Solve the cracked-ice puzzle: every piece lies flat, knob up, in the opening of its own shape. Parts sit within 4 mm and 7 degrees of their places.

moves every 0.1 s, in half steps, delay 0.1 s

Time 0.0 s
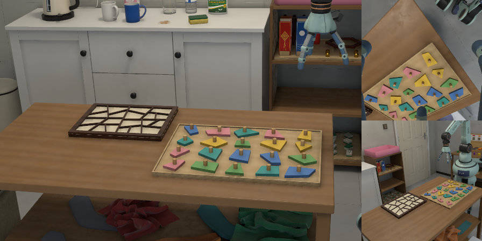C524 R600650696500600500515500401142t500418647i571541647m429541647e670543670

hold
B499499501
B497497505
B494494511
B490490517
B487486522
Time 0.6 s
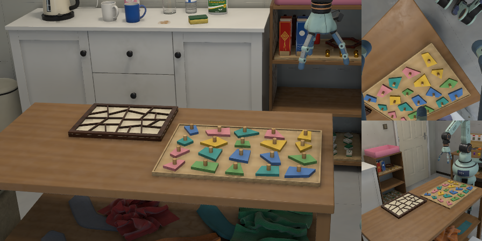C524 R600650696500600500518500402142t500418647i571541647m429541647e672543672

B484483527
B481480532
B478478537
B476475541
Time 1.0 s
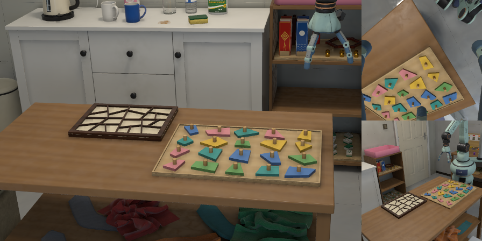C524 R604650697500600500525500403142t500418647i571541647m429541647e677543678

B474472546
B472469550
B470468552
B468466555
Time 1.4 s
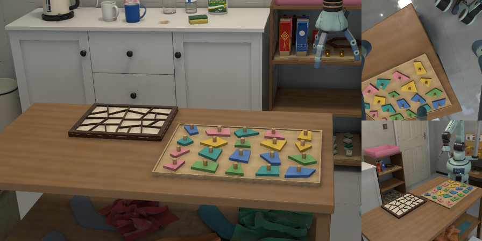C524 R610650700500600500538500407142t500418647i571541647m429541647e684543691

B467463559
B466461562
B464460564
B463459565
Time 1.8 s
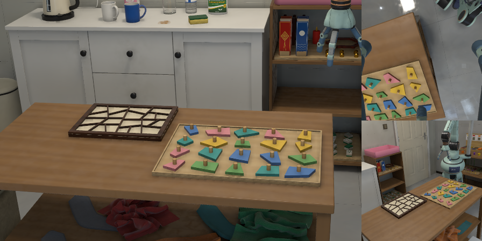C524 R617650705500600500553501415142t500418647i571541647m429541647e692543709

B463459565
B463459566
B462458567
B463459567
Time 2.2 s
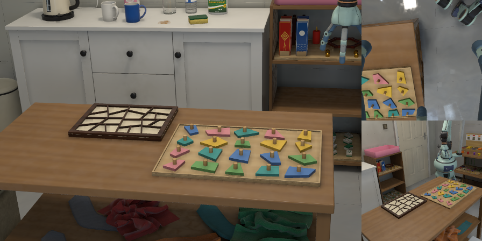C524 R624650712500600500569501428142t500418647i571541647m429541647e696543731

B463459567
B463459565
B464461562
B466462560
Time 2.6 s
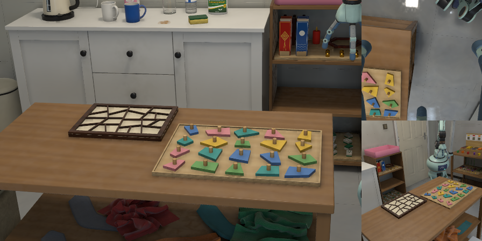C524 R629650720499600500582500443142t500418647i571541647m429541647e696543753

B468464558
B469466556
B470468552
B472470548
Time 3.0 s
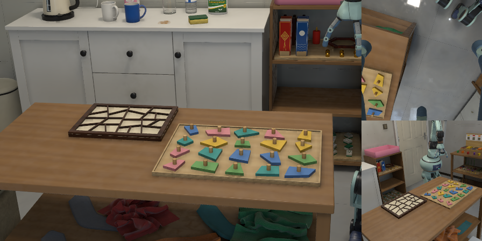C524 R632650729500600500592500460142t500418647i571541647m429541647e691543777

B474473544
B477475541
B479478536
B482481531
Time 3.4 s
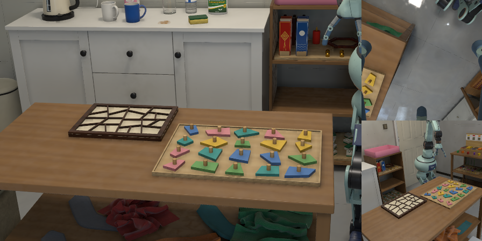C524 R633650734500600500596500471142t500418647i571541647m429541647e687543787

B485485526
B488488521
B491491515
B494494510
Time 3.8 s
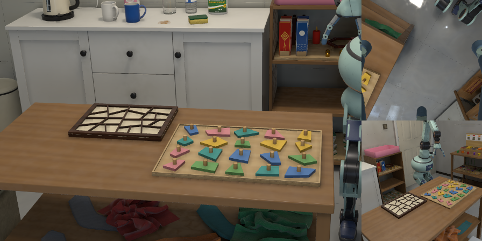C524 R634650738500600500598500479142t500418647i571541647m429541647e683543795

hold
hold
hold
B500499500
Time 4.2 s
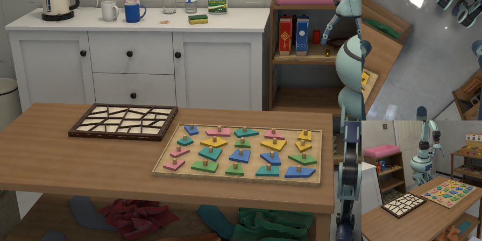C524 R634650739500600500598500481142t500418647i571541647m429541647e682543796

B500497501
B501494501
B502490500
B504486500
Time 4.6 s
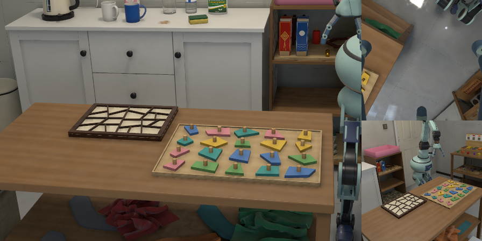C524 R633650739500600500598500481142t500418647i571541647m429541647e681543796

B505483500
B505480500
B506478500
B507475501
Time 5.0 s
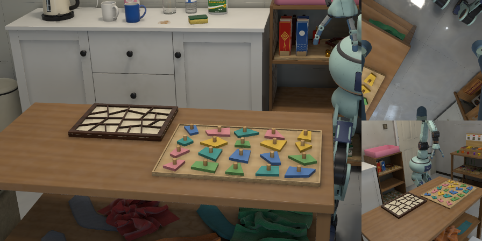C524 R626650738500600500598500481142t500418647i571541647m429541647e674543796

B507472501
B508469500
B509467500
B509466501
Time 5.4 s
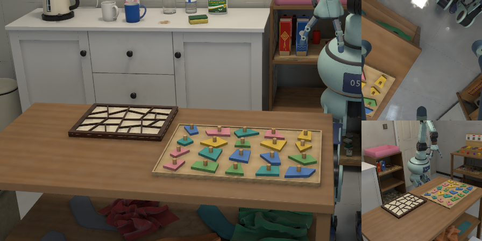C524 R613650738500600500598500481142t500418647i571541647m429541647e661543795

B509464501
B510463500
B510462500
B510461501
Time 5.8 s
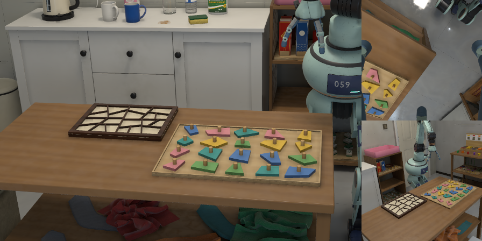C524 R598650737500600500598500481142t500418647i571541647m429541647e645543794

B510462501
B510462500
B510462500
B510462501
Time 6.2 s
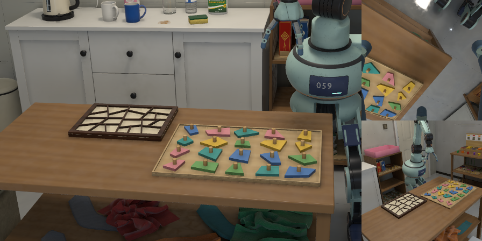C524 R578650735500600500598500482142t500418647i571541647m429541647e624543793

B510463501
B509465500
B509466500
B509468501
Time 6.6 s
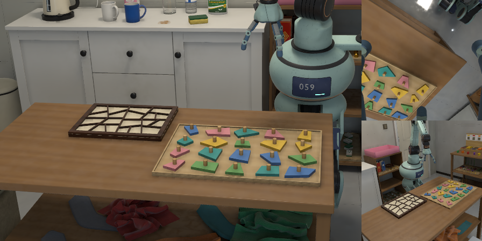C524 R564650734500600500598500482142t500418647i571541647m429541647e612543792

B508470501
B507473500
B506476500
B506479500
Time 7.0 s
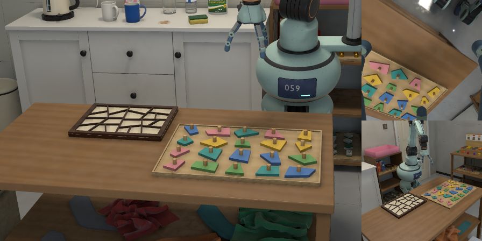C524 R550651733500600500598500482142t500418647i571541647m429541647e598543791

B505482500
B504485500
B503489501
B502493501
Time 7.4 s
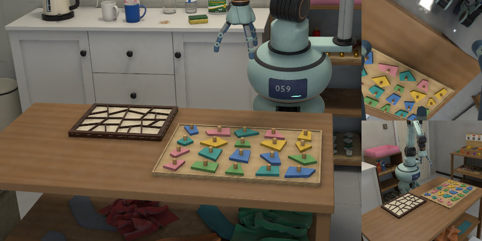C524 R542650732500600500598500482142t500418647i571541647m429541647e590543790

B501496500
hold
B500499500
B500498500
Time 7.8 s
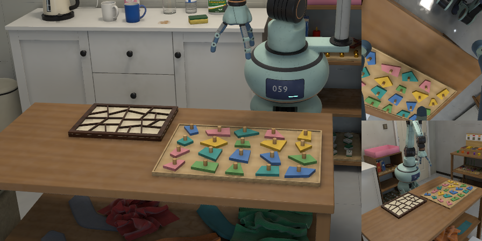C524 R540650732500600500598500482142t500418647i571541647m429541647e587543790

B501497500
B501496500
B501496500
B501495500
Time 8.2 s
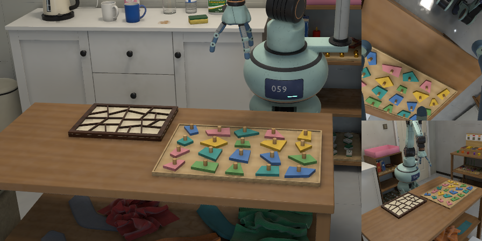C524 R539650732500600500598500482142t500418647i571541647m429541647e586543790

B502494500
B502493500
B502493500
B502492500
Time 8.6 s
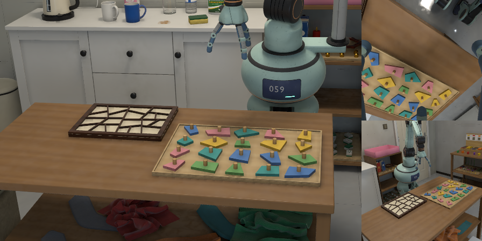C524 R536650732500600500598500482142t500418647i571541647m429541647e583543790

B502491500
B502491500
B503491500
B503490501
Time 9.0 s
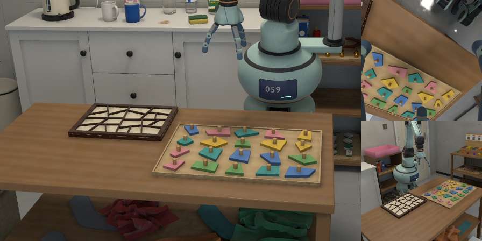C524 R532650732500600500598500482142t500418647i571541647m429541647e579543790

B503490501
B502490500
B502490500
B503489500
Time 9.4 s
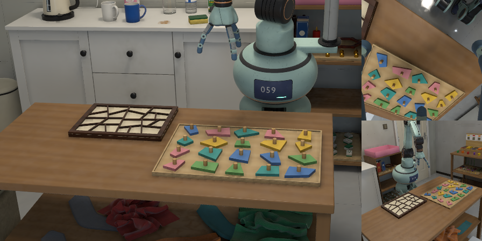C524 R528650731500600500598500482142t500418647i571541647m429541647e576543789

B503489500
B503490500
B503490500
B502490500
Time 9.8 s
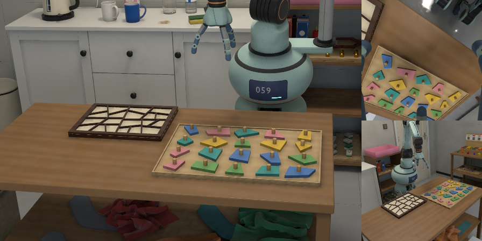C524 R523650731500600500598500482142t500418647i571541647m429541647e571543789

B502491500
B502491500
B503492500
B502492500
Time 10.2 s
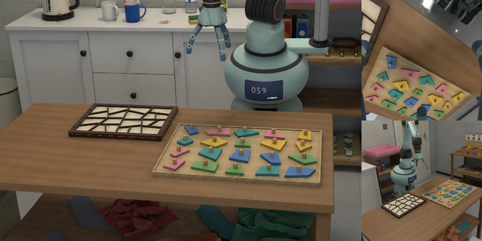C524 R519650731500600500598500482142t500418647i571541647m429541647e567543789

B502493500
B502493500
B502494500
B501495500
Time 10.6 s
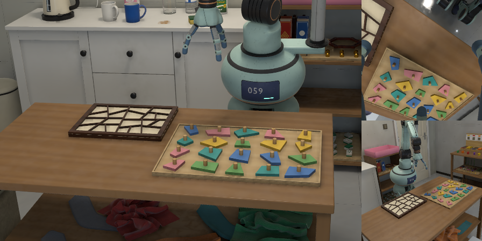C524 R515650730500600500598500482142t500418647i571541647m429541647e563543788

B501496501
B501497501
B501497500
hold
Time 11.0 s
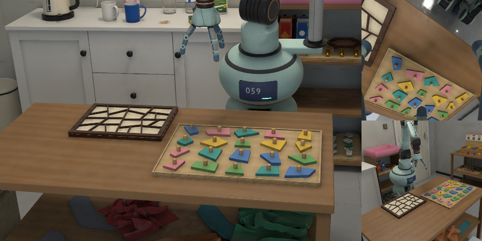C524 R514650730500600500598500482142t500418647i571541647m429541647e561543788

hold
hold
hold
hold
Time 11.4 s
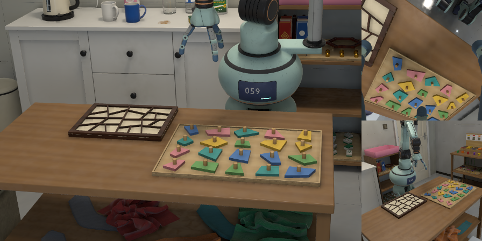C524 R513650730500600500598500482142t500418647i571541647m429541647e561543788

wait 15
E499500
E486494
E459482
E426467
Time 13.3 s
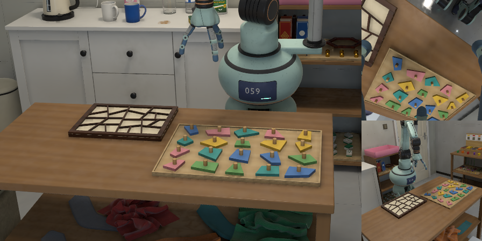C524 R513650730500600500598500482142t500418647i571541647m429541647e561543788

E399454
E387449
E396453
E422466
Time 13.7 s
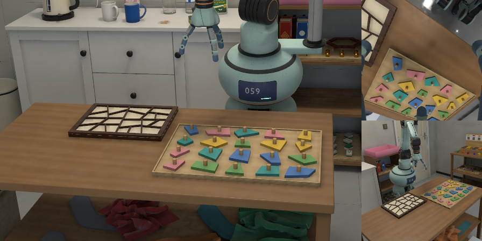C524 R513650730500600500598500482142t500418647i571541647m429541647e561543788

hold
hold
hold
hold
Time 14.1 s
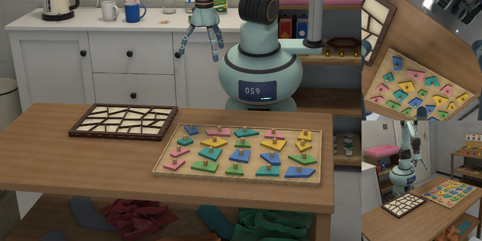C524 R513650730500600500598500482142t500418647i571541647m429541647e561543788

hold
hold
hold
R502506491t500511500i491495500m509495500
R503512482t500512500i490494500m510494500
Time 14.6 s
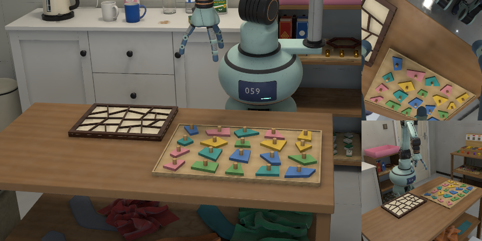C524 R513651730500600500598500482142t500418647i571541647m429541647e561543788

R507520468t500511500i490495500m509495500
R508528456t500507499i491495499m509495499
R511532450t500506500i491495500m509495500
R511534450t500505500i491494500m509495500
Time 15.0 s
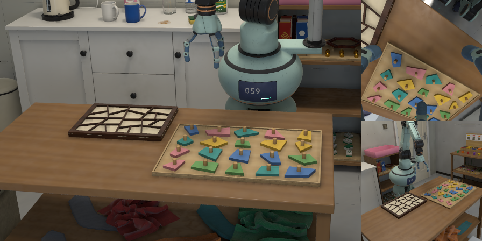C524 R515656722500600500598500482117t500433647i557533647m443533647e558544783

R511534450t500506500i490494500m510494500
R509534452t500507500i490494500m510494500
R508536453t500508500i490494500m510494500
R508536453t500508500i490494500m510494500
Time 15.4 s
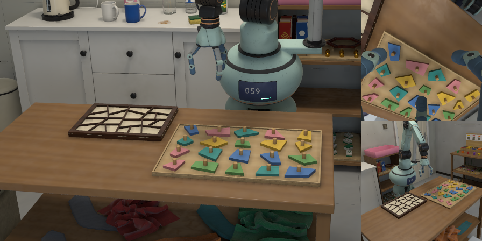C524 R517664710500600500598500482091t500442647i544525647m455526647e553549771

R510536455t500508500i490494500m510494500
R510538455t500508500i489494500m510494500
R510540455t500508500i489494500m511494500
R510542457t500511500i489494500m511494500
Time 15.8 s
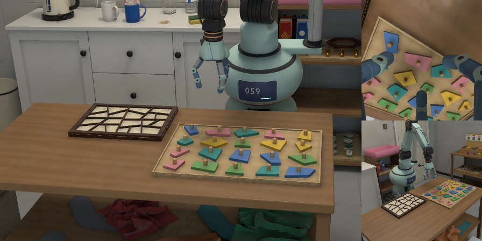C524 R519671702500600500598500482070t500450647i534519647m465520647e550553764

R508544460t500512500i490494500m511494500
R508546463t500512500i495497500m505497500
R507550468t500512500i496498500m505497500
R505550474t500512500
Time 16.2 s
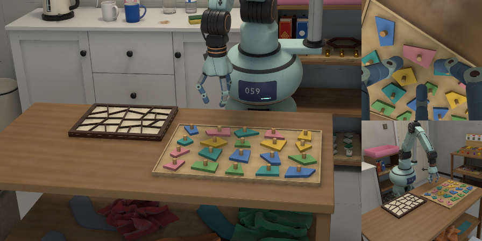C524 R521681693500600500598500482045t500464647i524514647m476514647e548560754

R502538484t500503499i494496498m507496498
R500526493t500504500i499499500m501500500
R500514500t500503500
hold
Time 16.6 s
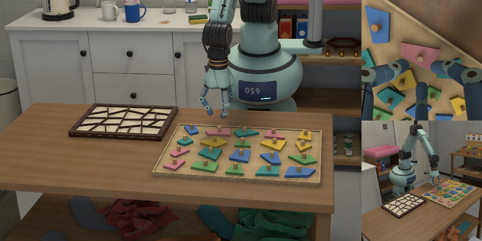C524 R521689690500600500598500482034t500472647i521512646m480512646e546565748

Ri501501500
Rm499500500
R500500500t500505500i495497500m505497500
R498508499i496497500
R498520499t500505500i495497500
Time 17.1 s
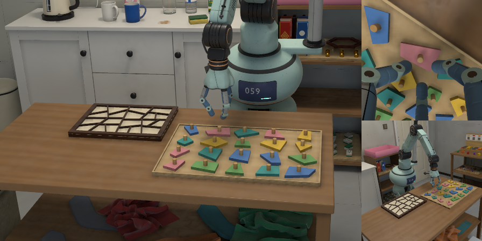C524 R521689690500600500598500482030t500477647i520512647m480512647e546566748

R497536500t500505500i495497500m505497500
R497546500t500505500i495498500m505497500
R497542498t500505500i495498500m505497500
R498536499t500505500i495497500m505497500
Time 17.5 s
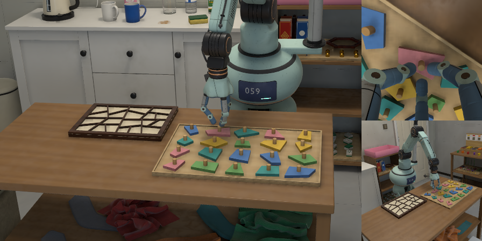C524 R521697690500600500598500482018t500483647i515508647m486508647e545569744

R500522500t500505500i495497500m505497500
R500512500t500505500i495497500m505497500
R500504500t500501499i499499499
Rt500504498i493496496m507496496
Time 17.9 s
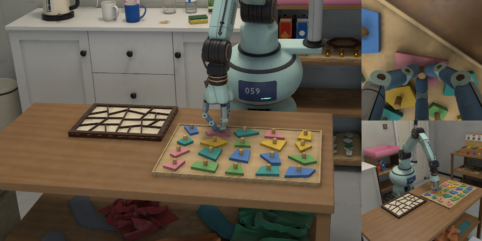C524 R520701690500600500598500482009t500488647i511507648m490506648e544572742

Rt500509495i487493492m512493492
Ri488493493
Rm510494493
Rt500508496
R500498500
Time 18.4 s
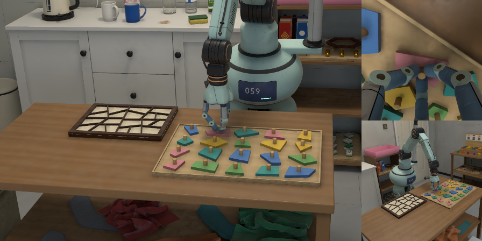C524 R521702690500600500598500482007t500488646i511506647m491505647e544572742

R500490500
R499478502
R487458510
R470444522501502498500
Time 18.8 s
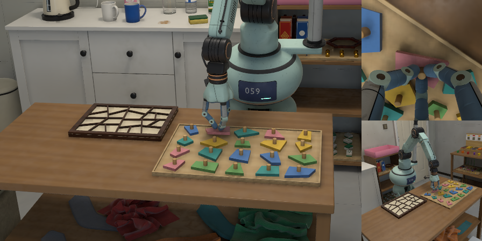C524 R520699690500600500598500482007t500488646i510506647m491505646e544571743

R443450545501508498500
R417466565500514500500
R403482574500514500500
R399494576500514500500t500509495i487492492m512494493
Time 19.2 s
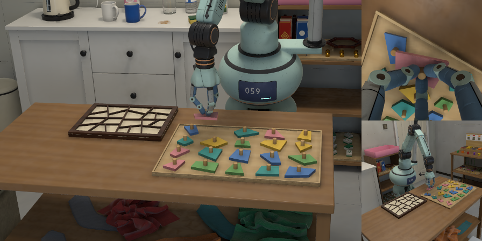C524 R506689701500600499597500475007t500488646i510506647m491505646e539563753

R398500578502516501500t500508496i489493493m510495494
R399500579502516501500i488493493m511495494
R396500579502516501500t500509495i487492492m513494493
R398502578502516501500t500511495i485491491m514493492
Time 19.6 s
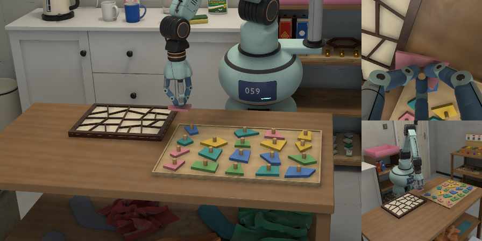C524 R484688719501600500593499464007t500488646i510506647m491505646e529564760

R399502579502514501500t500511494i485491490m515492491
R400502577502514501500
R408504571500514503500t500509496i487492492m512494493
R421508560499514502500t500510495i486491491m514493492
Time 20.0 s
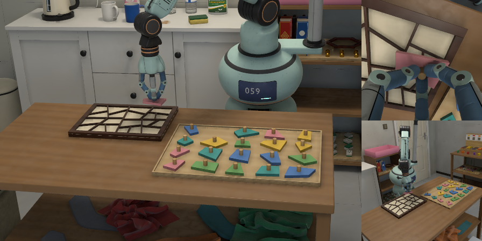C524 R464689734501600500589499455006t500489646i510506646m491505646e520566764

R448512538t500511494i485491490m515492491
R475514519502504501500t500508496i489493494m510495494
R494510505
hold
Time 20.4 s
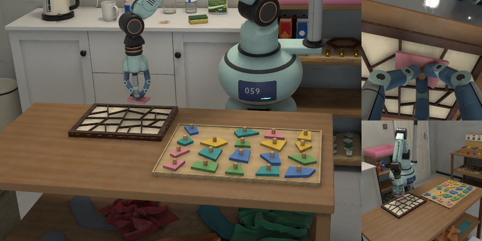C524 R452691743500600500586499449007t500489646i510506646m491505646e512570767

R500500500
hold
R500500500
R500504500
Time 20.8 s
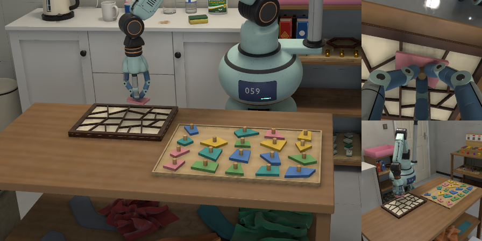C524 R452692743500600500586500449007t500489646i510506647m491505646e512570767

R502508501
R503512502500498500500
R503512502
R502510501
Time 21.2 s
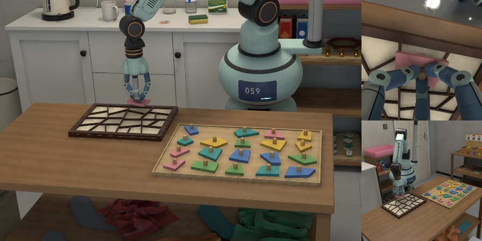C524 R453694744500600500586500450007t500489646i510506647m491505646e512570767

R502510501
R503512502500498500500
R503512502
R502512501
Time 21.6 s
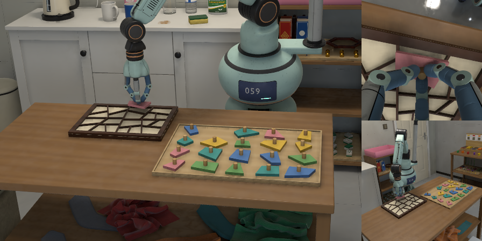C524 R453696744500600500587500451007t500489646i510506647m491505646e511571767

R500510500
R500510500
R500510500
R500512500
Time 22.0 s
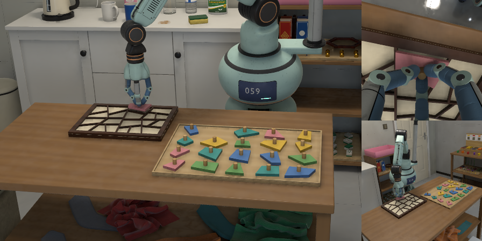C524 R453698744500600500587500451007t500489646i510506647m491505646e510573766

R500512500
R500508500
R500500500i486492492m511495494
R498498499t501509496i485491491m512494494
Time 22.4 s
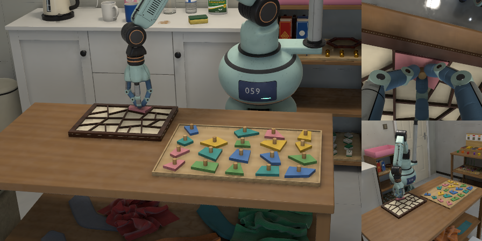C524 R453700744500600500587500450007t500489646i511506647m491505646e509574766

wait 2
Rm512494493
hold
Rt501508496i488493492m510496494
hold
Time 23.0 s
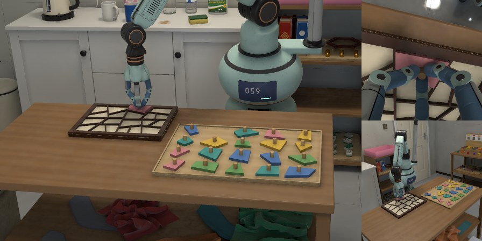C524 R453700744500600500587500450007t500488646i510506647m491505647e509574766

R500502500i488493493
R500504500
R500504500
R500502500
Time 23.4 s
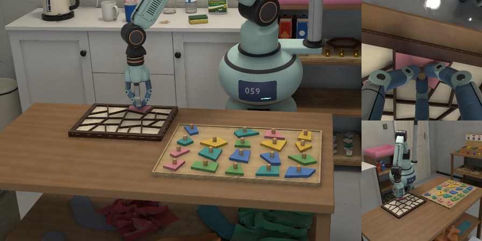C524 R453700744500600500587500450007t500489646i510506647m491506646e509574766

R500502500
R500504500
R500504500
hold
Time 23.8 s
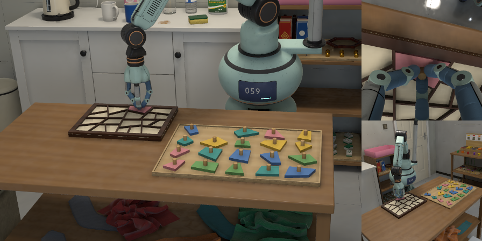C524 R453701744500600500587500450007t500489646i510506646m491506646e509574765

Rt501508496i487492492m512494494
Rt501510495i485491491m513493493
Ri484490490m514492492
Rt501509495i486491491m512494493
Rt500504498i494496497m505497497
R500500500t500499500i501500500m499501500
Rt500497500i503502500m498502500
R500500500t500495500i504502500m496503500
R500492500t500487500i511507500m488507500
R501482498i510506500
R509470485t500492500i507504500m492504500
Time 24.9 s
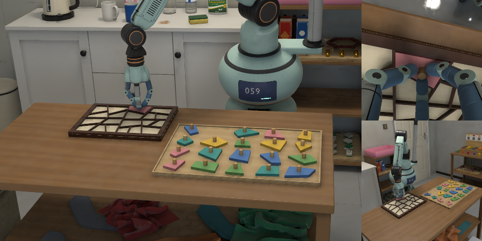C524 R453700744500600500587500451018t500482646i515509647m486509647e509574766

R522462464
R536466437500502500500
R550478415500504500500
R557490403500504500500
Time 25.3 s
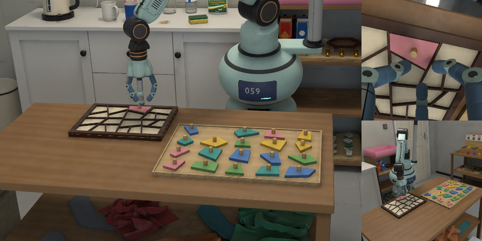C524 R459693734500600500586500449035t500474646i522513647m478513647e517570762

R558498401500504500500
R558500401500504500500
R560500399498506499500
R558500401498506499500
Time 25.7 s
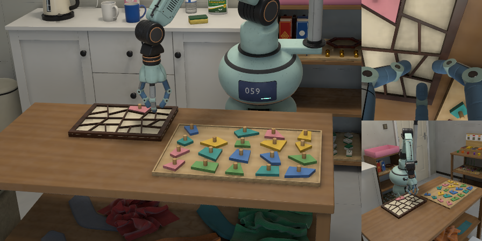C524 R472692712499600500585501447035t500474646i522513647m478513647e523572753

R557500403
R558500401498504499500
R558502401498504499500
R554508410500504500500
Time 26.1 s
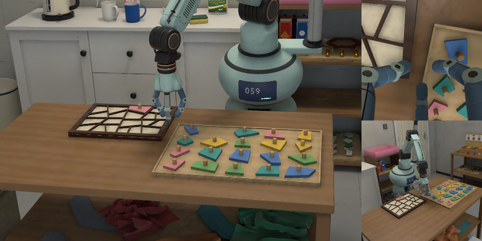C524 R483692693500600500583500444035t500474646i522513647m478513647e527576746

R547516423500504500500
R530520448
R513520477
R502514494
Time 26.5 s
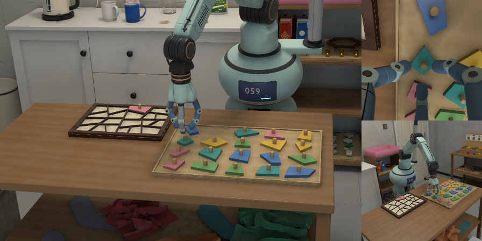C524 R493695677500600501581501442035t500474646i522513647m478513647e531583738

hold
hold
hold
R500504503t500504500i496497500m504497500
R500512503
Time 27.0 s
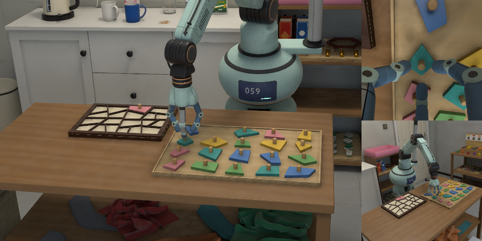C524 R493697676500600500581500442035t500474646i522513647m478513647e531585737

R499518502t500504500i496498500m504497500
R499520502t500504500i495498500m505498500
R499518502t500504500i496498500m505498500
R500514503t500504500i496497500m505498500
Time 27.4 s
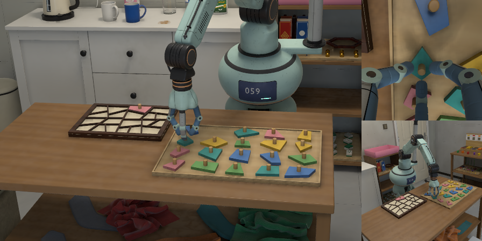C524 R493700677500600500581500442023t500480646i517510647m483510647e530587736

R500508500t500504501i496497500m505497500
Rt500504501i496497500m505497500
R500500500t500505500i495498500m505497500
Rt500506500i495498500m505497500
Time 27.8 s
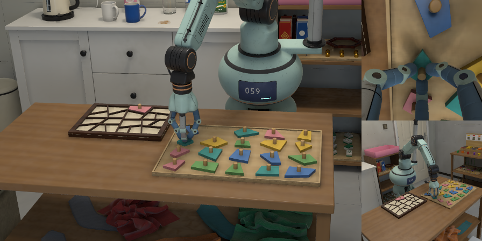C524 R493702677500600500581500442014t500484647i513507647m488507647e530587736

Rt500506500i495497500m503498500
Rt500503498i495497497m505497497
Rt500507495i490494493m511493493
Rt500511493i484491489m516490489
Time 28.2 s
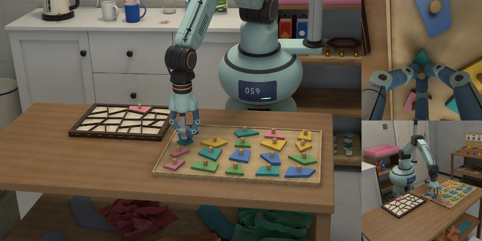C524 R493702677500600500581500442008t500487648i511506648m490506648e530587736

R500498500t500512493
R500490500i485492491m515492490
R498478503
R494462518500494500500
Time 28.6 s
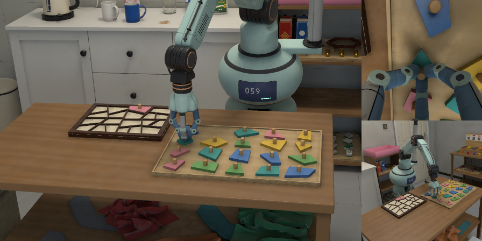C524 R493700677500600500581500442006t500488646i510506646m492505646e530586737

R486450537500486500500
R474456566500476500500
R465472589501466498500
R459486602501460498500
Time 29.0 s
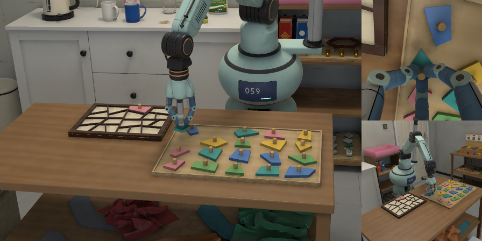C524 R490692685500600500587500451006t500488646i510506646m492505646e531578743

R458496604500458500500
R458500604500458500500
R458502607500460500500
R460504601502462501500
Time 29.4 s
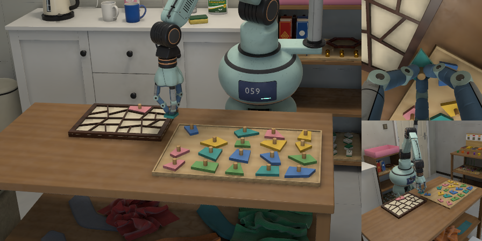C524 R480690710500600499599500483006t500488646i510506646m492505646e526568756

R465508589502464501500
R476512557502476501500
R489514527502488501500
R498510509
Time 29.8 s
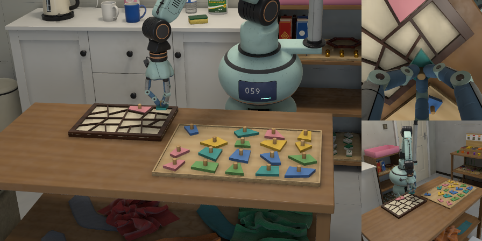C524 R474692726500600499600500503006t500488646i510506646m492505646e524566760

hold
hold
hold
R498504499
R498508499500502500500
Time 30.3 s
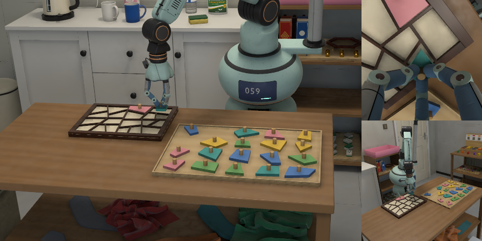C524 R473693727499600500600501505006t500488646i510506646m492505646e523567760

R500510497
R500510497500502500500
R500512497500504500500
R500512497
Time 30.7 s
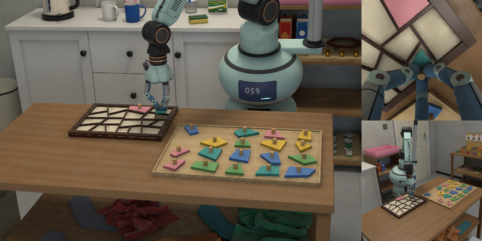C524 R473695727500600500600500504006t500488646i510506646m492505646e522568759

R501512498500502500500
R500510500
R500510500
R500512500t500511495i485491491m514491491
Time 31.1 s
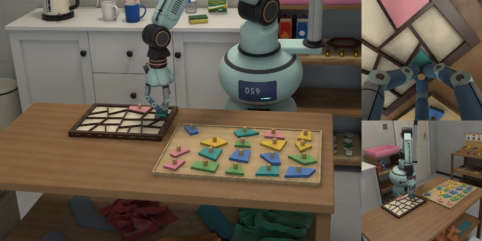C524 R473698726500600500600500502006t500488646i510506646m492505646e521569758

R500512500
R500512500
R500510500
hold
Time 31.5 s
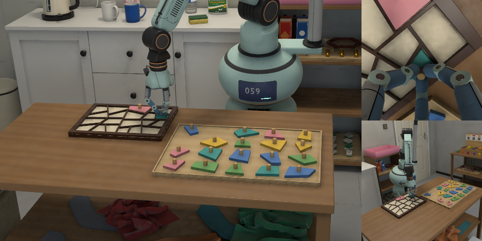C524 R473700726500600500600500502007t500487646i510505646m491505646e520571757

hold
hold
Rt500507497i491494495m509495495
R500502500t500501499i498499499m502499499
Rt500498500i501501500m498501500
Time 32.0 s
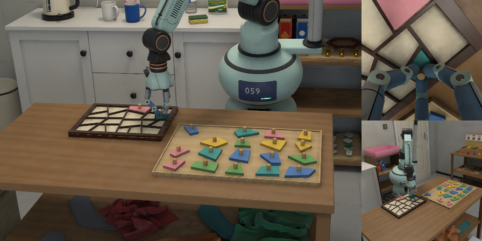C524 R473701726500600500600500502007t500487647i510505647m491505647e520571757

R500500500t500496500i503502500m497502500
R500492500t500492500i507504500m492505500
R502480497t500487500i513508500m487507500
R517466481t500491500i510506500m490506500
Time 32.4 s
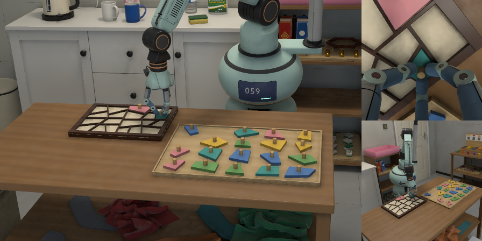C524 R473700726500600500600500502018t500481647i515508647m486508647e520571757

R534460458t500496500i506504500
R551468433i501501500
R565482416
R572492409
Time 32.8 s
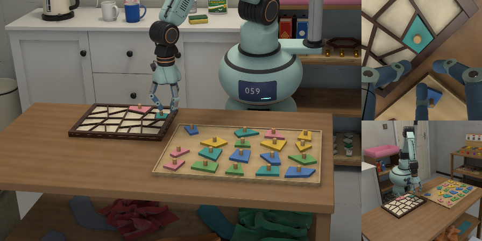C524 R482693715499600500600501502035t500474647i522513647m478513647e527567756

R573498408
R573500408
R575500406
R573500408
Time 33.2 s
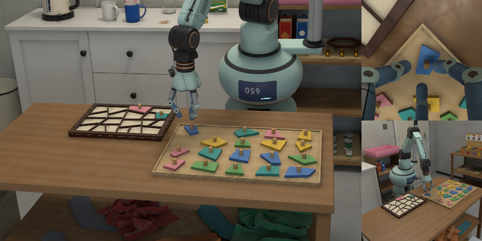C524 R498692695499600500600501502035t500475647i522513647m478513647e534570749

R572504409
R567510416
R558516428
R535520454
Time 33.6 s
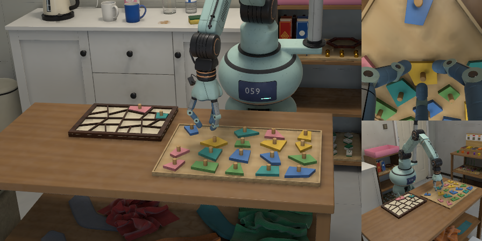C524 R513694676499600501600501502035t500475647i522513647m478513647e541576740

R515520481
R502512494
R500504500
hold
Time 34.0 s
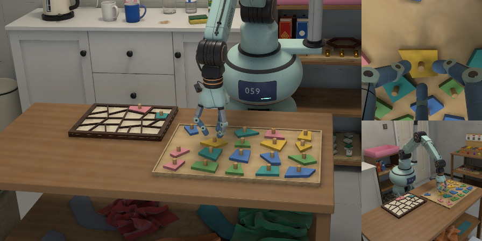C524 R516697672500600500600500502035t500475647i522513647m478513647e542581735

hold
R500504500t500505500i496497500m504497500
R498512499
R498518499t500505500i495497500m504497500
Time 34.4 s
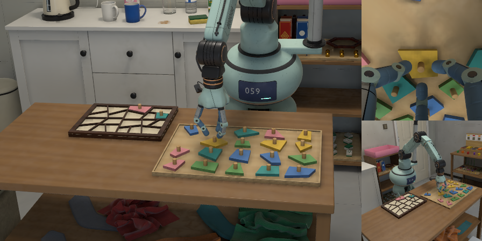C524 R516697672500600500600500502031t500477647i521512647m479512647e542581735

R498520499t500505500i495498500m505497500
R500516500t500505500i495498500m505498500
R500512500t500505500i495497500m505498500
Rt500505500i495497500m505497500
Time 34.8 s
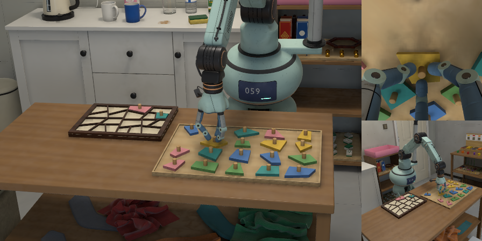C524 R516701672500600500600500502019t500483647i515509647m485509647e541583734

Rt500505500i495497500m505497500
Rt500505500i495497500m505497500
R500500500t500505500i495497500m505497500
Rt500503498i496497497m504497497
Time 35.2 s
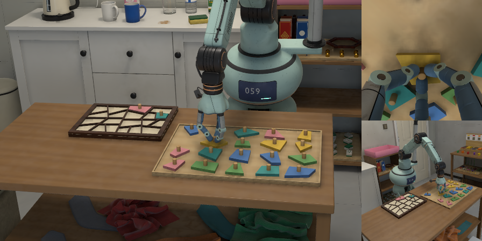C524 R516702672500600500600500502009t500488647i511506648m489507648e541583734

Rt500507495i490494493m510494493
Rt500512493i485491489m515491489
Ri485492490
R500498500
R500490500
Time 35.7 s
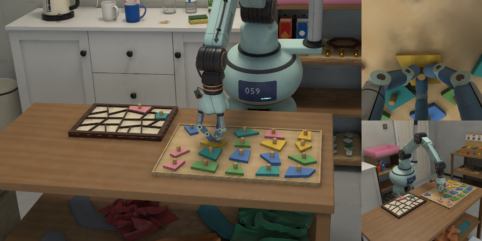C524 R516702672500600500600500502007t500489646i510505646m490505646e541583734

R496478502500502500500
R481460511500510500500
R461450521501518498500
R432458536501532498500
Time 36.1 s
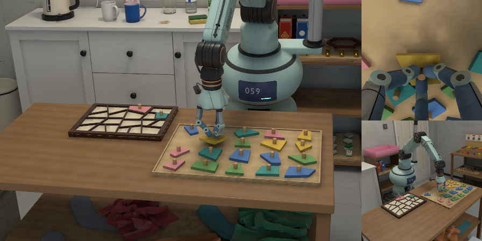C524 R514697672500600500600500499007t500489646i510505646m490506646e541580736

R407474549500544500500
R395488555500550500500
R395496555500552500500
R393500557502552501500
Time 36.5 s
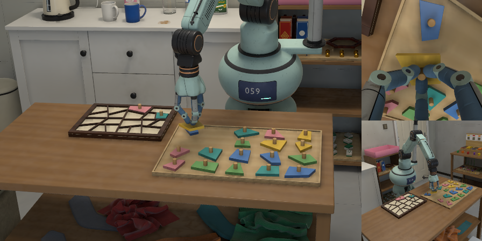C524 R496690682501600500595499470007t500489646i510505646m490506646e534577742

R393502557502550501500
R399506553502548501500
R411508547502542501500
R442514529500528500500
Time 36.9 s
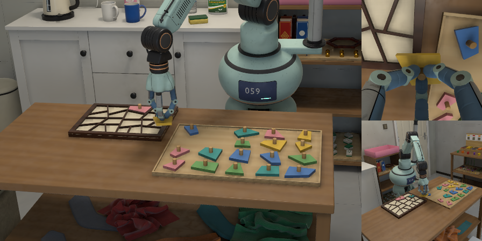C524 R473691694501600500577500436006t500489646i510505646m490506646e522579747

R472516514499514502500
hold
R500502500
hold
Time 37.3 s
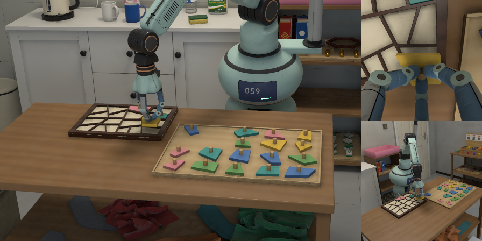C524 R465693699500600500567500426006t500489646i510505646m490506646e518582748

hold
R500502500
R500506500
R500510500
R500510500
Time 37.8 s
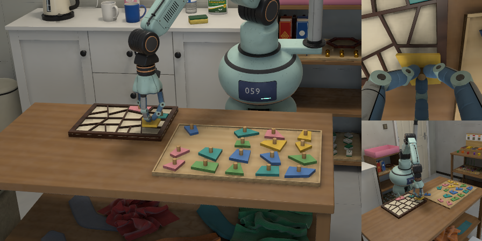C524 R465694699500600500568500426006t500489646i510505646m490506646e518582748

R499510502
R499512502
R500512500
R500510500
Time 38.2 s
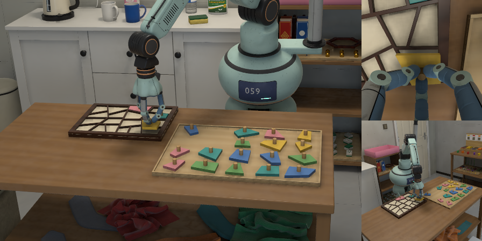C524 R465697699500600500568500426006t500489646i510505646m490506646e517583747

R500510500
R500510500
R500510500
R500510500
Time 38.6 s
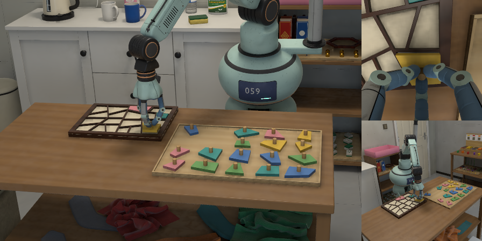C524 R465699699500600500568500426006t500489646i510505646m490506646e517584747

R500508500
hold
hold
hold
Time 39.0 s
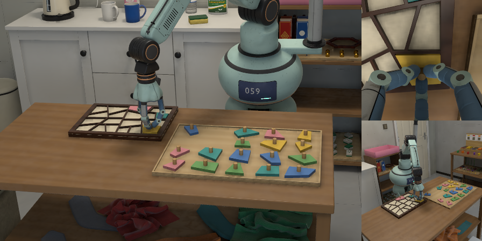C524 R465700699500600500568500426006t500489646i510505646m490506646e516585746

R500502500t500506497i493496496m507496496
R500504500t500501500i499500500m501500500
Rt500498500i502501500m498501500
Rt500496500i503502500m497502500
R500490500t500489499i509505499m491505499
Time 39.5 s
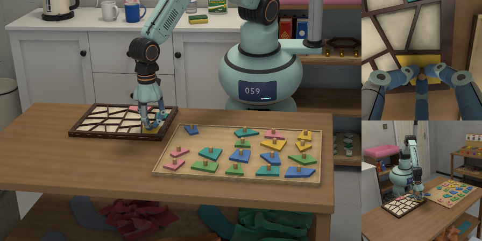C524 R465701699500600500568500426011t500487647i512507647m488507647e516585746

R501480496500502500500t500487500i511506500m489506500
R508466476500510500500t500490500i509505500m491505500
R517460452497522500500t500496500
R525468428495540504500m499501500
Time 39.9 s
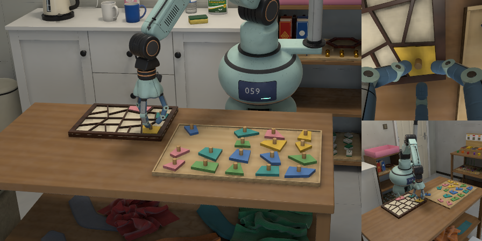C524 R466695695500600499563500423034t500475646i521512646m479512646e517584746

R531482410493558502500
R535494398492566501500
R535498396489568501500
R536500394487570500500
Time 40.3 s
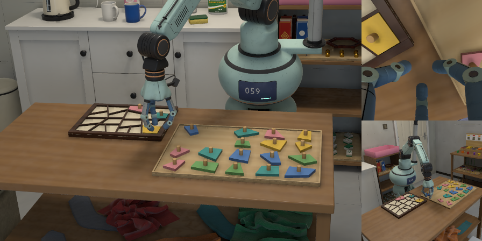C524 R472692675497600495526496403035t500475646i522513646m478513646e522588740

R537500392486570499500
R535502396487568497500
R534504397487568497500
R531506408487562497500
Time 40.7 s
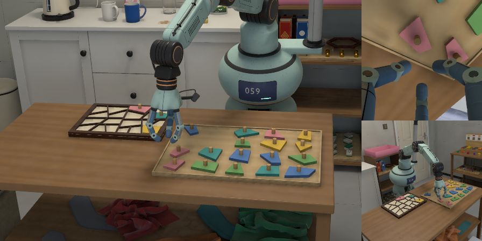C524 R480692652493599488474487404035t500475646i522513646m478513646e526600731

R528510421488556496500
R517514448490536497500
R507516475494516498500
R502508491
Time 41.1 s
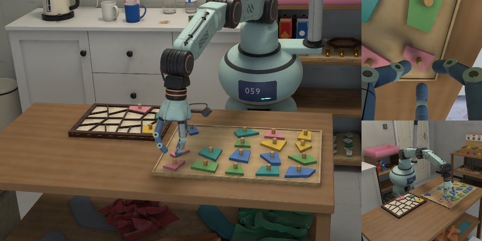C524 R485695637491598484443482420035t500475646i522513646m478513646e529618724

hold
hold
R500500500
hold
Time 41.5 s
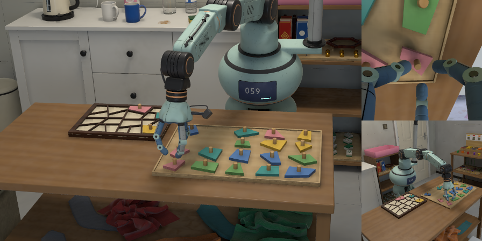C524 R485695637491598484443481420035t500475646i522513646m478513646e529618724

R500504500t500504500i496498500m504498500
R498510499
R497518500t500504500m504498500
R499522502t500504500i496498500m504498500
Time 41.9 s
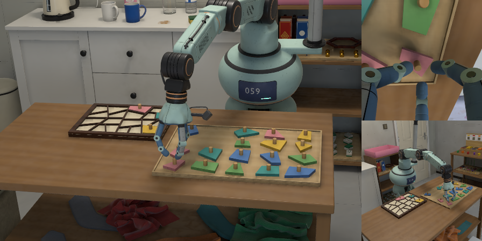C524 R485697637491598484443481420028t500478646i519511646m481511646e528619724

R499524502t500504500i496498500m504498500
R499518502t500504500i496498500m504497500
R500510500t500504500i496498500m504497500
R500504500t500504500i496497500m504497500
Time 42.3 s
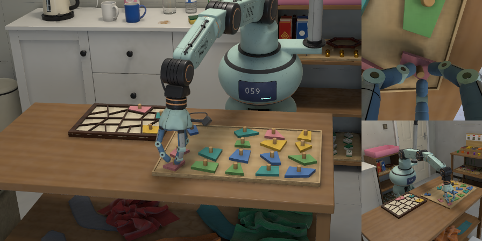C524 R485701637491598484443482420019t500483646i515509646m485509646e528621724

R500504500t500504500i496497500m504498500
Rt500504500i496497500m504498500
Rt500504500i496498500m504498500
Rt500499500i495498500m500499500
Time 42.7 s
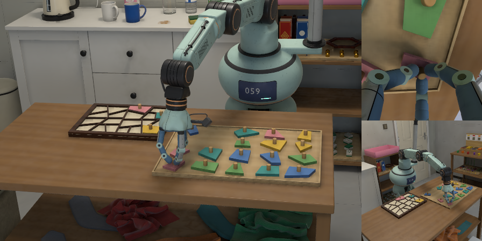C524 R485702637491598484443481420010t500487647i511506647m489507647e528621724

Rt500502499i496498498m504497498
Rt500507496i491495494m510494494
Rt500511495i488493492m514492492
R500496500t500508496i491495494m511494493
R500486500
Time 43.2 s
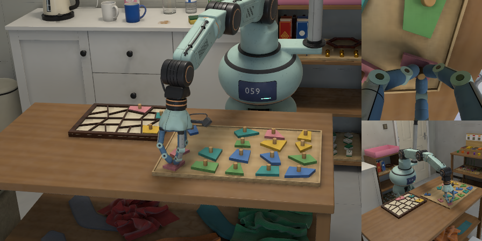C524 R485702637491598484443481420007t500488646i509505646m490506647e528621724

R500470507m510494494
R496454522
R489452547500496500500
R483462578500490500500
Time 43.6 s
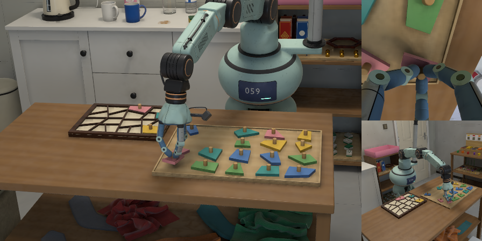C524 R484696639491598483443481420007t500488646i510505646m490506646e528613725

R480476601500488500500t500509496i490494494m511493493
R480488611501488498500t500510495i489493493m512493492
R480498611503486500500t500511494i487492492m514492491
R478500611503486500500
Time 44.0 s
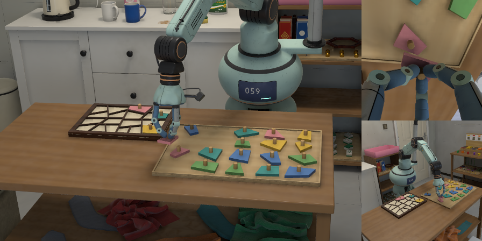C524 R480690662492598482451481415007t500488646i510505646m490506646e527585739

R479500613501488498500
R479502613501488498500m513491492
R479502613503486500500
R478502611503486500500
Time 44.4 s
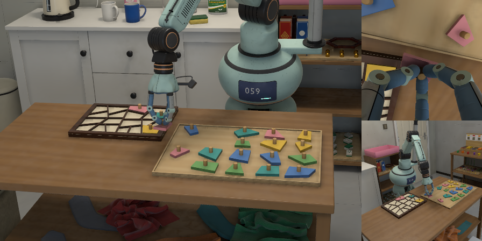C524 R476690684494598481458481411007t500488646i510505646m491506646e526576747

R478504607501486498500
R481508597501488498500
R487512573500490500500
R494516538
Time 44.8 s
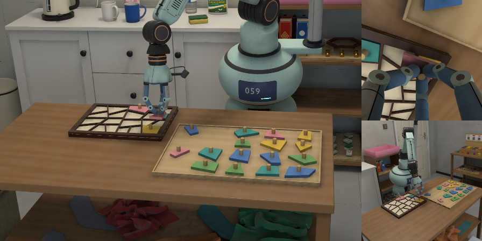C524 R471691709496598481468481407007t500488646i510505646m490506646e523568758

R497514513
R498508503503500500500
hold
hold
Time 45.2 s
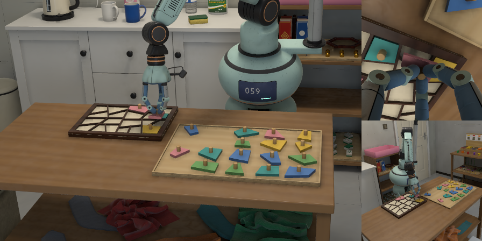C524 R471693712497598481469481407007t500488646i510505646m490506646e522568758

hold
R501504498
R501508498
R500510500
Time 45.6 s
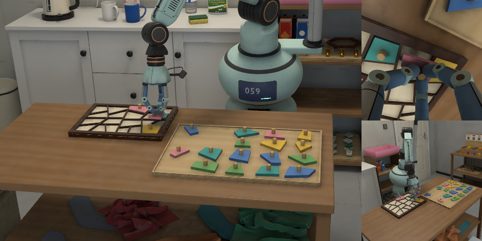C524 R471694712497598482469482407007t500488646i510505646m490506646e522569758

R500510500
R500510500
R500510500499498502500
R500512500
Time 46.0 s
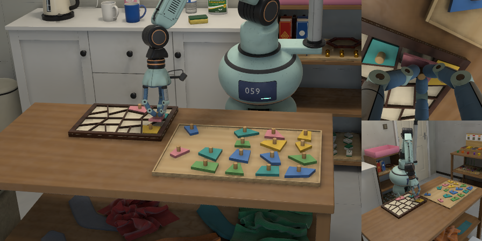C524 R471696712497598482470482407007t500488646i510505646m490506646e521570757

R500512500
R500512500
R500510500
R500510500
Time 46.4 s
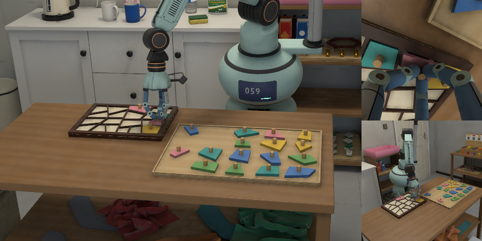C524 R471699712496598481470481406007t500488646i510505646m490506646e520571756

R500510500
R500508500
hold
R500500500
hold
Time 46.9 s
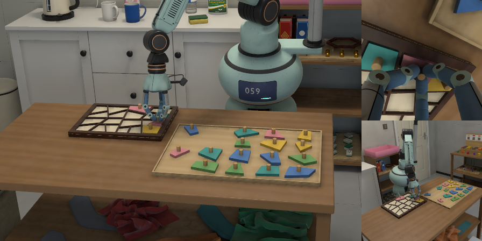C524 R471700712496598481470481406007t500488646i510505646m490506646e520572756

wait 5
R500502500
hold
hold
hold
R501504498
Rt500511494m512490492
hold
hold
R500502500
R499502502
R498504503
hold
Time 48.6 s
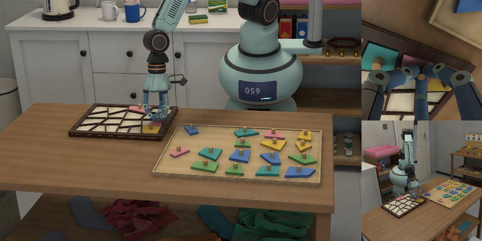C524 R471700712496598481470481406007t500488646i509505646m490505646e520572756

R499502504
hold
hold
R499504502
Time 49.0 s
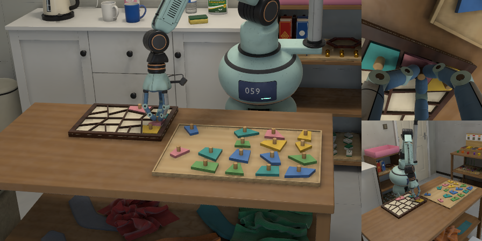C524 R470700712496598481470481406007t500488646i509505646m490505646e520572756

hold
R500502500
hold
R501502498
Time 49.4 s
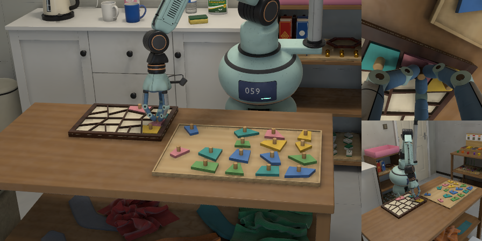C524 R470700712496598481470481406007t500488646i509505646m490505646e520572756

hold
hold
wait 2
R500502500t500506497i494496496m507495496
Rt500501500i499500500m501500500
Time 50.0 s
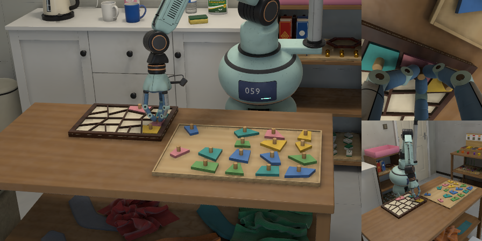C524 R471700712496598481470481406007t500488646i509505646m490505646e520572756

R500502500t500498500i502501500m498501500
R500500500t500496500i503502500m496502500
R500490500t500489500i510505500m490505500
R504478498t500487500i511507500m489506500
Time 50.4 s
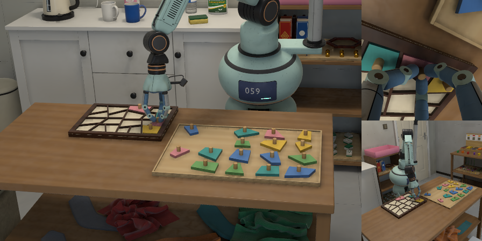C524 R471701712496598481470481406011t500486646i511506646m488507646e520572756

R527466491503500500500t500491500i509505500m492505500
R555460481
R586468470506500499500
R609482463510500497500t500500501i501500501
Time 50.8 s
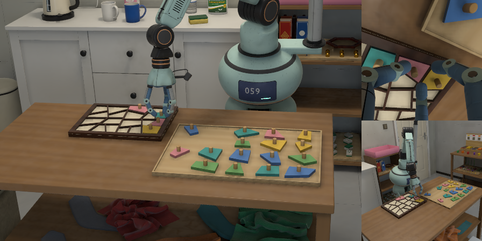C524 R479693709496598483470483406035t500474646i522512646m478512646e528566757

R617494459510500497500
R617498459510500497500
R618498457510500497500
R617500459510500497500
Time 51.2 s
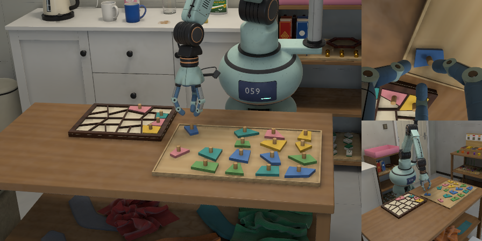C524 R501692701497599489470489405035t500474647i522512647m478513646e538563754

R617502459510500497500
R616504458508500496500
R608510462508500496500
R593518468508500496500
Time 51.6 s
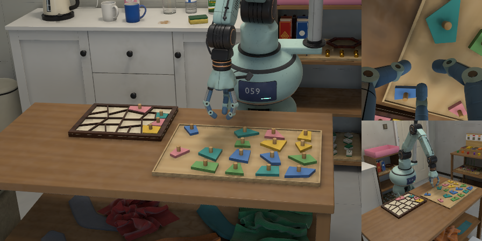C524 R527692692499600496470496405035t500474647i522512647m478513646e549564749

R557522481
R522520491
R504514498
R500504500
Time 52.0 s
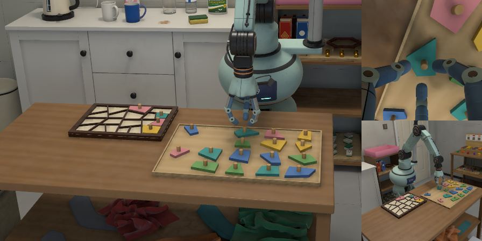C524 R540696688500600500470500405035t500474647i522512647m478513646e553568744

hold
hold
R500506497t500506500i495498500m504498501
R501512496
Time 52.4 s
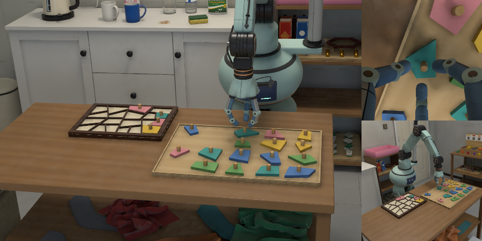C524 R540697688500600500470500405035t500474647i522512647m478513646e553568743

R501518496t500506500i495497500m504498500
R502520497t500506500i495497500m506497500
R501516498t500506500i495497500m506497500
R500512500t500506500i495497500m505497500
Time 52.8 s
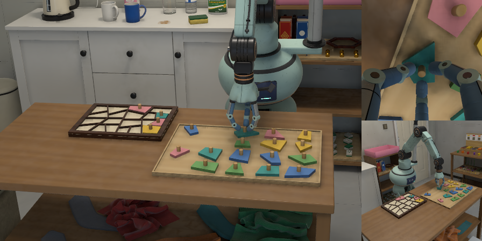C524 R541701687500600500470500405019t500484647i516509647m484509647e553570741

Rt500506499i495497499m506497499
Rt500506499i495497499m506497499
Rt500505500i495497500m505497500
Rt500501500i497499499m502498499
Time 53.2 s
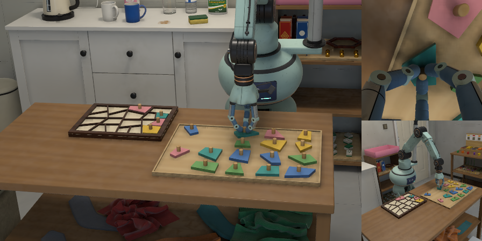C524 R541702687500600500470500405009t500489647i512507647m489507647e553571740

Rt500505497i492495495m508495495
R500502500t500510494i486492491m513492491
Rt500512493i485492490m515491490
Rt500511494m514492491
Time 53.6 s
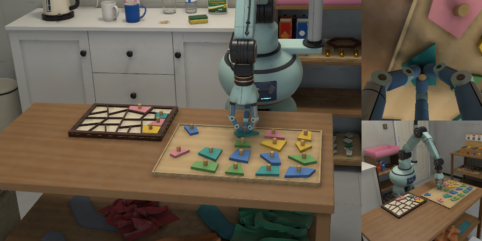C524 R541702687500600500470500405007t500490646i510505646m490506646e553571740

R500498500
R500490500
R497478500502502501500
R484462508502504501500
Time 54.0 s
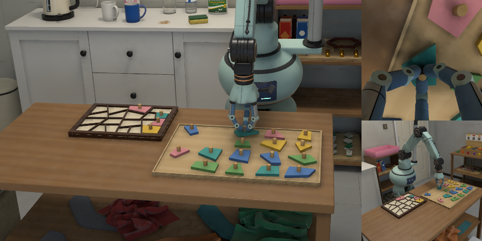C524 R541700687500600500470500405006t500490646i510505646m490506646e553570741

R464450518500510500500
R432456533500528500500
R405472548500548500500
R390488554500554500500
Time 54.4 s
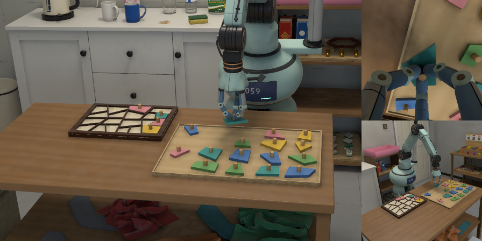C524 R530691692500600500456500410006t500490646i510505646m490506646e551565747

R387496555500554500500
R386500556502554501500
R389500556502554501500
R389500556502554501500
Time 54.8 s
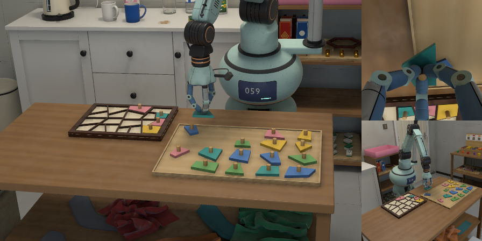C524 R505690705500600500423500436006t500490646i510505646m490506646e541563753

R389500556502554501500
R387500555502554501500
R386500556500554503500
R389502556500552503500
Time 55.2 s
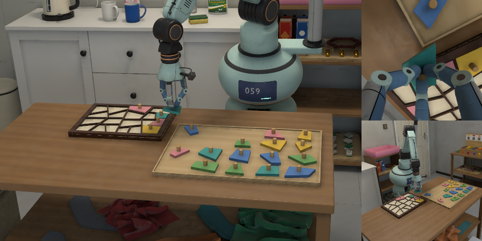C524 R481690717501600500404501472006t500490646i510505646m490506646e529565757

R387500555499552502500
R389500553500552500500
R387500555502554501500
R386500556502554501500
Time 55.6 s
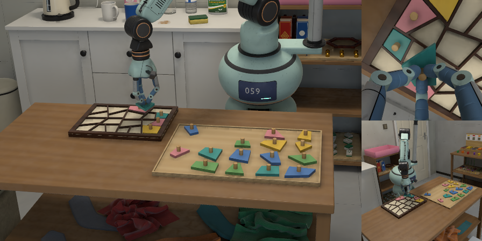C524 R453690731501600500401501517006t500490646i510505646m490506646e513572762

R388500558500554503500
R389502556500552503500
R391502553502552501500i487493492
R397506549500552500500
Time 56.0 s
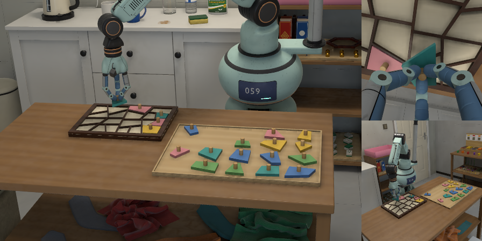C524 R429690743500600500416500554006t500490646i510505646m490506646e499583768

R414510543499546502500
R445514529500528503500
R476514512500512503500
R492510501
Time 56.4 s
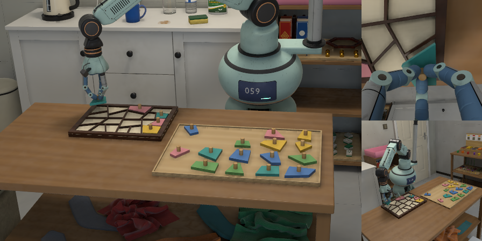C524 R416693750500600500431500572007t500490646i510506646m490506646e491592772

R497504500
hold
hold
hold
R503504500
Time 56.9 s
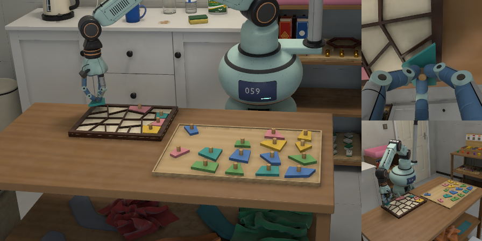C524 R416694750499600500431500572007t500490646i510506646m490506646e491592772

R503508500
R502510501
R503510502
R503510502
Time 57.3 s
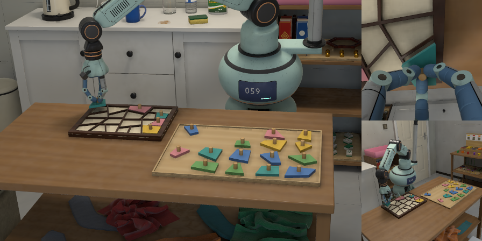C524 R416695750499600500431500572007t500490646i510506646m490506646e491592772

R503510500500502500500
R503512500
R500512500
R500510500
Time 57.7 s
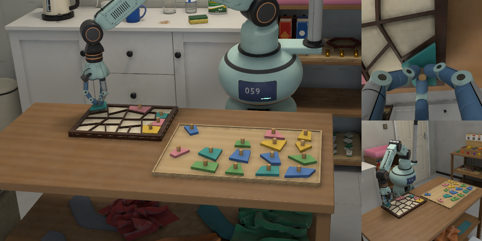C524 R417698750499600500432500573007t500490646i510506646m490506646e491593772

R500510500
R500510500
R500510500
R500506500
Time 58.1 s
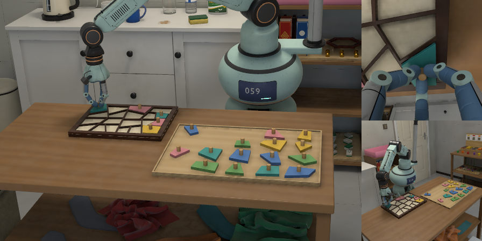C524 R417700750500600500432500573007t500490646i510506646m490506646e490594771

hold
R500500500
hold
Rt500508496i490494495m510494494
R500502500t500503498i496498498m504498498
R500504500t500499500i501501500m499500500
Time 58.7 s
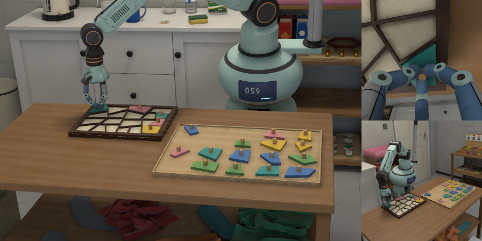C524 R417701750499600500432500573007t500490646i511506646m490506646e490595771

Rt500497500i503502500m497501500
R500500500t500495500i504502500m496502500
R500490500t500485500i512507500m488507500
R504478498t500487500i509506500m490506500
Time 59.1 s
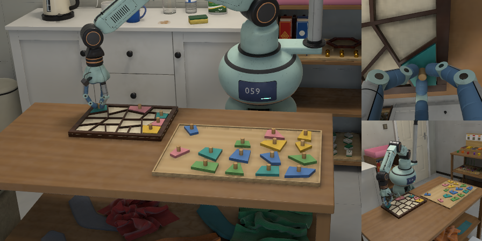C524 R417701750500600500432500573015t500485646i514507646m486508646e490595771

R522466484t500492500m493504500
R547460468
R576468447
R597482433
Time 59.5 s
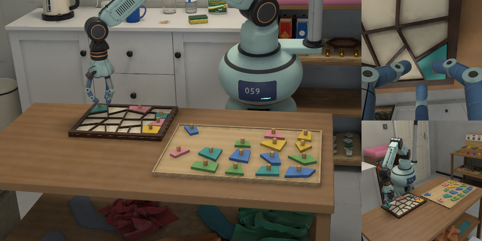C524 R424693745499600500432500573035t500475646i522513646m478513646e495588770

R607492426
R607498426
R606500428
R606500428
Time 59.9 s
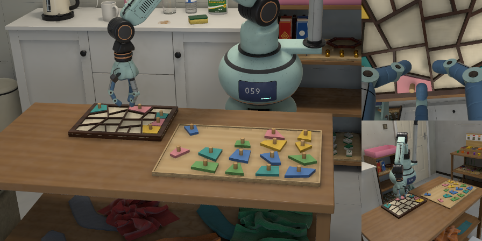C524 R447692729499600500432499573035t500475646i522513646m478513646e508578762

R607500426
R607500426
R606500428
R608500429
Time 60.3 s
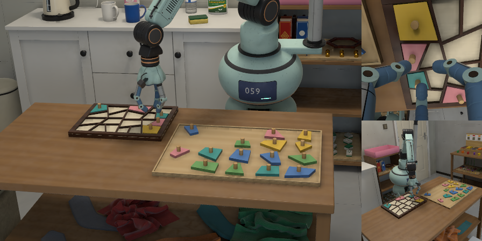C524 R470692713499600500432499573035t500475646i522513646m478513646e520572755

R606500428
R607500426
R605498429
R606500428
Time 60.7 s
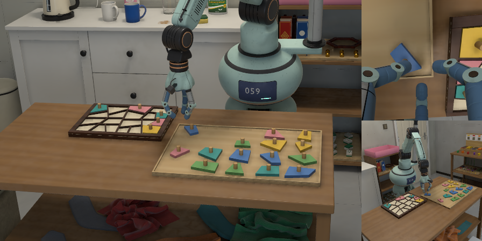C524 R493692697499600500432499573035t500475646i522513646m478513646e532570749

R607500426
R604500426501500498500
R606500428
R603502428
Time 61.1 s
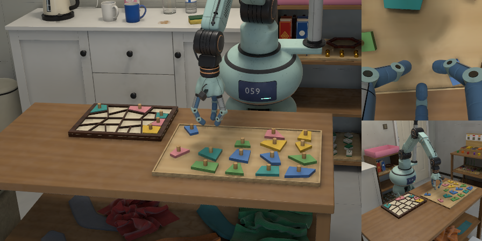C524 R517692681499600501432499573035t500475646i522513646m478513646e542572742

R596508435
R580514445
R551520466
R521520486
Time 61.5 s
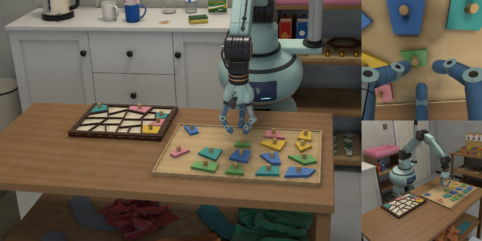C524 R536694667499600501432499573035t500475646i522513646m478513646e551578735

R504512495
hold
hold
hold
R499506502t500504500i496498500m504498500
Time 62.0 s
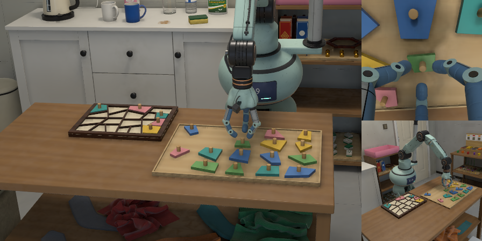C524 R537696666500600500432500573035t500475646i522513646m478513646e552580733

R499512502
R499518502t500504500i496498500m504498500
R499522502t500504500i496497500m504498500
R499518502t500504500i496497500m504498500
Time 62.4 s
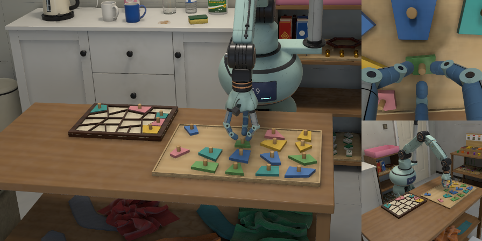C524 R537700667500600500432500573025t500480646i518511646m482510647e552582732

R500514500t500504500i496497500m504497500
R500508500t500504500i496498500m504497500
Rt500504500i496498500m504497500
Rt500504500i496498500m504498500
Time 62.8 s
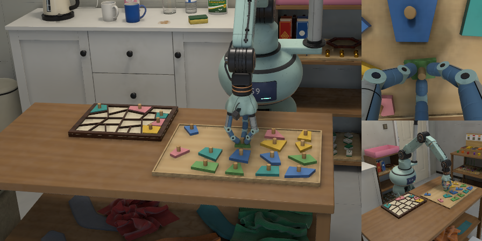C524 R537702667500600500432500573015t500485646i513508647m487507647e551583731

Rt500504500i496497500m505498500
Rt500504500i496497500m505498500
Rt500499500i499499500m501500500
Rt500504498i494496496m506496496
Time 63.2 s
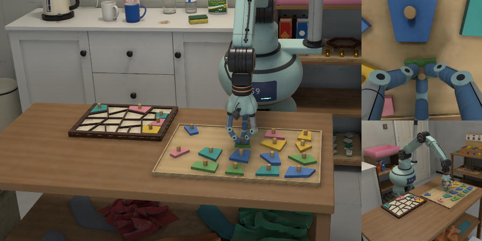C524 R537702667500600500432500573009t500487647i511506647m489506648e551582732

Rt500509495i488493492m512493492
R500498500t500512494i485492490m515491490
R500490500m514492491
R497478500500498500500
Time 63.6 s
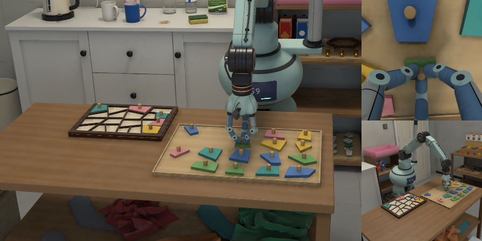C524 R537702667500600500432500573007t500488646i510505646m490505646e551582732

R480460507500494500500
R458448516500488500500
R425456528500468500500
R400474539500448500500
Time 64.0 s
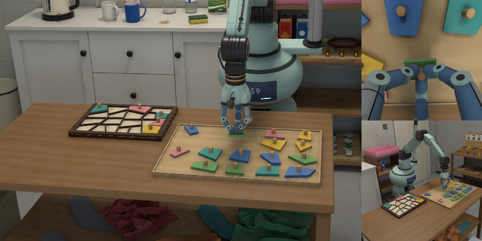C524 R530693669500600500426500567007t500488646i510505646m490505646e550578735

R384490542500440500500
R382496543500438500500
R380500544500438500500
R377500545500438500500
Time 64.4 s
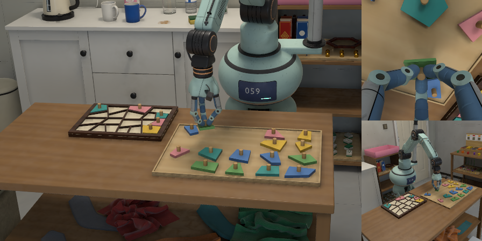C524 R506690679500600500404500529007t500488646i510505646m490505646e540575740

R379500546502440501500
R380500544502440501500
R382502543500440500500
R380502544500438500500
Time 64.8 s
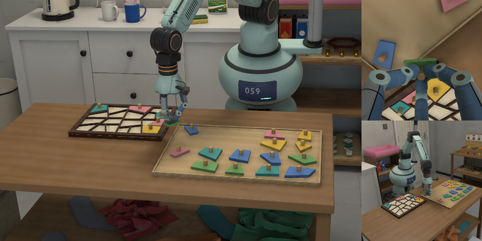C524 R480690688500600500401500485007t500488646i510505646m490505646e527579744

R379500546499438502500
R380500544499440502500
R391504540500442503500
R406510534502446501500t500511494i487492492
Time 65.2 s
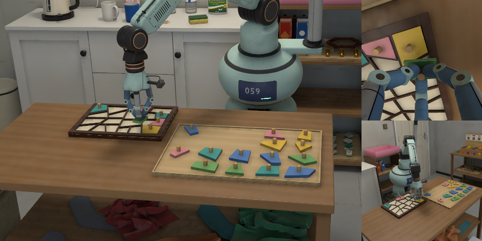C524 R451691699500600500421500439007t500488646i510505646m490505646e511588749

R440514522500464500500
R469516511499484502500
hold
R500502500
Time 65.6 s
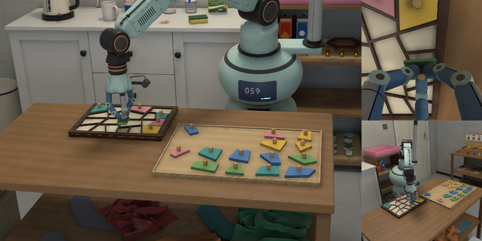C524 R442693703500600500432500426007t500488646i510505646m490505646e506594750

hold
R500500500
hold
R500504500
R498510499500498500500
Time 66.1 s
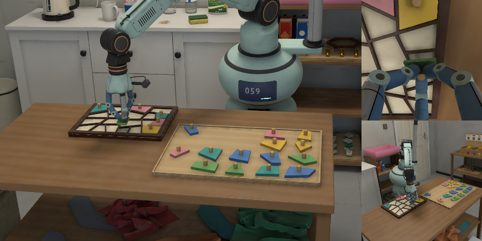C524 R442694703500600500432499426007t500488646i510505646m490505646e506593750

R500512497
R500510497
R498510499
R498512499
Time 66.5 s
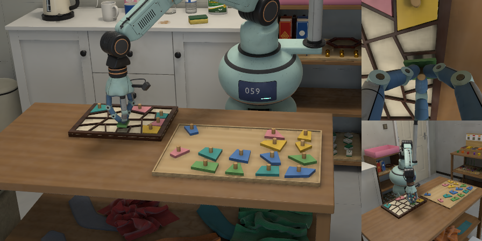C524 R442696702500600500433500426007t500488646i510505646m490505646e505595749

R498512499
R498510499
R500510500
R500510500
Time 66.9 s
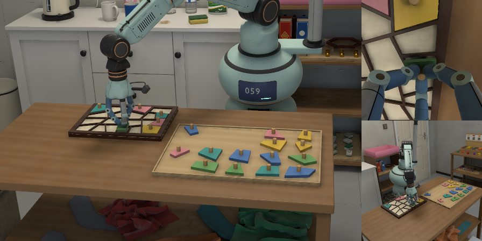C524 R442698702500600500433499426007t500488646i510505646m490505646e505597749

R500510500
R500510500
hold
R500502500
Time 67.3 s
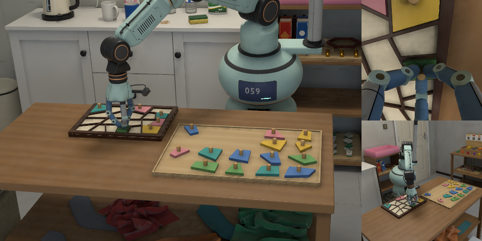C524 R442700702500600500433500426007t500488646i510505646m490505646e504598749

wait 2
R500502500t500506497i494496496m507496496
R500504500t500499500i499500500m501500500
R500504500t500498500i502501500m498501500
R500500500t500496500i503502500m496502500
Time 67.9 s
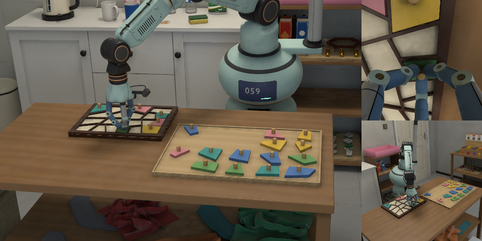C524 R442701702500600500433500426009t500487646i511506646m490506647e504598749

R500490500t500490500i509506500m490506500
R502480497t500488500i511507500m488507500
R518466483t500492500i509505500m491505500
R535460464m496503500
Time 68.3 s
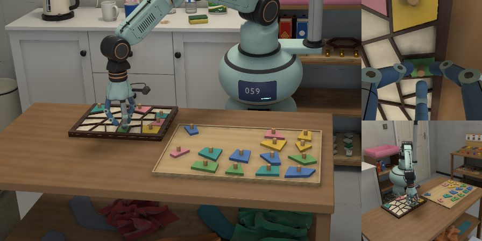C524 R442698701500600500433499426030t500476646i519511646m480511646e505597749

R556466440499498502500
R574482423498498503500
R582492417496500502500
R584498413496500502500
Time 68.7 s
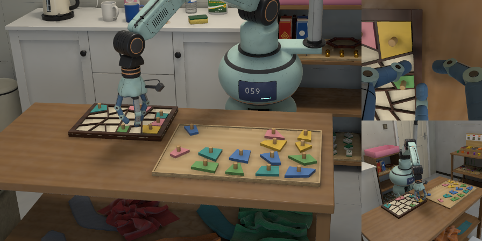C524 R458692685498600498434497425035t500475646i522513646m478513646e514592743

R583500412496500502500
R583500412496500502500
R583500415496500502500
R582502417496500502500
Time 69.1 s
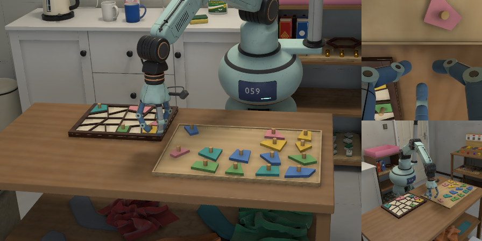C524 R473692668496600496434494425035t500475646i522513646m478513646e521594737

R580500415496500502500
R583500412496500502500
R584502413496500502500
R582504417495500504500
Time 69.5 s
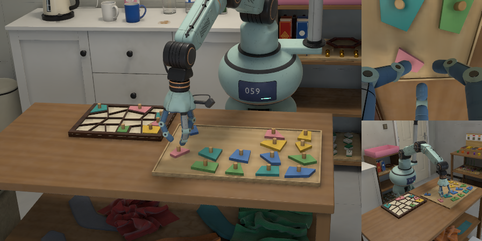C524 R491692649494600494434492426035t500475646i522513646m478513646e530601729

R575506422
R563510435496500502500
R540516458
R515518481
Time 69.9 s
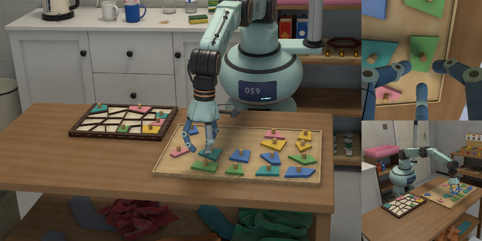C524 R506694634492599491434488426035t500475646i522513646m478513646e538615721

R505512494
hold
R500500500
hold
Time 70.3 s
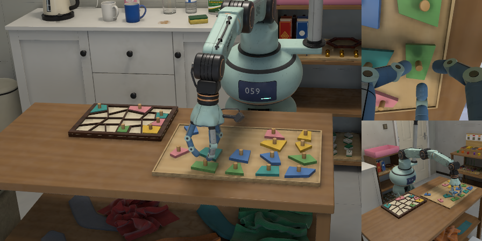C524 R507696632492599491434488426035t500475646i522513646m478513646e539620720

Rt500504500i496498500m504498500
R497506500
R496514502m504498500
R498520503t500504500i496498500m504497500
R499522502m504497500
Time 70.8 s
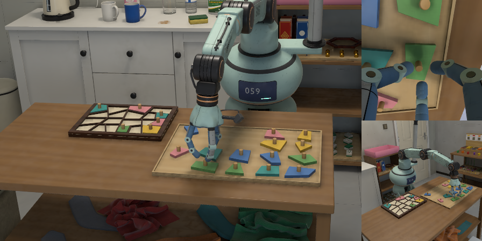C524 R507697633492599491434488426027t500479646i519511646m482511646e539620720

R499520502t500504500i496498500
R500514500t500504500i496498500m504498500
R500506500i496498500m504498500
Rt500504500i496498500m504498500
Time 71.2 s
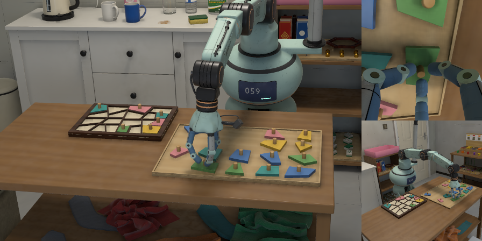C524 R507701633493599491434488426018t500483646i515509646m485508646e539622720

R500502500t500504500i496498500m504498500
Ri496498500m504498500
Rt500504500i496497500m504497500
Rt500501500i498498499m503498499
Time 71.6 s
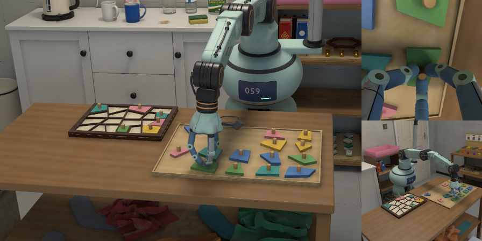C524 R507702633492599491434488426010t500487646i511507647m489506647e539622720

Rt500505497i493495495m508495495
Rt500510495i487493492m513492491
R500498500t500512494i486492491m515491490
R500490500t500511494m514492491
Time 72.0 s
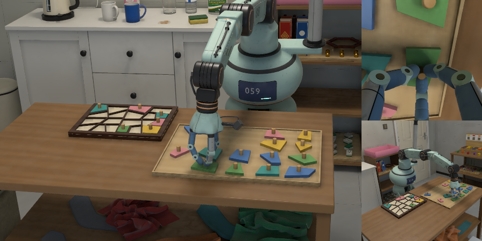C524 R507702633493599491434488426007t500488646i510506646m491505646e539622720

R499478502
R492460517
R486448537
R477454573
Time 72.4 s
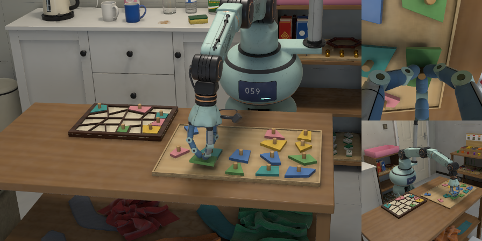C524 R505694637492599491434488426007t500488646i510506646m491506646e539610722

R468472601500498500500
R461484619
R462496622503498500500
R463502620503498500500
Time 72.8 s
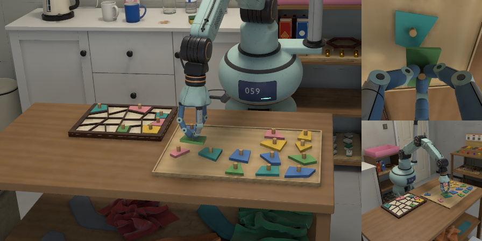C524 R499690657492599489435487425007t500488646i510506646m491506646e537589732

R460504621503498500500
R460502621501498498500
R460500621501498498500
R461500619503498500500
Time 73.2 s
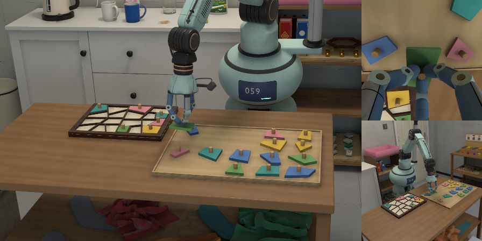C524 R490690683493599489436487424007t500488646i510506646m491506646e534574744

R461502619503498500500
R461502619
R461500619503498500500m513491491
R461500619
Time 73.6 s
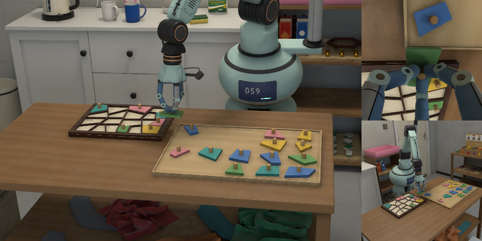C524 R482690710493599490437488423007t500488646i510506646m491506646e531565756

R461502616500498500500
R464506609500496500500
R469508592
R481514558
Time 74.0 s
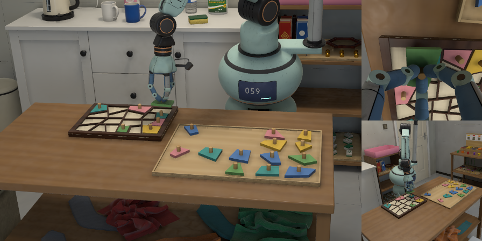C524 R474691734493599489439487422007t500488646i510506646m491505646e527561766

R491516528
hold
R499504502
hold
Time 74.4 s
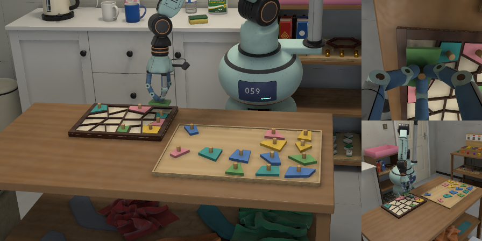C524 R472693740493599490439488422007t500488646i510506646m491505646e524561768

hold
hold
R501504498
R501508498
R501510498
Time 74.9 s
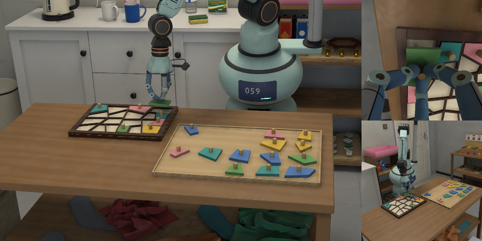C524 R472694740493599490439488422007t500488646i510506646m491505646e524561768

R503512500500502500500
R502512501
R500510500
R500510500
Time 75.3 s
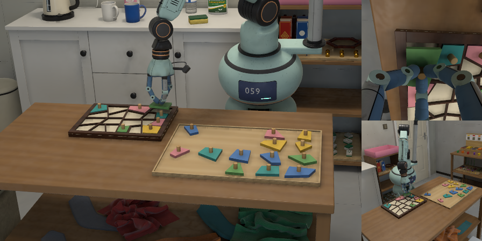C524 R472696740493599490438488422007t500488646i510506646m491505646e523562767

R500510500
R500510500
R500512500
R500512500
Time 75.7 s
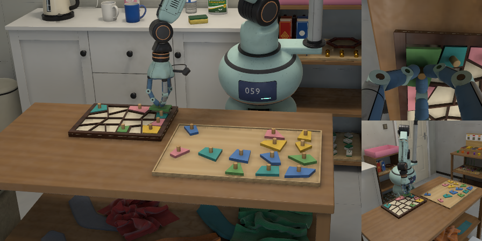C524 R472698740493599490438488422007t500488646i510506646m491505646e522564766

R500510500
R500506500m511491492
hold
R499500502
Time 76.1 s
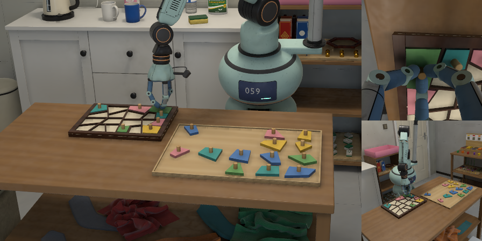C524 R473700740493599490438488422006t500488646i510506646m491505646e521565765

hold
hold
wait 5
R497502500
hold
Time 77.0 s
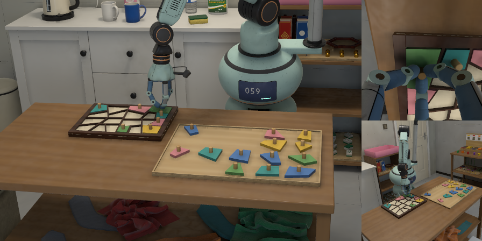C524 R473700740493599490438488422007t500488646i510506646m491505646e521565765

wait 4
R500502500
hold
R501502498
hold
R501502498
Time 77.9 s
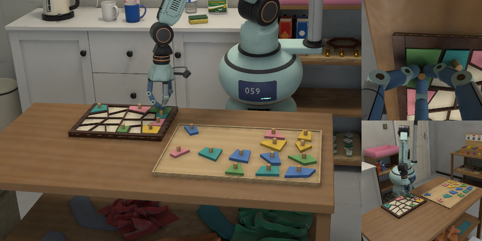C524 R473700740493599490438488422007t500488646i510506646m491505646e521565765

R503500500
R503500500
R501502498
hold
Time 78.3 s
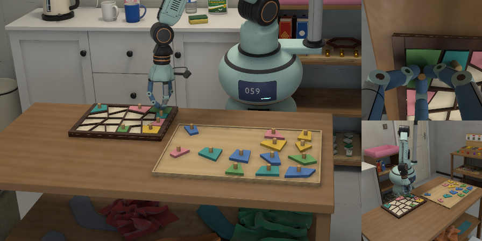C524 R473700740493599490438488422007t500488646i510506646m490505646e521565765

R500502500
hold
R499502502
Rt500511494i488491492
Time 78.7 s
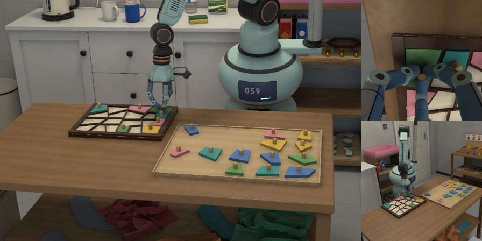C524 R473701740493599490438488422007t500488646i510506646m490505646e521565765

hold
R500502500
hold
hold
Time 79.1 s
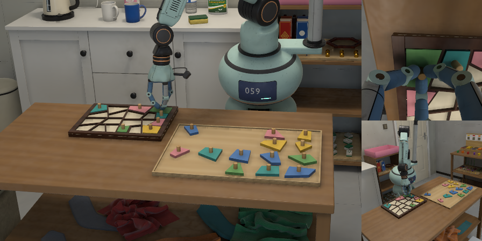C524 R473701740493599490438488422007t500489645i510506646m490505646e521565765

Rt500509495i490493494m510493494
R500500500t500503498i496497498m504497498
Rt500499500i501500500m499500500
R499498502t500497500i503501500m497501500
R499490502t500495500i504502500m496502500
R502480497t500488500i511506500m488507500
R516466479m490506501
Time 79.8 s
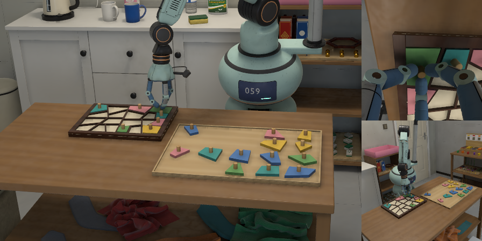C524 R473699740493599490438488422014t500484646i513507646m487507646e521565765

R530460458501500498500t500493501
R548468428
R561482408504500498500m499501500
R565492399504500498500
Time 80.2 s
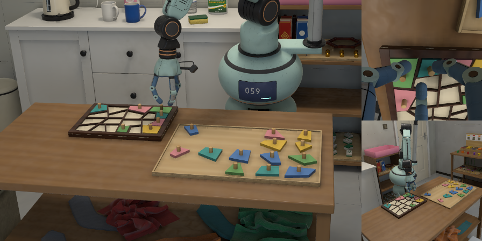C524 R481692728494599491438489422034t500475646i522512646m478512647e528561764

R568498398502500497500
R569500397502500497500
R567500400502500497500
R568500398502500497500
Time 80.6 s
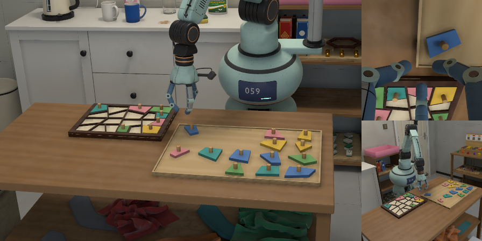C524 R495692706495600494438493422035t500475647i522513646m478512647e535563755

R566500397502500497500
R569500397
R569500397501500498500
R568498398502500497500
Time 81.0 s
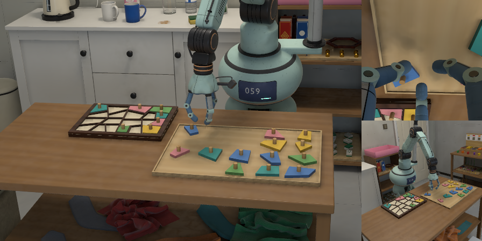C524 R510692683497600497438495422035t500475647i522513646m478512647e541570745

R567500400
R566502397501500496500
R565504399502500497500
R559512409
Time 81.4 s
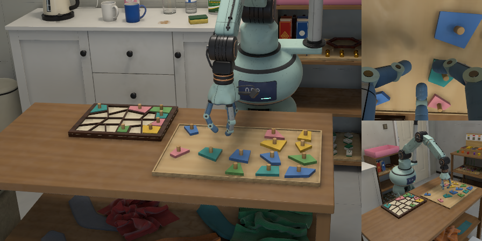C524 R524692661499600499438499422035t500475647i522513646m478512647e546581734

R551518423501500498500
R530522455
R513522480
R501512496
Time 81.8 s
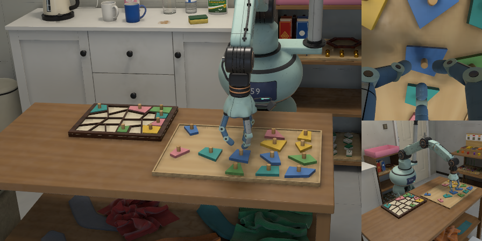C524 R534696648500600501438501422035t500475647i522513646m478512647e550595725

hold
hold
hold
R500504500t500505500i497498500m505498500
R501510498
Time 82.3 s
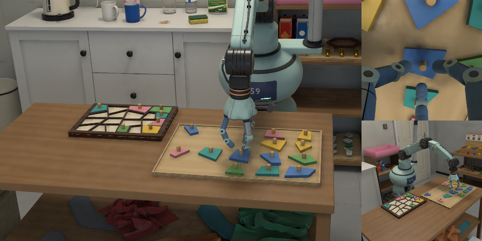C524 R534697648500600500438500422035t500475647i522513646m478512647e550596724

R502518497t500505500i497498501m505497500
R502520497t500505500i496498500m505497500
R501518498t500505500i496498500m505497500
R500512500t500505500i495498500m505497500
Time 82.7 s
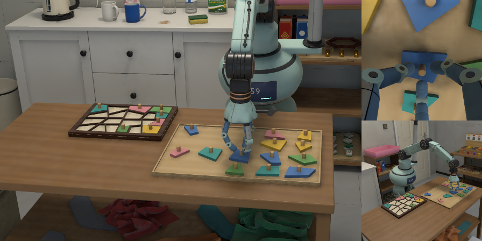C524 R534700647500600500438500422024t500481647i519511647m483510647e550598723

R500506500t500505500i496498500m505497500
Rt500505500i496498500m505497500
Rt500505500i496497500m505497500
Rt500503500i496497500m501499499
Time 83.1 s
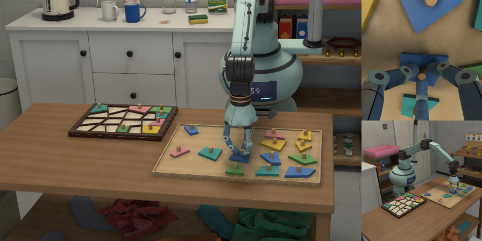C524 R534702647500600500438500422012t500487647i514508647m489507647e550599723

Rt500499500i496497500
Rt500505497i495497497m507496496
Rt500509495i491495494m512493493
Rt500510495i491495493m513493493
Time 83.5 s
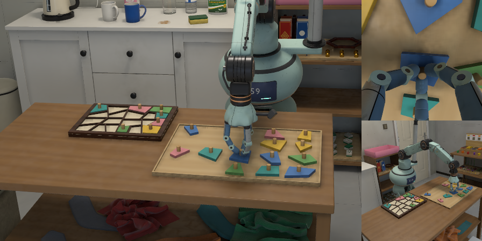C524 R534702647500600500438500422008t500488647i511506647m490506647e550599723

R500498500i490495494m511493494
R500490500
R496478502
R486462512500502500500
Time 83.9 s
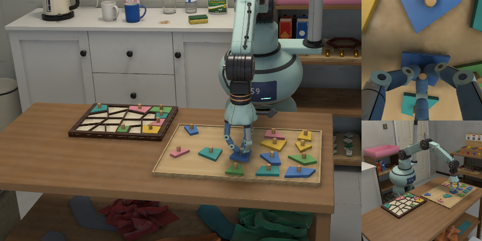C524 R534700647500600500438500422007t500489646i511507646m491505646e550599723

R469452524500508500500
R440456545500522500500
R417472565500534500500
R404486575500540500500
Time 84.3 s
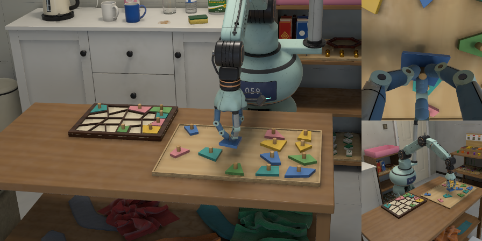C524 R524691654500600500429500430007t500489646i511507646m491505646e547590728

R403496577501540498500
R403500577501540498500
R402500579502538501500
R403500577502538501500
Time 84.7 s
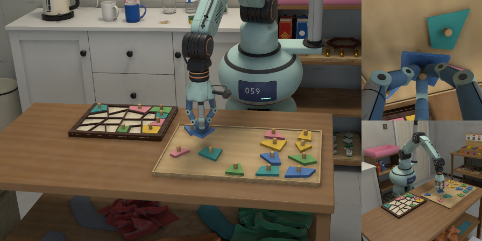C524 R501690673501600500410500457007t500489646i511507646m491505646e536580738

R402500576502540501500
R403500574502538501500t500509496i490494495m511493494
R404500575502538501500
R404500575500538500500
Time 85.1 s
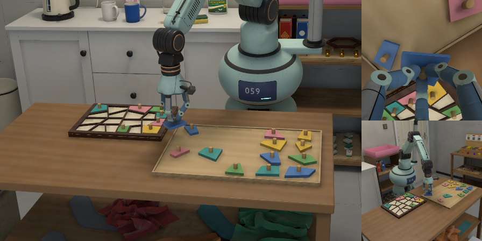C524 R482690688500600500402500481007t500489646i512507646m491505646e528578743

R404500575500538500500
R402500578502540501500
R404502575502540501500
R412504569502538501500i489494494
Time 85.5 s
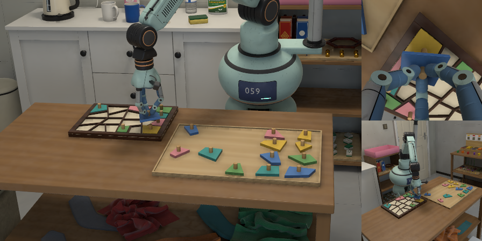C524 R459690707501600500401501515007t500489646i512507646m491505647e515579752

R424508560502534501500i490494494m510494494
R450512539502522501500
R477516517
R495510504
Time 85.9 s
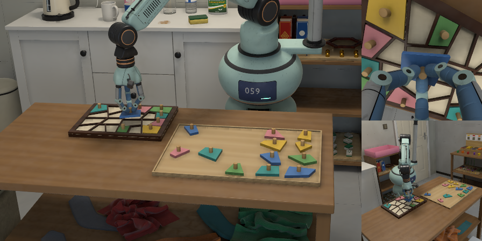C524 R447693716501600500405501531007t500489646i512507646m491505647e509582755

R499502502499500502500
hold
hold
hold
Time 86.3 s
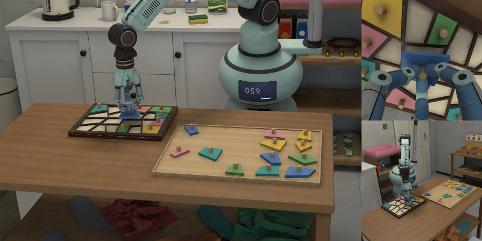C524 R447693716500600500405500531007t500489646i512507646m491505647e509583756

R501504498
R500510500
R500512500500498500500
R500512500
R502510501
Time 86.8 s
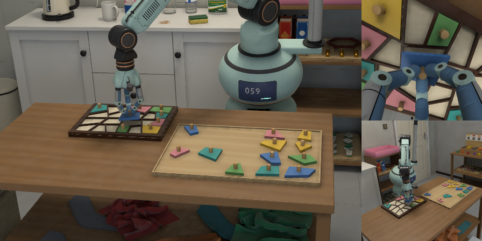C524 R447695716500600500405500531007t500489646i512507646m491505647e508584755

R500510503
R502512501
R500512500
R500510500
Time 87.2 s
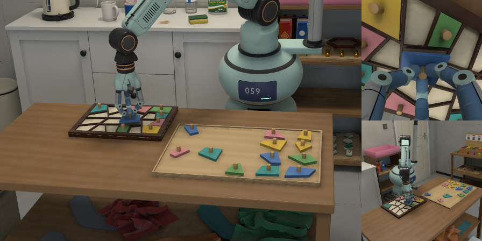C524 R447697717500600500405500530007t500489646i512507646m491505647e508585755

R500510500500498500500
R500510500
R500510500
R500506500
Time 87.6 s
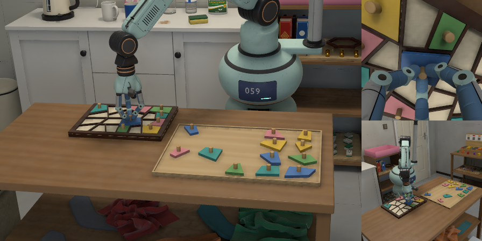C524 R447700717500600500404500530007t500489646i512507646m491505647e507586754

hold
hold
R500502500t500504498i495497498m505497498
R500504500t500499500i499500500m501500500
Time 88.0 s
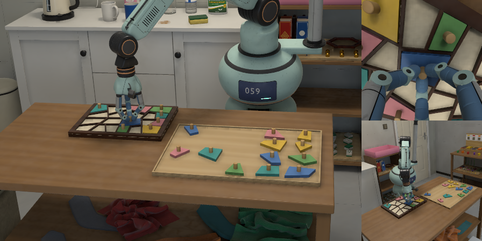C524 R447700717500600500404500530007t500489646i512507646m491505647e507586754

R500504500t500498500i502501500m498501500
R500502500t500496500i503502500m496502500
R500492500t500489500i509505500m490506500
R504480498t500487500i512507500m487507500
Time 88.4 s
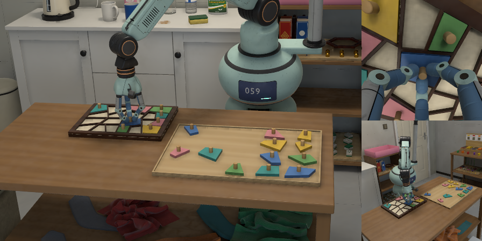C524 R447701717500600500404500530013t500486647i514508646m489507647e507587754

R525466491t500490500i507504500m491505500
R547460481t500496500
R575466472
R595482465
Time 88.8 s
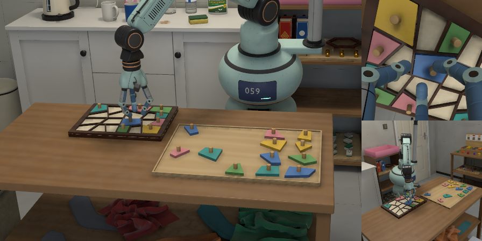C524 R457693713500600500404500530035t500475647i522513647m478513647e514579754

R604492459
R604498459
R603500461
R603504461
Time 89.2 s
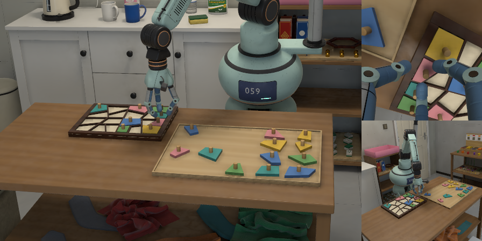C524 R477692705500600500404500529035t500475647i522513646m478513647e523573752

R596510463
R586516467
R553518480
R522518491
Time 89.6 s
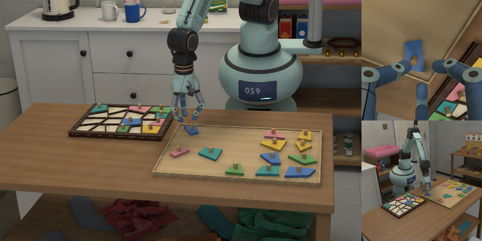C524 R497695697500600500404500529035t500475647i522513646m478513647e534571747

R507512498
hold
hold
hold
R499506502t500505500i496498500m505497500
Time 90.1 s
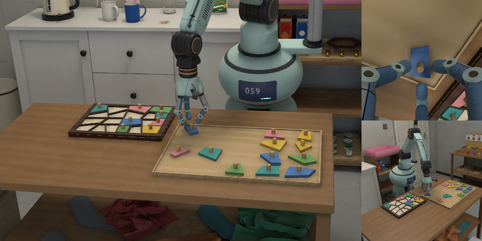C524 R498697697500600500404500530035t500475647i522513646m478513647e534572747

R500512503
R503518502t500505500i496498500m505497500
R503520502t500505500i496498500m505497500
R502518501t500505500i496498500m505497500
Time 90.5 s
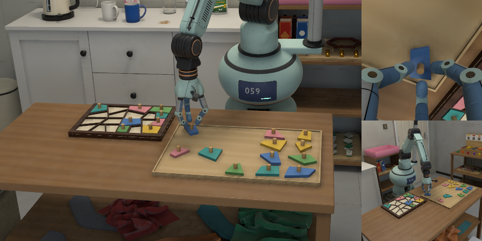C524 R498699697500600500404500530026t500479647i519511647m483510647e533573746

R500512500t500505500i496498500m505497500
Rt500505500i496497500m505497500
Rt500505500i496497500m505497500
Rt500505500i496497500m505497500
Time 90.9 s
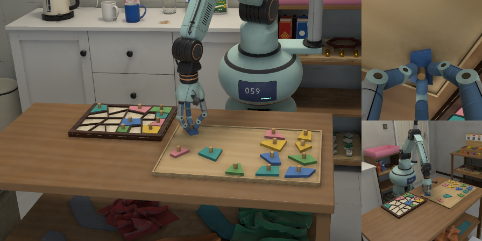C524 R498702697500600500404500530013t500486647i514508647m488507647e533574745

Rt500506500i495498500m506496499
Rt500502499i497499499m504498498
R500502500t500506496i491495495m509494494
Rt500511493i486492491m515491490
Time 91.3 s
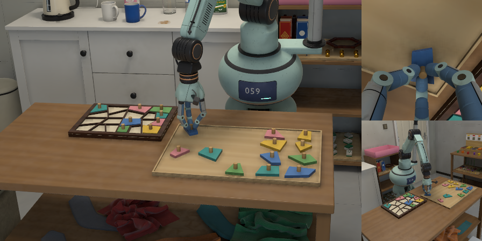C524 R498701697500600500404500530009t500489648i512507648m491506648e533574745

Rt500512493i485491490m516491489
R500498500
R500490500i486492491
R497480500500498500500
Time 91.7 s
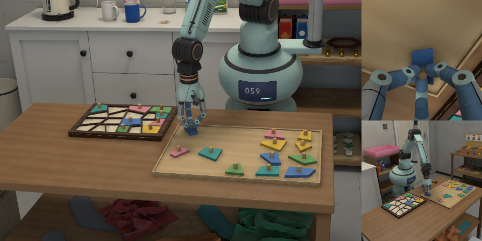C524 R498701697500600500404500529006t500489646i512506646m492505647e533574745

R489466501500482500500
R479456501500464500500
R470464502500446500500
R462476504500432500500
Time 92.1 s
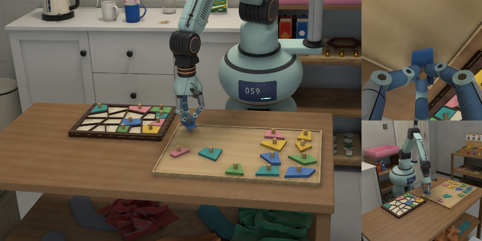C524 R496695698500600500401500517006t500490646i512506646m492505647e533571748

R458486503500428500500
R459490501500428500500
R460492502500428500500
R460496502500428500500
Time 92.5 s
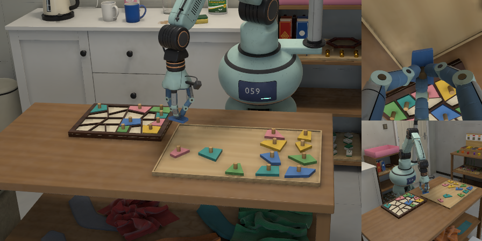C524 R487691698500600500406500465006t500490646i512506646m492505647e530571749

R459498504500428500500
R459498504500428500500
R460498502500428500500
R460500502500428500500
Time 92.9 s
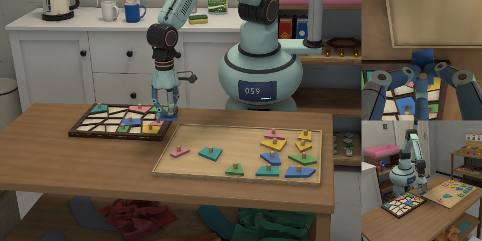C524 R478690699500600500443500418006t500490646i512506646m492505647e525575749

R459500501499426502500
R459500504499428502500
R459502504500428500500
R460502502500428500500
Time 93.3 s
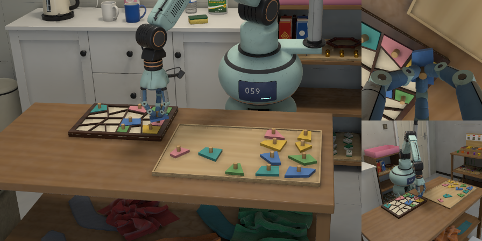C524 R470690700500600500487500401006t500490646i512506646m492505647e521577749

R460502502500428500500
R460500502499428502500
R459504504499428502500
R460504502500430500500
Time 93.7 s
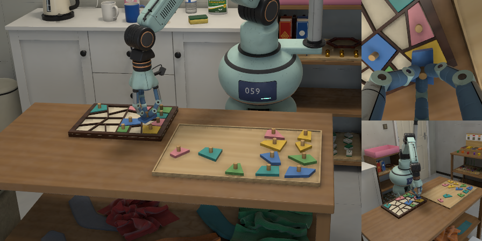C524 R461691700500600500541500409006t500490646i512506646m492505647e516581749

R463506502500434500500
R468508503500442500500
R479512501499462502500
R490514500499480502500
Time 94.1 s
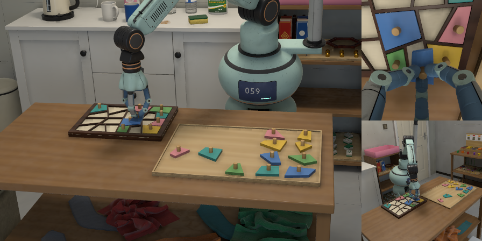C524 R453692701500600500579500438006t500490646i512506646m492505647e512586749

R497510500i486491491m515493491
hold
hold
hold
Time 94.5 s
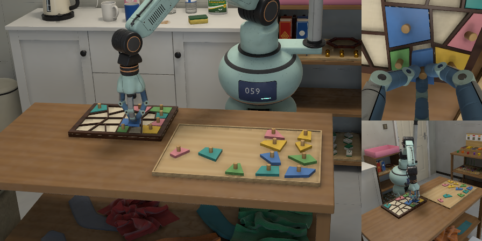C524 R452694701500600500584500445006t500490646i512506646m492505647e511588749

R500502500
R498506499500498500500
R498510499
R501510498500498500500
R501510498
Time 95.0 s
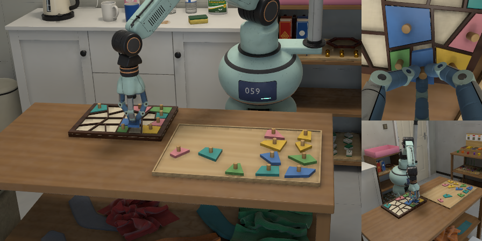C524 R451695701500600500584500446006t500490646i512506646m492505647e510589749

R500510500500498500500
R498510499
R500512500
R500512500
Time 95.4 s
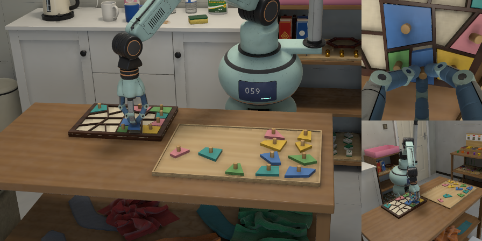C524 R451698701500600499585500447006t500490646i512506646m492505647e510590748

R500510500
R500510500
R500510500
R500508500
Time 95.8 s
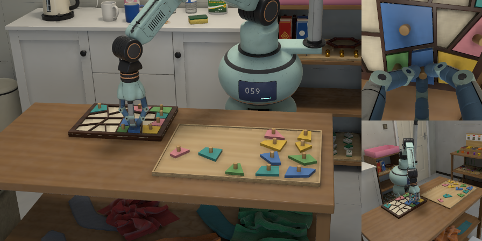C524 R451700701500600500585500447006t500490646i512506646m492505647e509591748

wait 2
Rt500507496i489494494m510495494
hold
Rt500504498i494497497m505497497
R500502500t500501500i500499500m501500500
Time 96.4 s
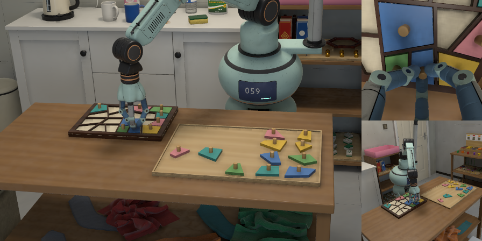C524 R451701701500600499585500447007t500489646i512506646m492505647e509592748

Rt500498500i502501500m499501500
R500502500t500496500i503502500m497502500
R500496500t500490499i509505499m489506499
R500486500t500487500i512507500m486508499
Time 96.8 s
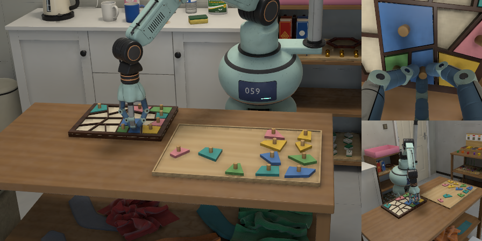C524 R451701701500600499585500447013t500486646i514508646m489506647e509592748

R509472489t500490500i507504500m490506500
R526460469500498500500
R546462447501496498500
R562476426501494498500
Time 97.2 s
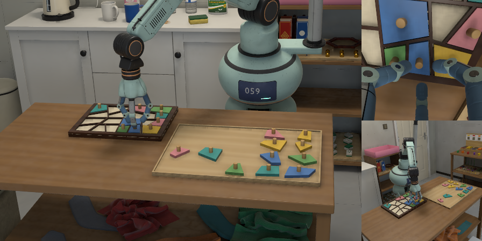C524 R455694696500600500585500448035t500475646i523513646m478513647e513589746

R571488414500494500500
R575498412500494500500
R577500410500494500500
R573502412500494500500
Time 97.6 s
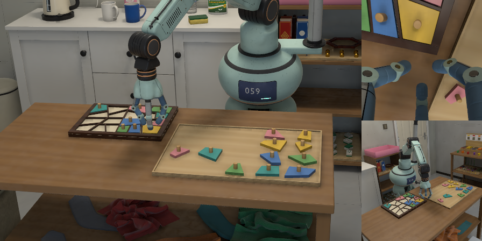C524 R468692680500600500587500452035t500474646i523512646m478513647e519591740

R570504415500494500500
R568512421498494499500
R552516439498496499500
R527518468
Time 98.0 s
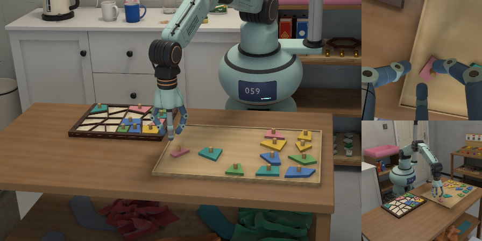C524 R484693662500600500590500456035t500474646i523512646m478513647e526599731

R510516487
hold
hold
hold
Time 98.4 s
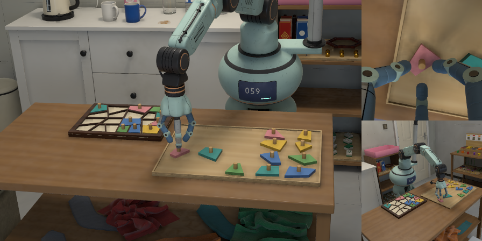C524 R488696657500600500590500456035t500474646i523512646m478513647e527604729

R500506503t500504500i496498500m504497500
R499512504
R499518504t500504500m504497500
R500520503t500504500i496498500m505497500
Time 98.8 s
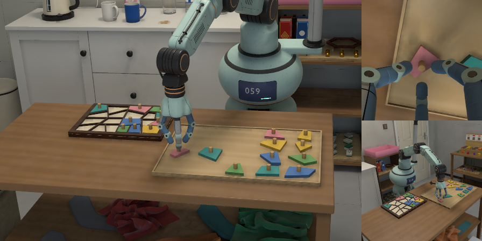C524 R487698658500600500590500456029t500478646i520511646m481511647e527604729

R500518503t500504500i496498500m505498500
R500514500500498500500t500504500i496498500m505498500
R500508500t500504500i496498500m505497500
R500504500t500504500i496498500m505497500
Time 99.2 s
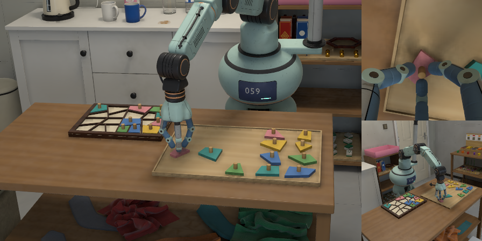C524 R487701658500600500590500456020t500482646i516509646m486509647e527605728

Rt500504500i496498500m505497499
Rt500504500i496498500m505497499
Rt500504500i496498500m505497500
Rt500501500i499499500m501499500
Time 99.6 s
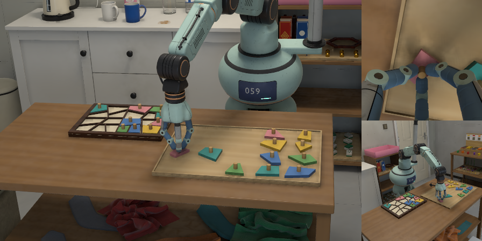C524 R487702658500600500590500457010t500487647i512507647m491506647e527606728

Rt500504498i493496496m506496496
Rt500509495i488493492m512493491
R500500500t500511494i485492491m515492490
R500490500m514493491
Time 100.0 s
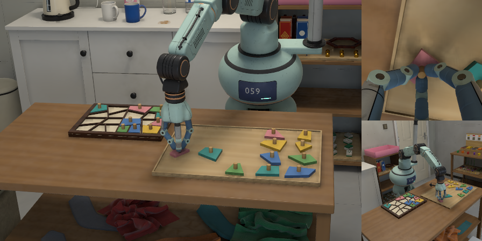C524 R487702658500600500590500457007t500487646i511506646m492505646e527606728

R499478502500502500500i487492492m513493492
R493462515500506500500
R488452531500516500500
R485458546500538500500
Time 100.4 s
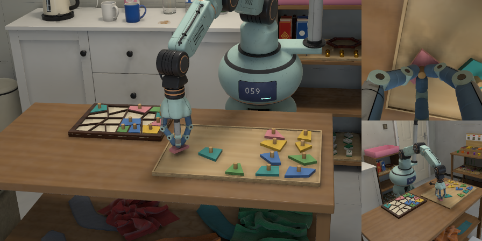C524 R487697659500600500589500455006t500488646i511506646m492505646e527602730

R481474554500558500500
R479486557500568500500
R478492559503570500500
R477496560503570500500
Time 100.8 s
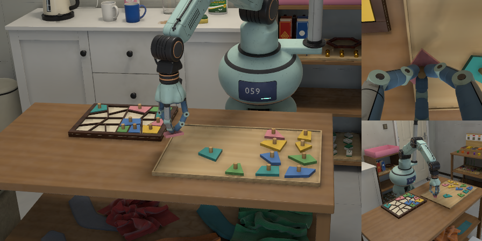C524 R483691671500600499566499424006t500488646i511506646m492504646e527590736

R477498563500568500500
R476500565500570500500
R477500563500570500500
R476500565503570500500
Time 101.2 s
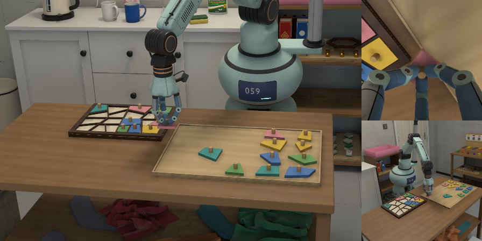C524 R478690684500600499519499402006t500488646i511506646m492504646e525582743

R477500566503570500500
R476500565500570500500
R477500563500570500500
R477500563500570500500
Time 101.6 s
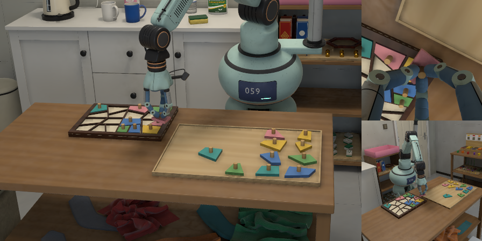C524 R473690698500600500466500406006t500488646i511506646m492504646e523576749

R476500565502570501500
R477500563503568500500
R477502563501570498500
R478502561500570500500
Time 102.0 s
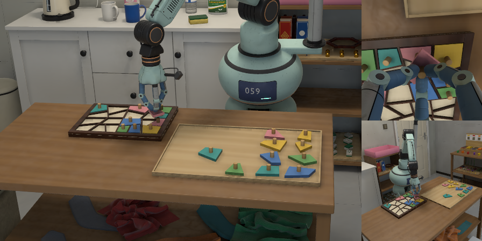C524 R468690712500600500423500436006t500488646i511506646m492504646e521572755

R479502557502568501500
R481504551502564501500
R484508543500554500500
R490512530500536500500
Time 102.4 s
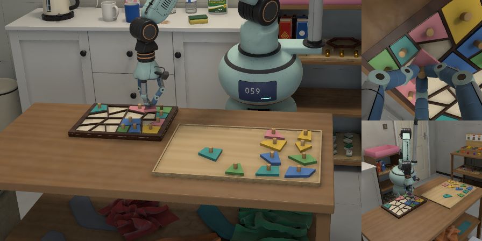C524 R463691725500600500402500482006t500488646i511506646m492504646e519570760

R495514516502516501500
R498510506
R499504502500500500500
hold
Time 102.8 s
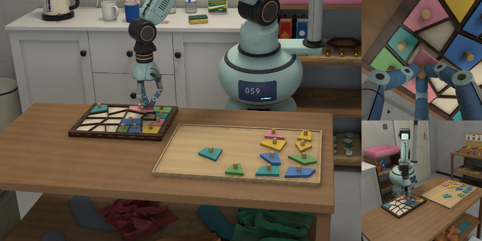C524 R462693729500600500400500498006t500488646i511506646m492504646e517570761

hold
hold
R500504500
R501510498
R501512498
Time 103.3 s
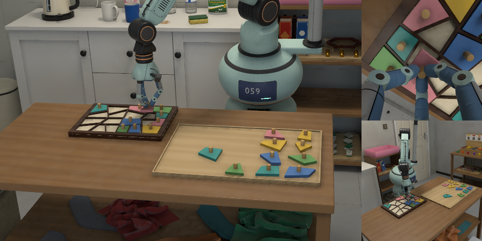C524 R462694729500600500400500498006t500488646i511506646m492504646e517571761

R501510498
R502510501500498500500
R502510501
R500510500
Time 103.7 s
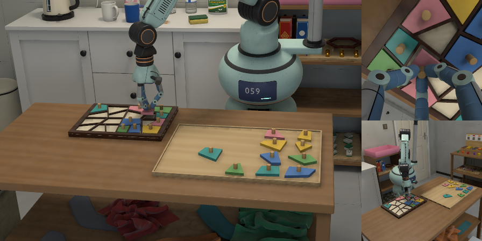C524 R462696729500600500400500498006t500488646i511506646m492504646e516572760

R501510498
R500510500
R500510500t500511494i487491492m512493492
R500510500
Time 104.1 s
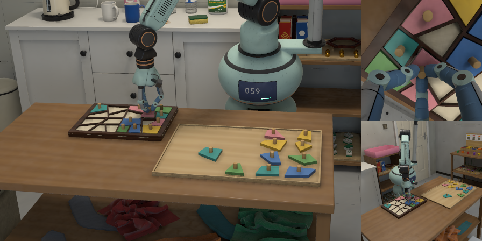C524 R462698729500600500400500497006t500488646i511506646m492504646e515573759

R500510500
R500506500
hold
hold
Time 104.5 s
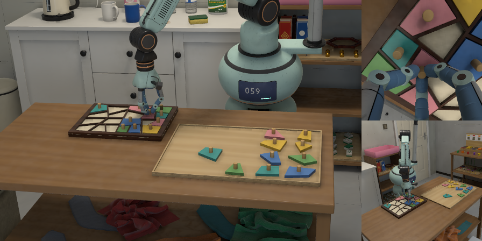C524 R462700729500600500400500497006t500488646i511506646m492504646e515574759

R500502500t500508496i490493494m509495495
R500504500t500503498i497498498m503498498
Rt500499500i501501500m499501500
R500500500t500497500i503502500m497502500
R500490500t500495500i504502500m496502500
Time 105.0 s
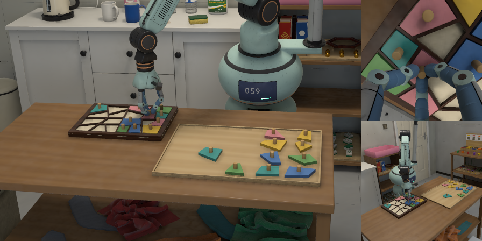C524 R462701729500600500400500497009t500487646i512507646m491505646e514574759

R504480498t500487500i511506500m486508500
R523466490t500490500i509505500m488507500
R547458478
R578468464m497502501
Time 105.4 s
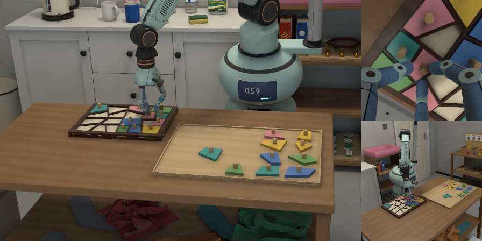C524 R465695728500600500400500497032t500475646i521512646m480512646e520569760

R601482454t500500501
R609494450
R612498450
R612500450
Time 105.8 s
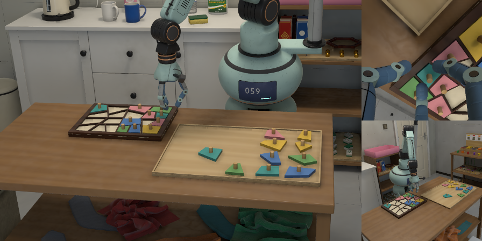C524 R484692719499600500400499497035t500475647i522513646m478513647e529565758

R610500448
R610500448
R610498448
R612500450
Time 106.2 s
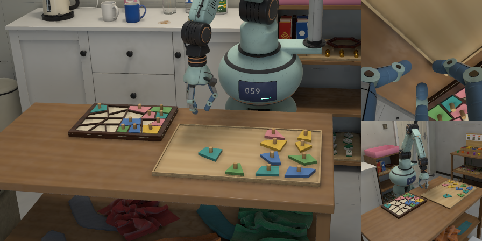C524 R508692708499600500400499497035t500475647i522513646m478513647e541562754

R609500450
R610500448
R613500448
R610502448
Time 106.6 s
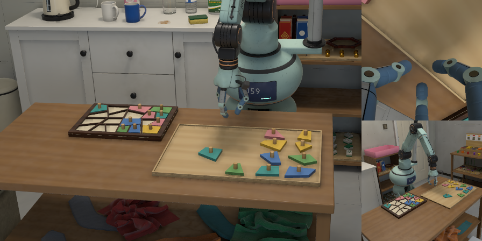C524 R535692695499600500400499497035t500475647i522513646m478513647e554563749

R606504450
R598510454
R585516462
R554520476
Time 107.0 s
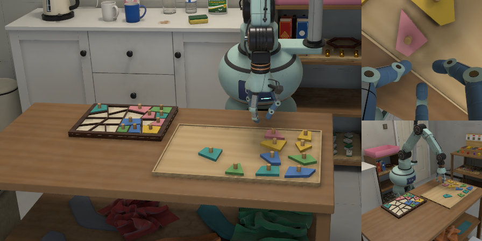C524 R555693685499600500400499497035t500475647i522513646m478513647e560566744

R521520489
R502512497
R500504500
hold
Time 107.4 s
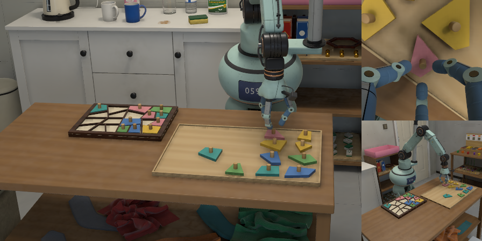C524 R563697682500600500400500497035t500475647i522513646m478513647e563569741

hold
R500506497t500506500i497498501m505497500
R499512494
R499518494t500506499i496498500
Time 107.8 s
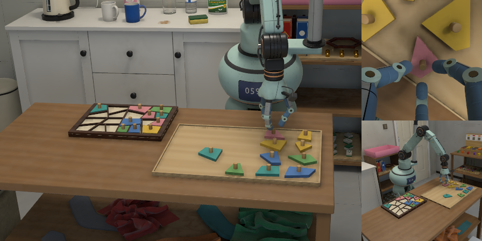C524 R563697682500600500400500497031t500478647i521512647m480512647e563569740

R501520496t500506500i495497500m505497500
R501518498t500505500i495497500m505497500
R501514498t500505500i495497500m505497500
Rt500506500i495497500m505497500
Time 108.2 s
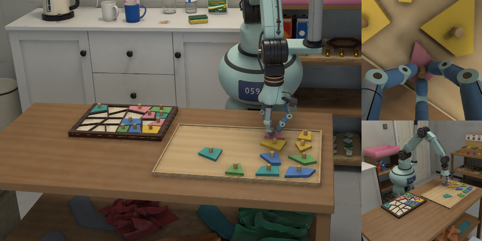C524 R563701681500600500400500497018t500485647i516509647m486508647e563572738

Rt500505500i495497500m505497500
Rt500505500i495497500m505497500
Rt500502499i498499499m502499499
Rt500505497i493496496m507496495
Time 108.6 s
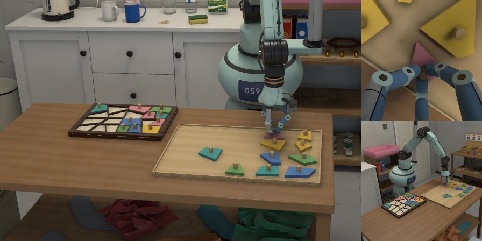C524 R563702681500600500400500497009t500489647i513507648m490506648e563573738

Rt500509494i488493492m513492491
Rt500512493i484491490m516490489
Rm515491491
R500498500
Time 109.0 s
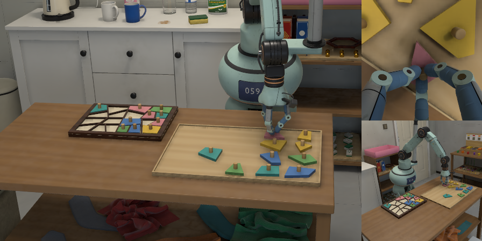C524 R563702681500600500400500497006t500490646i511506646m491505646e563573738

R500490500
R496478502
R483462509500498500500
R462450516500492500500
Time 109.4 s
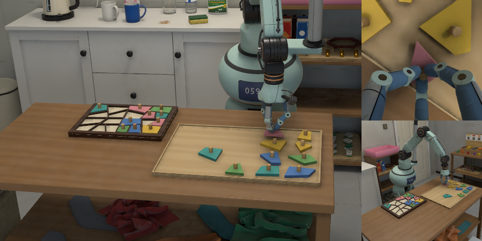C524 R562699681500600500400500497006t500490646i511506646m491505646e563571739

R430458529500476500500
R401472540500460500500
R389488546501454498500
R386496546502454501500
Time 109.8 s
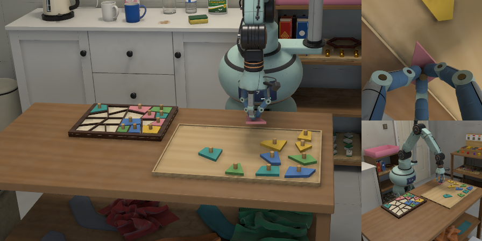C524 R545690688500600499403500476006t500490646i511506646m491505646e557564746

R385500548502454501500
R385500548500454500500
R385500548500454500500
R385500548500454503500
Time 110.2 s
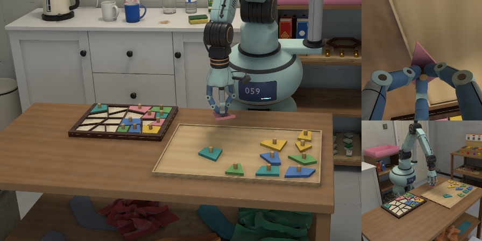C524 R520690699501600499417501445006t500490646i511506646m491505646e547563751

R383500547500452503500
R385500545502454501500
R382500548500454500500
R385500548500454500500
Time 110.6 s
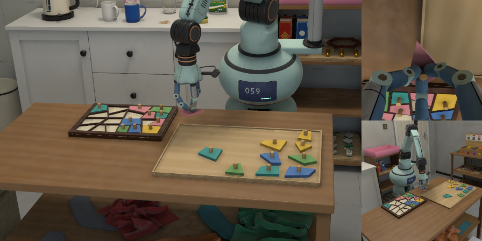C524 R492690711501600500444500417006t500490646i511506646m491505646e533565755

R385500548500452503500
R384502549500452503500
R382502548499454502500
R383500547500454500500
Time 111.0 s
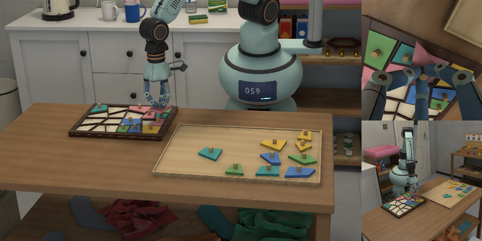C524 R466690722501600499475500403006t500490646i511506646m491505646e520570759

R383500547502452501500
R389502546500454503500
R396504544500456503500
R410508539499460502500
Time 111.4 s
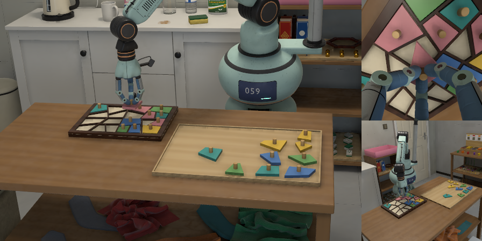C524 R445691731501600500506500400006t500490646i511506646m491505646e510576762

R442514523500474500500
R474516511502490501500
R493510502
hold
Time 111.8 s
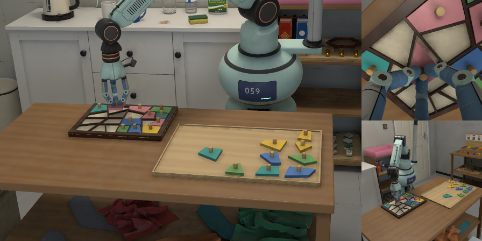C524 R434694735501600500522500402006t500490646i511506646m491505646e501584764

R500500500499500502500
hold
hold
R501500498
R501504498
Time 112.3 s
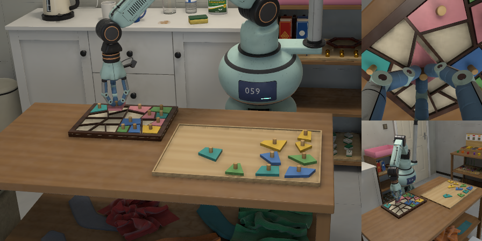C524 R434694735500600500522500402006t500490646i511506646m491505646e501583764

R500508500
R500512500
R500512500500502500500t500511495m515492491
R502512501
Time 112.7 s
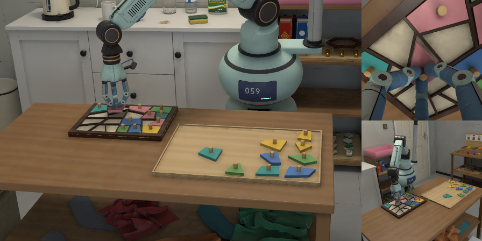C524 R434695735500600500521500402006t500490646i511506646m491505646e501584764

R502510501
R500510500
R500512500
R500512500
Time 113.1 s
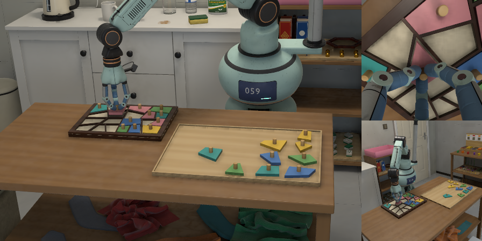C524 R434698735500600500521500402006t500491646i512506646m491506646e500585764

R500510500
R500510500
R500510500
R500506500
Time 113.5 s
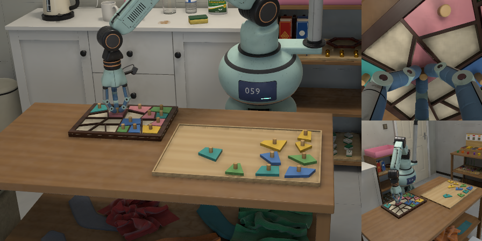C524 R434700736500600500521500402006t500491646i512506646m491506646e500587763

hold
hold
R500502500t500505497i492496496m508496496
R500504500t500499500i499500500m501500500
Rt500498500i502501500m498501500
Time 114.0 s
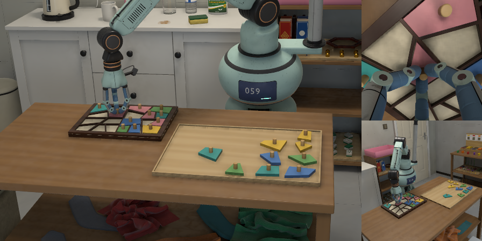C524 R434701736500600500521500402007t500490646i512506647m490506647e499587763

Rt500496500i503502500m496502500
R500492500t500489500i509505500m491505500
R502480497t500485500i512507500m488507500
R517466481t500489500i507505500m491505500
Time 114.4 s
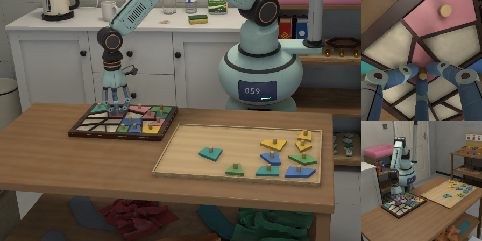C524 R434699735500600500521500402025t500480647i519511647m483510647e500586763

R539458459i503502500
R562468436
R577482420
R585492409
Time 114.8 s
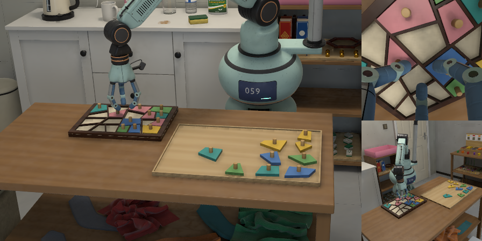C524 R444693725500600500521500402035t500474646i522513647m478513647e506581760

R588498409
R588500409
R587500410
R587500410
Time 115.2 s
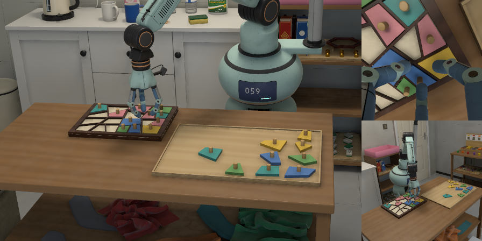C524 R463692705500600500521500402035t500474646i522513647m478513647e516579752

R587500410
R584500411
R586500407
R585500412
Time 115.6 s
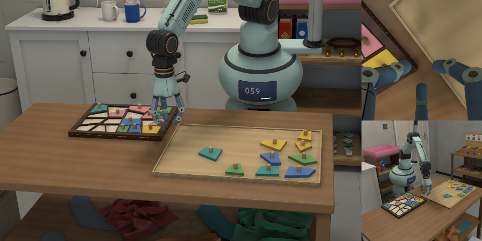C524 R482692685500600500521500402035t500474646i522513647m478513647e525581743

R585500412
R587500410
R584504411
R578508418
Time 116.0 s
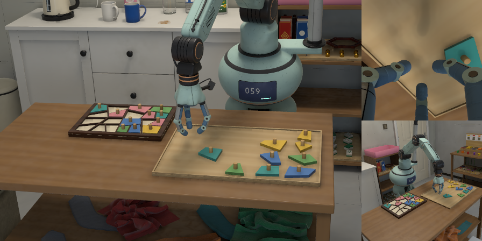C524 R500692665500600500521500402035t500474646i522513647m478513647e534586735

R565514432
R540518458
R517520481
R504512495
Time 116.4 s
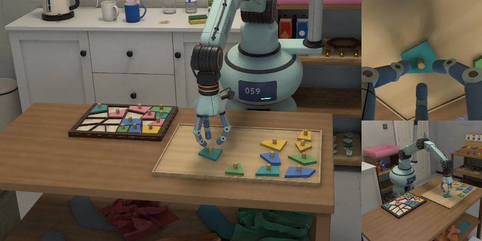C524 R512696653500600500521500402035t500474646i522513647m478513647e540596727

hold
hold
hold
R499506502t500505500i496498500m505497500
R498512503
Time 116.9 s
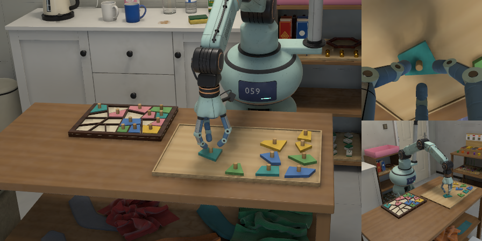C524 R512697653500600500521500402035t500474646i522513647m478513647e540597727

R496518505t500505500i495497500
R496522505t500505500i495497500m505497500
R499520502t500505500i495497500m505497500
R500514500t500505500i495497500m505497500
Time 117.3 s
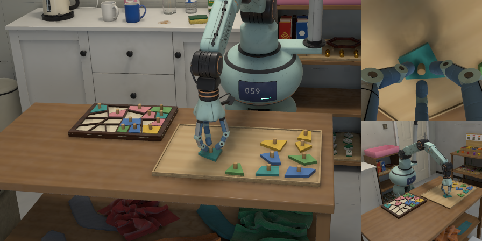C524 R512700653500600500521500402024t500480646i517510647m483510647e539598726

R500508500t500505500i495497500m505497500
Rt500505500i495497500m505497500
Rt500505500i495497500m505497500
Rt500505500i495497500m505497500
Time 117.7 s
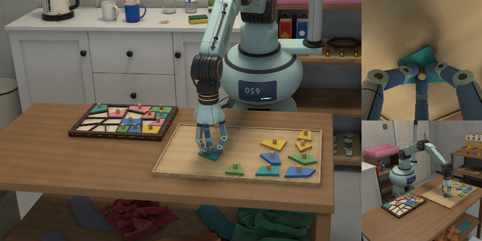C524 R512702653500600500521500402011t500486647i512507647m489507647e539599726

Rt500502499i496497498m504498498
Rt500507496i490494494m510494494
Rt500511493i485491489m515491489
Rt500512493i484491489m516491489
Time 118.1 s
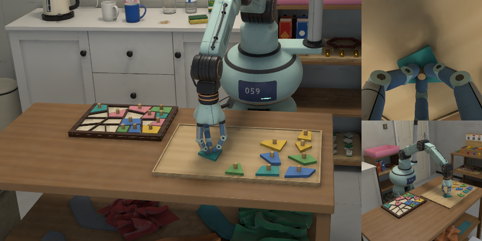C524 R512702653500600500521500402007t500488647i510506647m491505647e539599726

R500498500m515492490
R500488500
R499476502500502500500i485492491
R488460516500508500500
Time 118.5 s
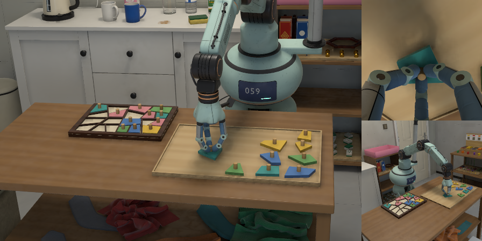C524 R512701653500600500521500402006t500488646i510506647m491505647e539598726

R476452532500518500500
R462458546500542500500
R453474557503564500500
R448488564503574500500
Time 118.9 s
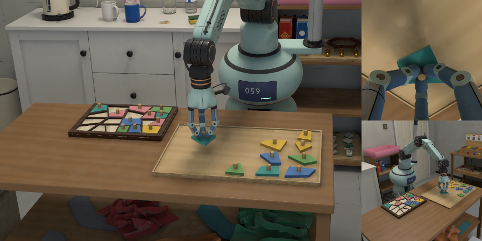C524 R505692661500600499498499400006t500488646i510506647m491505647e538590731

R442494569502578501500
R442498572500578500500
R442500572500578500500
R441500571502576501500
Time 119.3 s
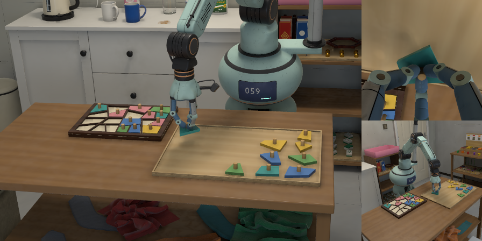C524 R493691676500600500443500418006t500488646i510506647m491505647e533582738

R441500571502576501500
R444498570500576500500
R444500570500576500500
R444500570502576501500
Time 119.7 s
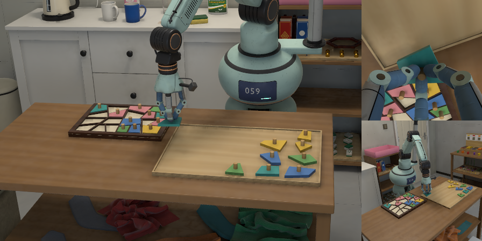C524 R481691692500600499407500462006t500488646i510506647m491505647e527577745

R444500570502576501500
R442500572502576501500i486491491m515493491
R442500569500574500500
R441500571500576500500
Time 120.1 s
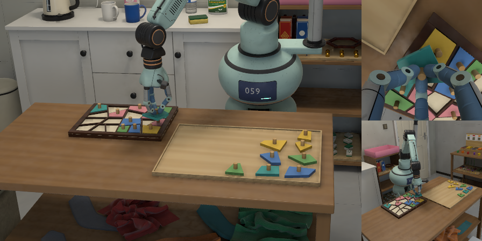C524 R468691707500600500402500518006t500488646i510506647m491505647e522575752

R442500572502578501500
R445502569502576501500
R447502565502574501500
R452504559500570500500
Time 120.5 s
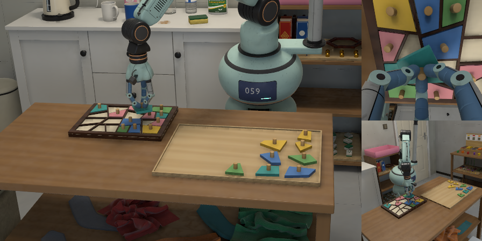C524 R456691723500600500428500569006t500488646i510506647m491505647e515574758

R461508548500560500500
R473512532502538501500
R488514516502516501500
R495510506
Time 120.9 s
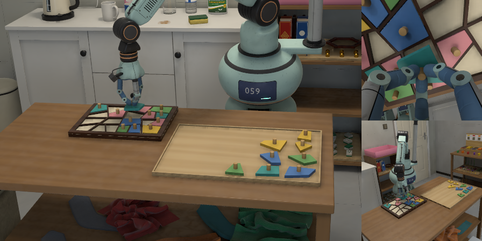C524 R449693732500600500458500591006t500488646i510506647m491505647e510575762

hold
R500500500500500500500
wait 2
R500506500
R500510497
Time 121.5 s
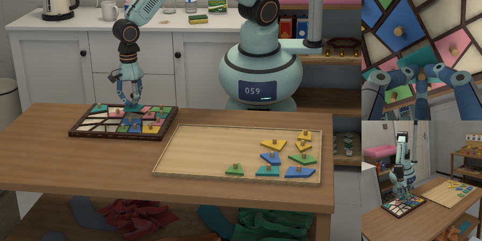C524 R448694732500600500459500591006t500488646i510506647m491505647e509576762

R500510497500498500500
R501510498
R500510500
R500510500
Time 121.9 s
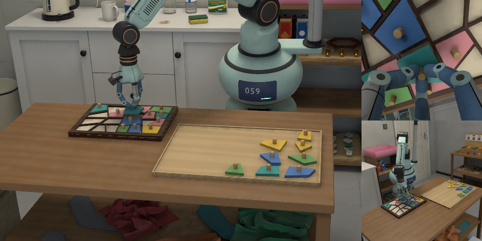C524 R448696732500600500458500591006t500488646i510506647m491505647e509577762

R500510500
R500512500
R500512500
R500512500
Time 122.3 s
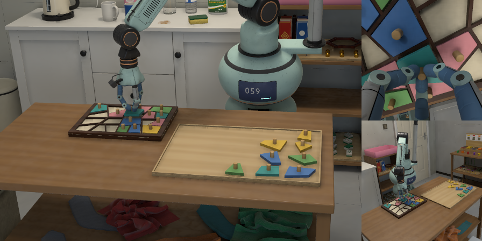C524 R449698732500600500458500591006t500488646i510506647m491505647e508579761

R500510500
R500510500
hold
hold
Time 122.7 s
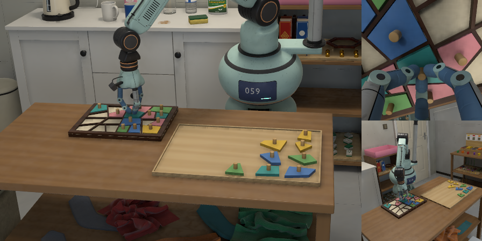C524 R449701732500600500458500591006t500488646i510506647m491505647e507580760

hold
R500500500t500506498i492495496m507496496
R500502500t500500501i499500500m501500500
Rt500498500i502501500m498501500
R500500500t500496499i504502499m497502499
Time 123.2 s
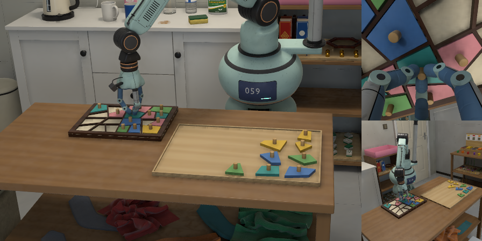C524 R449701732500600500458500591008t500488647i511506647m490505647e507580760

R500490500t500489499i509505499m490506499
R502478497t500487500i512507500m488507500
R517466478t500491500i508505500m490506500
R535460454500498500500m495503500
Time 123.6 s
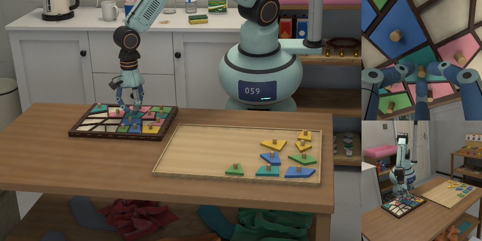C524 R449699732500600500458500591026t500478646i518510646m483510646e508579761

R556468427497498500500
R572482409
R577494400497500500500
R579500397496500499500
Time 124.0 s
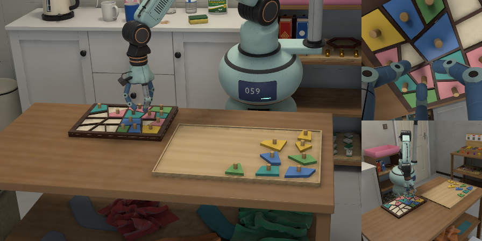C524 R460692717499600499458501591035t500474646i522513646m478513646e516575756

R578500398496500499500
R578500398496500499500
R578500398494500501500
R578500398
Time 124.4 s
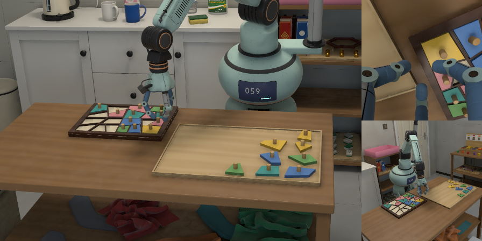C524 R479692692499600496458503591035t500474646i522513646m478513646e527577745

R578500398496500499500
R578500398496500499500
R579500397494500501500
R578500398
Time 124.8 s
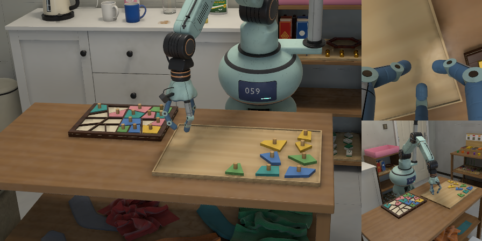C524 R494692672499600494458505590035t500474646i522513646m478513646e532582738

R579500397496500499500
R578500398494500501500
R579500397
R578502398494500501500
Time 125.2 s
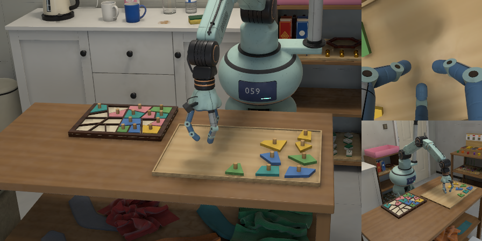C524 R511692650498600491458507590035t500474646i522513646m478513646e540592729

R569508407
R558512421496500499500
R539516449
R518516476
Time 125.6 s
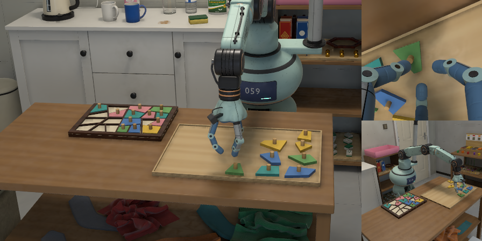C524 R526694630498599489458509590035t500474646i522513646m478513646e547613719

R503510492
hold
hold
hold
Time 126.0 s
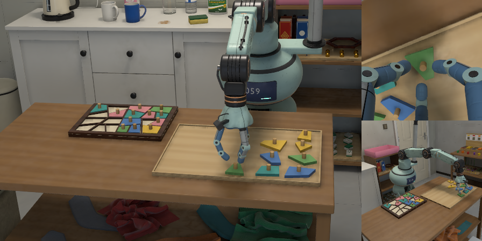C524 R528696627498599488458510590035t500474646i522513646m478513646e548619718

hold
R498506499t500504500i496498500m504498500
R498512499
R498518499
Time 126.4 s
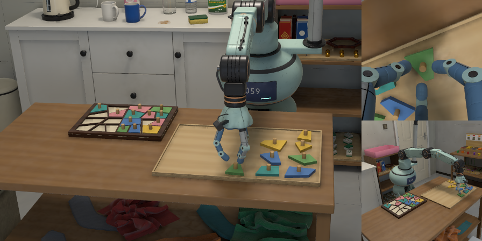C524 R528697626498599488458510590030t500477646i520511646m480511646e548620717

R498522499t500504500i496498500m504498500
R498520499t500504500i496498500m504498500
R498512499i496498500
R500506500t500504500i496498500m504498500
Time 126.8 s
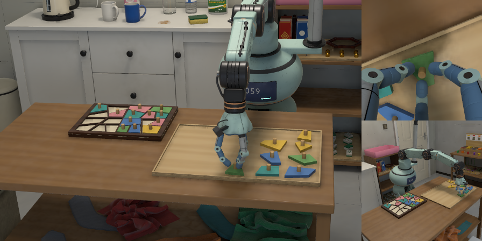C524 R528701626498599488458510590022t500481646i516510646m484510646e548623717

R500504500t500504500i496498500m504498500
Ri496497500m504498500
Rt500504500i496497500m504498500
Rt500504500i496497500m504497500
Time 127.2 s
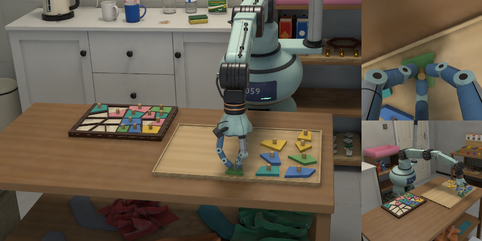C524 R528702626498599488458510590013t500485646i512507647m488507646e548623717

Rt500504500i496498500m504497500
Rt500501500i497499499m502498499
Rt500505497i492495495m508495495
R500500500t500509494i486492491m513492491
R500492500t500511493i485492490m515492490
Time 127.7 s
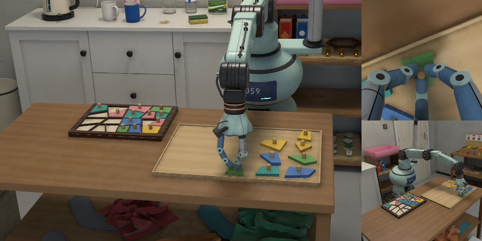C524 R528702626498599488458510590009t500487647i510506647m489506647e548623717

R499480502t500511494m514493491
R488462509t500510495i486492491
R471448521
R443454542i487492492
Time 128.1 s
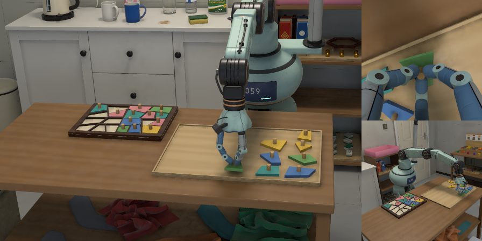C524 R527697627498599488458510590007t500488645i509505646m490505646e547619718

R420470562500498500500
R407484572
R405494571
R402498571500498500500
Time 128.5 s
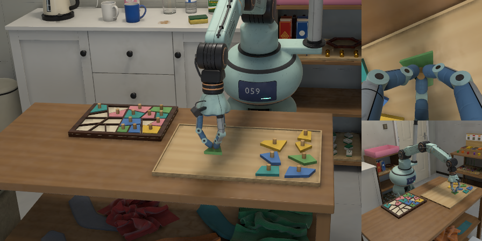C524 R509690641498599488457510590007t500488645i509505646m490505646e538598727

R404500573
R404500573
R404500573502498501500
R404500573
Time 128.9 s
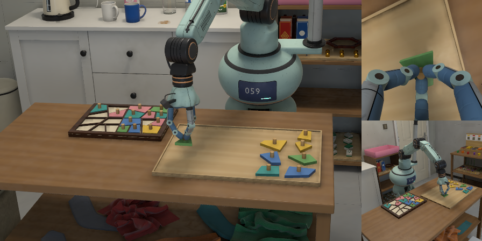C524 R490690655498599487456511589007t500488645i509505646m490505646e530593732

R404500573
R401500573501498498500
R402500571
R404500573
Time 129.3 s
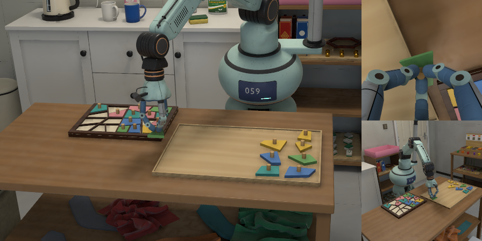C524 R469690671499599488455510589007t500488645i509505646m490505646e520591739

R404500573
R403500574502498501500
R401500573
R401502573
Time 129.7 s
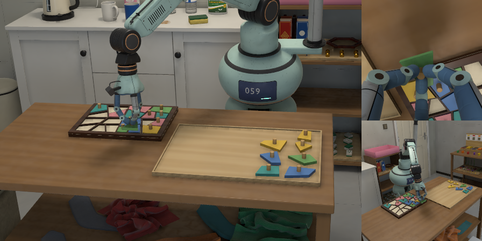C524 R445690689499599488454510588007t500488645i509505646m490505646e506595748

R406502569499498502500
R414506565
R425510556
R453514535
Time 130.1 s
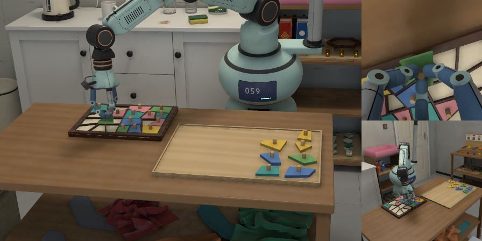C524 R428690702499599488453510588007t500488645i509505646m490505646e498600754

R478516516
R495510504
hold
hold
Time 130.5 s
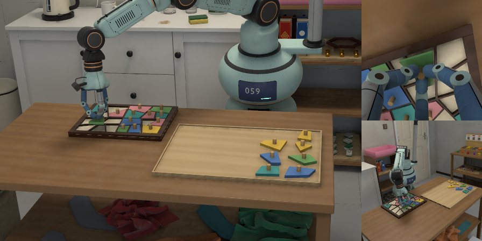C524 R421693707499599488453510588007t500488645i509505646m490505646e494605757

hold
R500500500
R500502500
R499506502501498498500
R499510502
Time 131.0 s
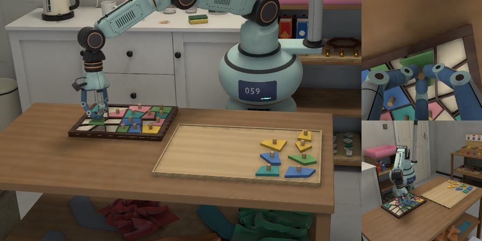C524 R421693707499599488453510588007t500488645i509505646m490505646e494605756

R499512502502498501500
R499512502502498501500
R499512502
R499512502500498500500
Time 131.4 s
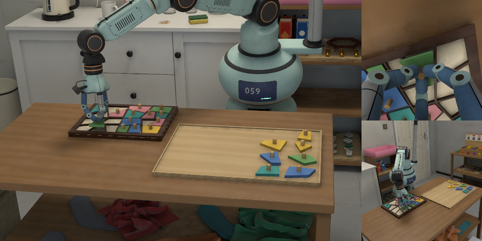C524 R421696708499599489451509587007t500488645i509505646m490505646e493608756

R499510502
R500510500
R500510500
R500512500
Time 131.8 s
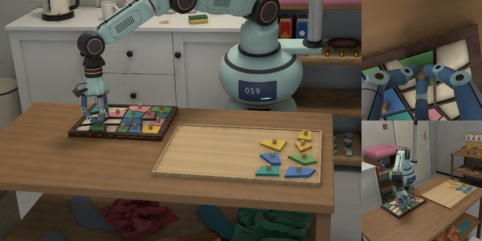C524 R421699708499599489451509587007t500488645i509505646m490505646e493609756

R502512501
R500508500
R500504500
hold
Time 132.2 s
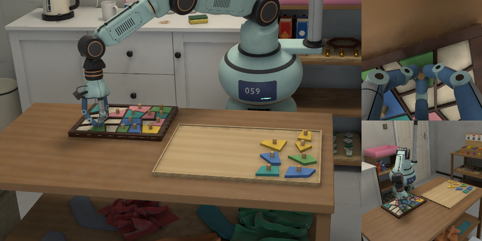C524 R421700708499599489451509587007t500488645i509505646m490505646e493610756

R500500500
hold
Rt500505498i493495496m507496497
R500502500t500499500i499500500m501500500
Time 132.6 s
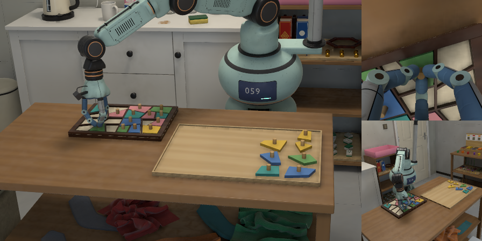C524 R421701708499599489451509587007t500488646i509505646m490505646e493610756

R500504500t500498500i502501500m498501500
Rt500496500i504502500m497502500
R500498500t500490500i511507500m490506500
R500486500t500488500i512508500m489507500
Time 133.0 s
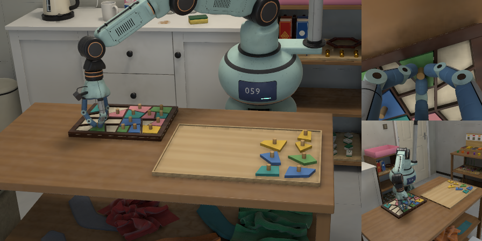C524 R421701708499599489451509587013t500484646i512506646m488507646e493610756

R510472493t500492500i509506500m491505500
R533460480m496503500
R560462461
R585474445
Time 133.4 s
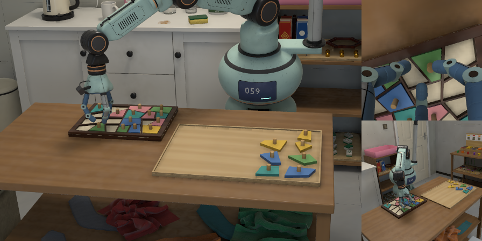C524 R428694703499599489451509587035t500474646i522513646m478513646e498601754

R601488434
R606496430
R605498432
R606500430
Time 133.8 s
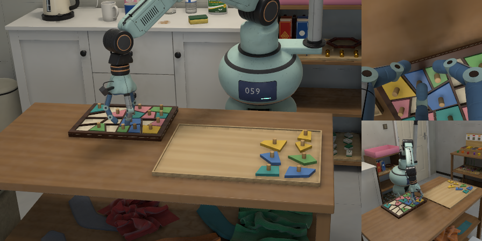C524 R450692689499599489451509587035t500474646i522513646m478513646e510592747

R605500432498500499500
R604500434
R605498432
R604500431
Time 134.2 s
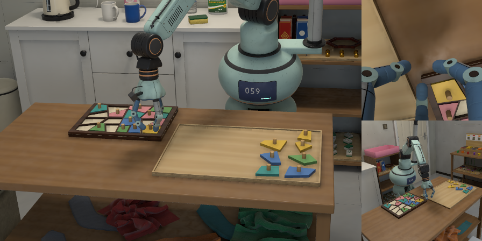C524 R470692675499599488451509586035t500474646i522513646m478513646e519588742

R606500430
R605500432498500499500
R605500432
R605500432
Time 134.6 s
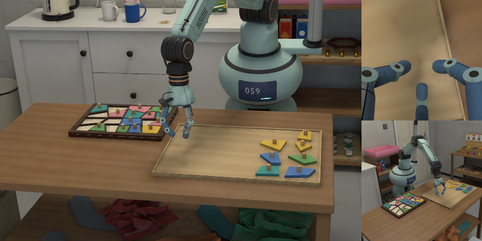C524 R493692660499599488451510586035t500474646i522513646m478513646e530588735

R604500431498500499500
R602500432
R606500430
R605500432498500499500
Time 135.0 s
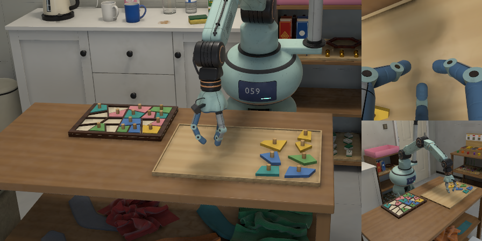C524 R516692645499599488451510586035t500474646i522513646m478513646e541592728

R606500430
R602500432
R597504436
R588510441
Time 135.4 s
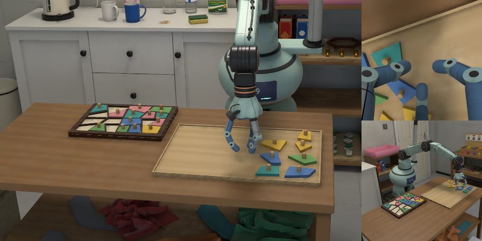C524 R539692630500599487451511586035t500474646i522513646m478513646e552603721

R567514456
R537518475
R513514490
hold
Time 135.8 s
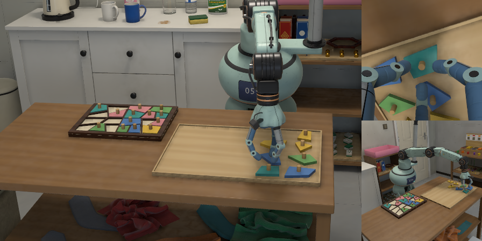C524 R551695622500599487451511586035t500474646i522513646m478513646e559620716

R500502500497500500500
hold
hold
hold
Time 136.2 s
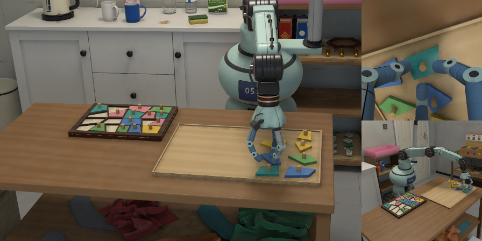C524 R551696622500599486451512586035t500474646i522513646m478513646e559618716

R498506499t500504500i496498500m503498500
R498514499
R498520499m503498500
R500522500t500504500i496498500m503498500
R500520500i496498500m503498500
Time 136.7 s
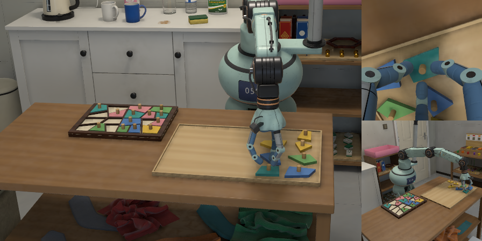C524 R551698622500599486451512586028t500478646i519511646m481511646e559620716

R500516500t500504500i496498500m503498500
Rt500504500i496498500m504498500
R500502500i496498500m504498500
R500502500t500504500i496497500m504498500
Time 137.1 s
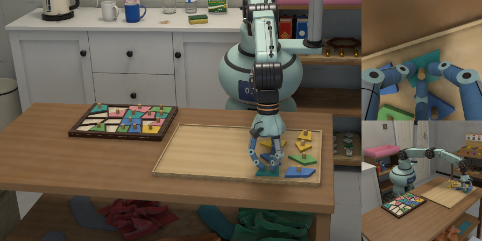C524 R551702622500599486451512586020t500482646i515509646m484509646e559622716

Ri496497500m504498500
Rt500504500i496497500m504498500
Rt500504501i496498500m504497500
Rt500502501i499500500m500499500
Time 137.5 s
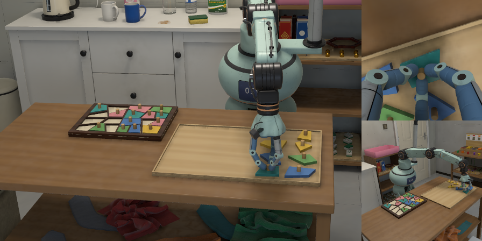C524 R551702622500599486451512586011t500486646i511506647m488507647e559622716

Rt500503498i494497497m505497497
R500500500t500507495i488493493m511494493
R500490500t500511493i485491490m515491490
R497478500t500510494m514492491
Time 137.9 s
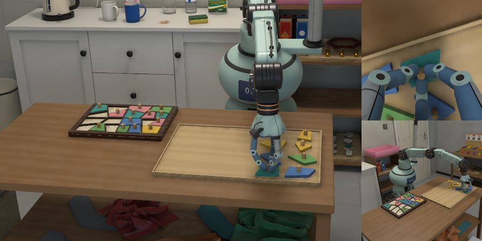C524 R551702622500599486451512586008t500488646i510506647m489506646e559622716

R486460512
R469450527
R442454549
R418468568
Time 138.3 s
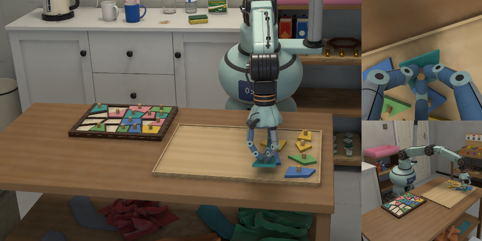C524 R547694624500599486451512586007t500488645i509505646m490506646e557612718

R405484578501500498500
R399496582
R402502581
R401500583
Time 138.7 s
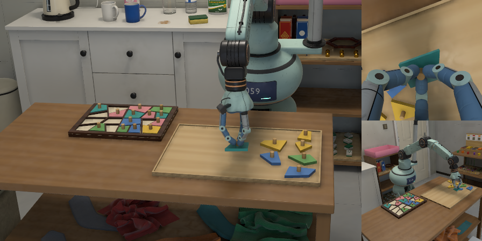C524 R528690640500599486451513586007t500488645i509505646m490506646e548592727

R402500581
R403500580
R401500580
R399500582
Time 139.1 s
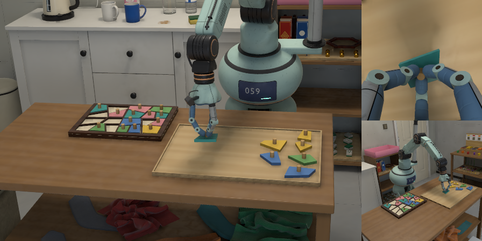C524 R507690658500599486451513586007t500488645i509505646m490506646e538583735

R401500583
R401500583
R401500580
R401500580
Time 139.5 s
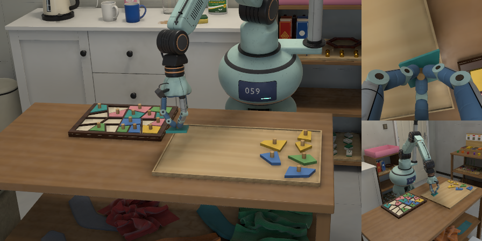C524 R485690677500599486451512586007t500488645i509505646m490506646e528579743

R401500583500498500500
R402502581
R399502582
R401500580
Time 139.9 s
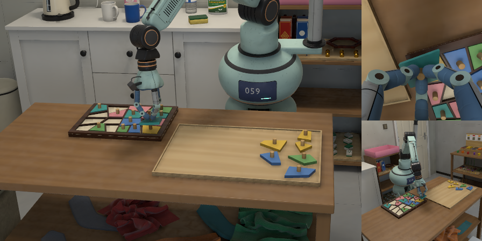C524 R464690694501599486450513586007t500488645i509505646m490506646e518579751

R403500580
R403502580
R410504575
R421508563
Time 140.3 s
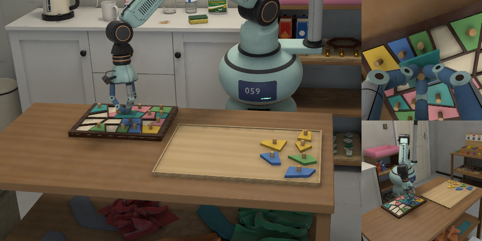C524 R440690714501599486450513586007t500488645i509505646m490506646e504584760

R451514541
R478516519
R494510505
Ri488492492m513493493
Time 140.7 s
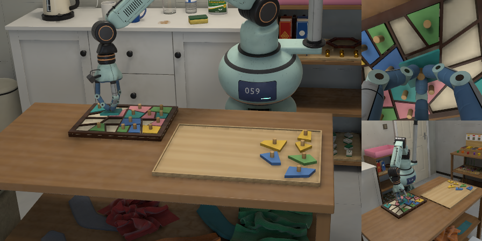C524 R431693722501599486450513586007t500488645i509505646m490506646e500588762

R500500500
hold
hold
R500504500502500501500
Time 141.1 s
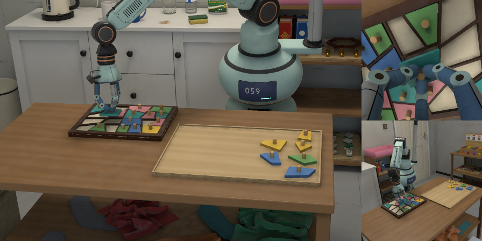C524 R430693722500599486450512586007t500488645i509505646m490506646e499588762

R500510500
R501512498503498500500
R500512500503498500500
R500510500504498501500
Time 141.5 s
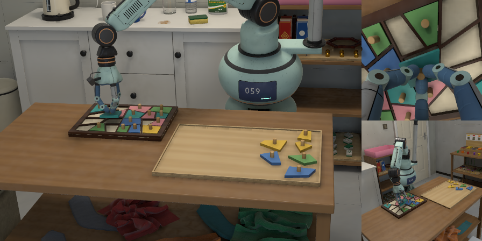C524 R431695722500599488449511586007t500488645i509505646m490506646e499589762

R502510501
R502512501
R500512500
R500512500
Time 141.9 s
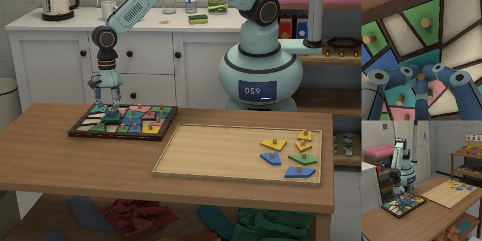C524 R431697722500599489449509585007t500488645i509505646m490506646e499590761

R500512500
R500512500
R501510498
hold
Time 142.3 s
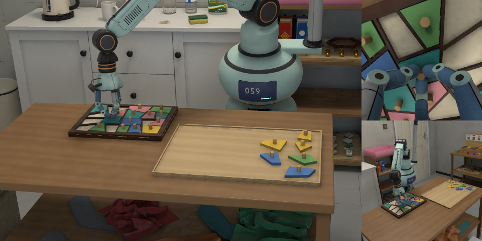C524 R431700722500599489449509586007t500488645i509505646m490506646e498592761

R500502500
hold
hold
R500502500t500508496i490494494m510495494
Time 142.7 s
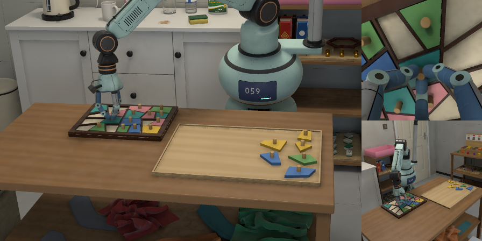C524 R431701722500599489449509585007t500488645i509505646m490506646e498592761

R500504500t500503499i497498498m504498498
Rt500499500i501501500m499501500
R500500500t500497500i503502500m497502500
R500492500t500495500i504502500m496503500
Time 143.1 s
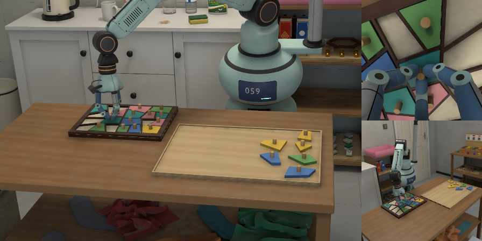C524 R431701722500599489449509585009t500487646i510505646m489506646e498592761

R504480498t500487500i513507500m488507500
R522466484500498500500t500490500i511506500m490506500
R546458467t500494501i508505501m493504501
R573468448500494500500
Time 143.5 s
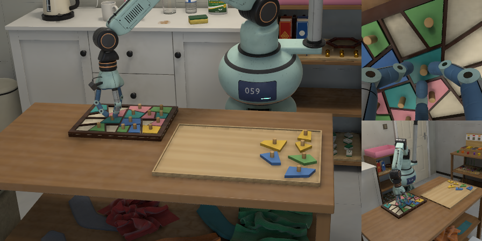C524 R434696720500599489448509585032t500475646i521511646m479512646e502587760

R594482431499492502500
R604492424497492500500
R607498423497490500500
R606500425498490499500
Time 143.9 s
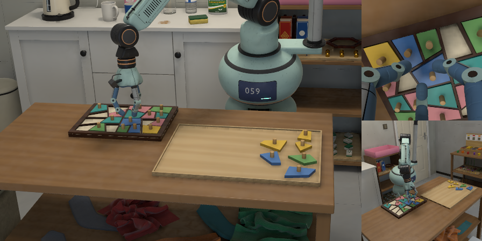C524 R451692707499599488444509582035t500475647i522512647m478513647e511581755

R603500425498492499500
R605500422497492500500
R607500423497490500500
R603500425497490500500
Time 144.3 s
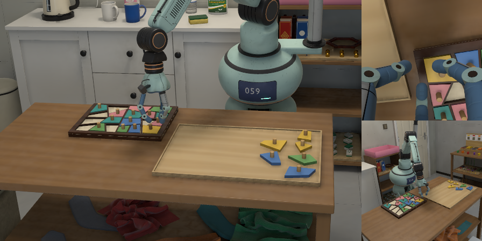C524 R474692690500599487439510578035t500475647i522512647m478513647e523577748

R604500424497492500500
R603500425499492502500
R603500425499490502500
R604500424497490500500
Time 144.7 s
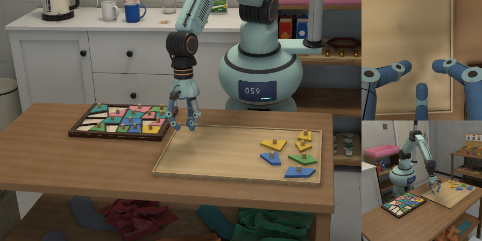C524 R500692671499599486433510573035t500475647i522512647m478513647e537578740

R603500425497492500500
R603500425497492500500
R603500425497492500500
R604498424497490500500
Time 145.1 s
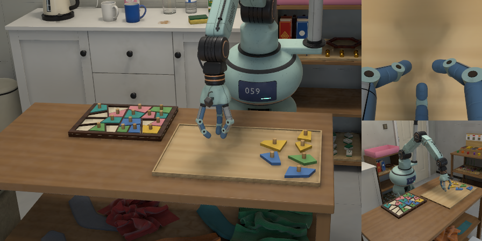C524 R520692656500599485428510569035t500475647i522512647m478513647e544581734

R603500425497490500500
R603500425497492500500
R605500422497492500500
R605500422497492500500
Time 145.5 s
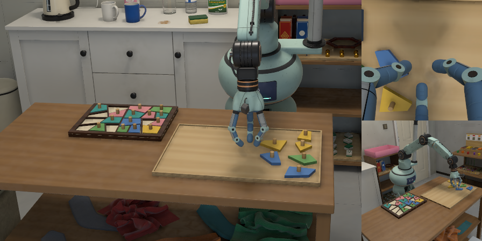C524 R542692640500599483424511564035t500475647i522512647m478513647e554590727

R603502425496490502500
R595506432496490502500
R581510441497492500500
R550514461
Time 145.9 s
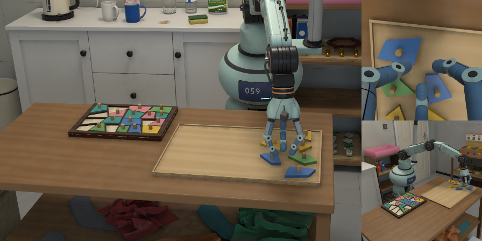C524 R564693624500598482419510558035t500475647i522512647m478513647e565606719

R523516480
hold
R501502498
hold
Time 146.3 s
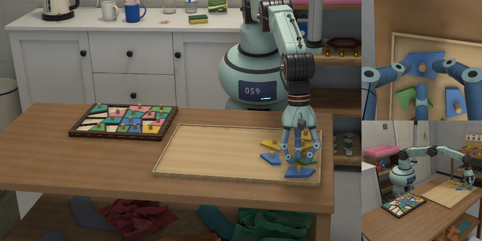C524 R571696618500598481419511557035t500475647i522512647m478513647e569619716

hold
hold
R500500500
R500504500t500506500i495497500m505497500
R500510497
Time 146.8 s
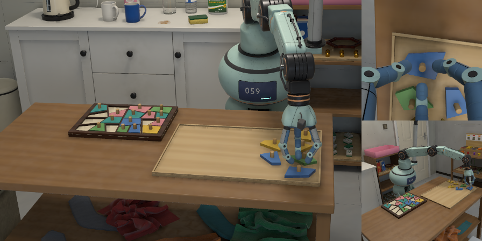C524 R571696618500598481419511557035t500475647i522512647m478513647e569618716

R500518497t500506500i495497500m505497500
R500524497t500506500i494497500m505497500
R498522499t500506500i495497500m505497500
R500516500t500506500i494497500m505497500
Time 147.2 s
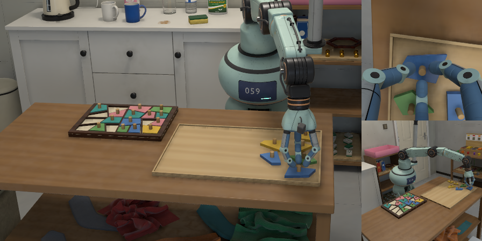C524 R571699618500598481419511557022t500482647i517509647m483510647e569622715

R500510500t500506500i494497500m505497500
R500506500t500506500i494497500m505497500
R500504500t500506499i494497499m503498499
Rt500504498i495497497m505497497
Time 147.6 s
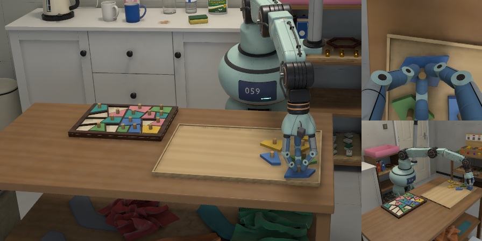C524 R571701618500598481419511557009t500489647i511506648m488507648e569623715

Rt500508495i489494493m511494493
Rt500512493i484491489m516491490
Rt500510494i486492491m514492492
Rt500508496i489494493m511494494
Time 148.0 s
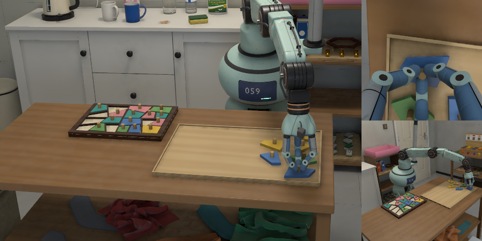C524 R571702618500598481419511557007t500490647i510505647m489506646e569623715

hold
R500496500
R500486500
R491468505
R476450515
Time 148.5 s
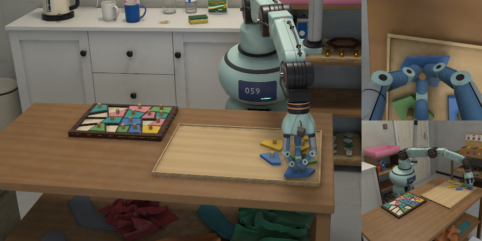C524 R571700618500598481419511557007t500490647i510505647m489506647e569622715

R450448532500498500500
R417462555500496500500
R396478569500496500500t500509495i488494493m512493493
R391490573t500510494i486493492m513492492
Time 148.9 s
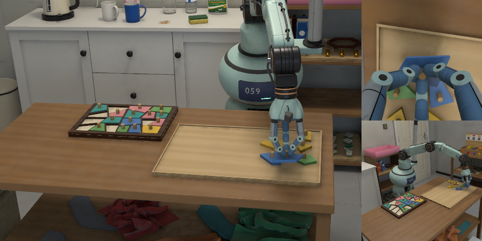C524 R561691625500598481418511556007t500490647i510505647m489506647e563603720

R391498573502496501500t500509495i488494493m512493493
R389500576t500508496i488494494m511494494
R389500576501496498500
R388500573501496498500
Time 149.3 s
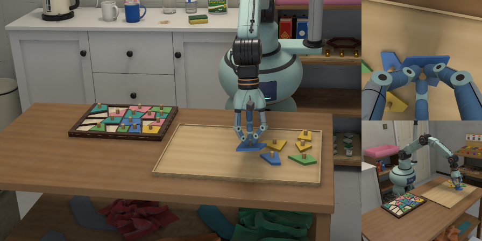C524 R537690641501598481416511554007t500490646i510506647m489506647e552587728

R390500572502496501500
R391500573
R390502574502498501500
R388500573500496500500
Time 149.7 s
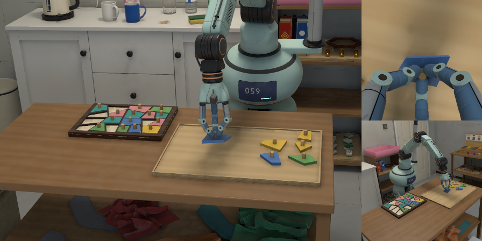C524 R510690659501598481415511551007t500490646i510506647m489506647e538579738

R391500573501496498500
R391500573502496501500
R388500573502496501500
R391500570
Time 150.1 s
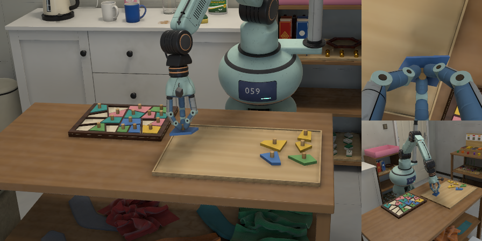C524 R489690673502598481414511549007t500490646i510506647m489506647e530578743

R390500572500496500500
R391502573
R388500573502496501500
R390500574502496501500
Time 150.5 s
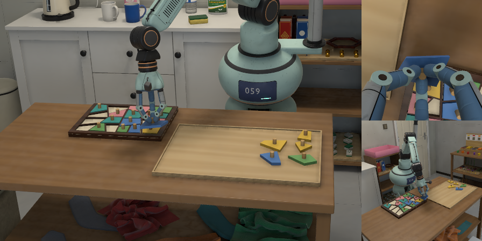C524 R465690689503598481412512547007t500490646i510506647m489506647e518580750

R392500571
R388500573500498500500i488494493
R390500572500496500500
R388502573
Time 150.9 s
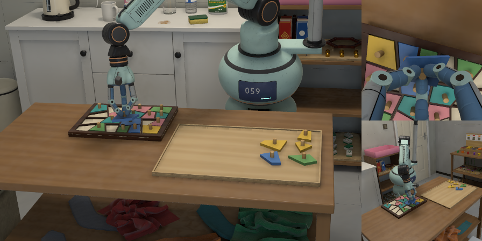C524 R441690705504598481411512545007t500490646i510506647m489506647e505587757

R396504569500496503500i487494493m512494494
R406508564
R430512545500498500500i488494493
R462516524
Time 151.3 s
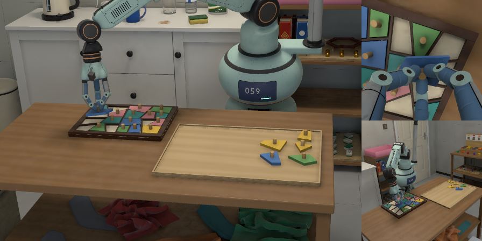C524 R418690721504598482410511542007t500490646i510506647m489506647e491599765

R485514509
hold
R500502500
hold
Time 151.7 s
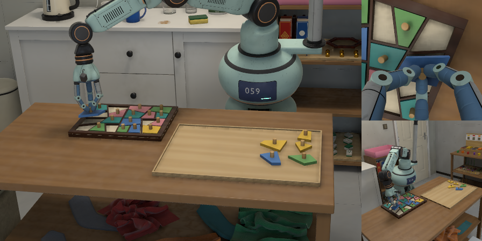C524 R413693724504598482410512542007t500490646i510506647m489506647e488605767

hold
R502502501
R502506501502498501500
R500510500
R500510500503498502500
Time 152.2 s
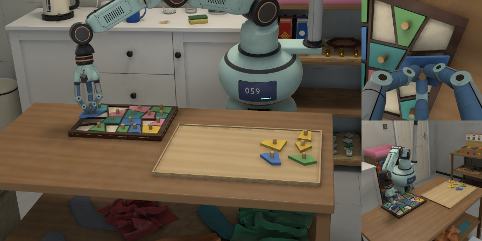C524 R413694724504598482409511541007t500490646i510506647m489506647e488606766

R500510503
R502510501502498501500
R502510501502498501500
R502510501
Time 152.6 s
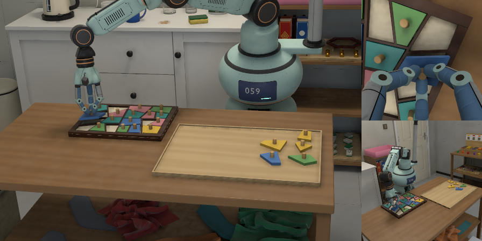C524 R413696725503599484409509540007t500490646i510506647m489506647e488606766

R499510502502500501500
R499510502
R500510500
R500508500
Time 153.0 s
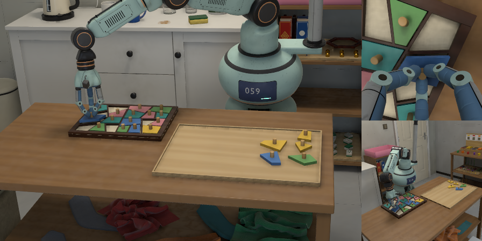C524 R413698725502599485409508540007t500490646i510506647m489506647e488607766

R500510500
R500512500
R500500500t500510495i487494493m513494493
Rt500511495i486494492m515494492
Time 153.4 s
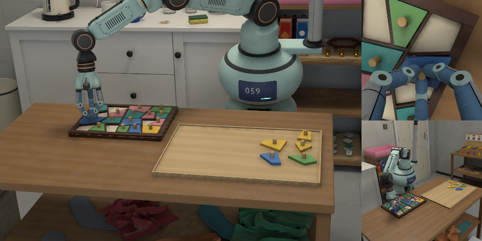C524 R414700725502599485409508540007t500489647i510505646m489506646e488607765

hold
hold
hold
hold
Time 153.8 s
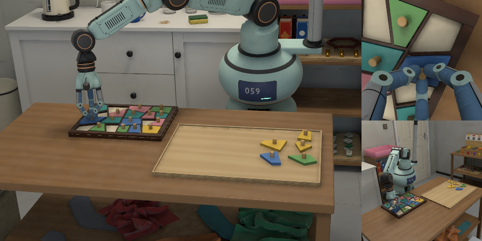C524 R414700725502599485409508540007t500490647i510506647m489506647e488607765

R499500502t500509495m514493492
Rt500507496i488494493m512494493
R499502502i488495494
R500504500
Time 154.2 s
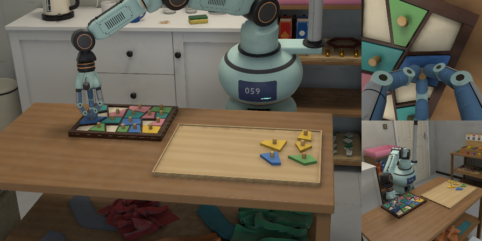C524 R413700725502599485409508540007t500490646i510506647m489506647e488607765

R500504500
R500504500
R500504500
R500504500
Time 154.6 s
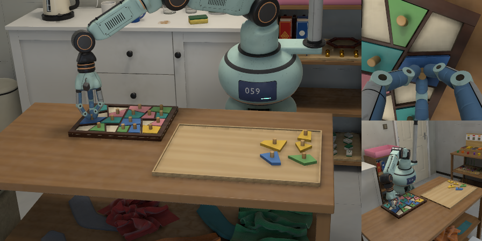C524 R413700725502599485409508540007t500490646i510506647m489506647e488608765

R500504500
Rt500509496i487494493
Rt500510495i486493492m514493492
Rt500511494i484492490m515493491
Rm516492491
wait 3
R501504498
R500504497
R501504496
R501504496
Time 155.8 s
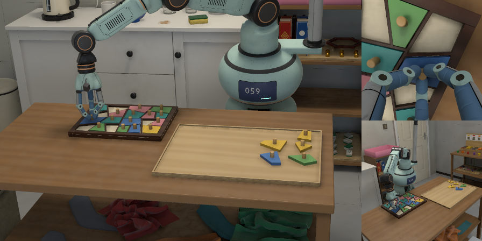C524 R413701725502599485409508540006t500490646i510505646m489506646e488608765

R501502496
R501504496
hold
R500502497
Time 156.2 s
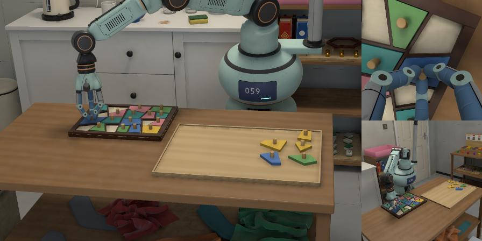C524 R414701724502599485409508540006t500490646i510506646m489506646e488608765

R498504499
R500504500
R499502502
R499502502
hold
R500504503
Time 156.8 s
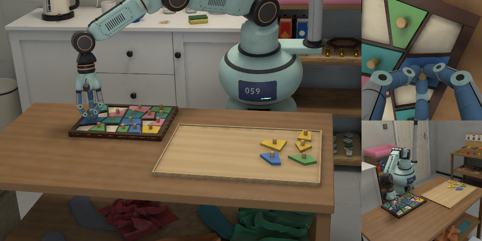C524 R413701724502599485409508540006t500490646i510505646m489506646e488608765

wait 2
R500504500t500510495i484493491m515493491
R500502500t500505498i492497496m507496496
Rt500499500i501500500m500500501
Rt500498500i502501500m498501500
R499500502t500496500i504502500m496502500
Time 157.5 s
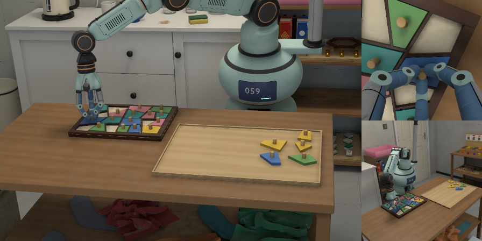C524 R414701724502599485409508540010t500488647i512506647m488507647e488608765

R500492500t500488499i509506499m490506499
R504478498t500486500i511507500m489507500
R525464487t500490500i508505500m492505500
R550458471502500501500
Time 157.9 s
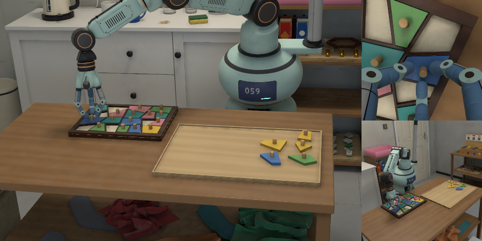C524 R416696723502599485409508540033t500475646i521512647m479513646e490604765

R581468451i501501500m499500500
R606482438503500500500
R617492433506500499500
R614498434
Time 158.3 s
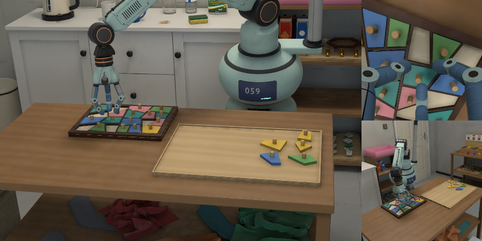C524 R437692711501599487409506540035t500475646i522513647m478513646e503589757

R614500434503500500500
R617500433503500500500
R617500433506500499500
R617500433
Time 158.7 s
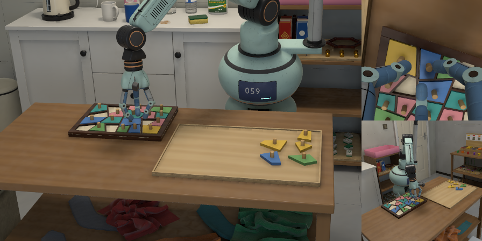C524 R462692696501599490409505540035t500475646i522513647m478513646e516581750

R615500432503500500500
R618500432503500500500
R615498432503500500500
R614500434503500500500
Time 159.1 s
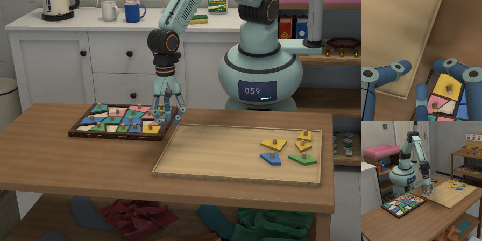C524 R484692683500600492409504541035t500475646i522513647m478513646e526579745

R615500432504498498500
R615500432504498498500
R618500432504500501500
R617500433
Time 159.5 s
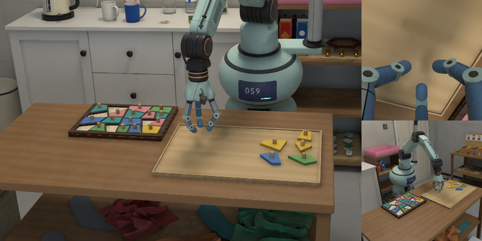C524 R509692669501600495408503540035t500475646i522513647m478513646e538580738

R617500433503500500500
R615500432503500500500
R615502432503500500500
R614504434503500500500
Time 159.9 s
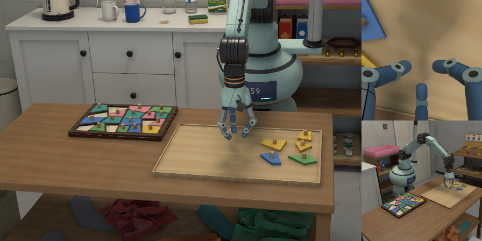C524 R534692654500600498408501540035t500475646i522513647m478513646e549585730

R602510440503500500500
R582518452503500500500
R550524471
R521522489
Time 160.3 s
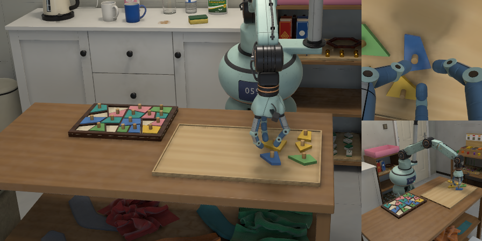C524 R555695642499600501408499540035t500475646i522513647m478513646e561599721

R505512496
hold
hold
hold
R500506500t500504500i496498500m504498500
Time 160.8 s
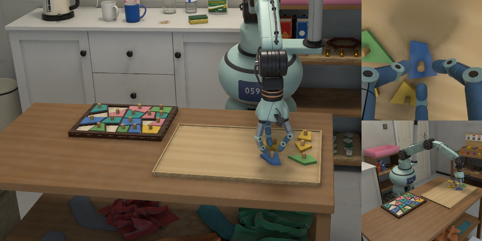C524 R556697641500600500408500540035t500475646i522513647m478513646e561600721

R500512500
R502518501t500504500i496498500m504498500
R502520501t500504500i496497500m504498500
R500518500t500504500i496497500m504498500
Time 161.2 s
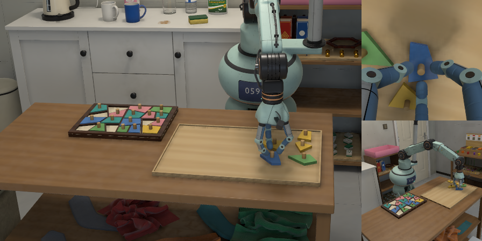C524 R556700641500600500408500540027t500479646i519511647m481511647e561601721

R500512500t500504500i496497500m504498500
R500506500t500504500i495498500m504498500
Rt500504500i495498500m504497500
Rt500504500i495498500m504497500
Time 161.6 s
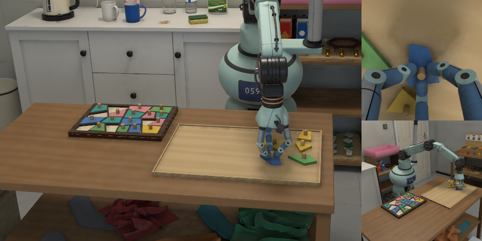C524 R556702641500600500408500540015t500484646i513508647m486508647e561603720

Rt500504500i495497500m504497500
Rt500504500i495497500m505498500
Rt500501500i499499499m501500499
Rt500504498i494496496m507497496
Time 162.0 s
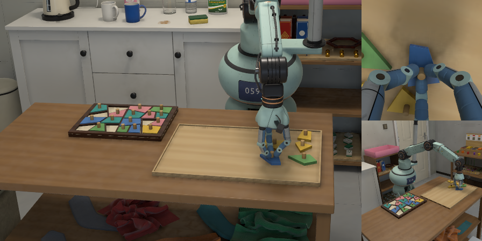C524 R556702641500600500408500540009t500487647i510506648m489506647e561603720

Rt500508495i488493492m512493492
Rt500512494i484491490m515491491
R500490500t500511494
R497478500i486492491
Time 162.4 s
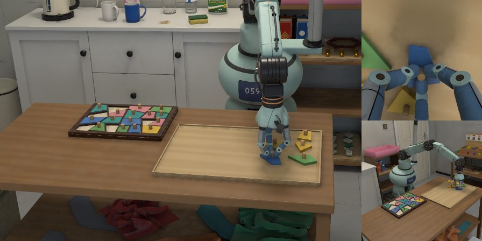C524 R556701641500600500408500540007t500488646i509505646m490505646e561602720

R484460511500502500500
R467450523500508500500
R437456542500520500500
R410472562500532500500
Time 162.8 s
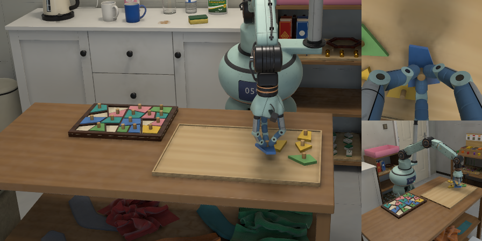C524 R551693645500600500410500544007t500488646i509505646m490505646e559596723

R396486569500538500500
R395496571501538498500
R397500572503536500500
R394500572502536501500
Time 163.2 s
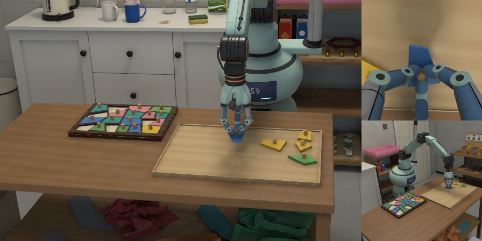C524 R529691660501600500426501567007t500488646i509505646m490505646e549584731

R395500571502538501500
R398500570502536501500
R395500571502536501500
R395500571500536500500
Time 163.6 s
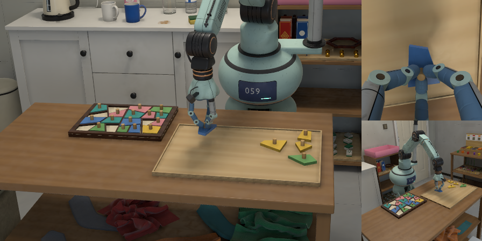C524 R506691676500600500447500585007t500488646i509505646m490505646e539578738

R395500571500536500500
R395500571502536501500
R396500569502538501500
R398500570502536501500
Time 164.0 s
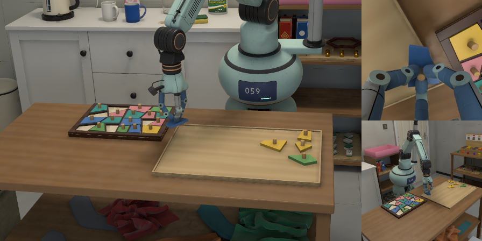C524 R480691693501600500476500597007t500488646i509505646m490505646e526576747

R395500571502536501500
R395500571502536501500
R394500572500538500500
R396500569500536500500
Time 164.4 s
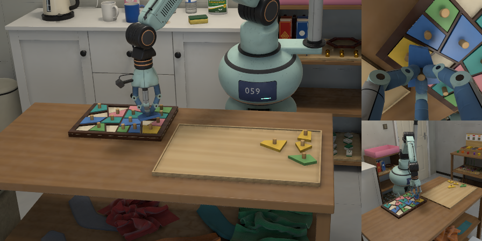C524 R460691707501600500500500600007t500488646i509505646m490505646e518578751

R395500571500536503500
R395500571502536501500
R396500569502536501500
R396502569502538501500
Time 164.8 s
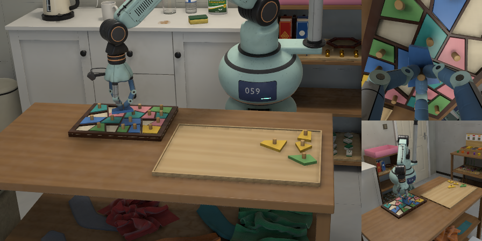C524 R435690725501600500531500595007t500488646i509505646m490505646e502586760

R404506565500536503500
R420510555499530502500
R448512535500520500500
R478514516502508501500
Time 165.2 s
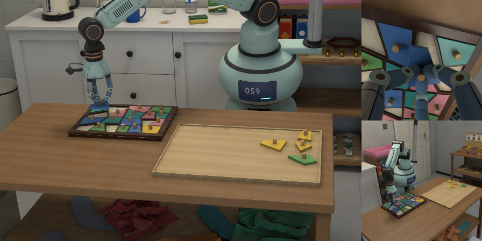C524 R418692736501600500550500586007t500488646i509505646m490505646e494594765

R495510504
R500504500
hold
hold
R500504500
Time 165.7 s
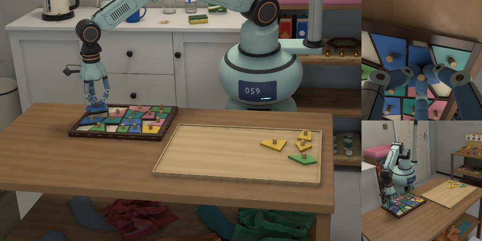C524 R417694737500600500552500585007t500488646i509505646m490505646e492597766

R501508498500502500500
R501510498
R501510498
R501510498500502500500
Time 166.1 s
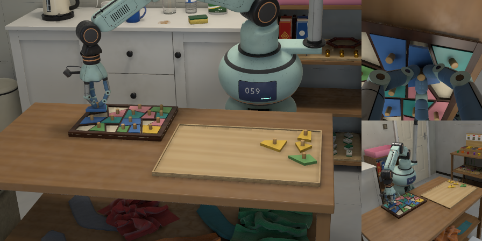C524 R417695737500600500553500585007t500488646i509505646m490505646e491598766

R501510498
R500510500i486493492m513491492
R500512500
R500512500
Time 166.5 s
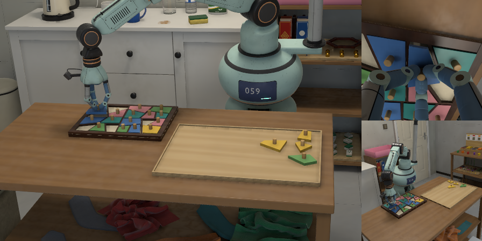C524 R417697737500600500553500585007t500488646i509505646m490505646e491599766

R500510500
R500510500
R500512500
hold
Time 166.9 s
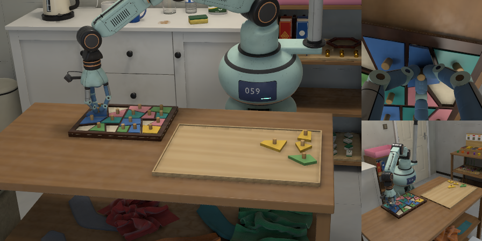C524 R417700737500600500553500585007t500488646i509506646m490505646e491600766

R500504500
hold
R500500500
hold
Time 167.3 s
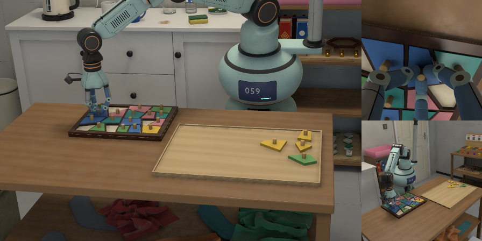C524 R417701737500600500553500585007t500488646i509506646m490505646e490601765

Rt500505497i493496496m507496496
R500500500t500500499i499500500m501500500
R500502500t500498500i502501500m498501500
Rt500496500i503502500m496502500
R500496500t500490500i510506499m491505499
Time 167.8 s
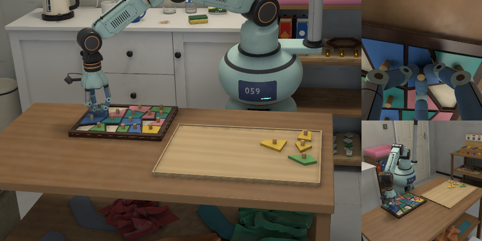C524 R417701737500600500553500585011t500486646i511506646m488506646e490601765

R500484500t500487500i513507500m489507500
R512472494500496500500t500491500i510505500m492505500
R536460482500490500500t500496501i505503501m496503501
R567462466500476500500
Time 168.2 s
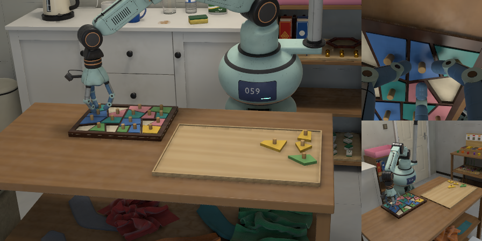C524 R419697736500600500552500586034t500474646i522512646m478512646e491599765

R598476451500456500500
R612488442500446500500
R616496441498446499500
R618500442500446497500
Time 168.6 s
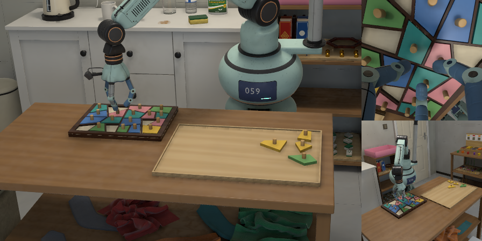C524 R443692723499600500516500599036t500474647i522513647m478513647e507581759

R615500442501446498500
R617500439500446500500
R616500441498446499500
R618500442500446497500
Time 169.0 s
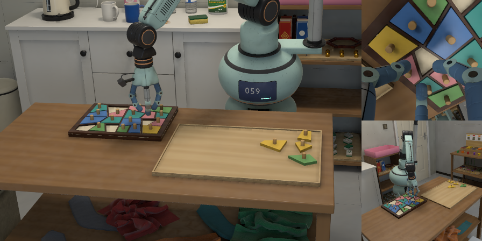C524 R469692710499600500476500597035t500474647i522513647m478513647e521574753

R618498442501446498500
R616500441500446500500
R615500442498448499500
R615500442500448497500
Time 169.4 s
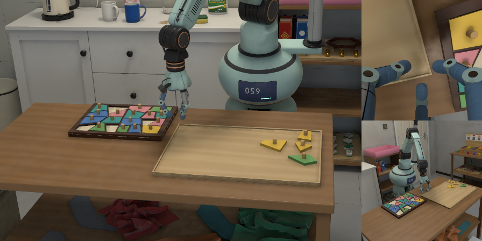C524 R494692697499600500439499580035t500474647i522513647m478513647e533570748

R616500441500446497500
R615500442498448499500
R618500442498446499500
R616500441501446498500
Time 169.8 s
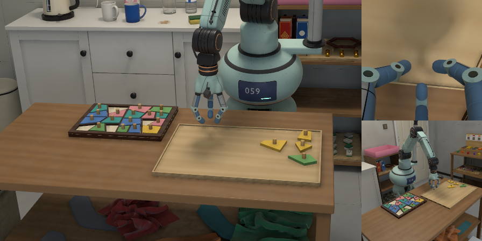C524 R516692686499600500416500553035t500474647i522513647m478513647e542570745

R616500441501446498500
R616500441498448499500
R616500441498446499500
R608506444498448499500
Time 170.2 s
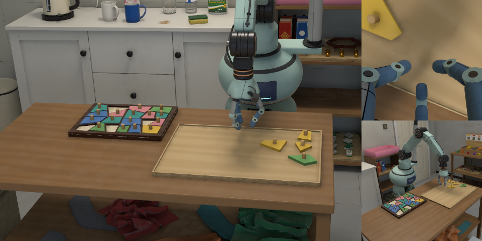C524 R542692673499600500401499515035t500474647i522513647m478513647e553573739

R596514450498452499500
R572518465500464497500
R536520482501482498500
R512516494
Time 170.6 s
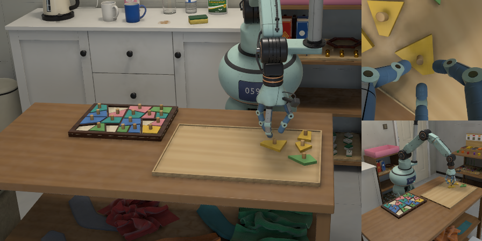C524 R560695663500600501401500484035t500474647i522513647m478513647e562579733

R501508498498500499500
R500502500
hold
hold
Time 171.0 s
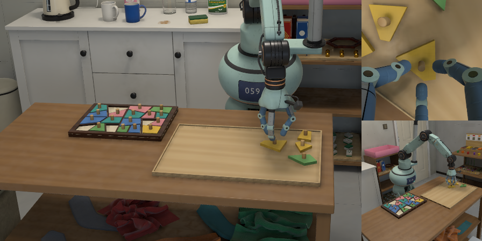C524 R561697663500600500401500483035t500474647i522513647m478513647e563580732

R500506500t500506500i495497500m505498500
R500512500
R501516498t500506500i495497500m505497500
R501518498t500506500i495497500m505497500
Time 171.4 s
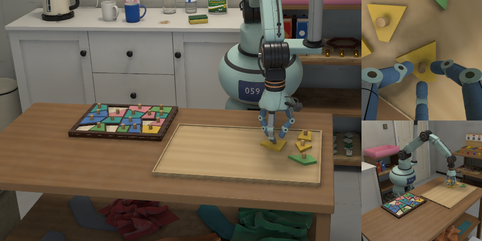C524 R561699663500600500401500483027t500479647i519511647m482511647e563581731

R500518500t500506500i495497500m504497500
R500514500t500506500i495497500m505497500
Rt500506500i495497500m505497500
Rt500506500i495497500m505497500
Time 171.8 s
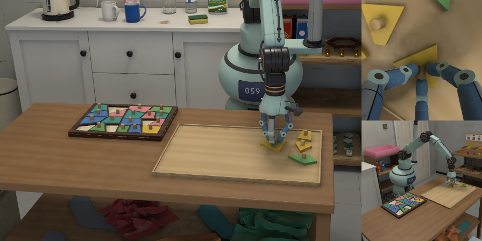C524 R561702663500600500401500483014t500486647i513508647m486508647e563583730

R500500500t500506500i495497500m505497500
Rt500502499i497498499m502499499
Rt500506496i492495495m508495495
Rt500510494i486492491m513492491
Rt500513493i484491489m516491490
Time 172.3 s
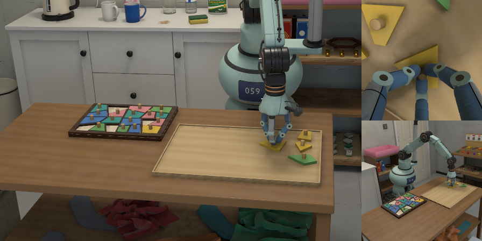C524 R561702663500600500401500483008t500489647i511506648m489506647e563583730

hold
R500498500
R500490500i485492491
R498478503
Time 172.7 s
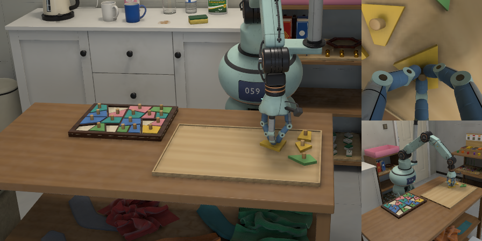C524 R561702663500600500401500483006t500490647i510506647m489506646e563583730

R484460511500504500500
R465450523500512500500
R436456541500532500500
R409472559502552501500
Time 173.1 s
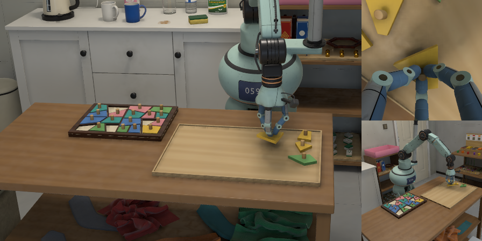C524 R557694665500600500401500487006t500490647i510506647m489506647e561577734

R396486566502562501500
R395496568500562500500
R394500570500560500500
R394500570502560501500
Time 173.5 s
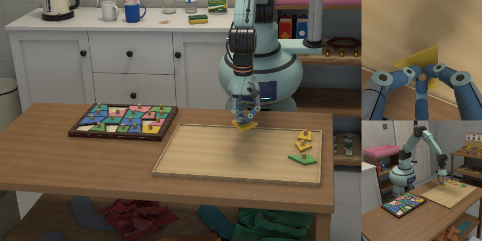C524 R536690679500600500404500530006t500490647i510506647m490506647e552569742

R392500571502562501500
R394500570502560501500
R394500570502560501500
R395500568502560501500
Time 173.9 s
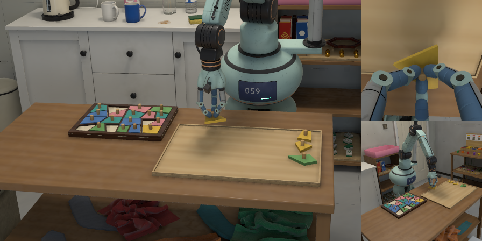C524 R510690697500600500431500573006t500490647i510506647m490506647e540565750

R395500568502560501500
R394502570502560501500
R395502568502558501500
R395500568502558501500
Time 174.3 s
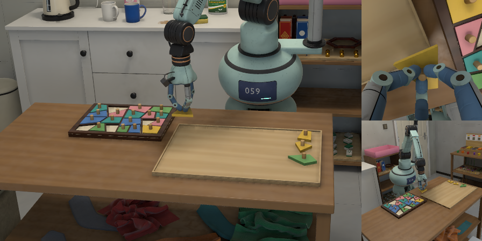C524 R490690710501600500466500594006t500490647i510506647m490506646e532566755

R392498568500560503500
R391500570500562503500
R394500570500560500500
R395500568500558500500
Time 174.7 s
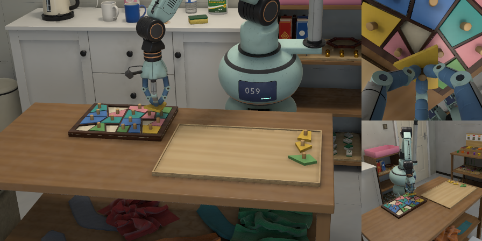C524 R467690725500600500511500599006t500490647i510506647m490506646e520568760

R395500568502560501500
R396502566502560501500
R405506561502556501500
R420508552500550503500
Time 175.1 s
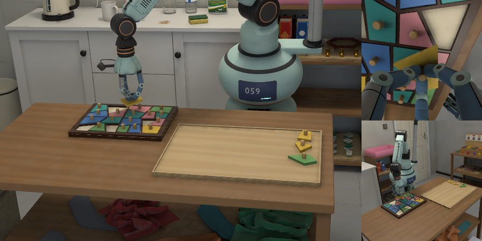C524 R444691740501600500554500584006t500490647i510506647m490506646e507575767

R449512534500532503500
R476516515502514501500
R494512505
hold
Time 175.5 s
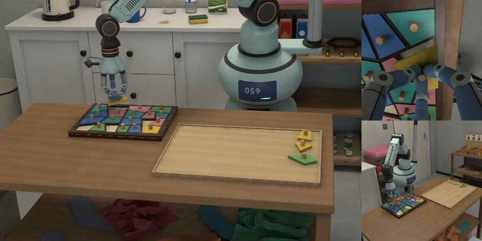C524 R432693749500600500573500568006t500490647i510506647m490506646e500581770

hold
hold
hold
R500504497
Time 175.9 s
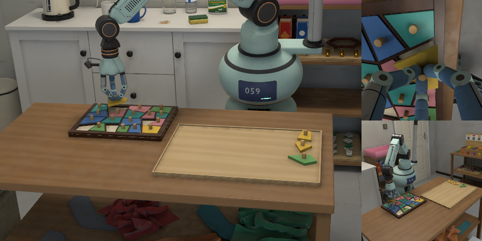C524 R431694749500600500573500568006t500490647i510506647m490506646e500581770

R501508498
R501510498
R501512498
R501512498
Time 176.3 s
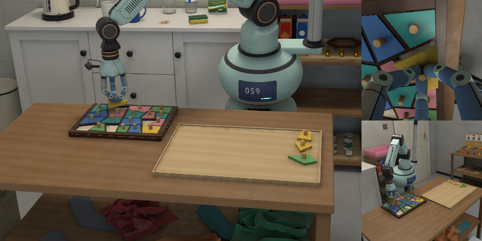C524 R432695748500600500573500568006t500490647i510506647m490506646e499582770

R500510500500498500500
R500510500
R500510500
R500510500
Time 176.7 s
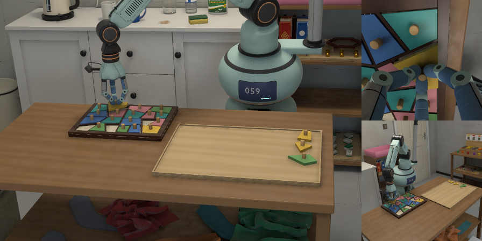C524 R432698748500600500573500569006t500490647i510506647m490506646e499583769

R500510500
R500510500
R500510500
hold
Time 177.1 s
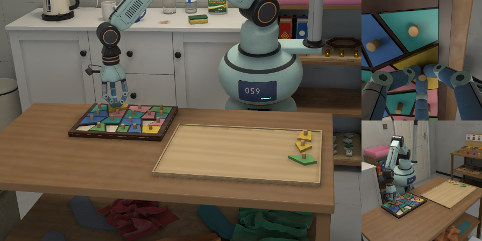C524 R432700748500600500573500569006t500490647i510506647m490506646e498584769

R500502500
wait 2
R500502500t500506497i493495496m508496496
R500504500t500499500i499500500m501500500
Rt500498500i502501500m498501500
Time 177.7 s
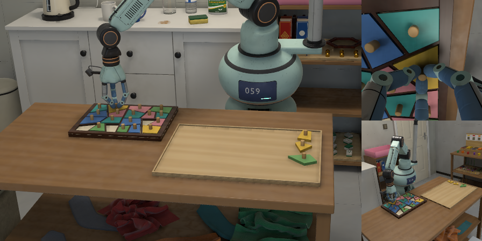C524 R432701748500600500573500569007t500490647i510506647m489506647e498585769

R500500500t500496500i503502500m496502500
R500492500t500489499i509505499m491505499
R504480498t500486499i512507499m488507499
R524466488500494500500t500489500i509505500m492505500
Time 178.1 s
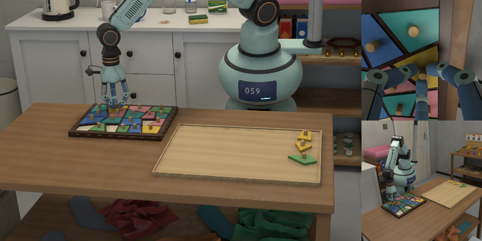C524 R432700748500600500573500569020t500482646i515509646m484509646e498584769

R549458472500486500500
R579468452500472500500t500499501
R600482438500458500500
R612494432500454500500
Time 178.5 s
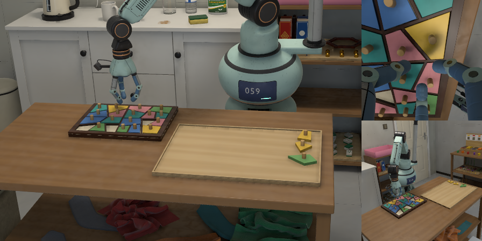C524 R445693740499600500561500579036t500474647i522513647m478513646e506576767

R612498432498454499500
R611500434500454497500
R611500434501456498500
R612500432500456500500
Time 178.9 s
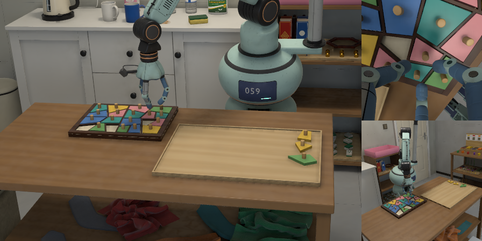C524 R472692724499600500526500596035t500475647i522513647m478513646e523568759

R614500434498456499500
R610500436500456497500
R608500434500456497500
R611500434500456497500
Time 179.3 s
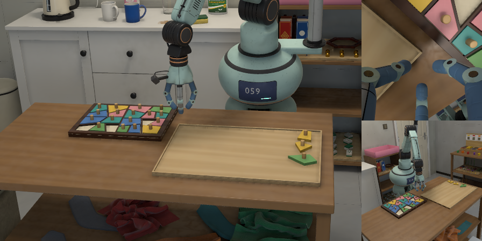C524 R493692711499600500497500600035t500475647i522513647m478513646e532565755

R611500434498456499500
R612500432498454499500
R611500431500454500500
R611498431500456500500
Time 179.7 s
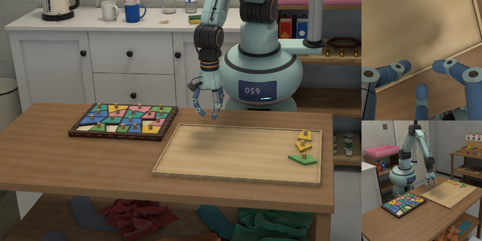C524 R521692694499600500459499591035t500475647i522513647m478513646e546565748

R611500434500456497500
R611500434500456497500
R611500434498456499500
R611500434498456499500
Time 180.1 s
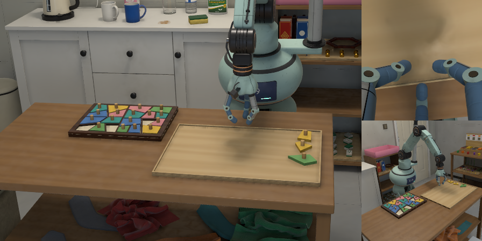C524 R542692681499600500435499576035t500475647i522513647m478513646e553568743

R612500432498454499500
R612500432500454497500
R608502434501456498500
R598510441500458500500
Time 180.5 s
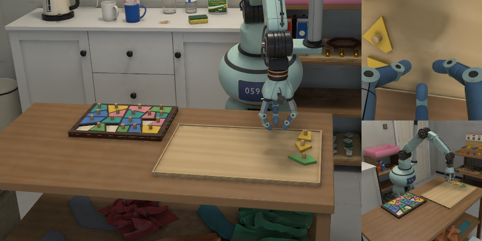C524 R566692667500600501413500549035t500475647i522513647m478513646e564574736

R583516451498464499500
R553518467498478499500
R523520487498490499500
R505512496
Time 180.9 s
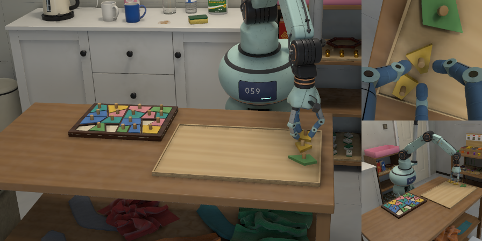C524 R581696658499600501404499529035t500475647i522513647m478513646e573583729

hold
hold
hold
R497506500t500506500i496497500m504498500
R497512500
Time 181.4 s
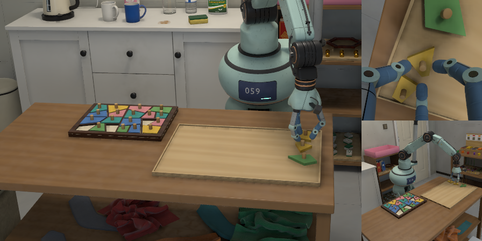C524 R582697658500600500404500528035t500475647i522513647m478513646e573584729

R498518499t500506500i495497500m504497500
R498520499t500506500i495498500m504497500
R498518499t500506500i495498500m504497500
R500514500t500506500i495497500m504498500
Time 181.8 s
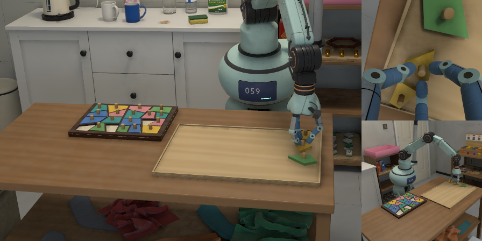C524 R581701657500600500404500528020t500484647i516509647m483510647e573587727

R500508500t500506500i495497500m504498500
Rt500506500i495497500m504498500
Rt500506500i495497500m504498500
Rt500506500i495497500m505497500
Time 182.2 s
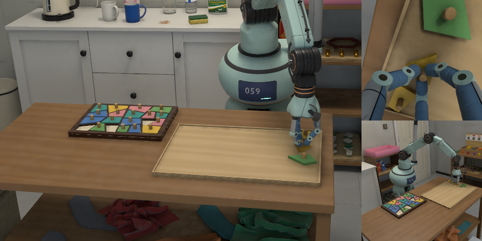C524 R581702657500600500404500528010t500490647i512507647m487508647e573587727

Rt500503498i496498498m503498498
Rt500507495i491495494m509495495
Rt500512493i485491490m514492491
Rt500513493i484491490m515491491
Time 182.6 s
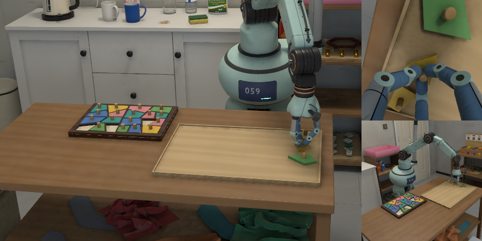C524 R581702657500600500404500528007t500491647i510506647m488507647e573587727

R500498500
R500490500t500511494
R497478500
R483460509500496500500m515492491
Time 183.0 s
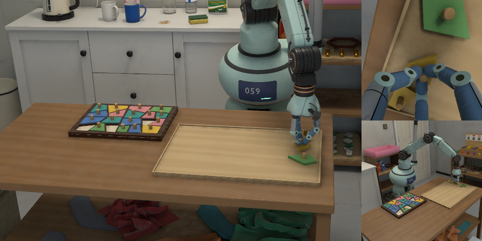C524 R581701657500600500404500528006t500492646i510506647m488507646e573587727

R459450521500486500500
R426456537500462500500
R398472550501440498500
R383488557501430498500
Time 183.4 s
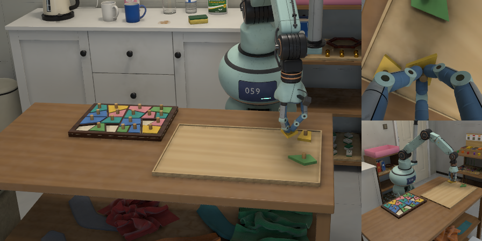C524 R566691665500600500400500503006t500492646i510506647m488507646e565576735

R379496559500430500500
R381500560502430501500
R381502560502430501500
R381500557500430500500
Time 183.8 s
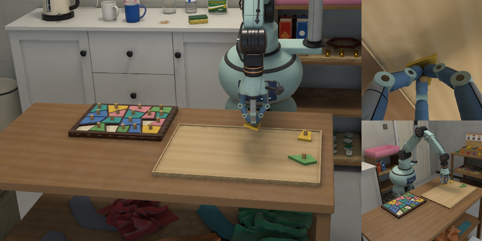C524 R543691676500600500409500458006t500492646i510506647m488507646e557571740

R382500555500430500500
R382500558500430503500
R382500558500432503500
R381500557500430500500
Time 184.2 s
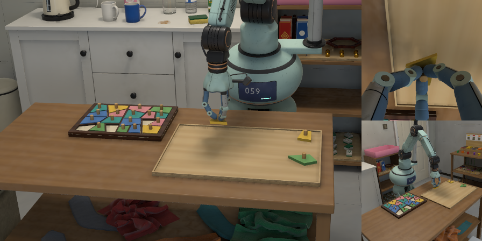C524 R517691689500600499442500418006t500492646i510506647m488507646e545567746

R382500558500430500500
R382500558500432503500
R381500560500430503500
R382502558502430501500
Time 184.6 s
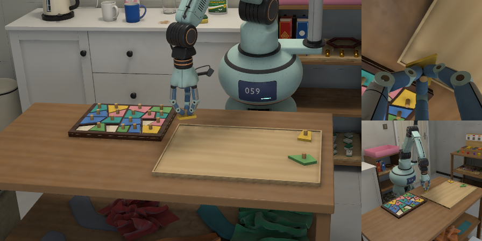C524 R492690702500600499489499401006t500492646i510506647m488507646e534568751

R382502555502430501500
R394506550499436502500
R409508543499442502500
R442512529500462503500
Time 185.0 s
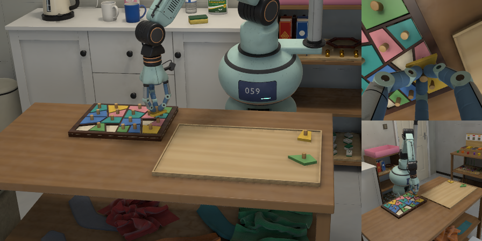C524 R467691714501600499538499408006t500492646i510506647m488507646e521572755

R473514515502482501500
R493510502
hold
hold
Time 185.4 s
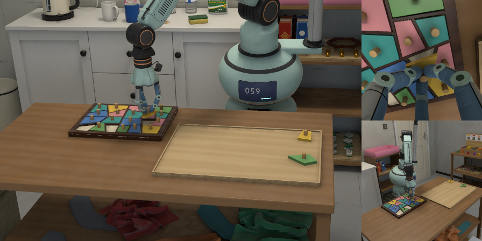C524 R462694717501600500550500413006t500492646i510506647m488507646e516575756

hold
R500502500
R500506500
R498510499500498500500
R498512499
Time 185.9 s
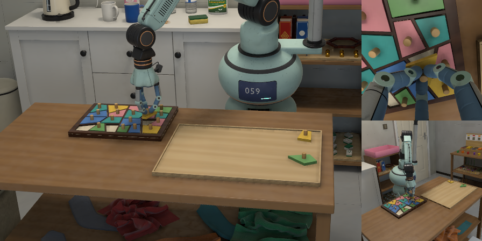C524 R462695717500600500550500413006t500492646i510506647m488507646e516575756

R498510499
R498510499
R500510500
R500512500
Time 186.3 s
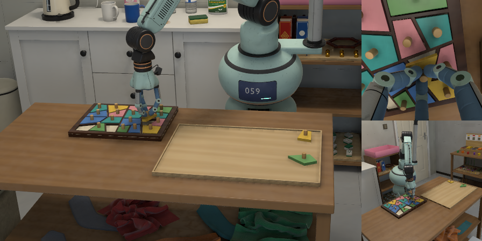C524 R461697717500600500550500414006t500492646i510506647m488507646e515577755

R500512500
R500512500
R500510500
R500510500
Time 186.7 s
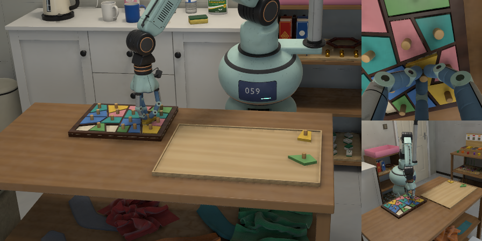C524 R461700717500600500550500414006t500492646i510506647m488507646e514579754

R500508500
hold
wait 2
Rt500505498i492496496m508496496
R500502500t500500499i499500500m501500500
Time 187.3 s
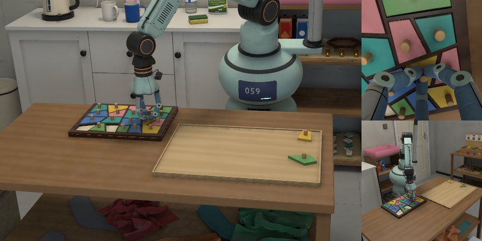C524 R461701717500600500550500414006t500492646i510506647m488507646e514579754

Rt500498500i502501500m498501500
R500500500t500496500i503502500m497502500
R500490500t500488499i509505499m491505499
R504478498t500484499i513507499m487508499
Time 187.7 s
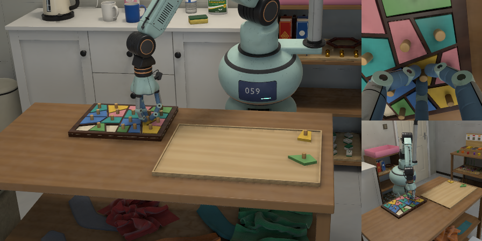C524 R461701717500600500550500414011t500490647i512507647m486508647e514579754

R527466491t500488500i509505500m492505500
R556460483m497501500
R589468473500498500500m501499501
R611482464
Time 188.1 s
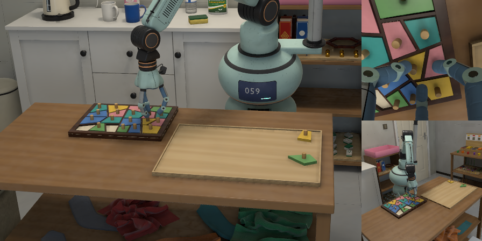C524 R470693714500600500551500414036t500475646i522513647m477513646e523571754

R622494460
R623498461
R622500463
R623500461
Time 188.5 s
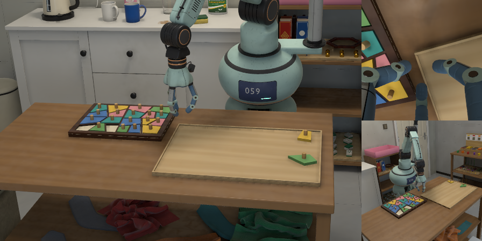C524 R493692707500600500551500414035t500475647i522513647m478513647e533567753

R623500461
R624500459
R622500460
R623500461
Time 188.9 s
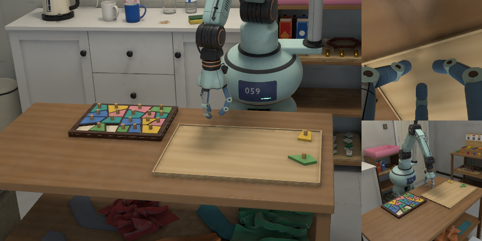C524 R520692698500600500551500414035t500475647i522513647m478513647e545564750

R623500461
R624500459
R623500461
R623500461500500500500
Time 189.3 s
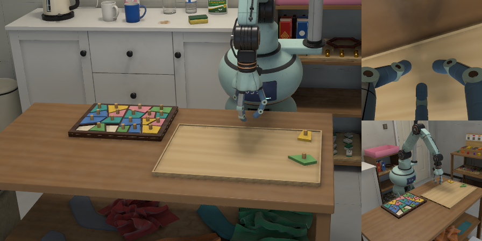C524 R550692688500600500551500414035t500475647i522513647m478513647e559565745

R622500460
R619504460
R611510464
R592514469
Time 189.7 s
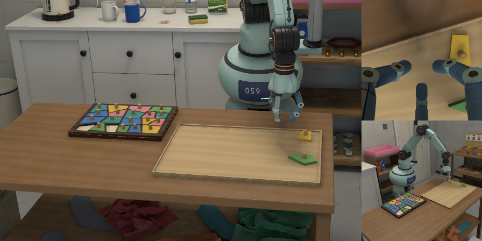C524 R576693679499600500551501414035t500475647i522513647m478513647e571570740

R559518479
R525520491
R506514499
hold
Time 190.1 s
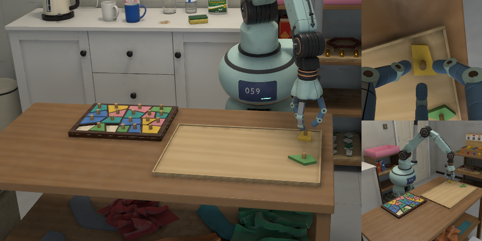C524 R587696676499600500551501414035t500475647i522513647m478513647e575573737

hold
hold
R498504499t500505500i495497500m505497500
R500510497
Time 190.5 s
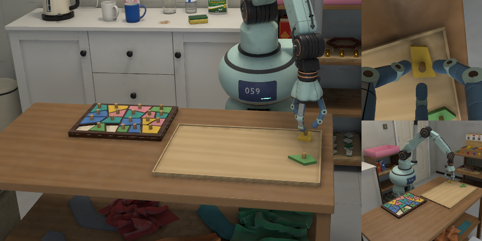C524 R587697676500600500551500414035t500475647i522513647m478513647e575573737

R501516498t500505500m505497500
R500520500t500505500i495497500m505497500
R500518500t500505500i495497500m505497500
R500512500t500505500i495497500m505497500
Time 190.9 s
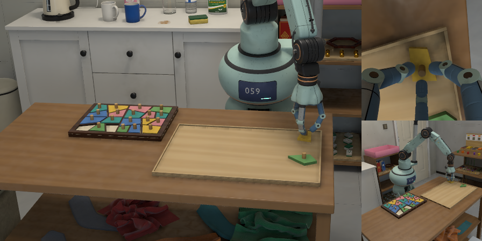C524 R587701676500600500551500414022t500482647i517509647m484509647e575575736

Rt500505500i495497500m505497500
R500502500t500505500i495497500m505497500
Rt500505500i495497500m505497500
Rt500503500i497498500
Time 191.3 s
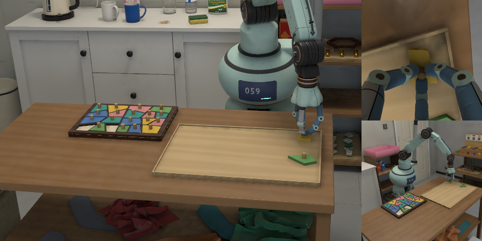C524 R587702675500600500551500414010t500487647i511506647m489506647e575576735

Rt500504497i494496496m507496496
Rt500509495i488493492m512493492
Rt500512493i484491489m516491489
hold
R500498500i485492491
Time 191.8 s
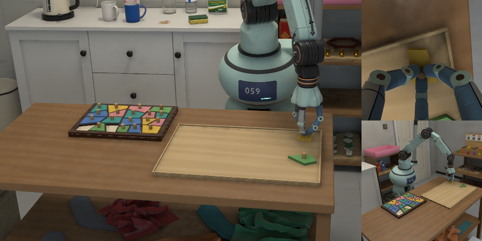C524 R587702675500600500551500414007t500488646i510505647m491505647e575576735

R500490500m514492491
R497478500500502500500
R481460505500506500500
R457448510500514500500
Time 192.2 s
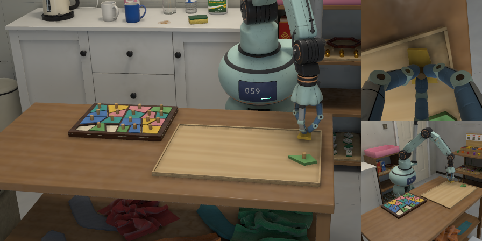C524 R587699675500600500551500414007t500488646i510505646m491505647e575575736

R421456515500536500500
R390474522500558500500
R376488523501566498500
R373496524500566500500
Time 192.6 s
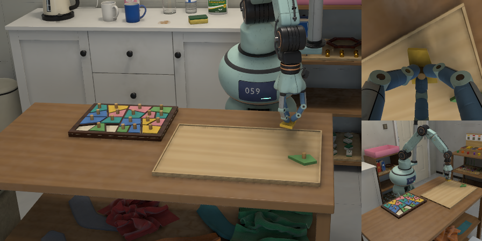C524 R571691679500600499527499404007t500488646i510505646m491505647e567568742

R373500524502566501500
R372500525502568501500
R372500525502566501500
R374500527502564501500
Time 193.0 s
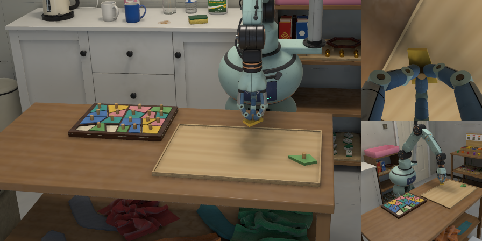C524 R543690684501600500477500403007t500488646i510505646m491505647e555566745

R372500525502566501500
R373500524500566503500
R373500524500564503500
R375500525500564500500
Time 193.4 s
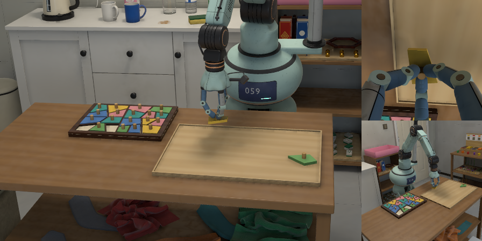C524 R515690690501600500433501426007t500488646i510505646m491505647e543567747

R375502525500566500500
R373500524500566503500
R373500524500564503500
R372500525502566501500
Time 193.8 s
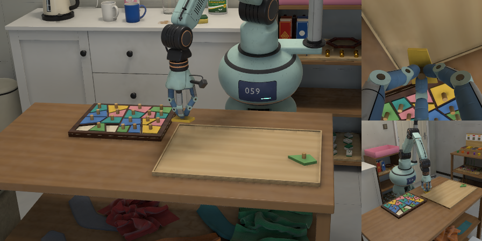C524 R488690695501600500406501466007t500488646i510505646m491505647e530572748

R372500525502566501500
R373500524500566503500
R373502524500566503500
R376502523499564502500
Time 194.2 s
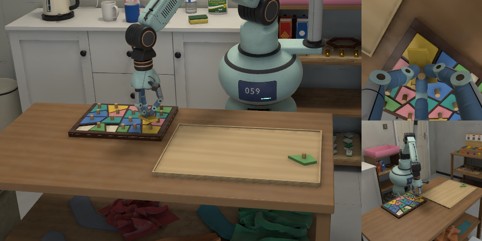C524 R460690701501600500401501516007t500488646i510505646m491505647e516582750

R386506524499562502500
R404510520500556503500
R437514512502536501500
R472516504500514500500
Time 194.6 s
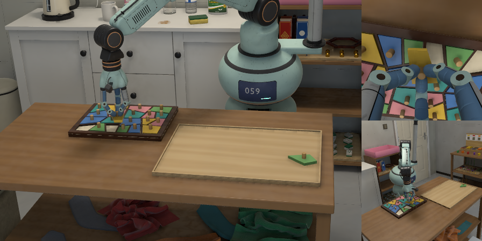C524 R435691706501600500419500559007t500488646i510505646m491505647e502596752

R492510501
R497504500500500503500
hold
R501500498
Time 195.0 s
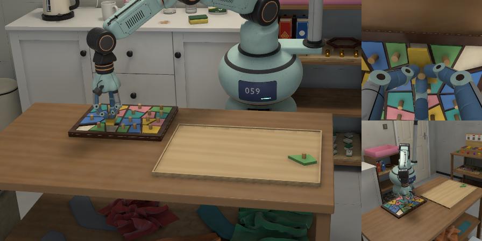C524 R431694707500600500423500564007t500488646i510505646m491505647e499601752

hold
hold
R500502500
R500506500
R502510501500502500500
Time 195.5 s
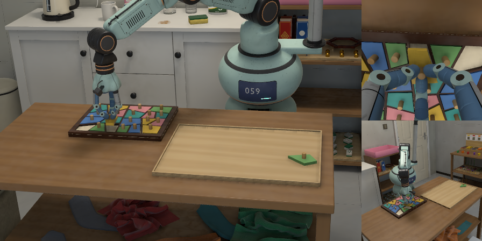C524 R432694707500600500423500564007t500488646i510505646m491505647e499601752

R502510501
R502510501500502500500
R502510501
R500512500500502500500
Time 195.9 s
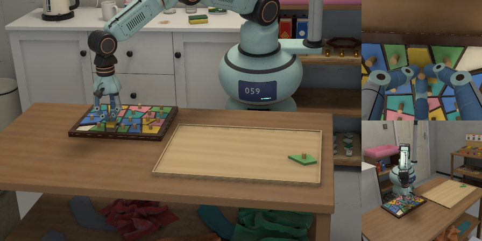C524 R432696707500600500424500565007t500488646i510505646m491505647e499601752

R500512500
R500510500
R500510500
R500512500
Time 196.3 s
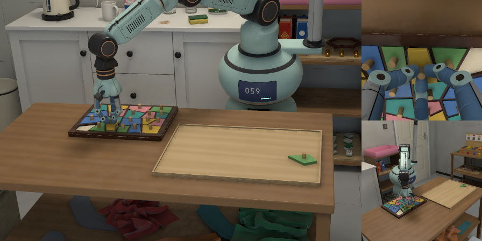C524 R432698707500600500424500565007t500488646i510505646m491505647e499603752

R500512500
R500508500
hold
hold
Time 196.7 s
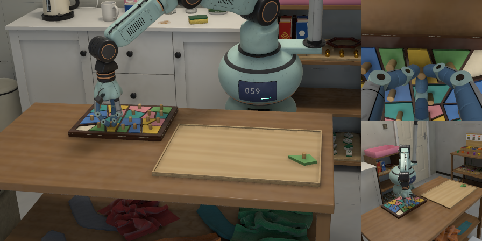C524 R432701707500600501424500565007t500488646i510505646m491505647e499604752

hold
R499502502t500506497i493496496m507495496
Rt500499500i499500500m501500500
R500502500t500498500i502501500m498501500
Rt500496500i503502500m497502500
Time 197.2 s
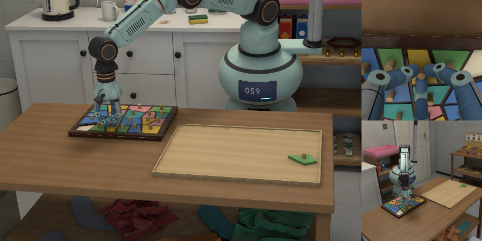C524 R432701707500600500424500565010t500487647i511506647m489506647e499604752

R500492500t500490499i509505499m490506499
R504478498t500487500i512507499m487508499
R526464489498498499500t500491500i509506500m491506500
R554460476498494499500
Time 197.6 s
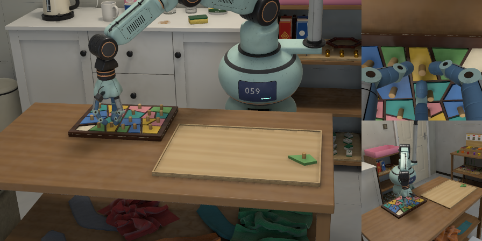C524 R434697706500600500424500565033t500475646i521512646m479512646e500600752

R584468459498490499500
R607482449500486497500
R617494443500486497500
R619498443500486497500
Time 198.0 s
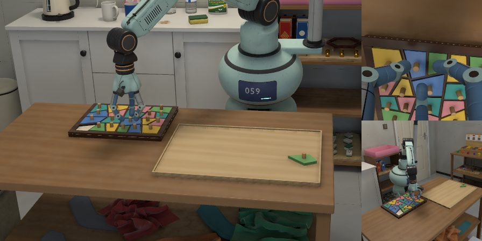C524 R452692698501600499419501559036t500474646i522513646m478513647e509591749

R617500446498486496500
R621500444498484496500
R618500445498484496500
R618500445497486498500
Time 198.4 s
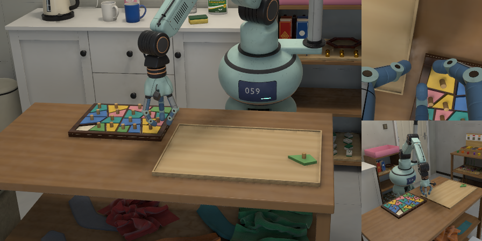C524 R478692685503600499413503549036t500474646i522513646m478513647e522583743

R619500443497486498500
R619498443498486496500
R618500445498486496500
R615500445497486498500
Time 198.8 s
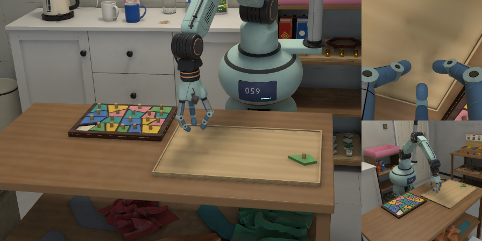C524 R504692673505600497408505540036t500474646i522513646m478513647e534581739

R618500445497486498500
R618498445498486496500
R619500443498484496500
R617500443497484498500
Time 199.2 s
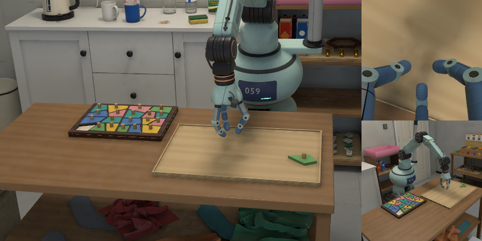C524 R533692659507600496404508528036t500474646i522513646m478513647e548583732

R617500443497486498500
R618500445497486498500
R618502445497486498500
R618502445495486496500
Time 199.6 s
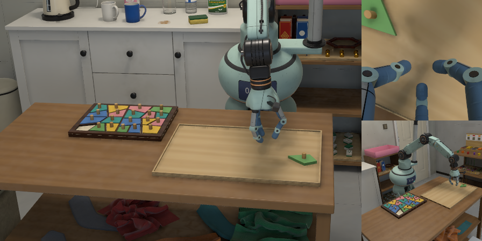C524 R559692646508600496402509517036t500474646i522513646m478513647e560589726

R606506450495486496500
R588510457497488498500
R556514473498492499500
R528516486
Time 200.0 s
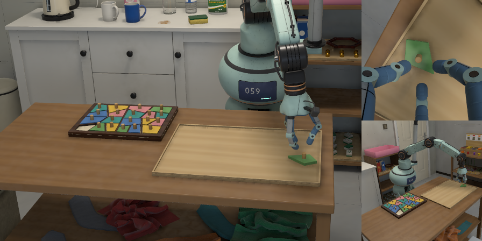C524 R577694638510599494401511509036t500474646i522513646m478513647e567597722

R508510496498500499500
hold
hold
R497508500t500504500i496498500m504497500
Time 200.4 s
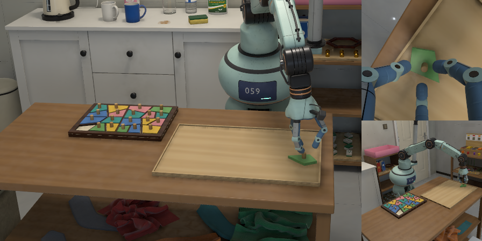C524 R579695637510599494401511508036t500474646i522513646m478513647e569600721

R496516499
R496522499t500504500i496498500m505497500
R497524500t500504500i496497500m505497500
R499520502t500504500i496497500m505497500
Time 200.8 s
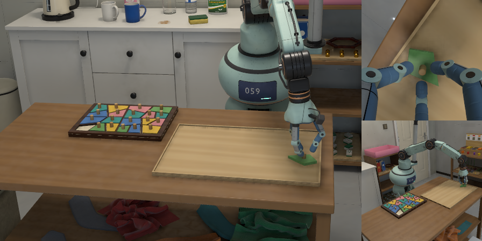C524 R578699637511599494401511508027t500478646i519511646m482510647e569601720

R499514502t500504500i496497500m505497500
R500510500t500504500i496498500m505497500
Rt500504500i496498500m505497500
Rt500504500i496498500m505497499
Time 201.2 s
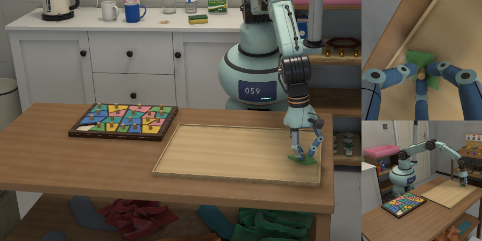C524 R578702637511599494401511508016t500483646i514508647m488507647e569603720

R500500500t500504500i496497500m505497499
Rt500504500i496497500m505497500
Rt500501500i497499499m503499499
Rt500505497i492496495m508496495
Rt500510494i487492491m513493490
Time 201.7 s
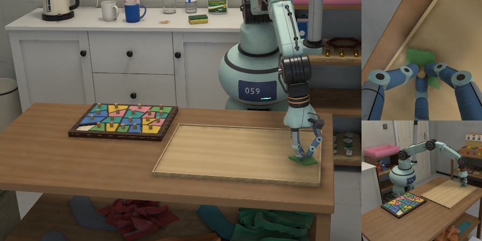C524 R578702637510599494401511508009t500486647i511507647m491505647e569603720

R500500500t500512494i485492491m515492490
R500490500t500511494i486492491m514492491
R496478502
R484460508500502500500t500510495
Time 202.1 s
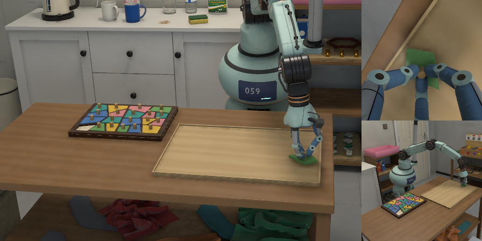C524 R578701637510599494401511508006t500488646i510506646m492504646e569603720

R463448515500508500500
R431456530502522501500
R402470543504536501500
R387484549504542501500
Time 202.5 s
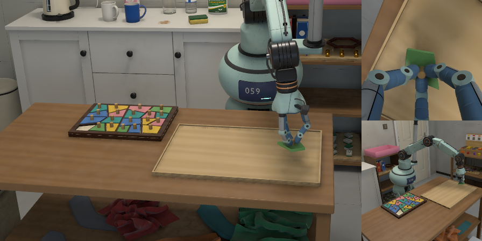C524 R567692642509599493402510519006t500488646i510506646m492504646e565593724

R381494550504542501500
R383500551505542504500
R383502551505542504500
R385500551503540502500
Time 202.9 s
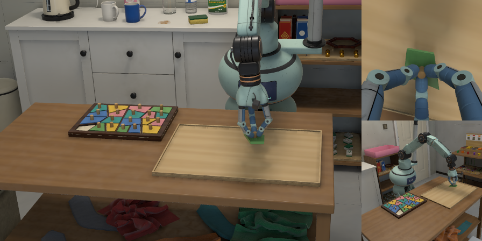C524 R542690653506600493413509549006t500488646i510506646m492504646e554584730

R381500550503542502500
R384500549503540502500
R384500549502540501500
R385500551500542503500
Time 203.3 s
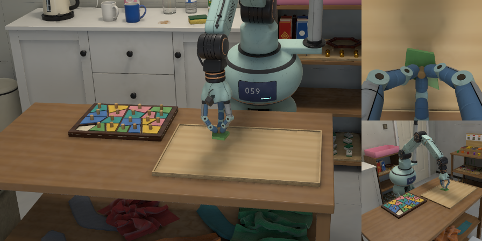C524 R516690664504600494433507574006t500488646i510506646m492504646e543581735

R383500551502542504500
R384500549502540504500
R385500548500540503500
R384500549500542503500
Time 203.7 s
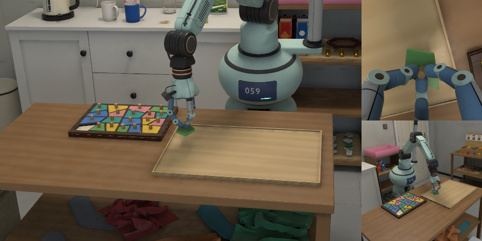C524 R490690675500600494459506591006t500488646i510506646m492504646e532580740

R383500551500542503500
R384500549499540502500
R383500551499542502500
R384502552500542503500
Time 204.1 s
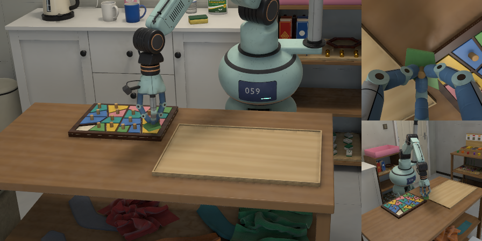C524 R465690686497600493489506599006t500488646i510506646m492504646e521583744

R384500549499540504500
R384500549498540503500
R384500549498542503500
R383502551498542503500
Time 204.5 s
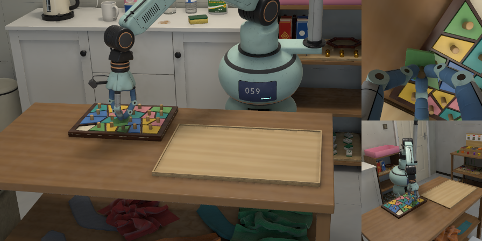C524 R439690698494600494520507598006t500488646i510506646m492504646e508591749

R384502549498542503500i487491492m513492492
R395506545496538502500
R412510539496534502500
R445514523498522503500
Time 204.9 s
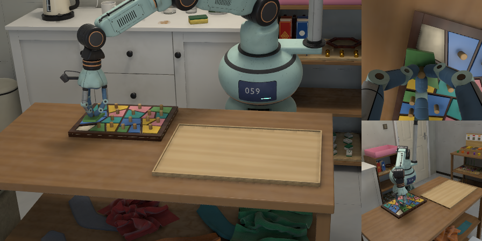C524 R416691708491599494548510587006t500487646i510506646m492504646e495606755

R471514511500510503500
R490510503
R497504500499500502500
hold
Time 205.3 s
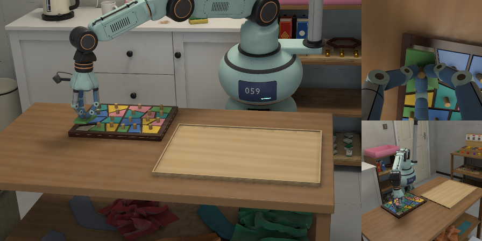C524 R410694711490599494555510583006t500487646i510506646m492504646e490616757

hold
hold
R500504500
R500508500
R502512501501500498500
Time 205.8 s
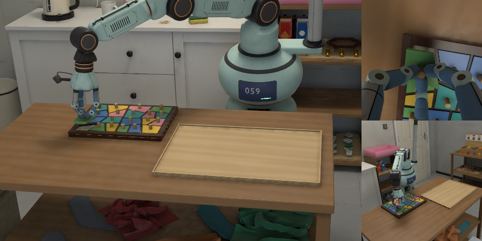C524 R410694711490599493554511583006t500487646i510506646m492504646e490615757

R502512501
R502512501
R500510500502500501500
R500510500
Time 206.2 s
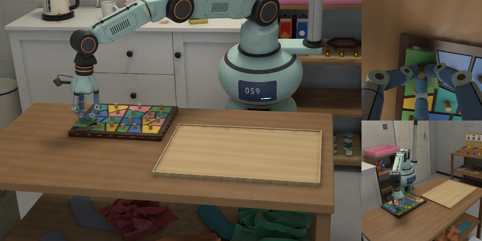C524 R410696711490599494555510583006t500487646i510506646m492504646e490616757

R500510500
R500510500
R501510498
R501512498
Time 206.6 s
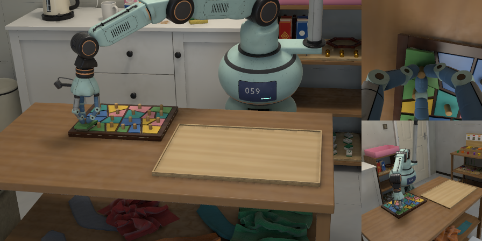C524 R410699711490599495555510583006t500487646i510506646m492504646e490618757

R500512500
hold
R500498500
hold
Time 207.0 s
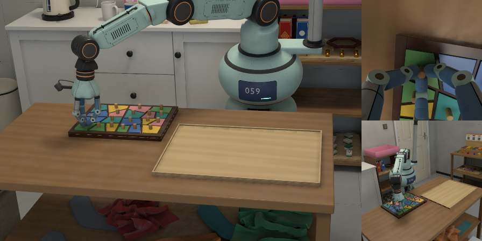C524 R410701711490599495555510583006t500488646i511506646m492504646e490619757

R500496500
hold
hold
hold
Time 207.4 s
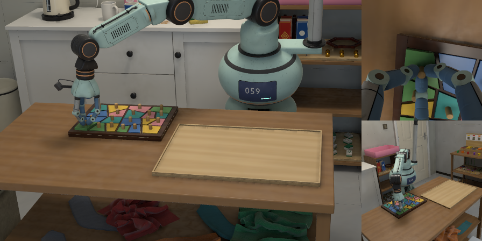C524 R410700711490599495555510583006t500488646i511506646m492504646e490618757

hold
R500502500
R500504500
R500504500
R500504500
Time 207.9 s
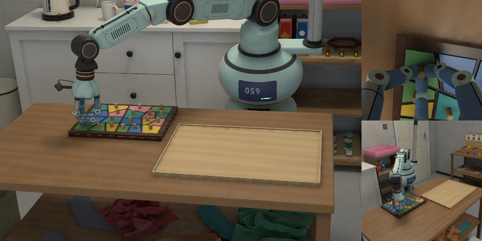C524 R410700711490599495555510583006t500488646i511506646m492504646e490619757

R500504500
R500504500
R500504500
hold
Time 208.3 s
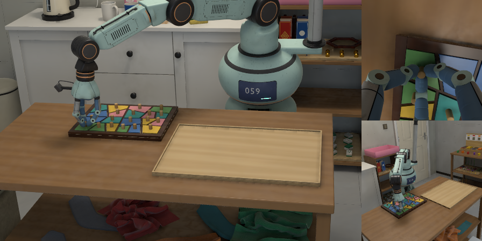C524 R410701711490599495554510583006t500487646i511506646m492504646e490619757

hold
Rt500506497i492495496m507496496
R500502500t500501500i499499500m501500500
Rt500498500i502501500m498501500
R500500500t500496500i503502500m497502500
R500490500t500491500i508505500m489506500
R502476501t500477500i519511500m478513500
R508452503t500474500i525515500m472516500
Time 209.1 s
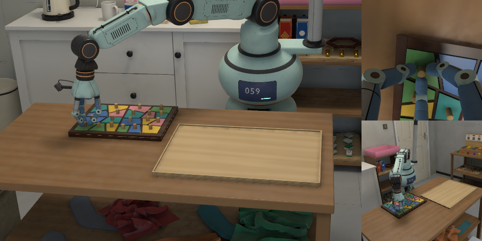C524 R410700711490599495555510583020t500480646i516509646m486508646e490619757

R517434511501500498500t500479500
R536430522i512507500
R554434534501500498500m495503500
R568442542501500496500
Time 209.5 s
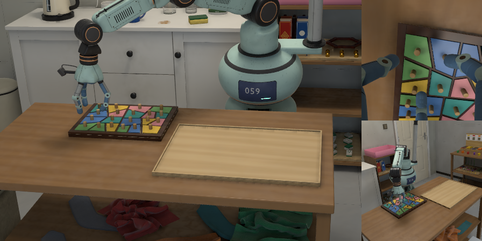C524 R416686714490599495555510583072t500456647i538522647m462522646e494604758

R576452546
R577462547504500495500
R581466549504500495500
R581472549504500495500
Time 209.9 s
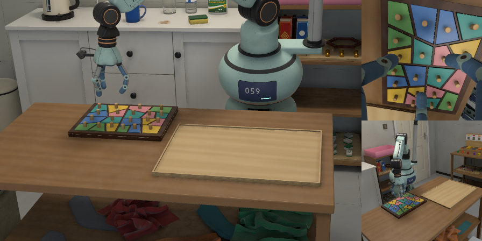C524 R432676724492600496555508583074t500455647i539522647m461522646e506580762

R581474549504500495500
R581476549502500494500
R583476549502500494500
R585478550504500495500
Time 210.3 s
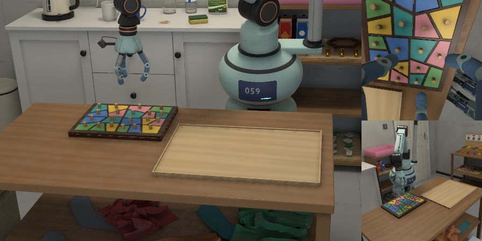C524 R450670735495600497555506583074t500455647i539522647m461522646e519564768

R582480551504500495500
R581484549504500495500
R581484549502500494500
R577484547502498494500
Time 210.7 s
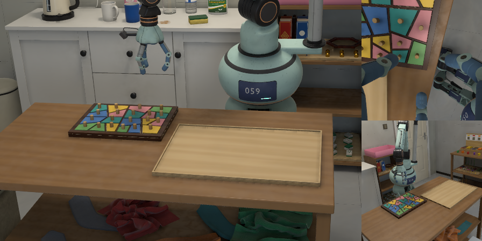C524 R468666746497600498555503583074t500455647i539522647m461522646e533553775

R568486540504500495500
R548492529
R529496518
R512498507
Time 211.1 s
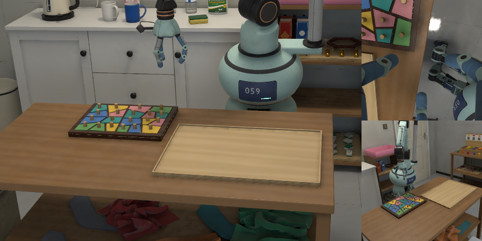C524 R481664754499600500555501583074t500455647i539522647m461522646e544547781

hold
hold
hold
hold
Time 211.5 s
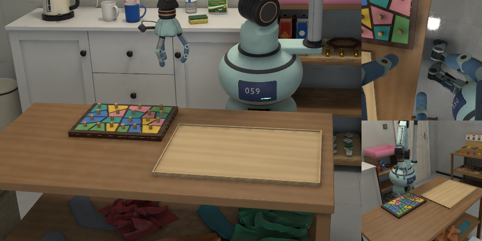C524 R482664754499600500555500583074t500455647i539522647m461522646e545547782

hold
hold
hold
hold
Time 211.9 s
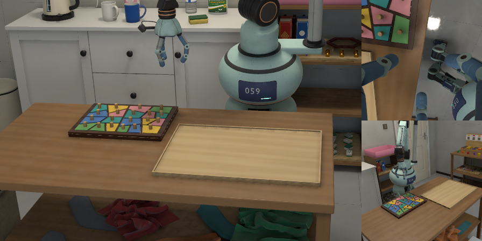C524 R482664754500600500555500583074t500455647i539522647m461522646e545547782

hold
hold
hold
hold
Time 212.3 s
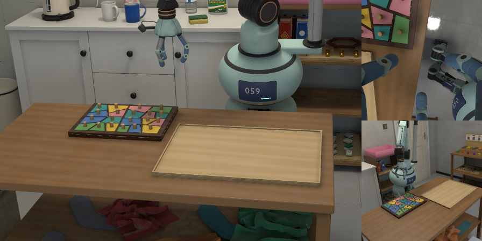C524 R482664754500600500555500583074t500455647i539522647m461522646e545547782

done
